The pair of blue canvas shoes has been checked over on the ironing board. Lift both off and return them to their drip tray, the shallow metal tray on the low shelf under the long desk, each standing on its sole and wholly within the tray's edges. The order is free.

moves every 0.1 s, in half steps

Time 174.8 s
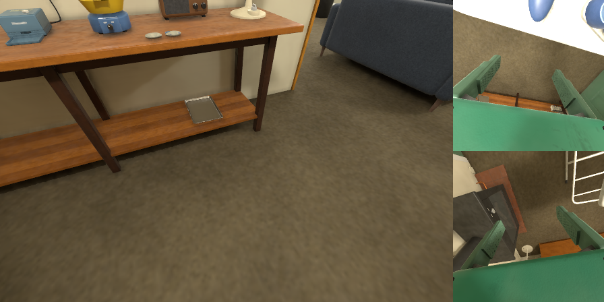C547 R304484020500600500592500539104e294441112 L464490158500600500408500461104e402462220

R500500500500500500484 L500500500500500500484
R513504511500496500500 L502500494
R538510527499488497500 L507500483499500497500
R562518544497480497500 L513500473495500494500
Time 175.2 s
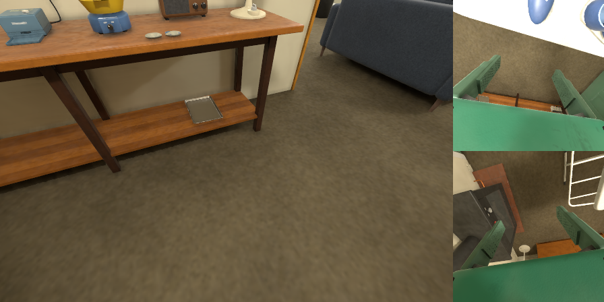C547 R309485023501600499590500544104e295443114 L465490156501600500408501461103e402463219

R579520556495474496500 L515500465494498494500
R587522563495472494500 L515500459494498494500
R589524564495470494500 L519500453494498492500e517512478
R589524564497470495500 L520500450492500491500e515504479
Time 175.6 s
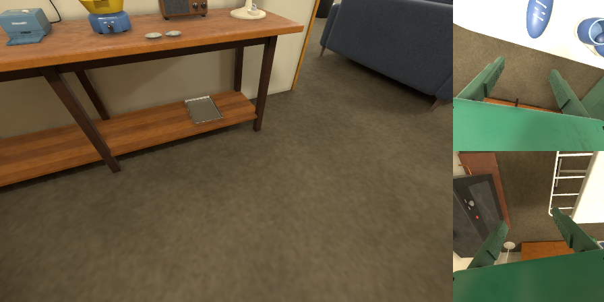C547 R326489035505600495579499561088e300453124 L468490148506600495409504460088e406466214

R591524564497470495500 L521500448492500491500e515502479
R589522564495472494500e513520525 L521500448490498491500e515506478
R589524564495472494500 L521500448490498491500
R590522566495470494500 L521500448492500491500
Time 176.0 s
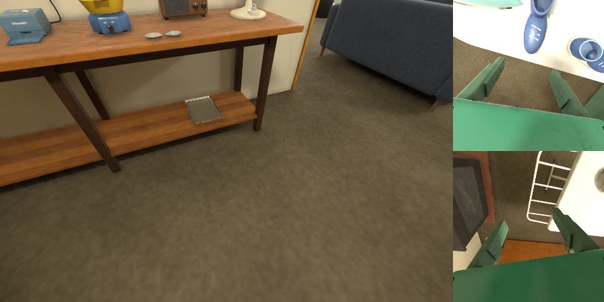C547 R344494048509599494565499576088e304460134 L472490137512599490409506459088e409467210

R590524566495470494500 L520500450492500491500
R591522564495470494500 L521500448492498491500
R588524565495472494500 L520502450492498491500
R588524565495472494500 L520508450492500493500
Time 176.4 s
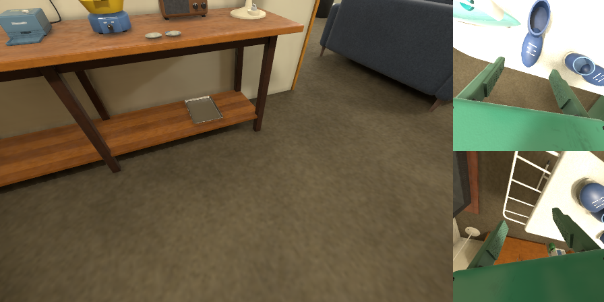C547 R360498060513599492551500586088e308466142 L476490128517598486410509458088e412468204

R590524566495470494500 L519514452492500493500
R589522564495470494500 L518522457494498494500
R589522564495470494500 L514530461494498494500
R590524566495472494500 L513538466
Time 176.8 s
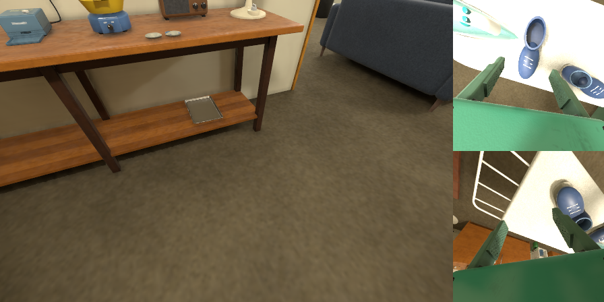C547 R380503074519598492529502596088e311470148 L480495118521596482411511456088e414470200

R590522566495472494500 L511542472497500497500
R590522566495470494500 L509544478
R588522565495470494500e522498517 L505546483
R588522565495470494500 L504544487
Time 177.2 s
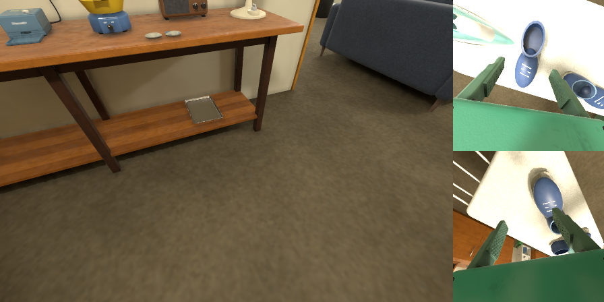C547 R399508087523597493509505599088e316471152 L481504114522596481411512456088e415473199

R588522565495472494500 L504540489
R587522565495472494500 L503536490
R581520561495474494500 L504528493
R570516551497478495500 L502524492
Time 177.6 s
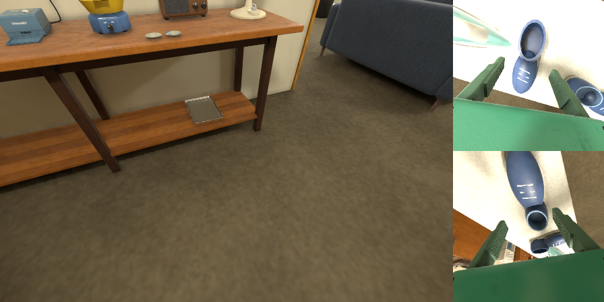C547 R416512100527596495491508599088e321471155 L482511112522596481411512456088e415474198

R553514540497482495500 L502520494
R533508523499488497500 L501514496
R513504511 L500508500
hold
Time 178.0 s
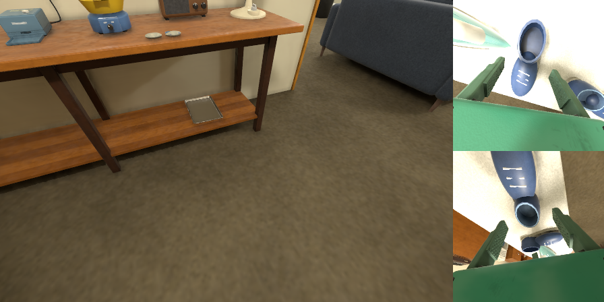C547 R422513104529596496484509598088e325470156 L482513111522596481411512456088e415475198

hold
L500500500
hold
R503504499 L503504499
R506522494 L507522492
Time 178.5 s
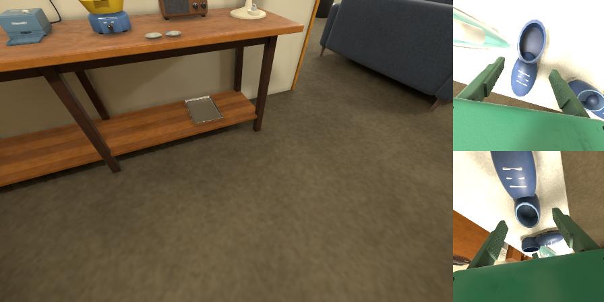C547 R422514104529596496484509598088e325470156 L482514111522596481411512456088e415475198

R511540491 L512540487
R514552490 L516552484501500498500
R516554490499500497500 L516554484499500497500
R516554495 L513554485
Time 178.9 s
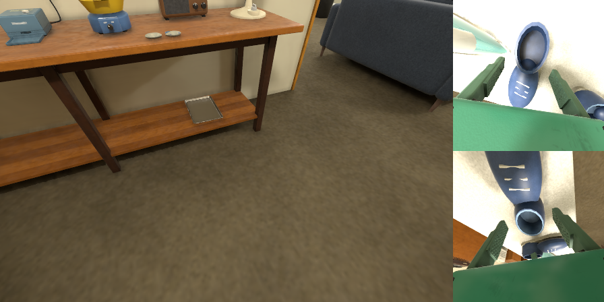C547 R425525102529596496484509598088e326471155 L485524108523596481411512456088e416476196

R514550496 L512550489
R513540498 L511542493
R511532499 L508532494
R506518500 L503518497
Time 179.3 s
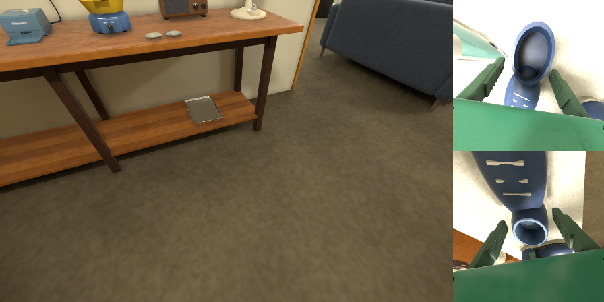C547 R427532102529595496484509598088e328471154 L487532106523596481411512456088e417476195

hold
L501500498
R500500500500502500460 L500500500500500500460
R500500500500502500460 L500500500500500500460
R500500500500500500460 L500500500500500500460
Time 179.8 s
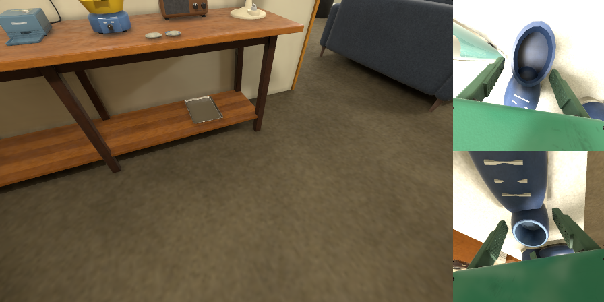C547 R427533102530595496485509598088e328471154 L487532106523595481411512456088e418477195

hold
R500500500500500500460 L500500500500500500460
R500500500500500500460 L500500500500500500460
R500500500500500500460 L500500500500500500460
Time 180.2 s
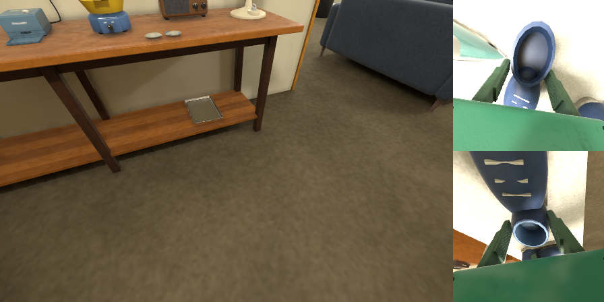C547 R427533101530595496484509598066e328471154 L487533106523595481411512456067e418477195

R499500502500500500490 L500500500500500500490
R499500502500500500490 L500498500500500500490
R499500502500500500490 L500498500500500500490
R500500500
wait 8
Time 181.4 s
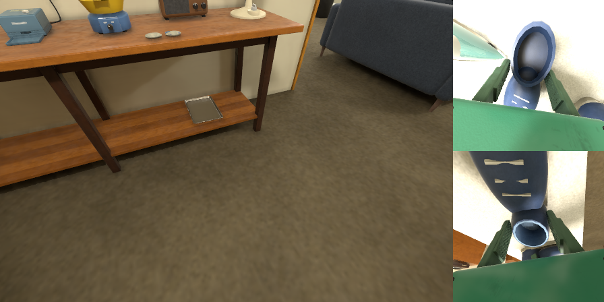C547 R427533102530595496484509598065e328471154 L487533106523595481411512456066e418477195

R500470500 L500476500
R494440500 L499452502
R471418497500508500500 L499432510500498500500
R440424498500516500500 L492428527500492500500
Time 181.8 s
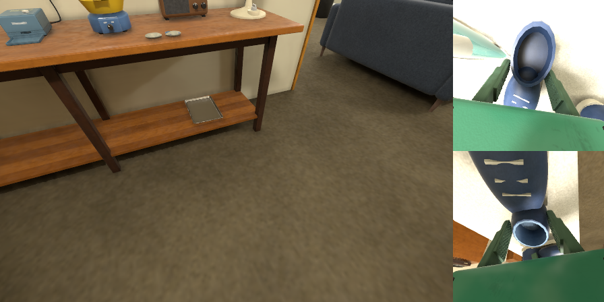C547 R425523102530595495486509599065e326471155 L487525107523595480411512456066e417476195

R410450501500522500500 L479444552500484500500
R391476501500526500500 L472464571502478501500
R382490503499528502500 L468482582502476501500
R382492501499528502500 L469490587502476501500
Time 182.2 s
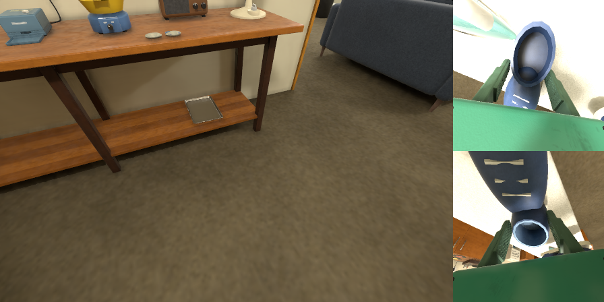C547 R408517102529595491501509600065e312478162 L483516117525595483416512446066e412478204

R384492501499528502500 L469494587502474501500
R382492501502528501500 L469494587500474500500
R382492501500528500500 L468496588500474500500
R382492501499528502500 L468496588502474501500
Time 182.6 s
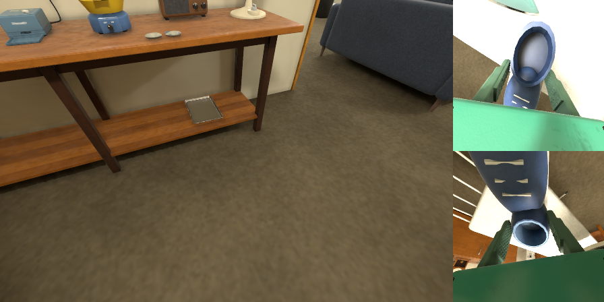C547 R382515103527595485522509597065e296482171 L476515137528595488428512431066e403481216

R382494501499530502500e432500556 L466494588502474501500
R385492500499528502500e438496558 L467494584502474501500
R387492500500528500500e446492559 L471496579502476501500
R395494501499526502500 L476498570502480501500
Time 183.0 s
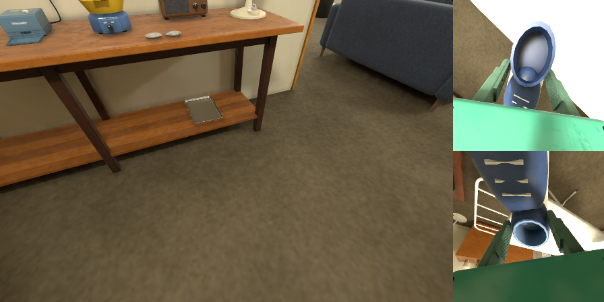C547 R359514103523595480540509591065e284481183 L470514154529595493441512420066e394481228

R416494501499522502500 L481496555500484500500
R437496499499516502500 L485496541500488500500
R465496499 L490498524500492500500
hold
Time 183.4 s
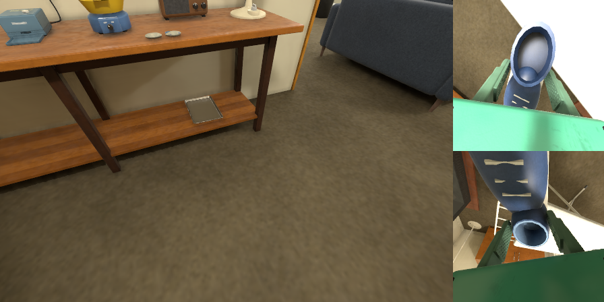C547 R345514104520595478550509586065e279480191 L467513162530595495448512415066e388480234

R498498499
hold
hold
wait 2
L500500500
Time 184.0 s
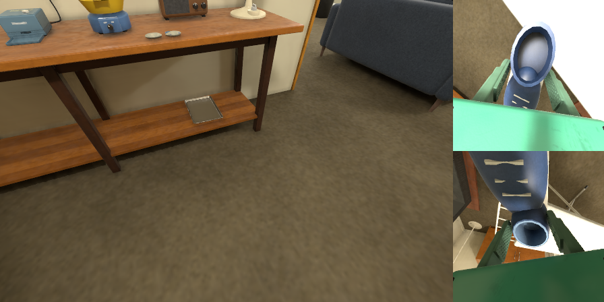C547 R345514104520595478550510586065e279480191 L467513162530595496449512415066e388480234

hold
hold
hold
B501502501
B502506506
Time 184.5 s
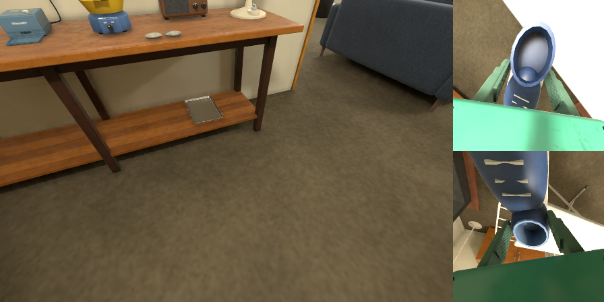C547 R345514104520595478550510586065e279480191 L467514163530595496449512415066e389480234

L503498499 B504513513
B507521520
B509528526
B511534532
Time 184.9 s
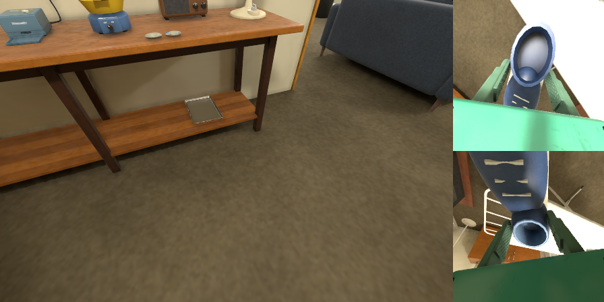C547 R356514105521595479546510588065e288480188 L475514169530595497453512413066e396480237

B512540537
L500498500501500503500 B514546543
B515551547
L502498501 B516555551
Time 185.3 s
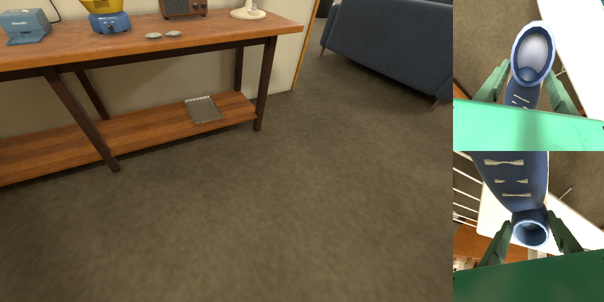C547 R392514111524595482533510594065e311480184 L501514191529596501465512407066e412480246

B517559555
B519563560
B519566562
B519567562
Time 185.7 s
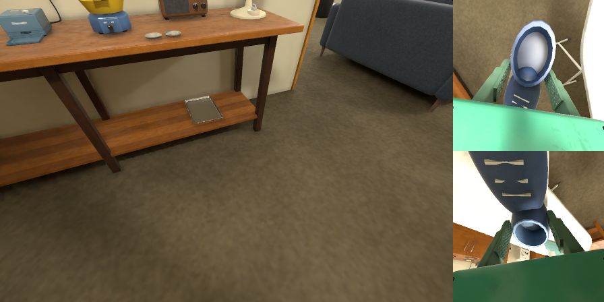C547 R436514125527595486516510598065e343480183 L529513223529596506482512402066e431480262

B519569564
B519569564
B519568563
B519566562
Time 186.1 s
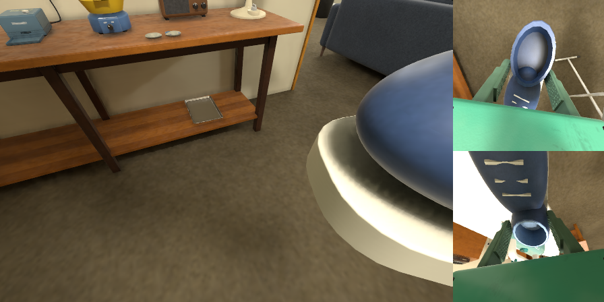C547 R480514151529595492497510599065e377480189 L552514265527596512501512401066e448480284

B519565561
B518562558
B517559555
B516554551
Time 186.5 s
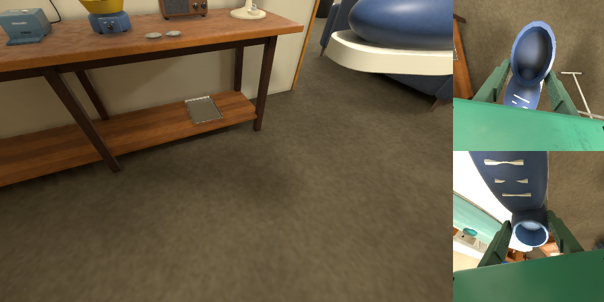C547 R515514181530595497479510597065e407480200 L566514306524596516519512403066e460480306

B515549546
B513545542
B512539536
B510532531
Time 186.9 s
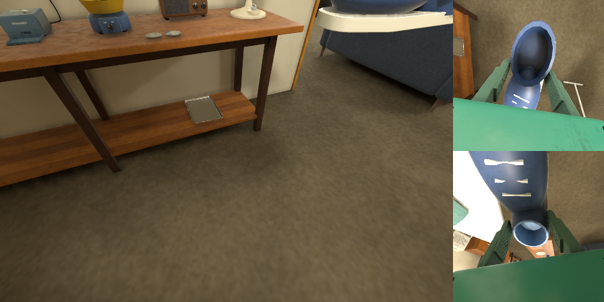C547 R535514204530595500468510594065e428480212 L571514334522596519530512406066e466480324

B508525524
B506519518
B504512511
B502505505
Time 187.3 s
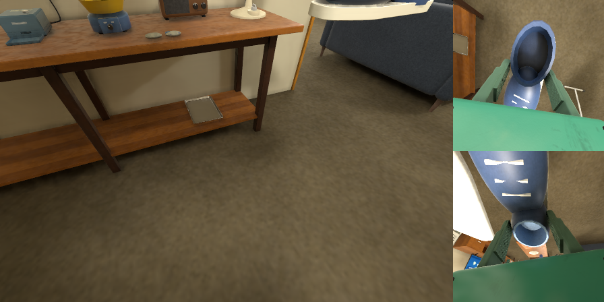C547 R546514219530595503461509592065e436480218 L572514352521596521537512408066e468480331

B504502504
B509502508
B517505515
B524508522
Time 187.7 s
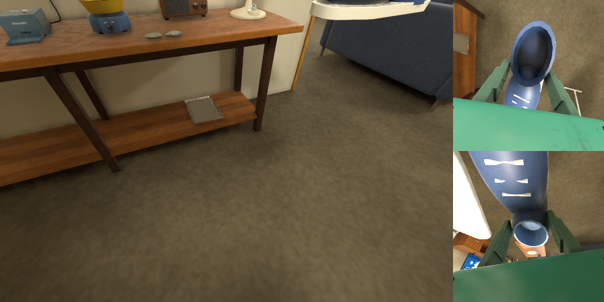C547 R551514221530595503459509591065e442480217 L573514354520596521539512409066e471480332

B530510529
B536512535
B542514540
B547516544
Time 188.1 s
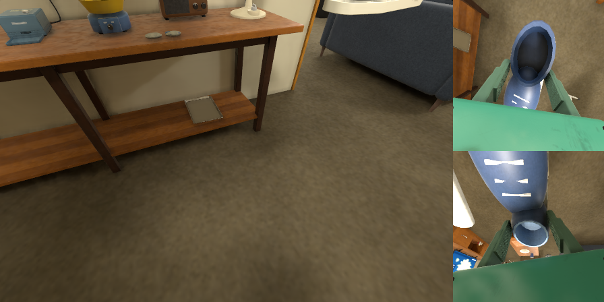C547 R569514230529595506451510587065e464480217 L580514364518596523547512413066e481480334

B553519550
B556520553
B559521557
B562522559
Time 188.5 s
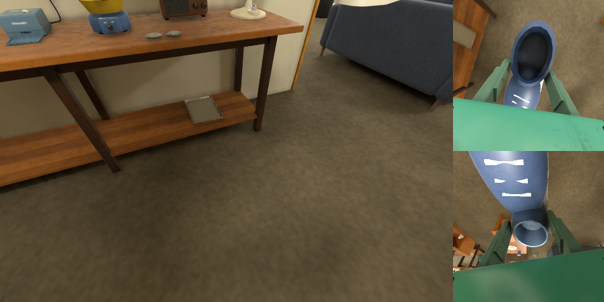C547 R603514253528595511437510577065e499480221 L590514387514596526562512422066e497480339

B565524562
B566524564
L499498502502500501500 B566524564
L498500499 B567524564
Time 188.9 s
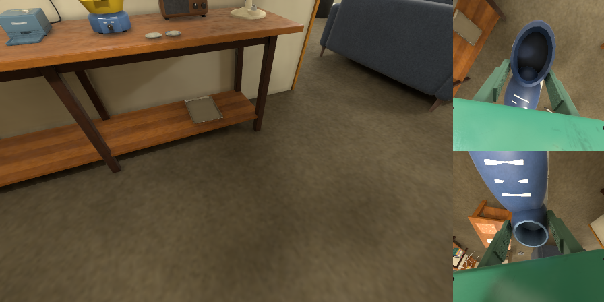C547 R635514285525595516423510563065e539480233 L597514414509596528576512436066e514480348

B567524564
B566524563
B563523561
B560522558
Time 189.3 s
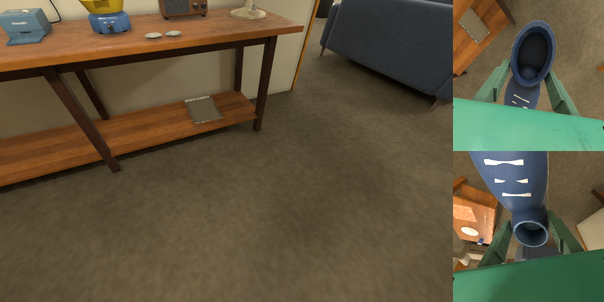C547 R661514321522595521413510548065e576480252 L598514441503595530586512451066e529480361

B557520554
B552518550
B548516546
B543515541
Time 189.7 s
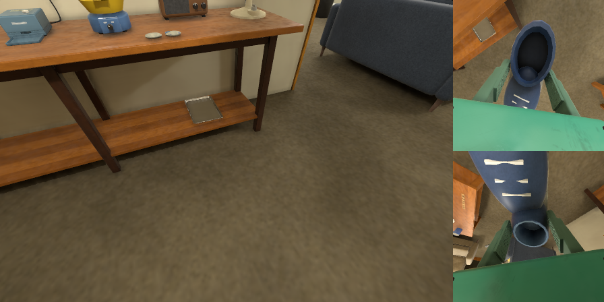C547 R676514355518595524406510533065e602480273 L595514463498595530593512465066e540480373

B537513535
B531510530
B525507524
B517505516
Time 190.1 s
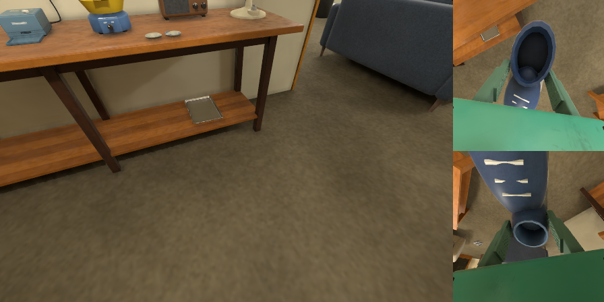C547 R682514376516595525403510524065e617480287 L592514476496595530596512474066e545480381

B510503509
hold
hold
hold
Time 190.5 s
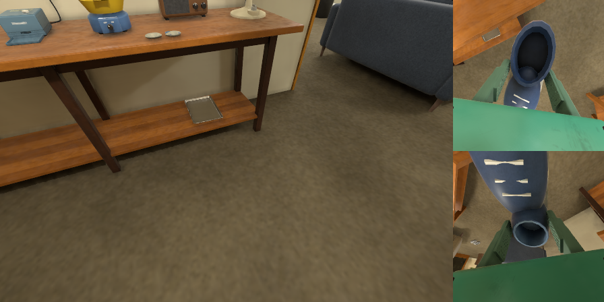C547 R683514379515595526403510523065e619480290 L591514478495595530596513476066e546480383

hold
hold
hold
R500502500 L500502500
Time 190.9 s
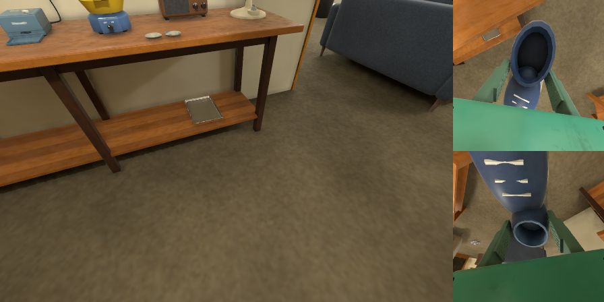C547 R683514379515595526403509523065e619480290 L591514478495595530596513476066e546480383

R500508500e500510500 L500508500e500510500
R500516500e500518500 L500516500e500518500
R500522500e500526500 L500524500e500526500
R500528500e500532500 L500528500e500532500
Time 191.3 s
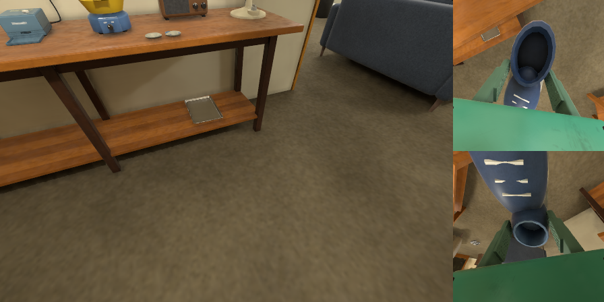C547 R683518379515595526403510523065e619483290 L591518478495595530596513476066e546483383

R500536500e500538500 L500536500e500538500
R500542500e500542500 L500542500e500542500
R500548500e500544500 L500548500e500544500
R500554500e499546497 L500554500e499546497
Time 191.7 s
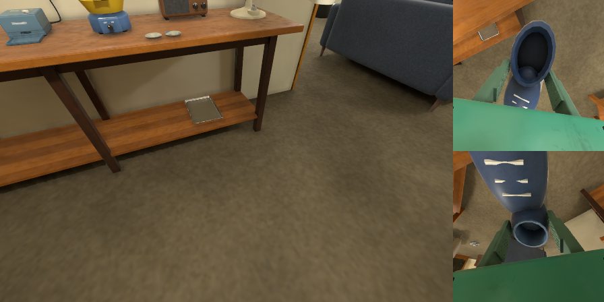C547 R683527379515595526403509523065e619492290 L591527478495595530596513476066e546491382

R500552500e498546499 L500552500e500548500
R500546500e500546500 L500546500e500548500
R502544501e500548500 L502542501e500546500
R500544500e500548500 L502542501e500546500
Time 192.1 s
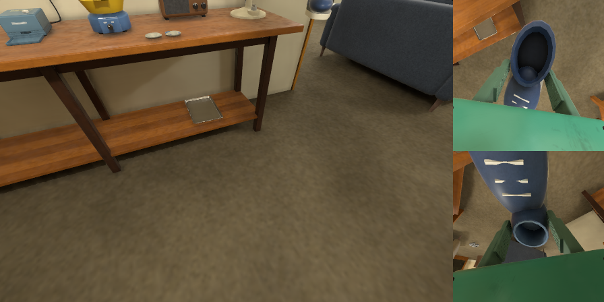C547 R683537379515595526403510523065e619501290 L591537478495595530596513476066e546501382

R500544500e500548500 L500544500e500546500
R500542500e500546500 L499544502e500546500
R501544503e500546500 L499546502e500546500
R500546500e500546500 L500546500e500546500
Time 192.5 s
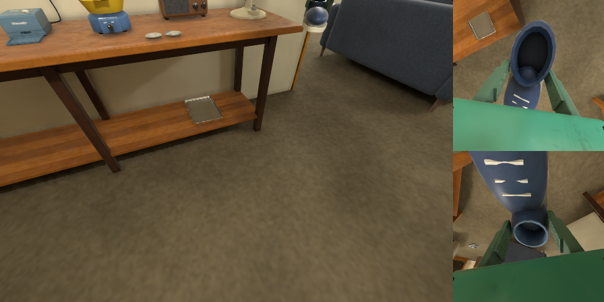C547 R683547379515595526403510523065e619511290 L591547478495595530596513476066e546510382

R500544500e500546500 L500542500e500546500
R500544500e500546500 L500542500e500546500
R500544500e500546500 L502542501e500546500
R500546500e500546500 L502546501e500546500
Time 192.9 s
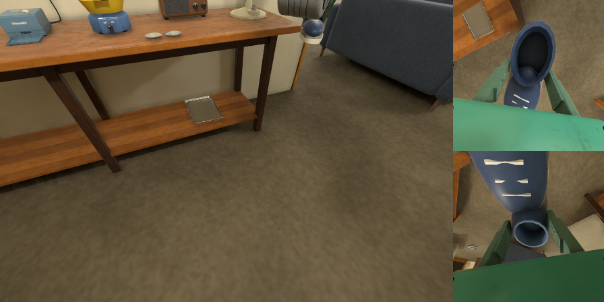C547 R683556379515595526403510523065e619520290 L591556478495595530596513476066e546520382

R500544500e500546500 L500544500e500546500
R500546500e500546500 L500546500e500548500
R500544500e500546500 L500544500e500546500
R500542500e502546501 L500542500e500546500
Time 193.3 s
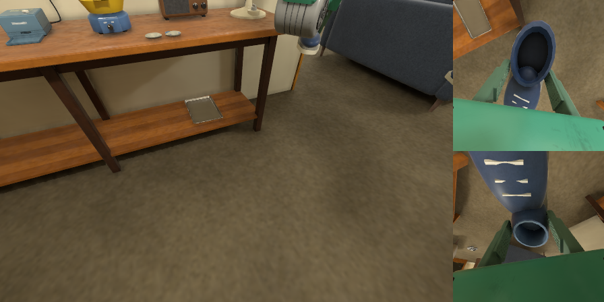C547 R683566379515595526403510523065e619529290 L591565478495595530596513476066e546529382

R502544501e502546501 L500544500e500546500
R502542501e502546501 L500544500e500546500
R500546500e500546500 L500546500e500546500
R500544500e500546500 L500544500e500546500
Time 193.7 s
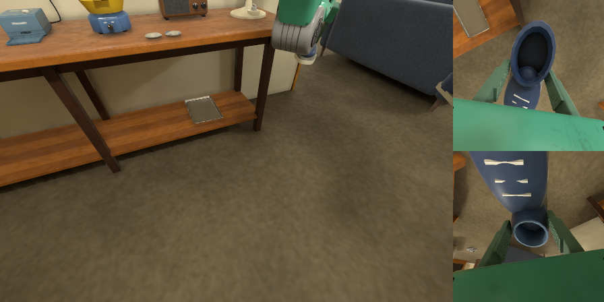C547 R683575379515595526403510523065e619539290 L591575478495595530596513476066e546539382

R500546500e500546500 L500544500e500546500
R499544502e500546500 L502546501e500546500
R499544502e500546500 L502544501e500546500
R500542500e500544500 L500542500e500544500
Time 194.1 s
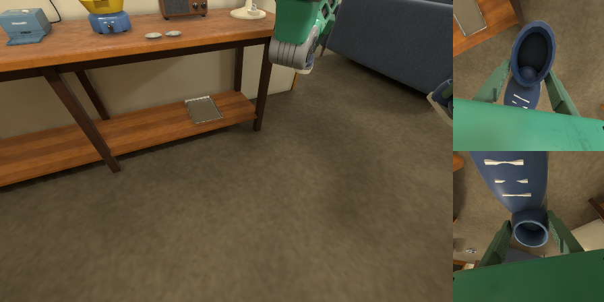C547 R683584379515595526403510523065e619548290 L591584478495595530596513476066e546548382

R500542500e500544500 L500542500e500544500
R500542500e500544500 L500544500e500544500
R500542500e500544500 L500542500e500544500
R500544500e500544500 L500542500e500544500
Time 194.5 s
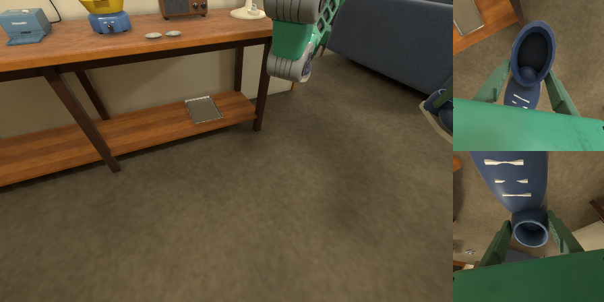C547 R683593379515595526403510523065e619557290 L591593478495595530596513476066e546557382

R500542500e500544500 L500542500e500544500
R500540500e500544500 L500540500e500542500
R502542501e500544500 L501542503e500544500
R502544501e500544500 L501542503e500544500
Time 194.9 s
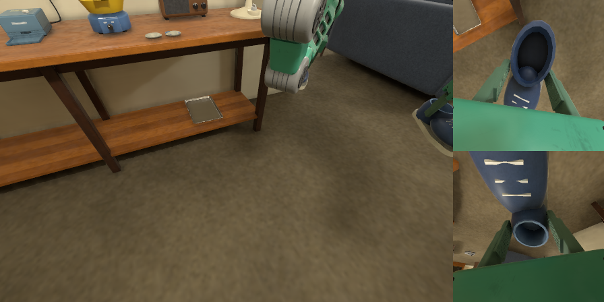C547 R683601379515595526403510523065e619566290 L591601478495595530596513476066e546566382

R500540500e500542500 L500540500e500544500
R500540500e500542500 L500540500e500542500
R500538500e500542500 L500538500e500542500
R500534500e501542503 L500534500e501540503
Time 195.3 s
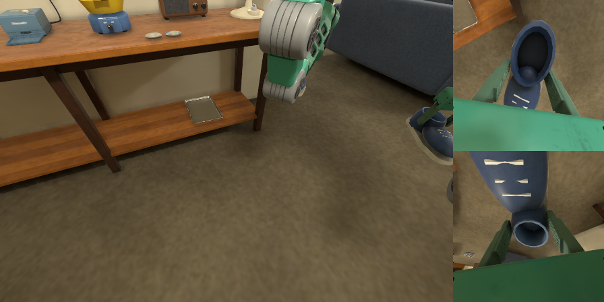C547 R683610379515595526403509523065e619574290 L591610478495595530596513476066e546574382

R500526500e501538503 L500526500e501538503
R500520500e501528503 L500520500e501528503
R500512500e502516501 L502512501e500516500
hold
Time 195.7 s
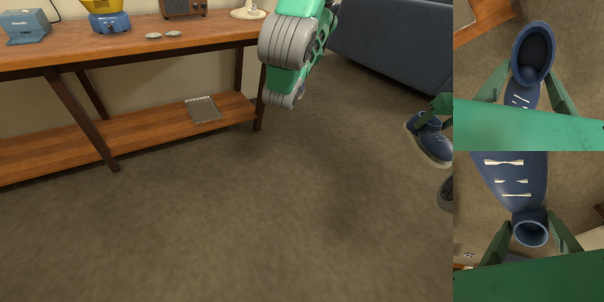C547 R683614379515595526403510523065e619580290 L591613478495595530596513476066e546580383

hold
L500500500
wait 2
L500500500
R502508501e500508500 L500508500e500508500
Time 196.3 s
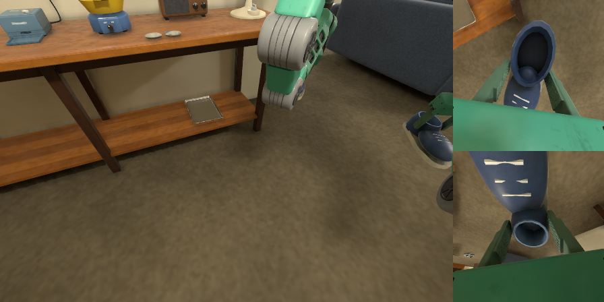C547 R683614379515595526403510523065e619580290 L591614478495595530596513476066e546580383

R500522500e500522500 L500522500e500522500
R500540500e500536500 L500538500e500536500
R500550500e499542497 L500550500e499542497
R500548500e498542499 L500548500e499542497
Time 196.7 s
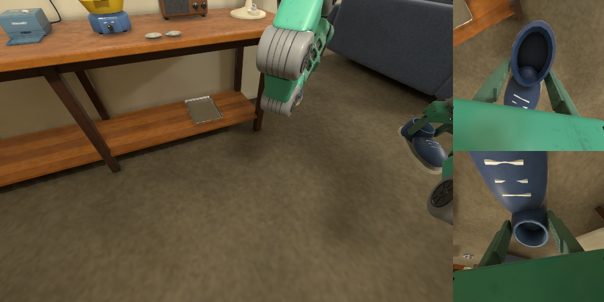C547 R683622379515595526403509523065e619587290 L591622478495595529596513476066e546586382

R500542500e500542500 L500544500e500542500
R500540500e500542500 L502540501e500542500
R499538502e500542500 L501538503e500542500
R500540500e500540500 L499538502e500542500
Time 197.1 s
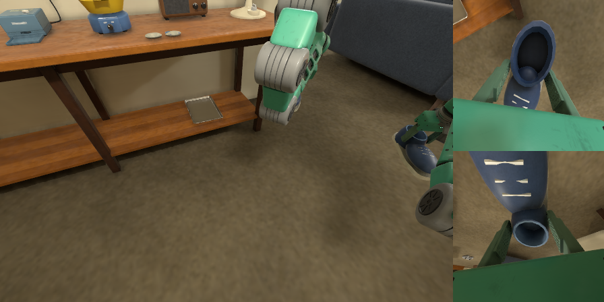C547 R683631379515595526403510523065e619595290 L591631478495595530596513476066e546595382

R502534501e501540503 L500532500e501540503
R500520500e503532503 L500520500e501532503
hold
hold
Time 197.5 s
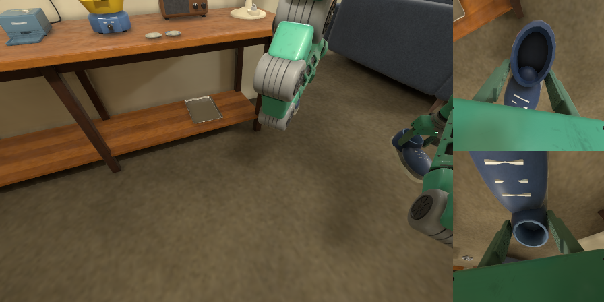C547 R683634379515595526403510523065e619601290 L591634478495595530596513476066e546601383

hold
hold
hold
R508512496500504500500 L477516507500496500500
R513526493500510500500 L451536516500492500500
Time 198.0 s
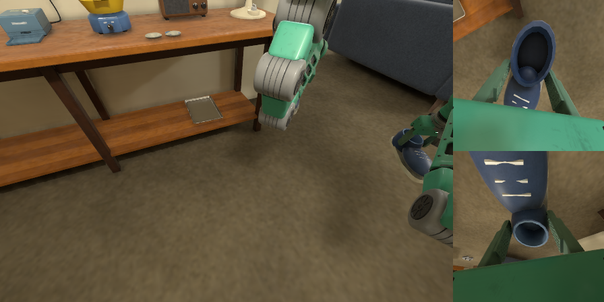C547 R683635379515595526403510523065e619601290 L591635478495595530596513476066e546601382

R518542489500514500500 L426554523500486500500
R521548488500518500500 L414560526500484500500
R524554484500520500500 L409562528500484500500
R528556484500520500500 L407564529500484500500
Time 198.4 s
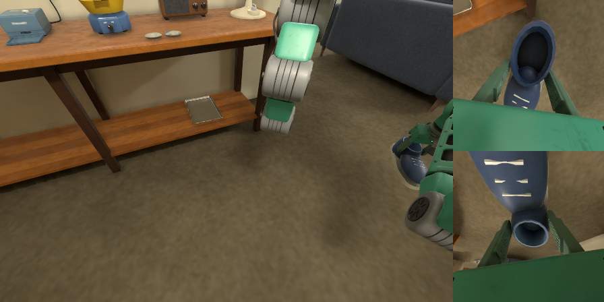C547 R687645376518595524407509535065e618603289 L574647484492595529598512486066e547603378

R528560484500520500500 L407566529500484500500
R526558485498520499500 L409564528499484502500
R526558483498522499500 L407566529499482502500
R526558483500522500500 L407564529500482500500
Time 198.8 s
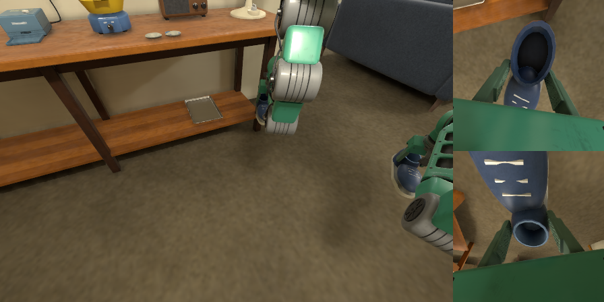C547 R693657373521595520413509548065e617604289 L555661490489596527599512498066e550605379

R526558485500522500500 L407564529500484500500
R524558482500520500500 L409562528499484502500
R526558483500520500500 L407564529501484503500
R526558483500520500500 L408564532502484501500
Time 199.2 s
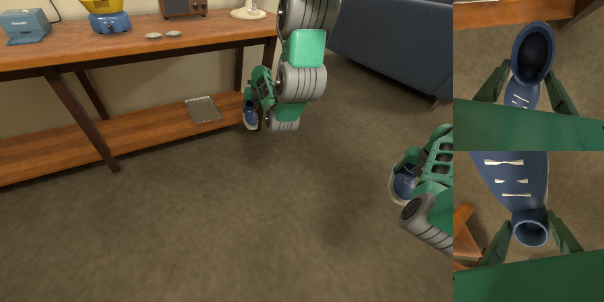C547 R698669369524595518421509560065e617606290 L537674495486596526599512509066e552607385

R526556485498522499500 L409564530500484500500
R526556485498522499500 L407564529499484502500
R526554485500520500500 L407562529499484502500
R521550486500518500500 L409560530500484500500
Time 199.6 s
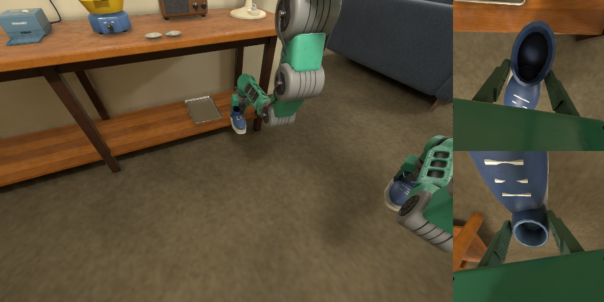C547 R703681366526596514430509571065e619608293 L518688501483596524597512520066e551609396

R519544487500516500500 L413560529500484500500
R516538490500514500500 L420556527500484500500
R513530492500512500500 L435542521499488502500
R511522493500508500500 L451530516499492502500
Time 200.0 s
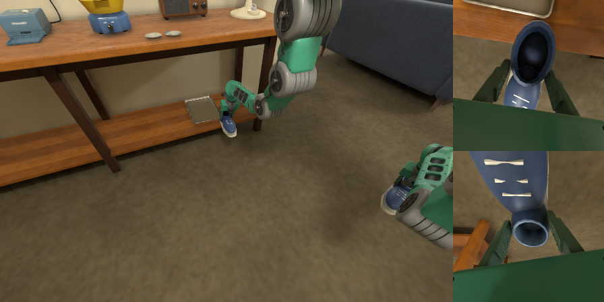C547 R707689364527596511438509578065e621609295 L502699506481596522595512530066e546609408

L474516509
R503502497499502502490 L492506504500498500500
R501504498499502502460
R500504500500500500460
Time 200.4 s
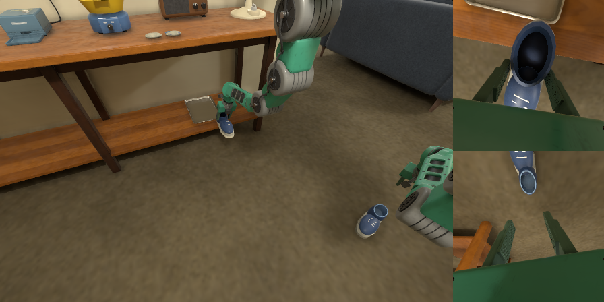C547 R708690363527596510440509579055e621609296 L499702507480596522594512532066e544608411

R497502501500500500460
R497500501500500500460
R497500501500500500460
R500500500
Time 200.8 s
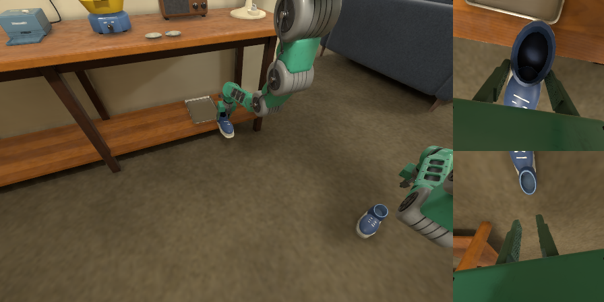C547 R708691363527596510440509579028e621609296 L499702507480596522594512532066e544608411

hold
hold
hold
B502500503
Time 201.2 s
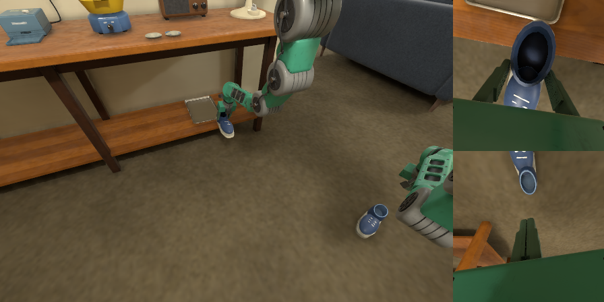C547 R708691363528596510440509579000e621609296 L499702507480596522594512532066e544608411

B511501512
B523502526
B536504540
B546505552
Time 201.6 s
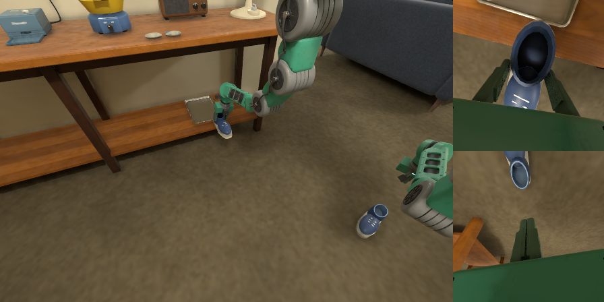C547 R712691377527596512434509575000e631609304 L493702506479596520591512539066e546608414

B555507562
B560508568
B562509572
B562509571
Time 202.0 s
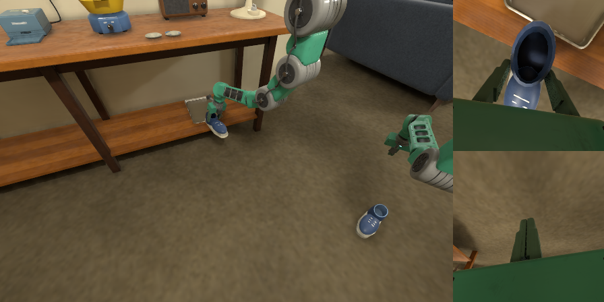C547 R721691422524596517420509560000e655609333 L480702504475596515582512556066e549608424

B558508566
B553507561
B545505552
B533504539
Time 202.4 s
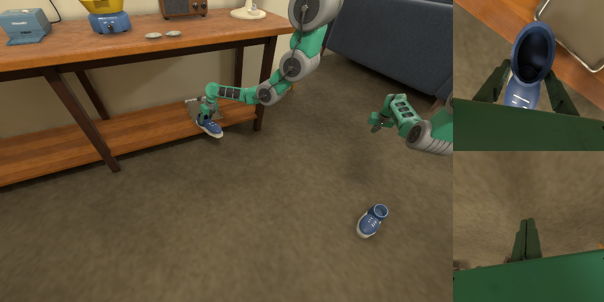C547 R720690464520596522411509544000e672609363 L468702500473596511570512570066e551608433

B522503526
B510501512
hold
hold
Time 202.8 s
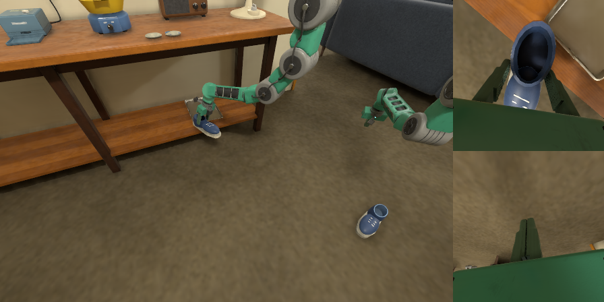C547 R718691473519596522409509540000e675609372 L465702498472596509566512574066e551608435

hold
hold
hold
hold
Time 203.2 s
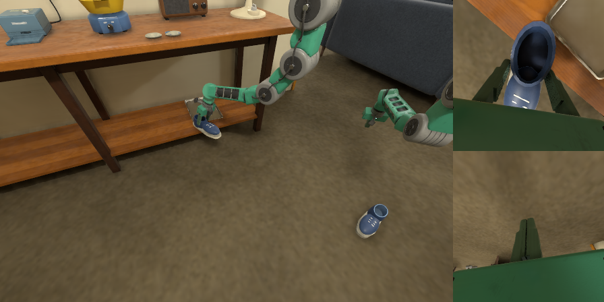C547 R718691473519596522409509540000e675609371 L465702497472596509567512574066e551608435

hold
hold
R501512471497502503540
R499524443494506506540
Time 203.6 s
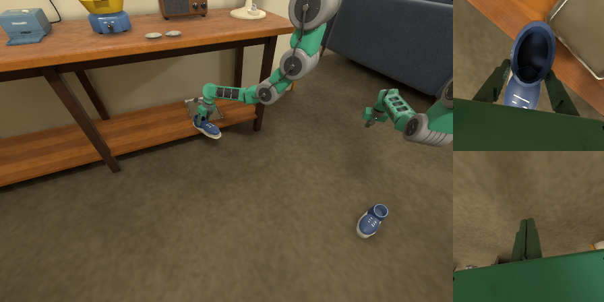C547 R718691471519596522409508540000e675609371 L465702497472596509567512574066e551608435

R498538411491508510540
R499544397490508512540
R499546389489510513540
R499544391489510513540
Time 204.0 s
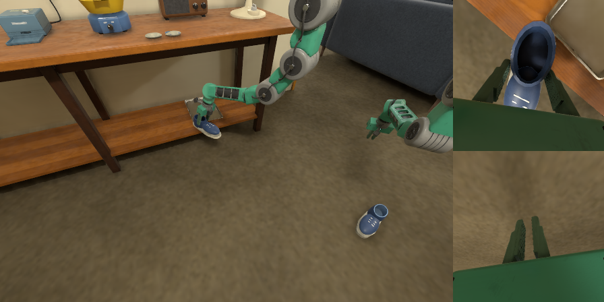C547 R718699452512598515411504545019e669608363 L465702497472596509567512574066e551608435

R499544395489510513540
R498546392488510513540
R498546392488510513540
R498544392488510513540
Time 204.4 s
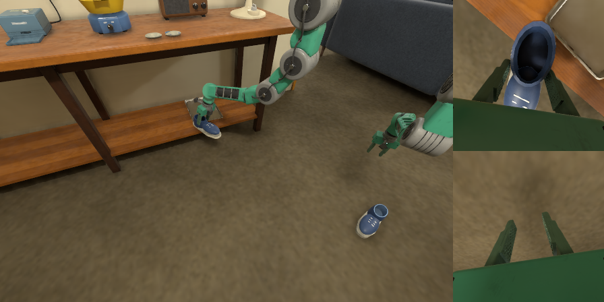C547 R717708430503600507414499551055e661606359 L465702497472596509567512574066e551608435

R498544392488510513539
R499544395488510511500
R500544393488510513500
R500544393488510513500
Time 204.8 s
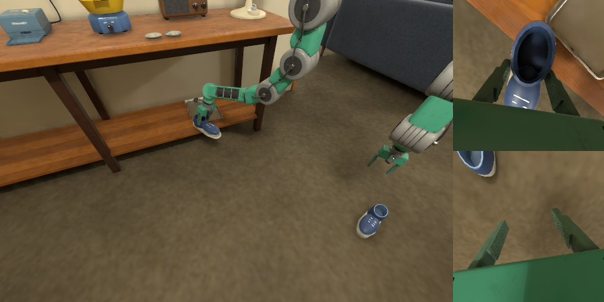C547 R717717408494600499418495557091e654605363 L465702497472596509567512574066e551608435

R501544391488510513500
R499544391488510511500
R501542391488510511500
R500542393488508513500
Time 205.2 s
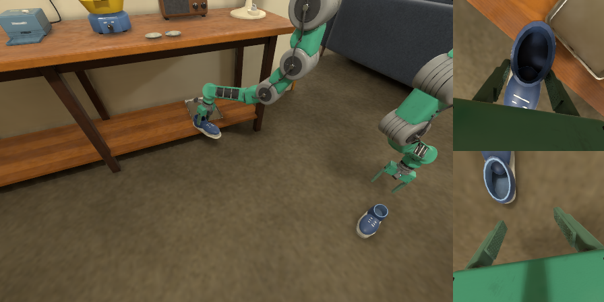C547 R717725389486599494422492563094e652607374 L465702497472596509567512574066e551608435

R501540398486508512500
R502536406486508510500
R501528423489506509500
R502522440492504506500
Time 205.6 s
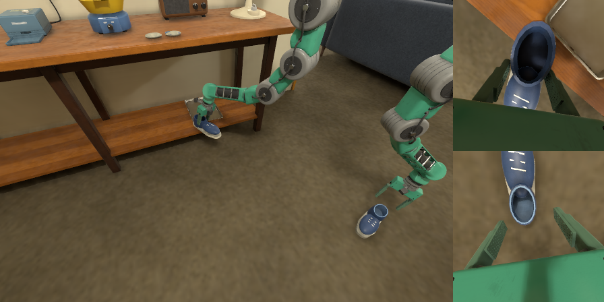C547 R716734368476596488428490568094e661610381 L465702497472596509567512574066e551608435

R502510467495502503500
R502504488
hold
hold
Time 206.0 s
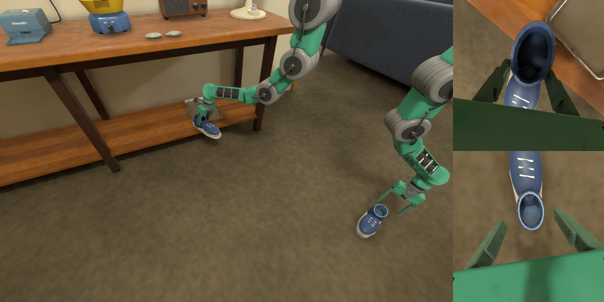C547 R716735364474596486429491569094e663611382 L465702497472596509567512574066e551608435

hold
R497512497498508499500
R489526494498516499500
R483540495500520500500
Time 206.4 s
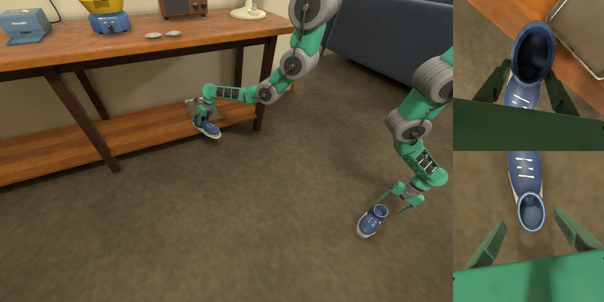C547 R715738363474596487432491573094e665611382 L465702497472596509567512574066e551608435

R481548494500518500500
R481552494
R483554493
R487546496
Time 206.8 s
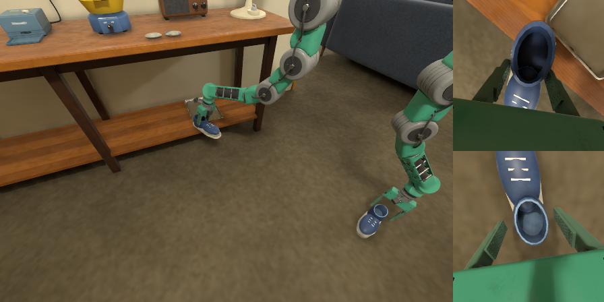C547 R712748362472596489438491578094e672613381 L465702497472596509567512574066e551608435

R489538496
R492522498
hold
hold
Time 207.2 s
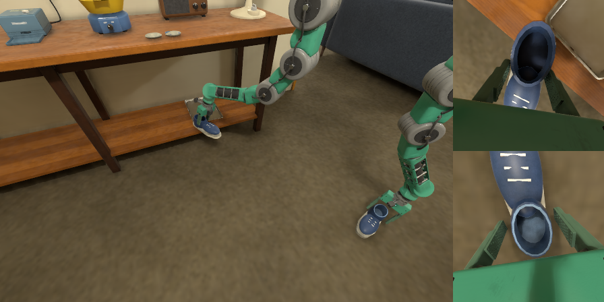C547 R711753361473596489438491578094e677613380 L465702497472596509567512574066e551608435

R497500501500502500460
R499500502500502500460
R500500500500500500460
hold
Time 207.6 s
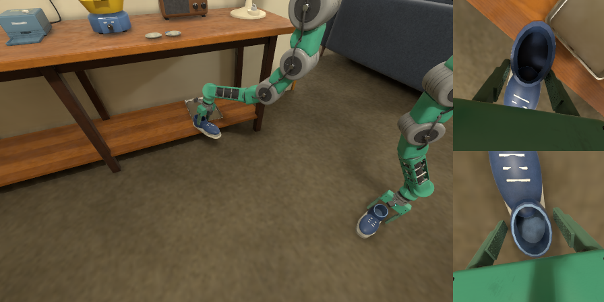C547 R710753362473596489439491578087e677613380 L465702497472596509567512574066e551608435

R500500500500500500460
R497500501500500500460
R499500502500500500460
R500500500500500500490
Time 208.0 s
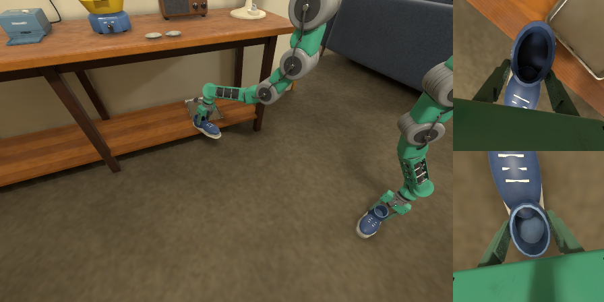C547 R710753362473596489438492578066e677613380 L465702497472596509567512574066e551608435

R500500500500500500490
R500500500500500500490
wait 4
R500470500
R500436500
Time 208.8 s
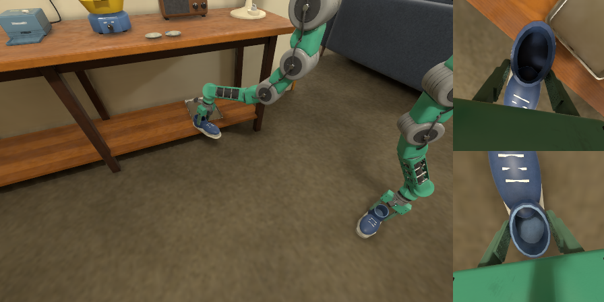C547 R711751362473596489438491578065e675613380 L465702497472596509567512574066e551608435

R498406499
R496394501
R500386500
R503382499
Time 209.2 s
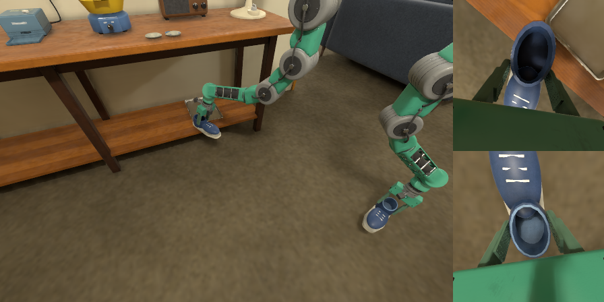C547 R710731362473596489438492578065e657609384 L465702497472596509567512574066e551608435

R504382499
R506384502499496502500
R516396509499486502500
R530410518499474502500
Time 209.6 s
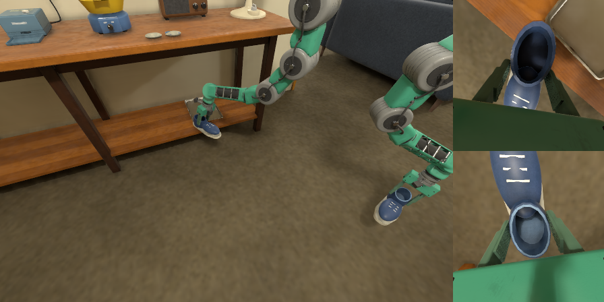C547 R711708362474596488436492576065e646603386 L465702497472596509567512574066e551608435

R542440526499464502500
R547470530499462502500
R547490530500462500500
R545492529500462500500
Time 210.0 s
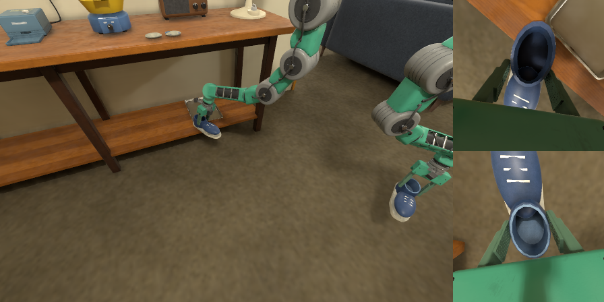C547 R720700368477595481418492557065e648603380 L465702497472596509567512574066e551608435

R545492529500460500500
R545492529500460500500
R547492530500462500500
R545492529500462500500
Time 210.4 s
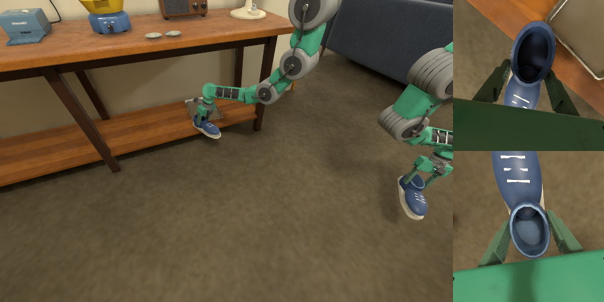C547 R729699373483596476406492533065e653605376 L465702497472596509567512574066e551608435

R545490529500462500500
R545490529500462500500
R547492531500462500500
R547492531500462500500
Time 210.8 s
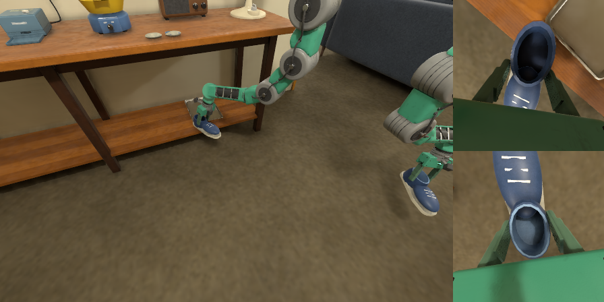C547 R739697379490596472401492506065e658606375 L465702497472596509567512574066e551608435

R547490531500462500500
R547490530500462500500
R547490530500462500500
R545492531500462500500
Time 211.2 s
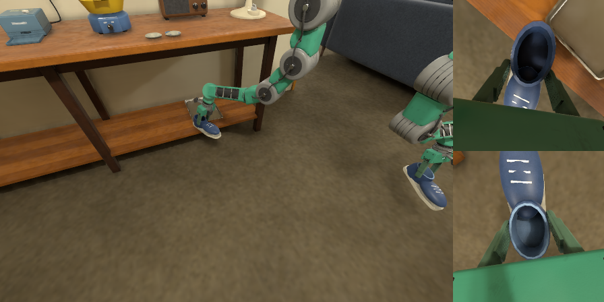C547 R747696385497596471402491483065e664607375 L465702497472596509567512574066e551608435

R546492533500462500500
R542492532498462499500
R533490534498462499500
R520492536500460500500
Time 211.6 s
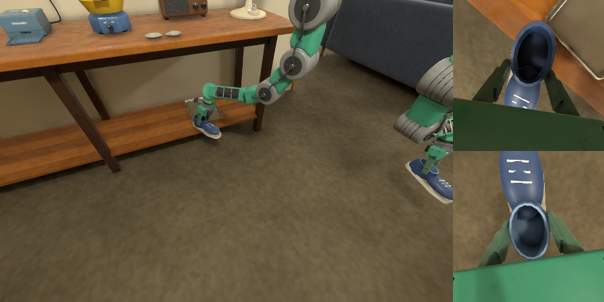C547 R756695391505595471410491457065e669608376 L465702497472596509567512574066e551608435

R504494539500460500500
R491496541500462500500
R481496542500462500500
R478496543500462500500 L503498505
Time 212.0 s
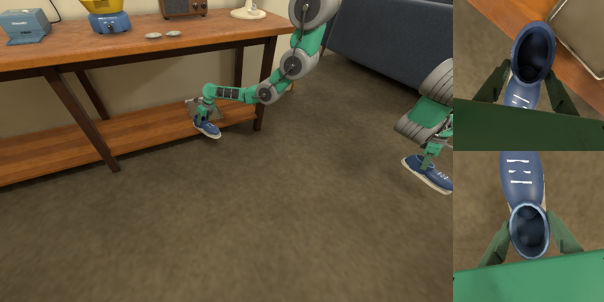C547 R756694400513596474427491432065e667607374 L465702497472596509567512574066e551608435

R478496543500462500500 L521498521500506500500
R478496543500462500500 L542498540500514500500
R477494545500462500500 L565498560500520500500
R477494545500462500500 L575498574500524500500
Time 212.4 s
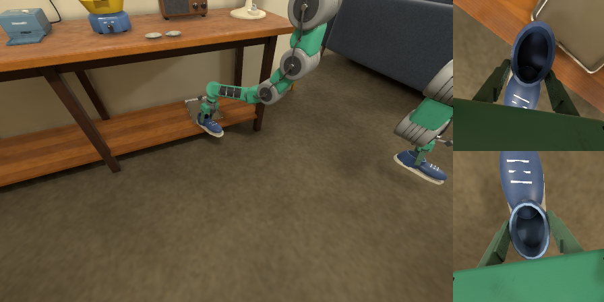C547 R751693409520595478448491415065e665606370 L472702504473596511572512568066e553609435

R477496545500462500500 L580498580501524498500
R477496545500462500500 L579498577501524498500
R474498542500464500500 L573498573501524498500
R477496539500468500500 L568498565500522500500
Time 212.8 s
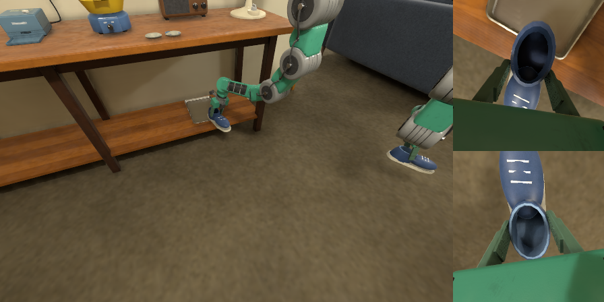C547 R747693418525595484473491404065e664606367 L488701519475596516583512555066e556609438

R483496533500472500500 L557498553500518500500
R488496524502480501500 L542498540500514500500
R492498512502488501500 L522498524
L508498509
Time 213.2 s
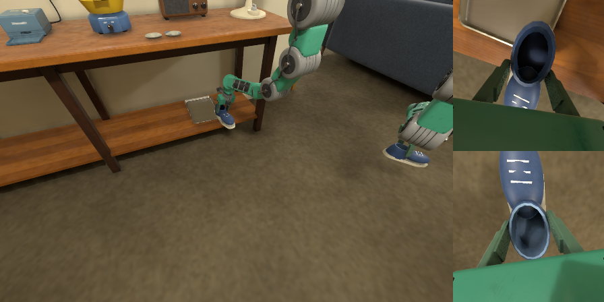C547 R744692423527596488488492401065e663605365 L497701528477596518588512547066e557608440

R498500499499500497500
hold
hold
hold
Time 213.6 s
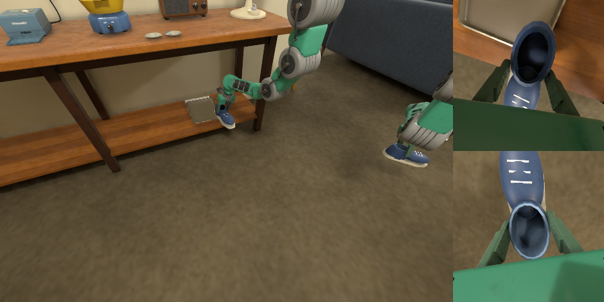C547 R744692423527595488488491401065e664605365 L497701528477596518588512547066e557608440

R501498503
hold
B501507498
B503519494
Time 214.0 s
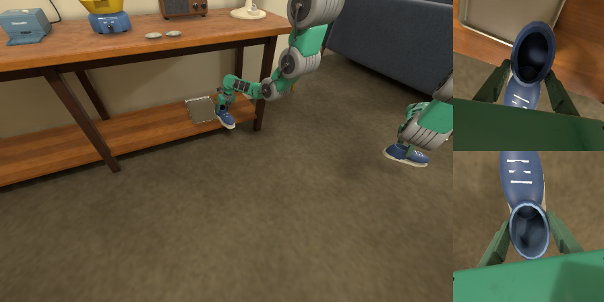C547 R744692423527595488487491401065e663605365 L497702528477596518588512546066e556608441

B505532489
B508544486
B510553484
B510558482
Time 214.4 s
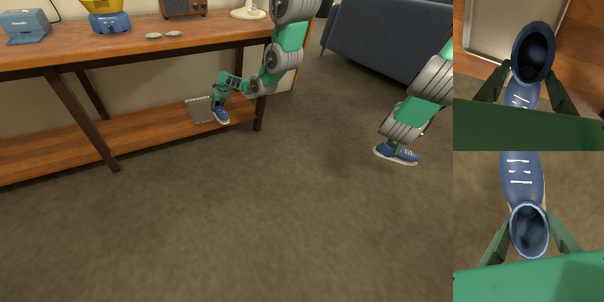C547 R729692427527596487483491402065e646605373 L486702543478596519589512543066e542608453

B511560481
B511560481
B511557482
B509550484
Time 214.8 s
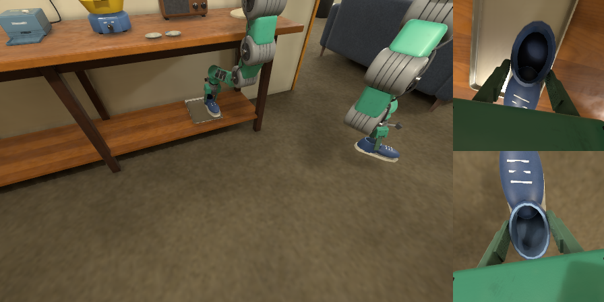C547 R707692435526595485478491403065e622605386 L472702564479596520592512538066e523608471

B507540487
B505529490
B503516495
hold
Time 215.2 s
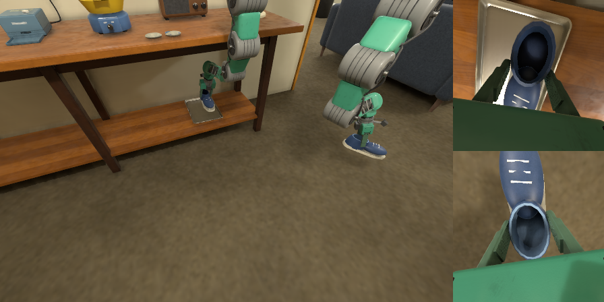C547 R695693441525596485475491404065e609605393 L464701577479596521593512535066e513608481

hold
hold
hold
hold
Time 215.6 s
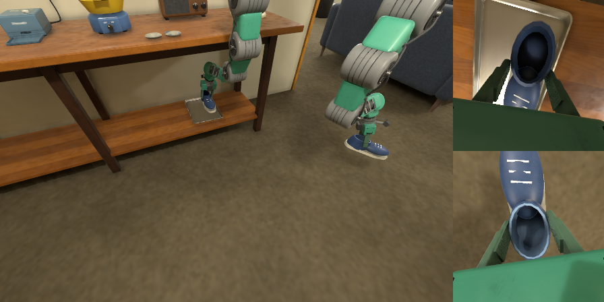C547 R697692439526595485475491404065e610605393 L466702575480596521593512535066e514608481

L500512506
L508530507
L513540504
L509532505
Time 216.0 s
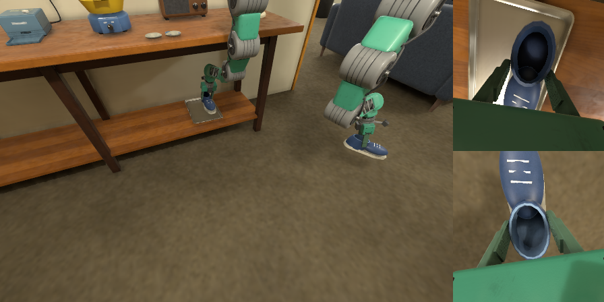C547 R697692440526595485475491404065e610605393 L466707577479596521593512535066e513608483

L503528503
L499522502502502501515
hold
L501504498
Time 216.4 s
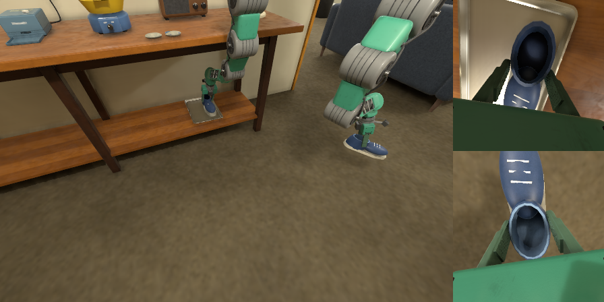C547 R697692440525595485475491404065e610605393 L467711577479595522593512534066e512608485

hold
hold
hold
hold
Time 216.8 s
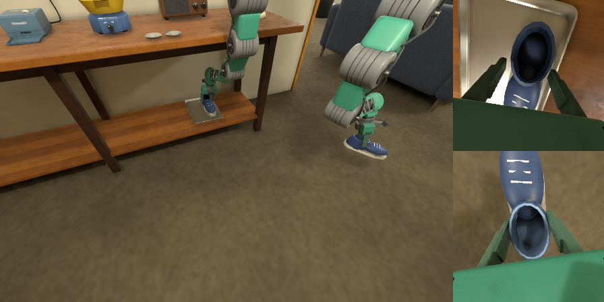C547 R697692440525595485475491404065e610605393 L467711577479595522593512534081e512608485

hold
hold
hold
R502498501 L503502499
R503498499
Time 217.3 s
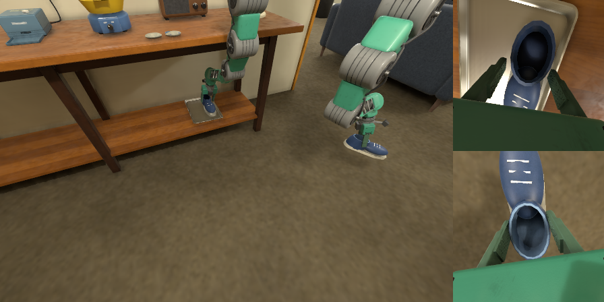C547 R697692440525595485475491404065e610605393 L467712577479595522593512534081e512608485

hold
hold
hold
R496496513500490500500 L500472500
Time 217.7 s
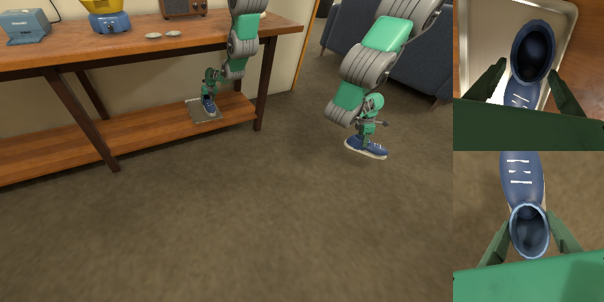C547 R697692440526595485475491403065e610605393 L467711577479595522593512534081e512608485

R489496528500480500500 L501446498
R484496539500472500500 L499428489500498500500
R481496542500466500500 L500430473
R482496545500462500500 L497448442500496500500
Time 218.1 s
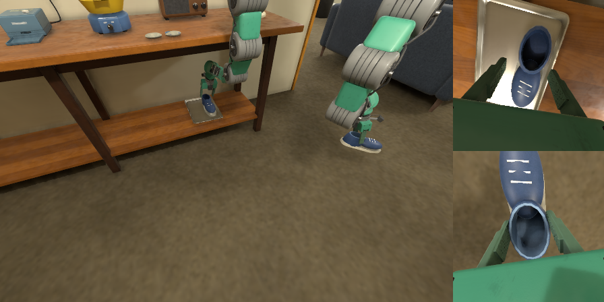C547 R693692448528596490496491400065e610605391 L467697573479595522593512535081e515609478

R481496547500462500500 L496474413501494498500
R482496545500464500500 L496492392499494497500
R482494545500464500500 L497496390498494499500
R479494548500464500500 L496496392500492500500
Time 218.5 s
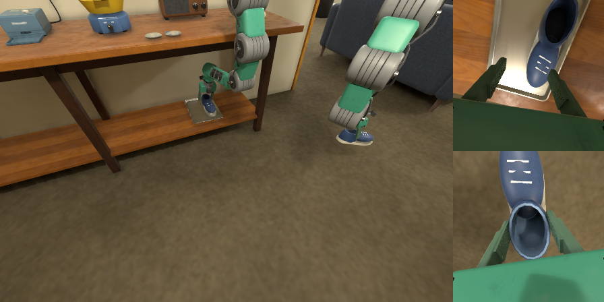C547 R689691457529596497522491403065e612605390 L466695553479596521591512539081e522610462

R476496551500462500500 L496496394500492500500
R467496552500462500500 L496496400500494500500
R455496555500464500500 L497498409497494501500
R440496563502464501500 L498498426
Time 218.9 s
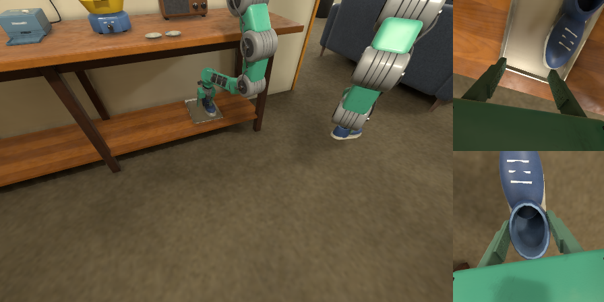C547 R682691468529596504546490412065e614605389 L465694533478596519589512543081e531608448

R428496570502462501500 L498498447500496500500
R418496573502464501500 L498498472
R412498573500464500500
R410498572500464500500
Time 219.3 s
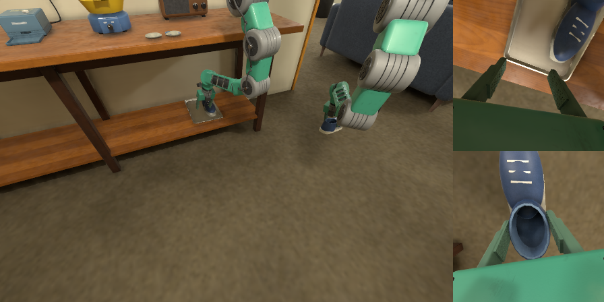C547 R665691482527596512567490427065e619605388 L465694528478595520589512544081e535607444

R410498572500464500500
R418498569502468501500
R424498562502470501500
R438498550502476501500
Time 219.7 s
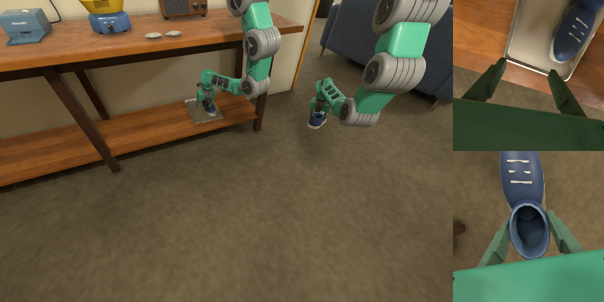C547 R649690496524596518582490444065e624607392 L465694528478596519589512544081e535607444

R453496538500482500500
R475498519500490500500
hold
hold
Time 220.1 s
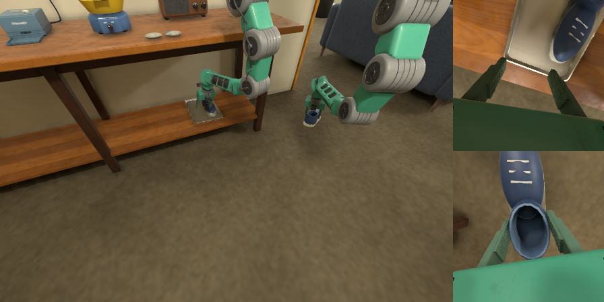C547 R644690499522596519585490449065e625607396 L465694528478596519589512544081e535607444

hold
hold
B497500503
B488501512
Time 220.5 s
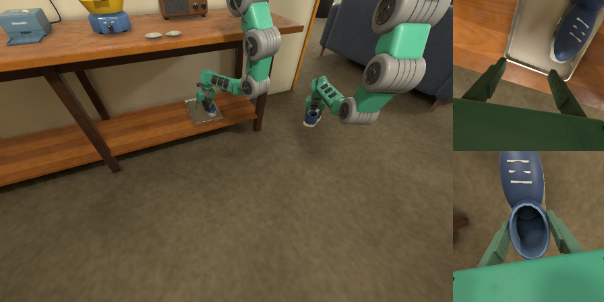C547 R644690500522596519586490449065e625607395 L464694527478596519589512545081e535607444

B475503526
B463506539
B452507549
B444507557
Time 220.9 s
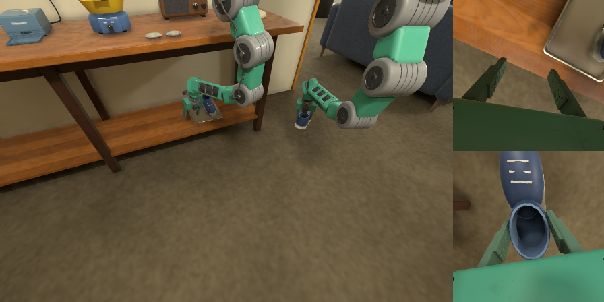C547 R625690493519596522591491460065e620607389 L443694498475596516582512556081e525607427

B440507562
R504498499502500501500 B437508565
B438508563
B444507558
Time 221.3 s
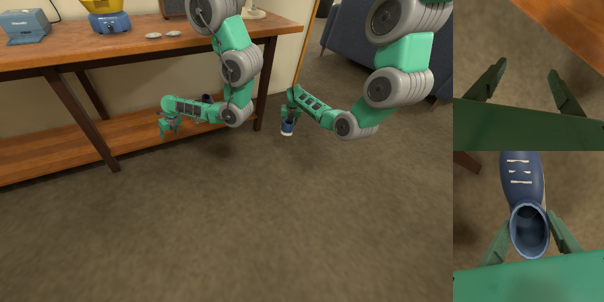C547 R597691478514596525597491479065e613607376 L418694448473596511570512570081e513607396

B450506552
B460505542
B472504529
B484502517
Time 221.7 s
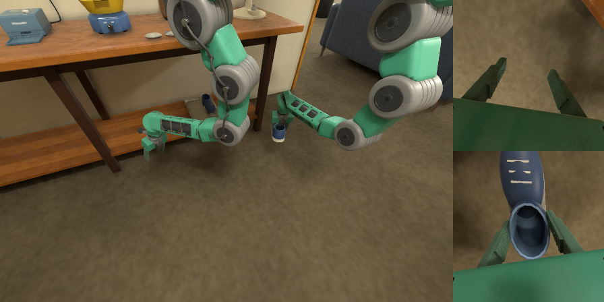C547 R583691467511596527599491490065e610607366 L408694416472596508562512578081e508607373

B497502506
B507505505
B515512511
B522519519
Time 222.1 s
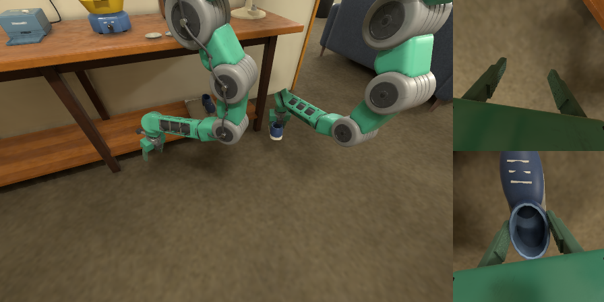C547 R579690473511596527599491493065e608607369 L406694417472596507560511580081e506607373

B528525525
R491498503 B534531531
B539536536
B543540539
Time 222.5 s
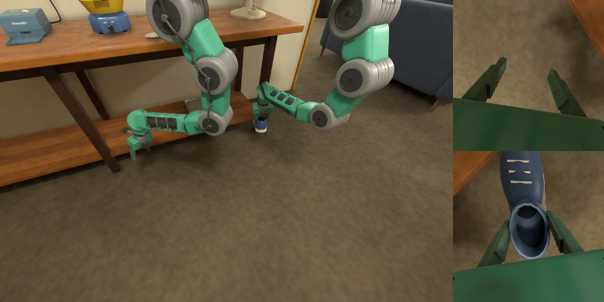C547 R559690488508596528600491501065e596607390 L390694419471596505553512584081e494607385

B546543542
B548545544
B549545545
B549545545
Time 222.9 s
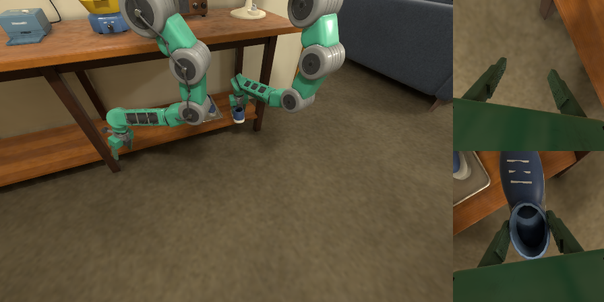C547 R520690513504596529598491516065e575607417 L364694419470595501540512591081e475607399

B549545544
B546543542
B542539539
B538534534
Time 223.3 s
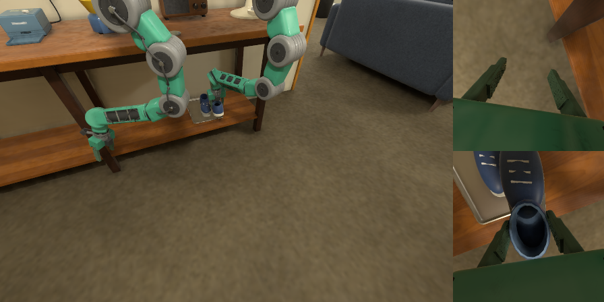C547 R485690529501596529596491528065e552607441 L342693416470595497528511595081e454607410

B534530530
B527524524
B520518518
B513511512
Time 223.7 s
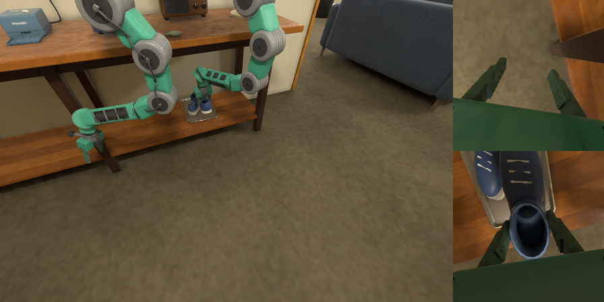C547 R466690536499596529594491534065e536607454 L330694414471596495521511597081e441607415

hold
hold
hold
hold
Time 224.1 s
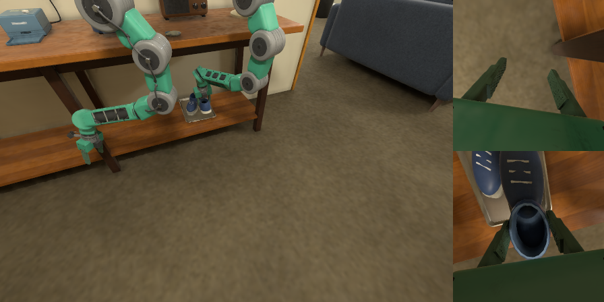C547 R466690535498596529593491535065e535607456 L332694413471596495521512597081e440607416

hold
hold
hold
hold
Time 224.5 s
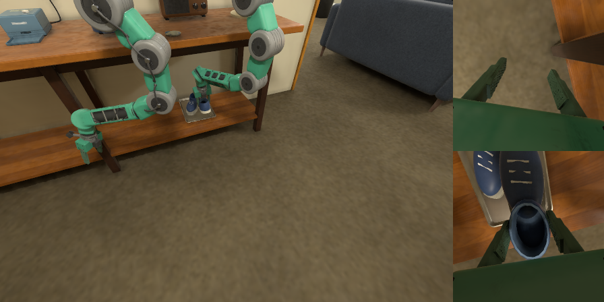C547 R465690536498596529593491534065e535607456 L331694413471596495521512597081e440607416

hold
hold
hold
R501484498507498504500 L527500515501506498460
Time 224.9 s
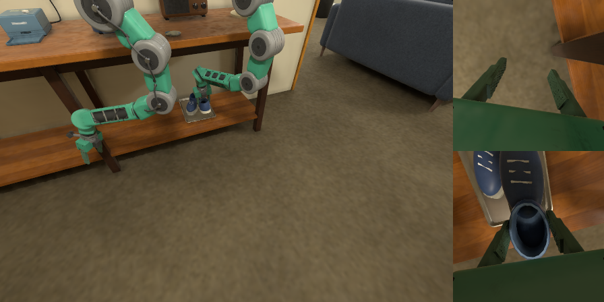C547 R465690536498596529593491535065e535607456 L331694413471596495521512597081e440607416

R504468493513494511500 L557500533501512498460
R510458469519492514500 L586500546499516496460
R519462441517494514500 L599500552499518496500
R518474417510496509500 L603498553501522496460
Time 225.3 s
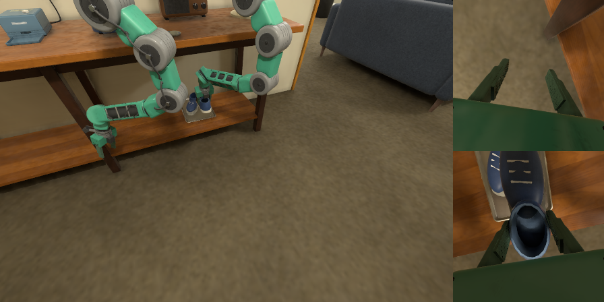C547 R467683528489591540592495538065e546604448 L348693423473596497532512594068e452602412

R512488409505498506500 L600498556501522496462
R508496406 L590498568502522494500
R508498406502498501500 L573498582502522494500
R512498403 L541498597504522495500
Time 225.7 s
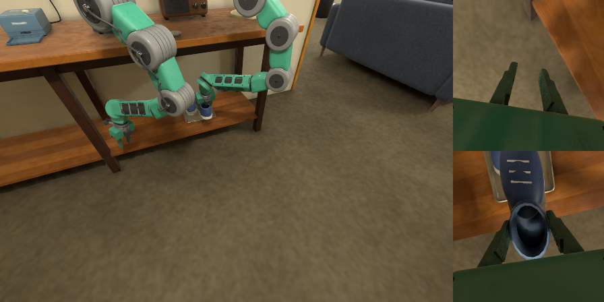C547 R469682511487590541592496538065e560599448 L364693434476597501545510589041e459596398

R513498404 L504498606504520495500
R512498403501500503500 L476496616502520494500
R506498408 L465494619502518494500
R510500407 L463494618501518496500
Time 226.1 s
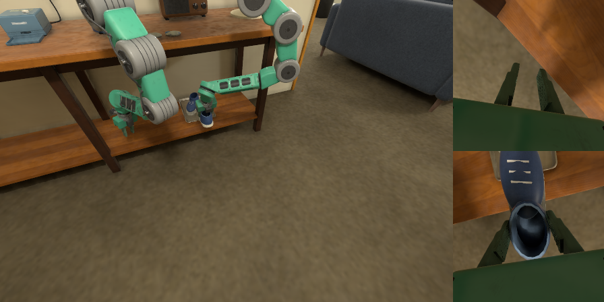C547 R472681489486589542592496539065e570595461 L362693459480598505558508581034e444602394

R513498406 L465496613501518496500
R514500410500498500500 L467498605501516496500
R511500419 L470498595501514496500
R508500435500500500500 L475496578501512496500
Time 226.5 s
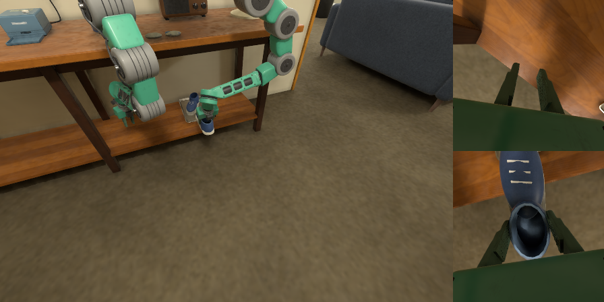C547 R474681474485589543592497540065e568595478 L356692477482598507566507575034e429608404

R507500450 L481496561503510497500
R505500472 L492498533
hold
R501500496
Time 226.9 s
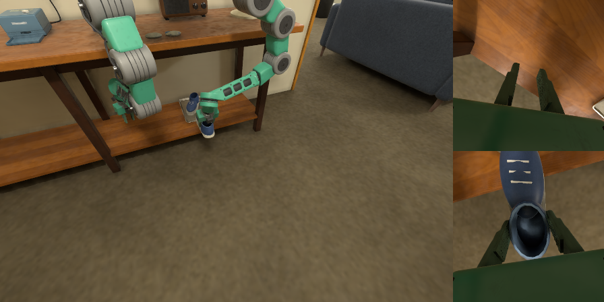C547 R475681467485589542592497539065e564596482 L354692485484598509569505572034e424609409

R501500498
hold
hold
L497500501
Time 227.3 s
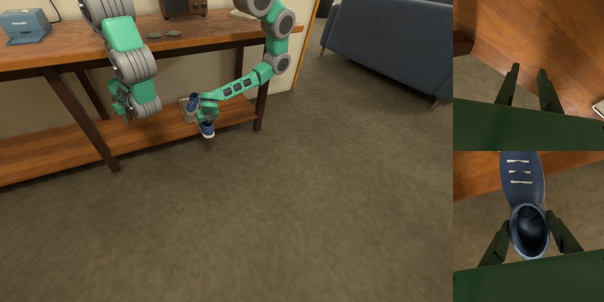C547 R475681467485590542592496539065e564596482 L354692485484598509569505572034e424609409

R498500499 L498500499
L498500499
hold
hold
R499498502
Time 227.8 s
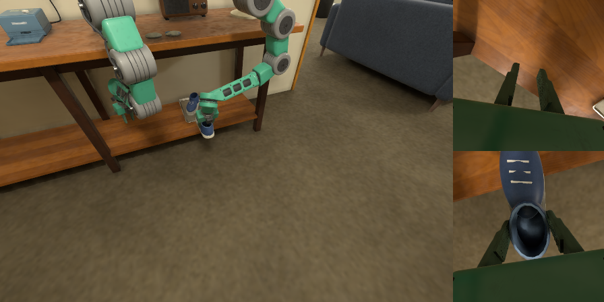C547 R474681467485590542592496539065e564597482 L353692485484598509569505572034e424609410

hold
R500498500 B500498499
B500492496
B500483491
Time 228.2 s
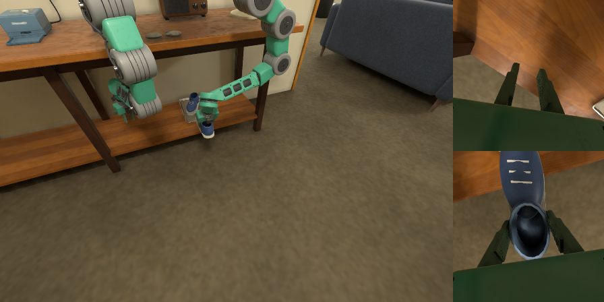C547 R474681467486590542592497539065e565597482 L354692485484598509569505572034e425609410

B500474485
L511502506 B501465480
B501457476
B500450473
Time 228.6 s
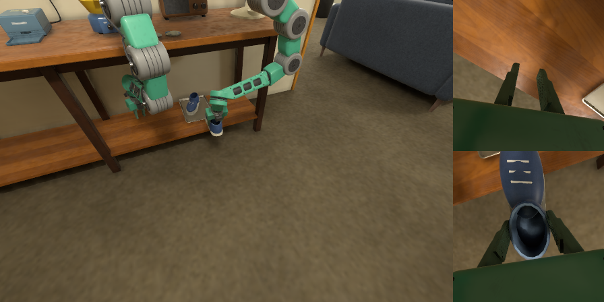C547 R490681473488590543594496533065e580597482 L370692498484598510573505568034e437609419

B500444469
B500440466
B499437465
B499434463
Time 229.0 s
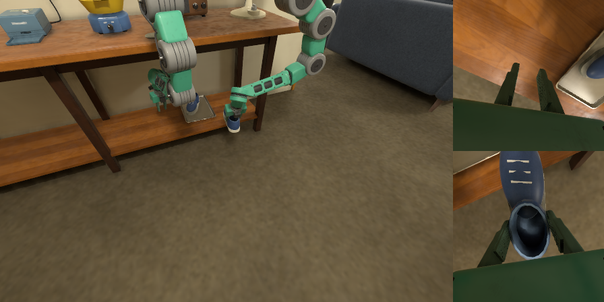C547 R514681480492590544597496525065e608597481 L397692516485598511579505561034e459609432

B500431461
B500431462
B499431462
B499433463
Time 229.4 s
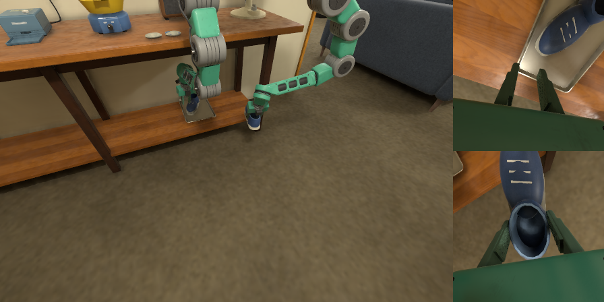C547 R551681486498589545599496512065e641597476 L439692538487598513586505550034e486609445

B500437464
B500441466
B500447470
B500452474
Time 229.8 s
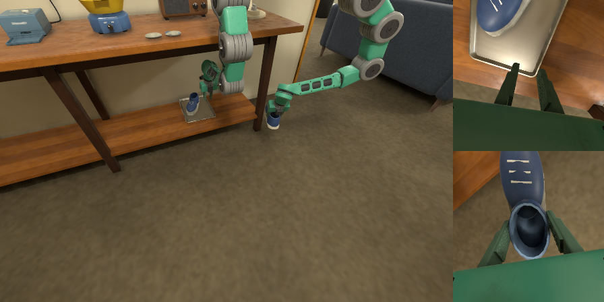C547 R580681488502589545600496502065e668597468 L474692550488598514591505541034e511609453

B500459477
B500467481
B500475486
B500484491
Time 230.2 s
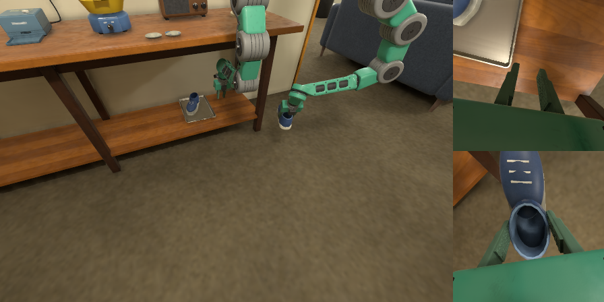C547 R597681487505590544600496496065e683596463 L496692555489598515593505536034e526609457

B500493496
hold
hold
hold
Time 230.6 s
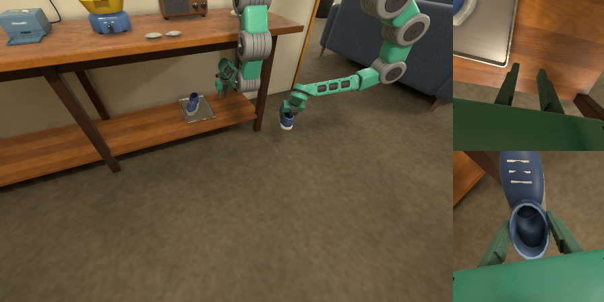C547 R597681487505590544600497495065e685597462 L496692556489598515594505535034e528609457

hold
hold
hold
hold
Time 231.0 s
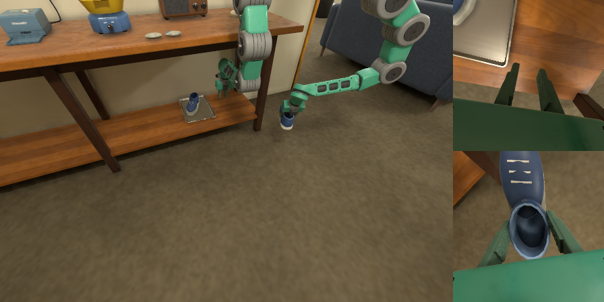C547 R598681487505590544600496495065e685597462 L497692556489598515594505535034e528609457

hold
hold
hold
L482520505
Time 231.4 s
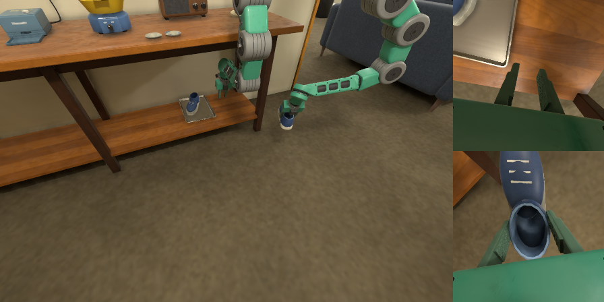C547 R598681487505590544600496495065e685597462 L497692556489598515594505535034e528609457

L461540511
L440560517
L432566523500502500500
L433570521
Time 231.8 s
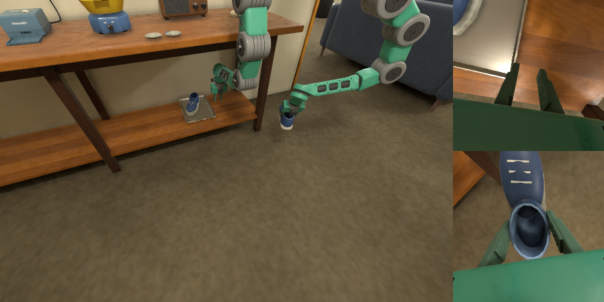C547 R598681487505589544600496495065e685596462 L488701558490598515594505535034e525611466

L442568517
L463564510
L482560503
L496550501
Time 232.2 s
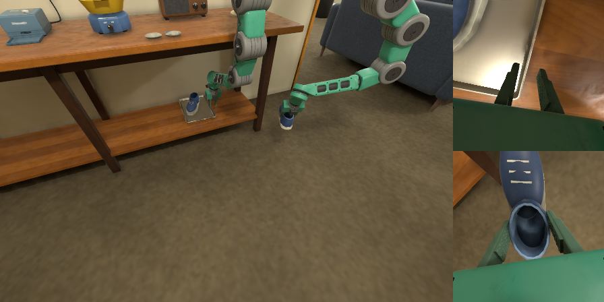C547 R598681487505589544600497495065e685596462 L478715562490598515594505534034e521611476

L503542499
L516522495
L531508487
L540502481
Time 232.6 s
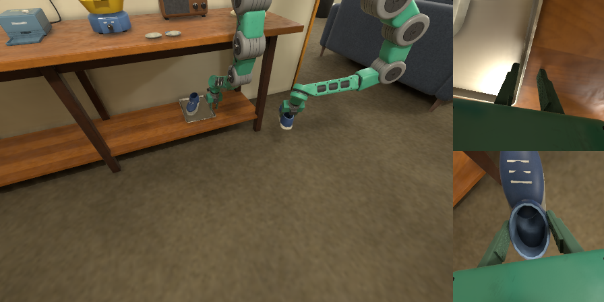C547 R598681487505590544600496495065e685597462 L481721561490598515594505534034e521611476

L543502478
L540500481
L539500483
L538500485
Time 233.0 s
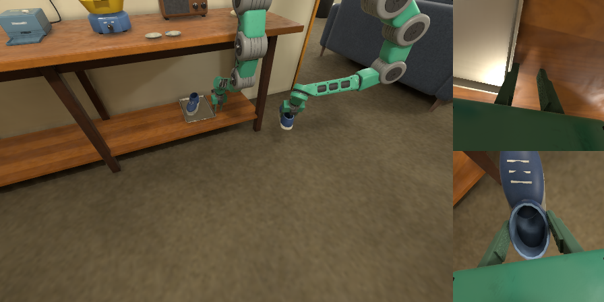C547 R598681487505590544600496495065e685597462 L489721556489598515594505534034e524612470

L541500483
L540500481
L537500482
L522500490
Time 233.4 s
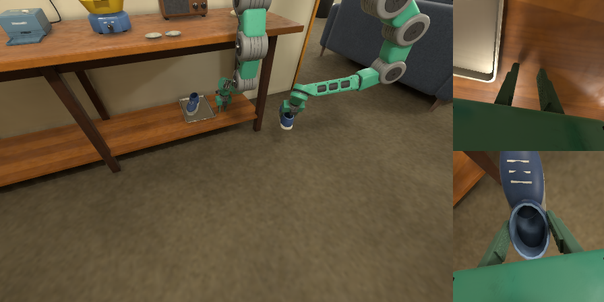C547 R598681487505590544600496495065e685597462 L497721553489598515594505534034e526612464

hold
L499500502
hold
hold
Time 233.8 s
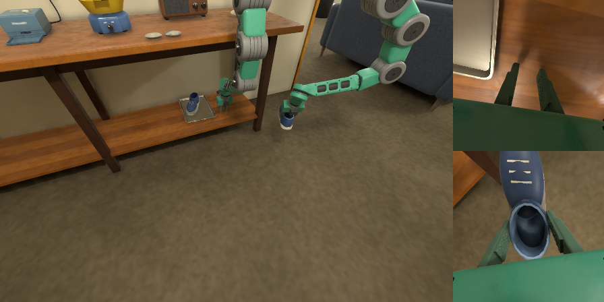C547 R598681487505590544600496495065e685597462 L498721553489598515594505534034e526612464

hold
hold
L501500498
hold
hold
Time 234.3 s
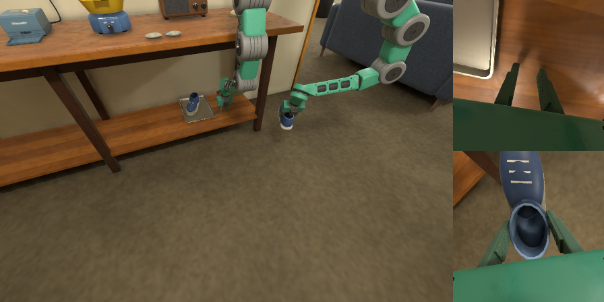C547 R598681487505590544600496495065e685597462 L498721552490598515594505534034e526612463

hold
L496474501
L487446500
L478420504
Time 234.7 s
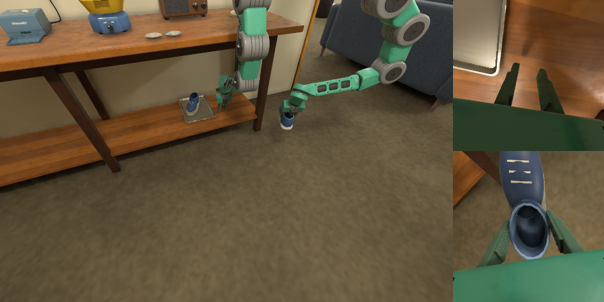C547 R598681487505590544600496495065e685597462 L496714552489598515594505534034e527611461

L468410507500500500540
L452408519501504503540
L437418528502508507540
L415444543505514512540
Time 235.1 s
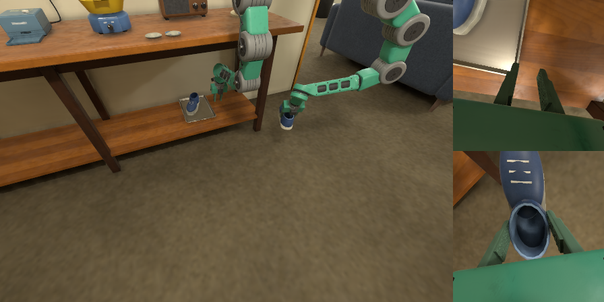C547 R598681487505590544600496495065e685597462 L486697556487598517595507530038e528610460

L400472550507520517540
L396488551509522519540
L401490549509520519540
L418492539508516515539
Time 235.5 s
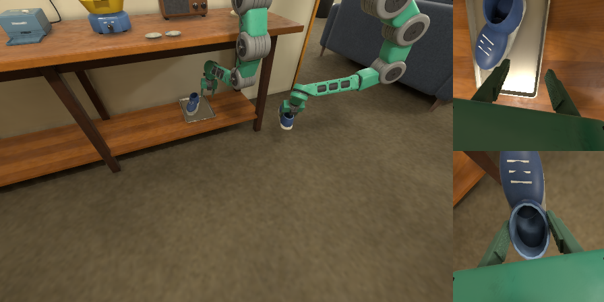C547 R598681487505589544600497495065e685596462 L466694566479594525597517517072e524610469

L441494528505512510500
L468498515502508507500
hold
hold
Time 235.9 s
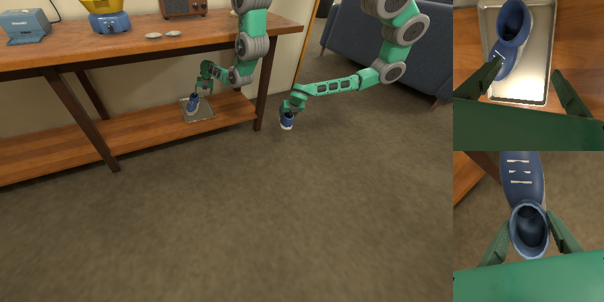C547 R598681487505590544600496495065e685597462 L460693569476593527597521513098e521610473

hold
hold
L516514490497494495460
L536528478495486488460
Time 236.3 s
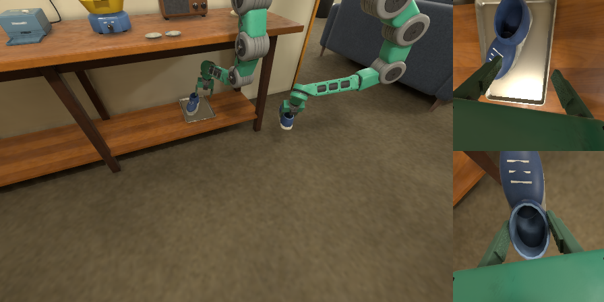C547 R598681487505590544600496495065e685597462 L462695568478594526597519516098e521610473

L554544467493478483460
L562548463491476481500
L560554462491478481460
L549556469493482483460
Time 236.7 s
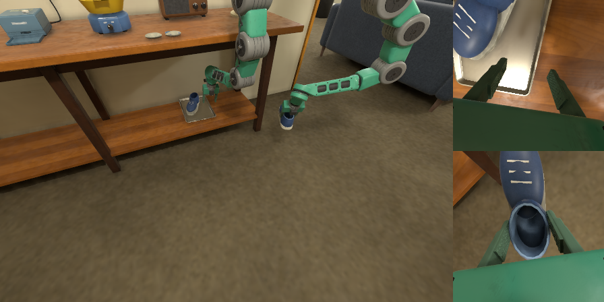C547 R598681487505590544600496495065e685597462 L473703562485597519595509528079e523611471

L534560479495488490460
L519560491497494495464
L510558495
L505546497
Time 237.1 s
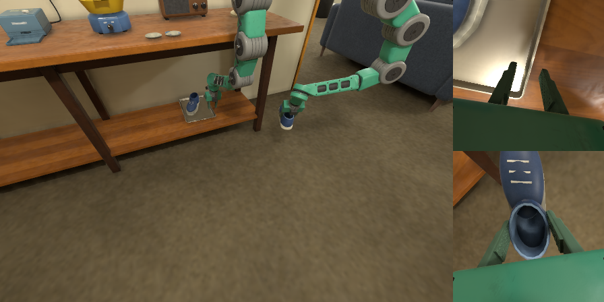C547 R598681487505589544600496495065e685597462 L478717558489598515594505534039e522611473

L503528497
hold
hold
hold
hold
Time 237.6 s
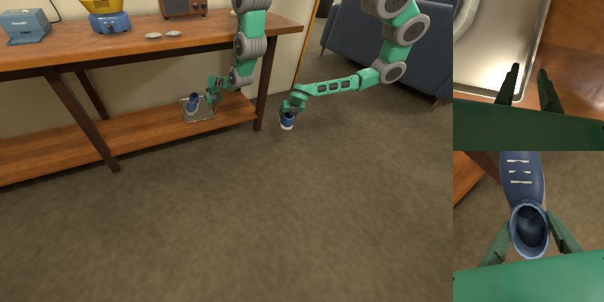C547 R598681487505590544600496495065e685597462 L478719558489598515594505534034e521612474

hold
L499500502
L499500502
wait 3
L500504500
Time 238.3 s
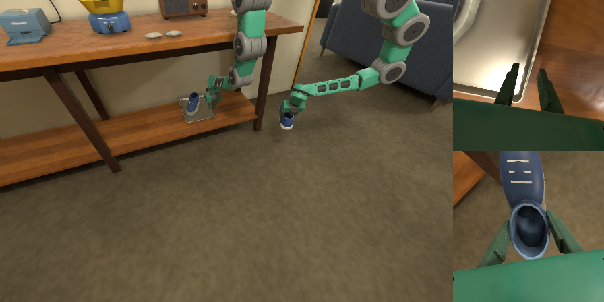C547 R598681487505590544600496495065e685597462 L478719558489598515594505534034e521611474

L500506500
L500508500
L499508502
L500508500
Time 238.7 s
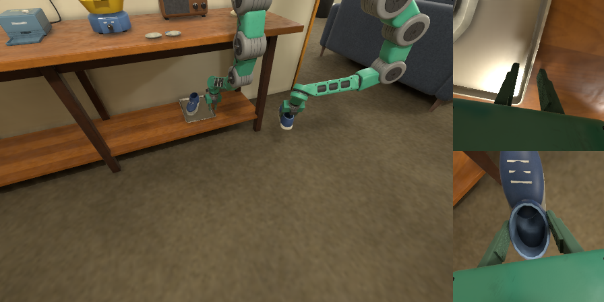C547 R598681487505590544600496495065e685597462 L478721559489598515594505534034e521611475

L500508500
L501508498
L500508500
L500506500
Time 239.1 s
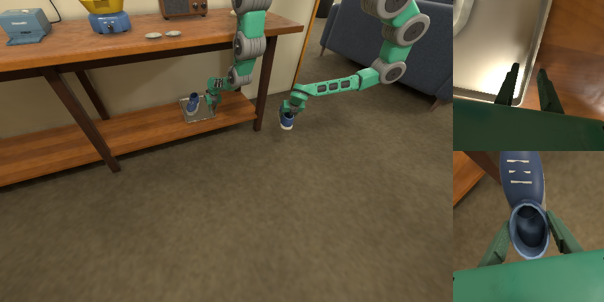C547 R598681487505590544600496495065e685597462 L478723558489598515594505534034e520611476

L499506502
L500506500
L500508500
L500508500
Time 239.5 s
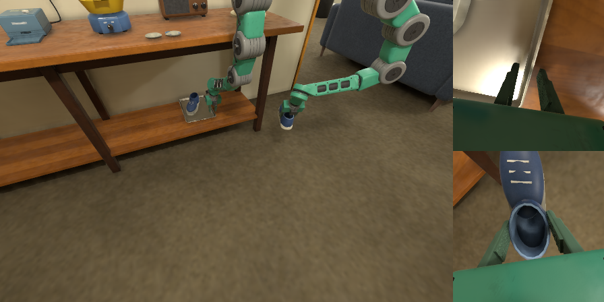C547 R598681487505590544600496495065e685597462 L478724558489598515594505534034e520611477

L500508500
L500500500
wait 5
L500500500500500500466
hold
hold
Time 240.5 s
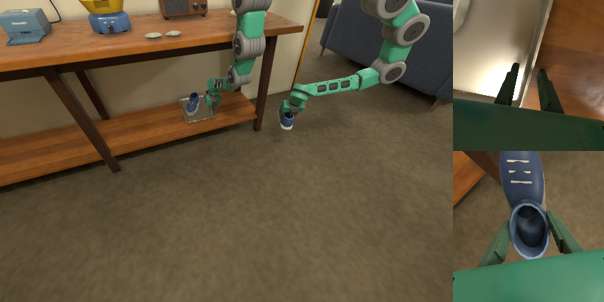C547 R598681487505590544600496495065e685597462 L478724558489598515594505534034e520611477

hold
hold
hold
hold
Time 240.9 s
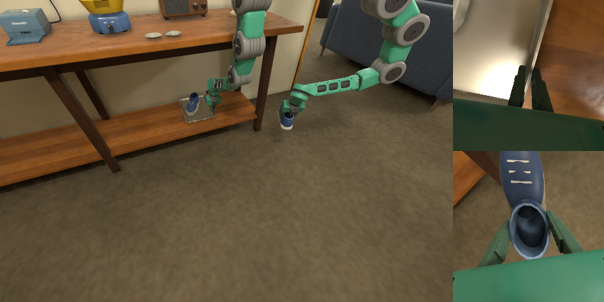C547 R598681487505590544600496495065e685597462 L478724558489598515594505534009e520611477

hold
hold
hold
L500500500
L512500495
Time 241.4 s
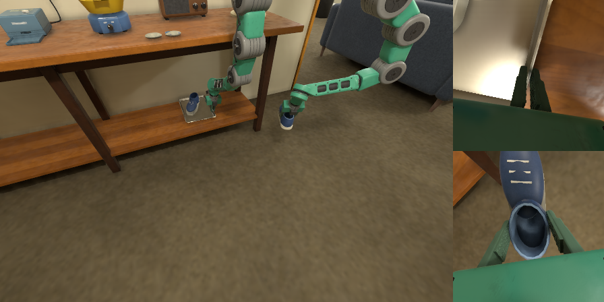C547 R598681487505590544600496495065e685597462 L478724558489598515594505533008e520611477

L527500488
L539500483
L543500482
L541500482
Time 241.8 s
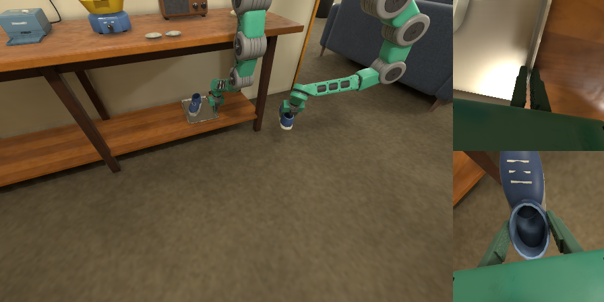C547 R598681487505590544600496495065e685597462 L484724556488598515594506534008e523612472

L541500483
L538500485
L538500485
L526500489
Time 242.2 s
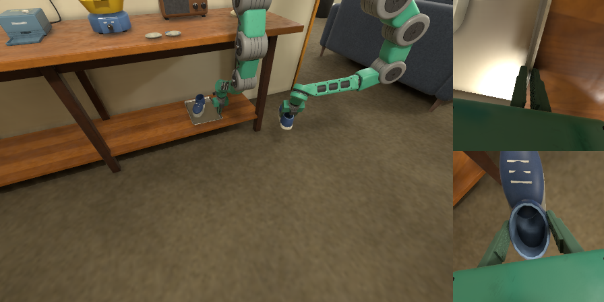C547 R598681487505590544600496495065e685597462 L491724552488598515594506534008e525612467

hold
hold
L500500500
hold
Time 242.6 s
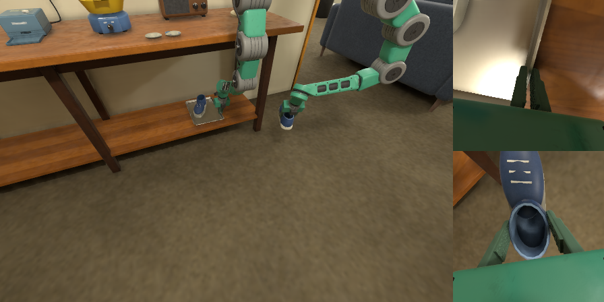C547 R598681487505590544600496495065e685597462 L493724552489598515594506533008e526612466

L500500500501500498515
hold
hold
hold
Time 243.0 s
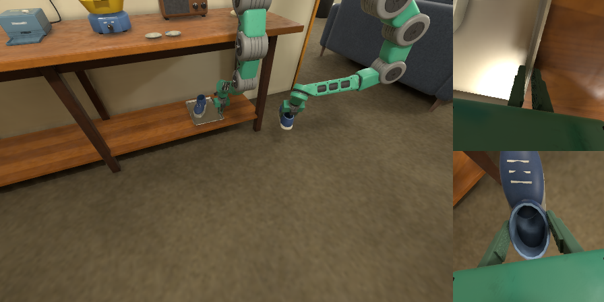C547 R598681487505590544600496495065e685597462 L493724552489598515594505533017e526612466

hold
hold
L500490500
L499466502
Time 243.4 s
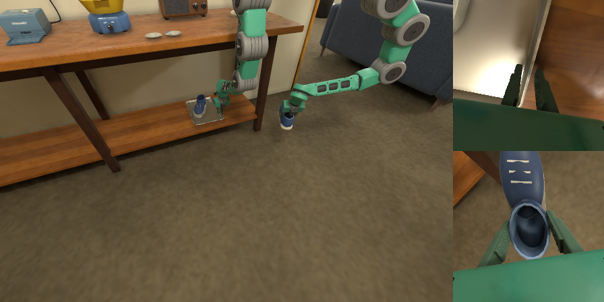C547 R598681487505590544600496495065e685597462 L493723552490598515594505534023e526612465

L494440505500500500540
L486420506500500500540
L472410510499500502540
L459406518499502502540
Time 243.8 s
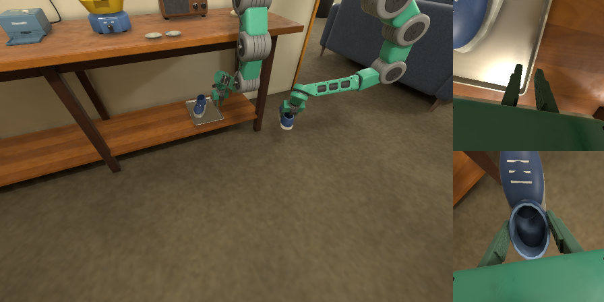C547 R598681487505590544600496495065e685597462 L489707553489598516594505533024e527611461

L442414530503506505540
L419440544505514512540
L404466552507520517540
L400478557509524519540
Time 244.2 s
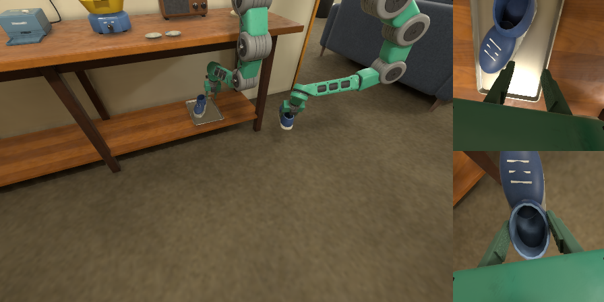C547 R598681487505589544600496495065e685597462 L473696562483596521596512524055e526611465

L410482552509522519540
L429488540508518515539
L450492526505512510500
L476496511
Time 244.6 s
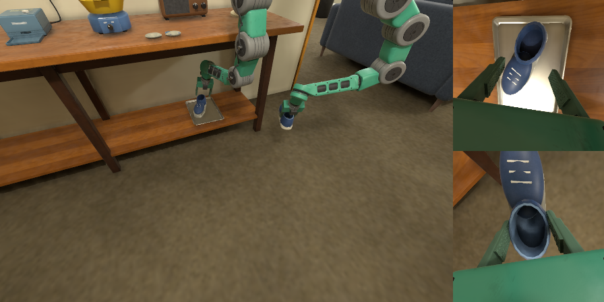C547 R598681487505590544600496495065e685597462 L460693569477593527597520514091e521610473

L494498505501502503500
hold
hold
hold
hold
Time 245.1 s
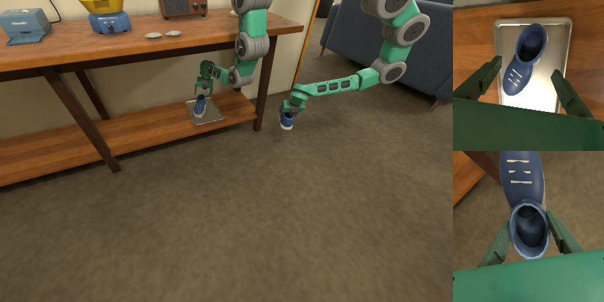C547 R598681487505590544600496495065e685597462 L460693569477593528597520513098e521610473

L492528506500502500500
L486554512
L480570517499502502500
L481562519
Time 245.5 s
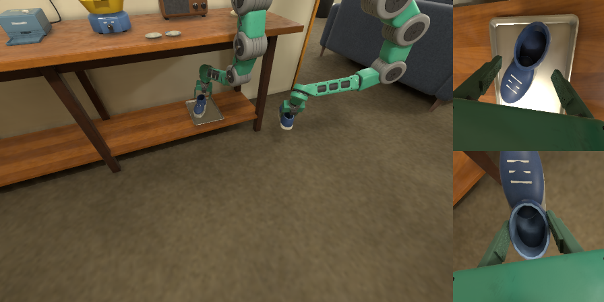C547 R598681487505589544600496495065e685597462 L457702571477593528597521512098e518610478

L484558516
L488546513
L494528506
hold
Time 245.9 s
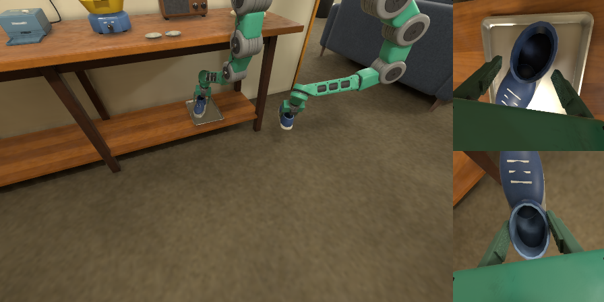C547 R598681487505589544600496495065e685597462 L455711574476593528597521512098e514609485

hold
L500500500500500500460
L500500500500500500460
L499500502500500500460
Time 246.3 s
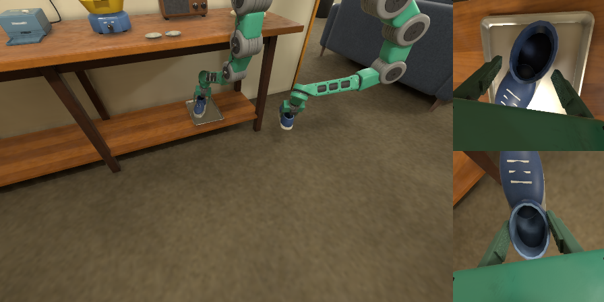C547 R598681487505590544600496495065e685597462 L455711574476593528597521512098e514609485

hold
L500500500500500500460
L501500498500500500460
L501500498500500500460
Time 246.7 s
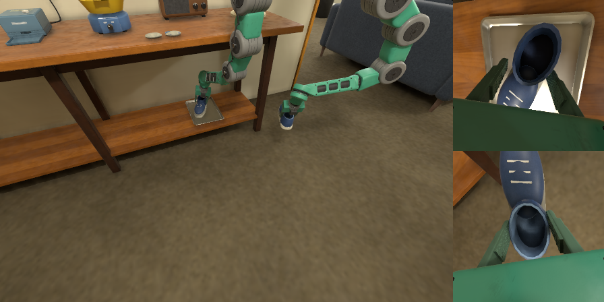C547 R598681487505590544600496495065e685597462 L455711574476593528597521512075e514609485

L502500501500500500490
L500500500500500500490
L500500500501500498490
hold
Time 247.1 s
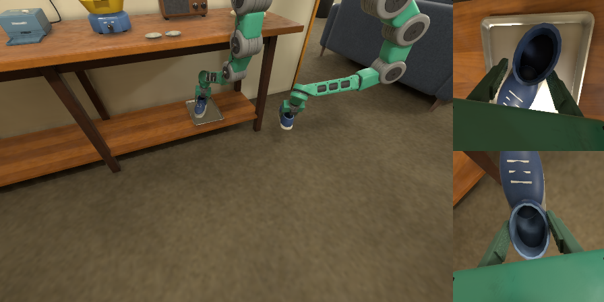C547 R598681487505590544600496495065e685597462 L455711574476593528597521512075e514609485

hold
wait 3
L502500501500500500500
L502496501
L502478501
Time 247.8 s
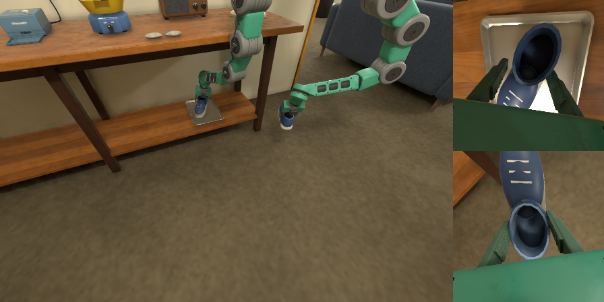C547 R598681487505590544600496495065e685597462 L455711574477593528597521512074e514609485

L504458501500498500500
L518458502500490500500
L537472501500480500500
L552486502500476500500
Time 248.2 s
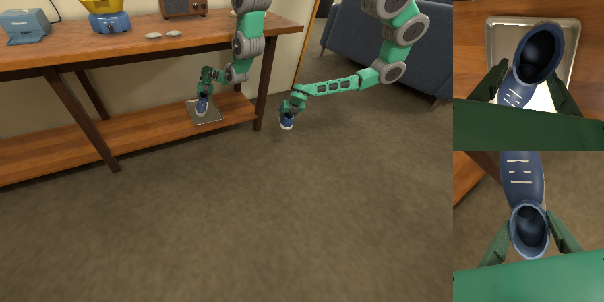C547 R598681487505590544600496495065e685597462 L460704574474593526596521521074e517610481

L554494502500476500500
L544498501500480500500
L530496503500484500500
L516496501
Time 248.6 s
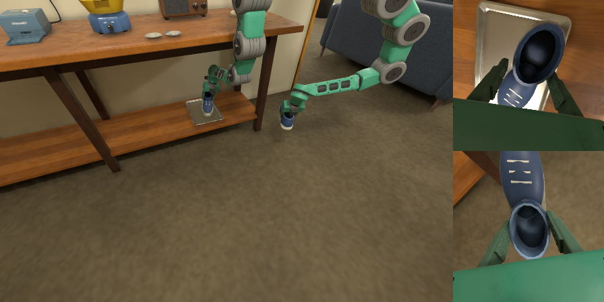C547 R598681487505590544600496495065e685597462 L469704574471593522592521533074e520610479

L506498502500496500500
hold
hold
hold
L497502501497496497500
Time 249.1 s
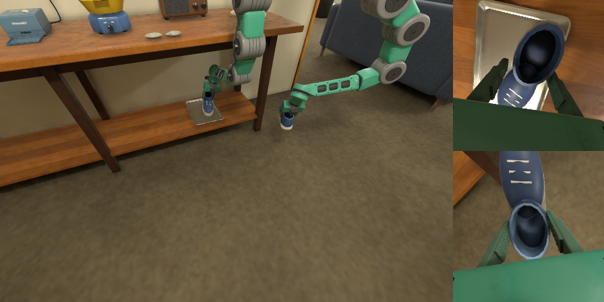C547 R598681487505590544600496495065e685597462 L469704574471593522592521534074e520611479

L497506501494490494500
L496508501492488493500
L496510501492488493500
L498518499492492493500
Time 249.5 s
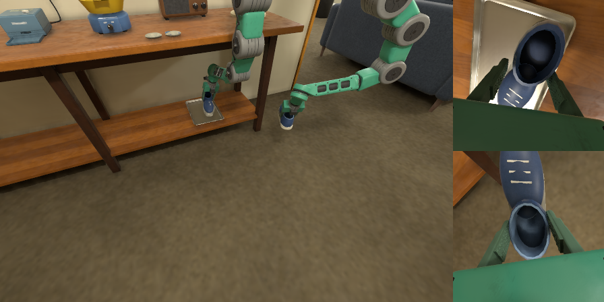C547 R598681487505589544600496495065e685597462 L468706574474595515590518540074e518609484

L501526498495494496500
L501528498
L501528498500498500520
L500518500
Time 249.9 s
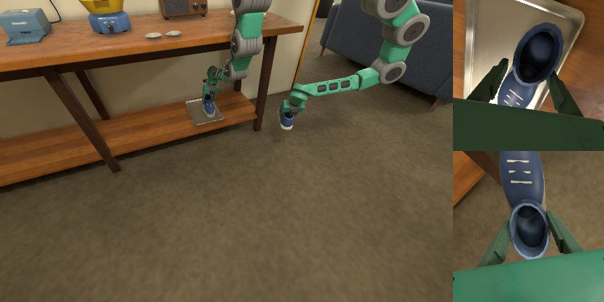C547 R598681487505590544600496495065e685596462 L468712574475596512589518542074e516609488

hold
hold
hold
hold
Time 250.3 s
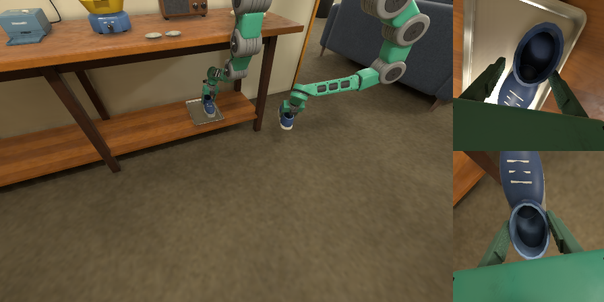C547 R598681487505590544600496495065e685597462 L468712574475596512589518542088e516609488

hold
hold
hold
hold
L509482497
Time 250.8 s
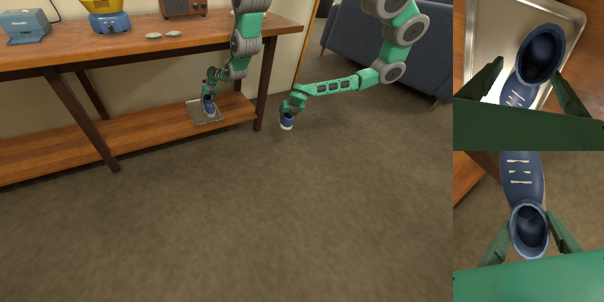C547 R598681487505590544600497495065e685597462 L467712574475596513589518542092e516609488

L512454495
L512430495
L511428487500502500500
L519440466500506500500
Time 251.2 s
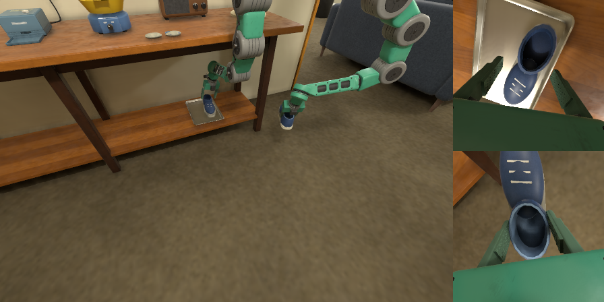C547 R598681487505590544600496495065e685597462 L470700573475596513589518541094e519610481

L531456443498508499500
L545476418498510499500
L551488405498512499500
L553494399500514500500
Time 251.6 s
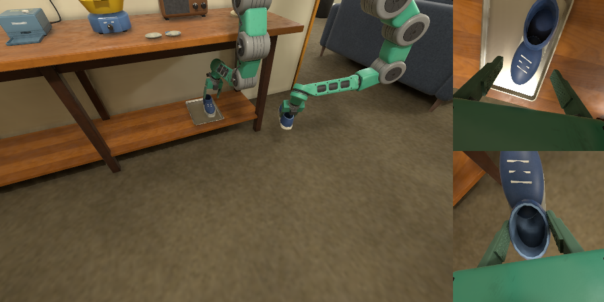C547 R598681487505590544600496495065e685597462 L477694559476596514592518535094e526610464

L550492402500516500500
L549492404500516500500
L548494406500514500500
L548496408500512500500
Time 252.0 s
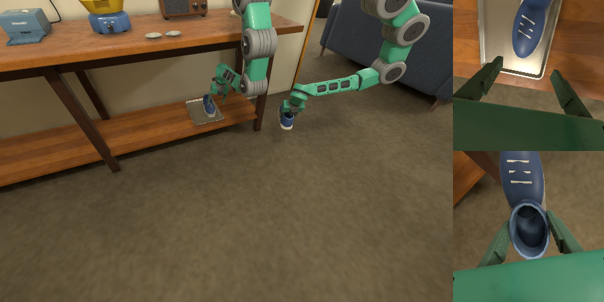C547 R598681487505590544600496495065e685597462 L487692539477596517595518526094e534607443

L543496415498512499500
L534496431498510499500
L526496451500508500500
L514498475
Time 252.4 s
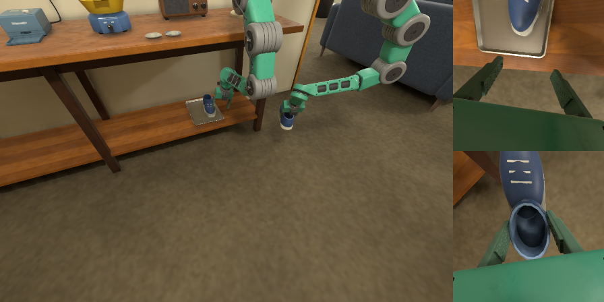C547 R598681487505590544600496495065e685597462 L494691525479596518597518519094e539600429

hold
hold
L500500500
hold
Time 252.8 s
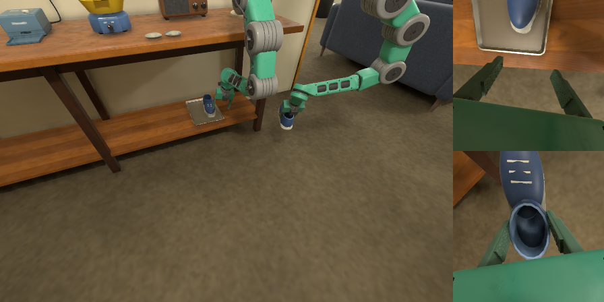C547 R598681487505590544600496495065e685597462 L495691524479596518597518518094e539600428

hold
hold
L501502498
hold
hold
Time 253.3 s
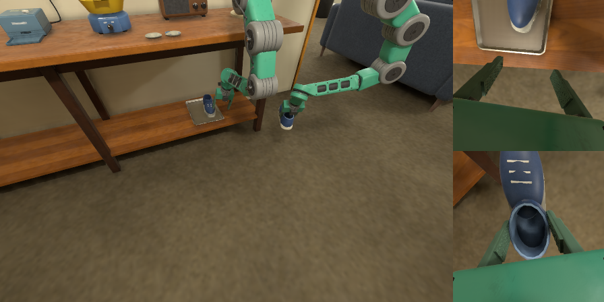C547 R598681487505590544600496495065e685597462 L495691523479596518597518518094e539600428

hold
B500502500
B498509500
B496519500
B494530499
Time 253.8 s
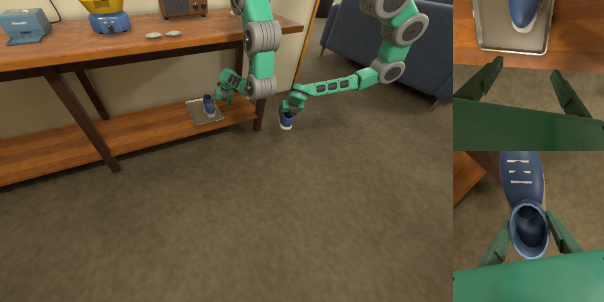C547 R596681487506589544600496495065e681596461 L493691523479596518597518518094e535599427

B492539499
B490548499
B489554499
B488559499
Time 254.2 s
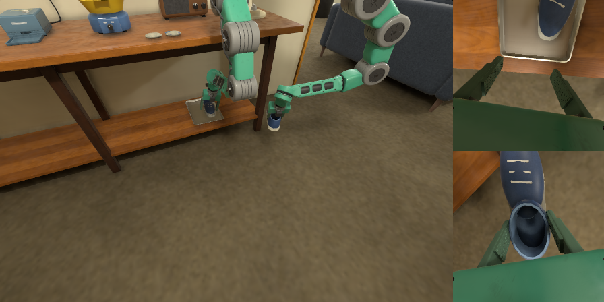C547 R575681483505590544600496495065e661597458 L472691520479596518597518518094e515600424

B487563499
B487566499
B487567499
B487565499
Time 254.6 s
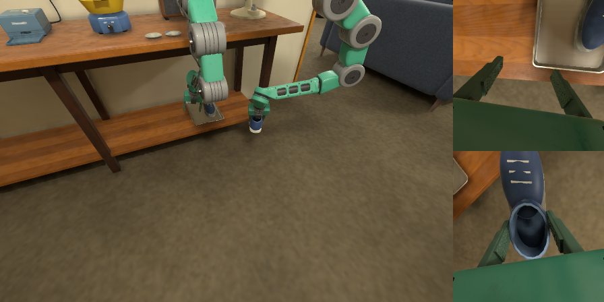C547 R545681479505590544600496495065e632596453 L443691516479596518597518518094e487600420

B487562499
B488558499
B489553499
B490546499
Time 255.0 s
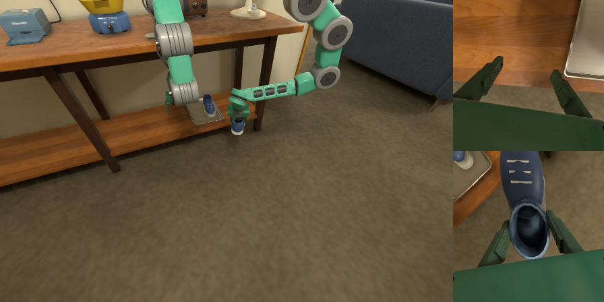C547 R519681474506590544600496494065e607597449 L417691512479596518597518517094e461600416

B492538499
B494529500
B496519500
B498510500
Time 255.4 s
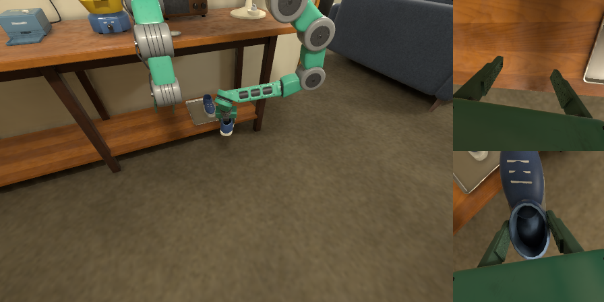C547 R506681472506590544600497494065e593597446 L403691510479596518597518517094e447600414

hold
hold
hold
hold
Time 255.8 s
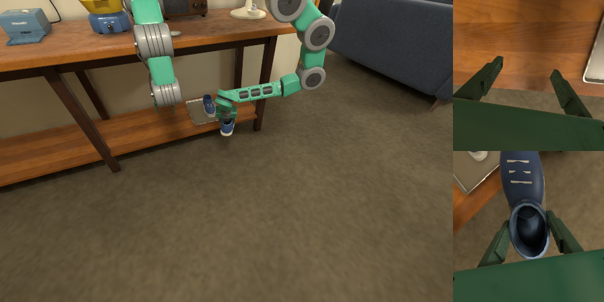C547 R506681472506590544600496494065e592596446 L403691510479596518597518517094e447600414

hold
R476502522500494500500
R454508546500486500500
R432510569502480501500
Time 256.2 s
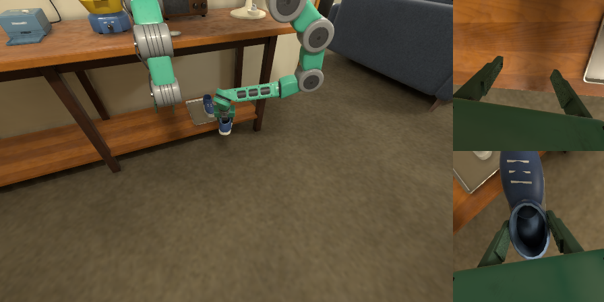C547 R503682475505590544600496497065e589598443 L403691510479596518597518517094e446600414

R419510579504478501500
R413510584504476501500
R414512586502476501500
R417512585501476503500
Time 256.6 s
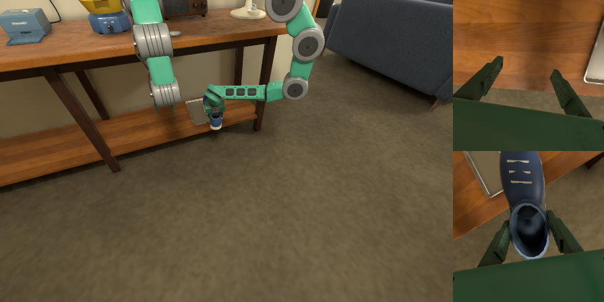C547 R486685493497590544599496515065e575604438 L403691510479596518597518517094e446599414

R414510586501476503500
R414510586502474501500
R414510588502476501500
R425516592502482501500
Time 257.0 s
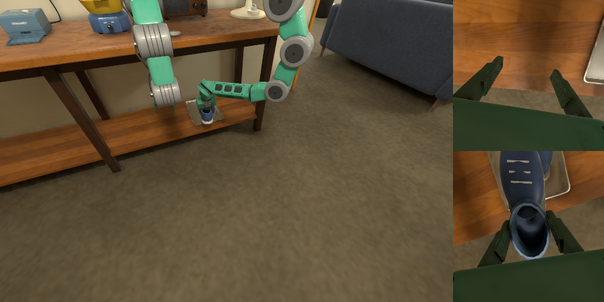C547 R469688510489590543595497531065e558609442 L403691510479596518597518517094e446599414

R438522598501488503500
R449526601
R457528604
R458528606
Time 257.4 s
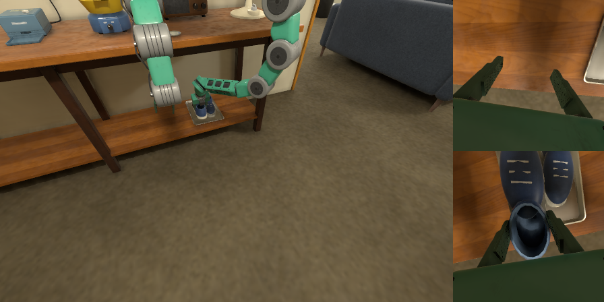C547 R458694530486590542593497536065e541609452 L403691510479596518597518517094e446599414

R459530603
R464534589
R473542567
R484552537502500501500
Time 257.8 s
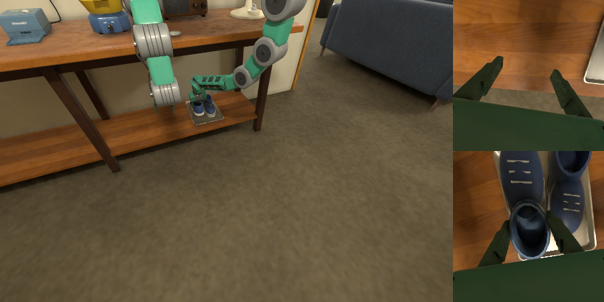C547 R452702548486590542593497536065e526605466 L403691510479596519597518517094e446599414

R493556515
R498548499
R499536497500500500514
R498518499
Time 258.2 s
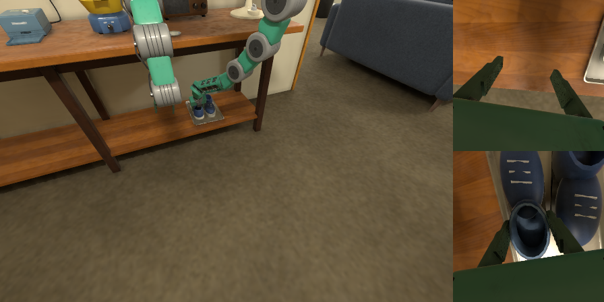C547 R451711550486589542593497536065e519602472 L403691510479596518597518517094e446599414

hold
R501506498
hold
hold
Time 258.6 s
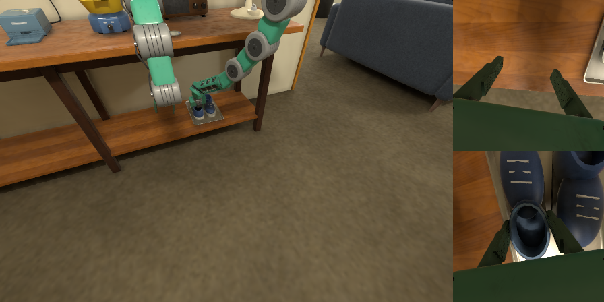C547 R451712550487589543593497536065e518601473 L403691510479596518597518517094e446599414

hold
hold
hold
hold
hold
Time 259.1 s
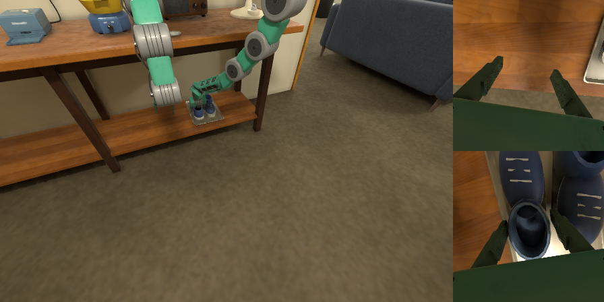C547 R451713550486590542593497536079e518601473 L403691510479596518597518517094e446600414

hold
hold
hold
R502500501
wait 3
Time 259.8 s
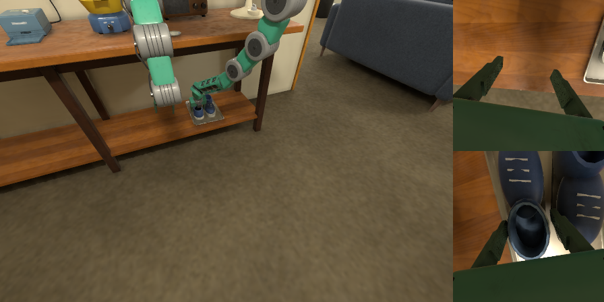C547 R451713550486590542593497536079e518601473 L403691510479596518597518517094e446600414

R501474496
R503446490
R508430480
R515432467500500500500
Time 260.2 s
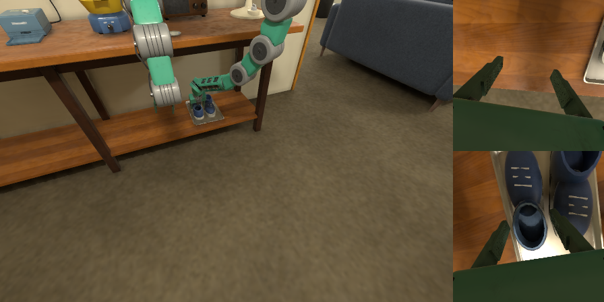C547 R452704548486589543593497536079e525605467 L403691510479596518597518517094e446600414

R521442446
R528456423
R534468404
R538472399
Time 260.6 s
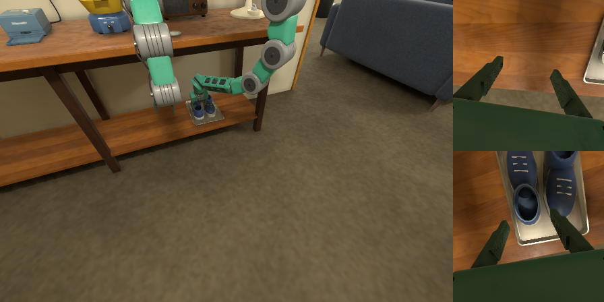C547 R457694534486589543593498536079e539609454 L403691510479596518597518517094e446600414

R540474399
R539474401
R536474406
R531478413
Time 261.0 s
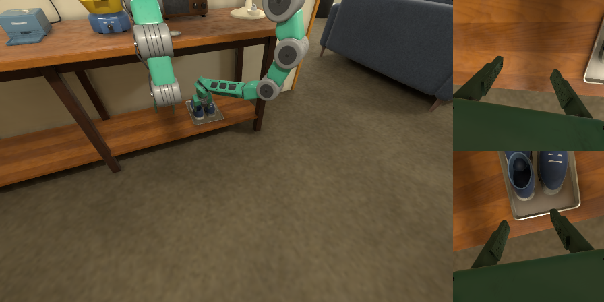C547 R464688514486589543593497536079e554609444 L403691510479596518597518517094e446600414

R527482429
R521486446
R511492472
R503498490
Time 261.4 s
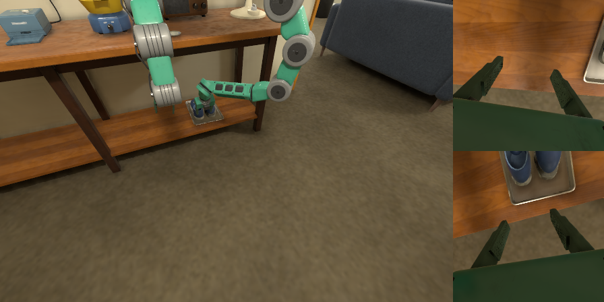C547 R469685503486589543593497536079e562607440 L403691510479596518597518517094e446600414

hold
hold
hold
hold
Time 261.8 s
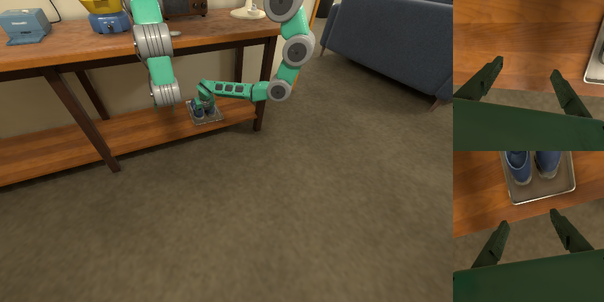C547 R468685503486589543593497536079e562607441 L403691510479596518597518517094e446600414

hold
hold
hold
hold
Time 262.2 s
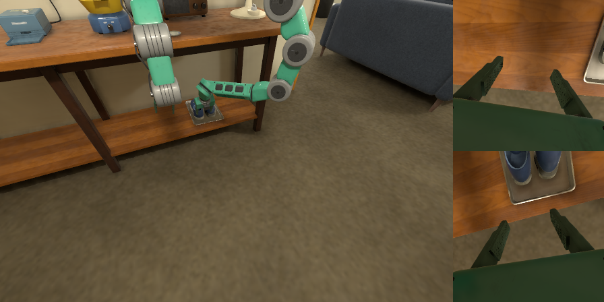C547 R468685503486589543593497536079e562607441 L403691510479596518597518517094e446600414

hold
hold
hold
hold
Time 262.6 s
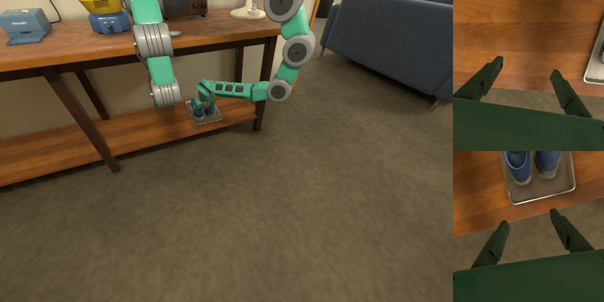C547 R468685503486589543593497536079e562607441 L403691510479596518597518517094e446600414

done
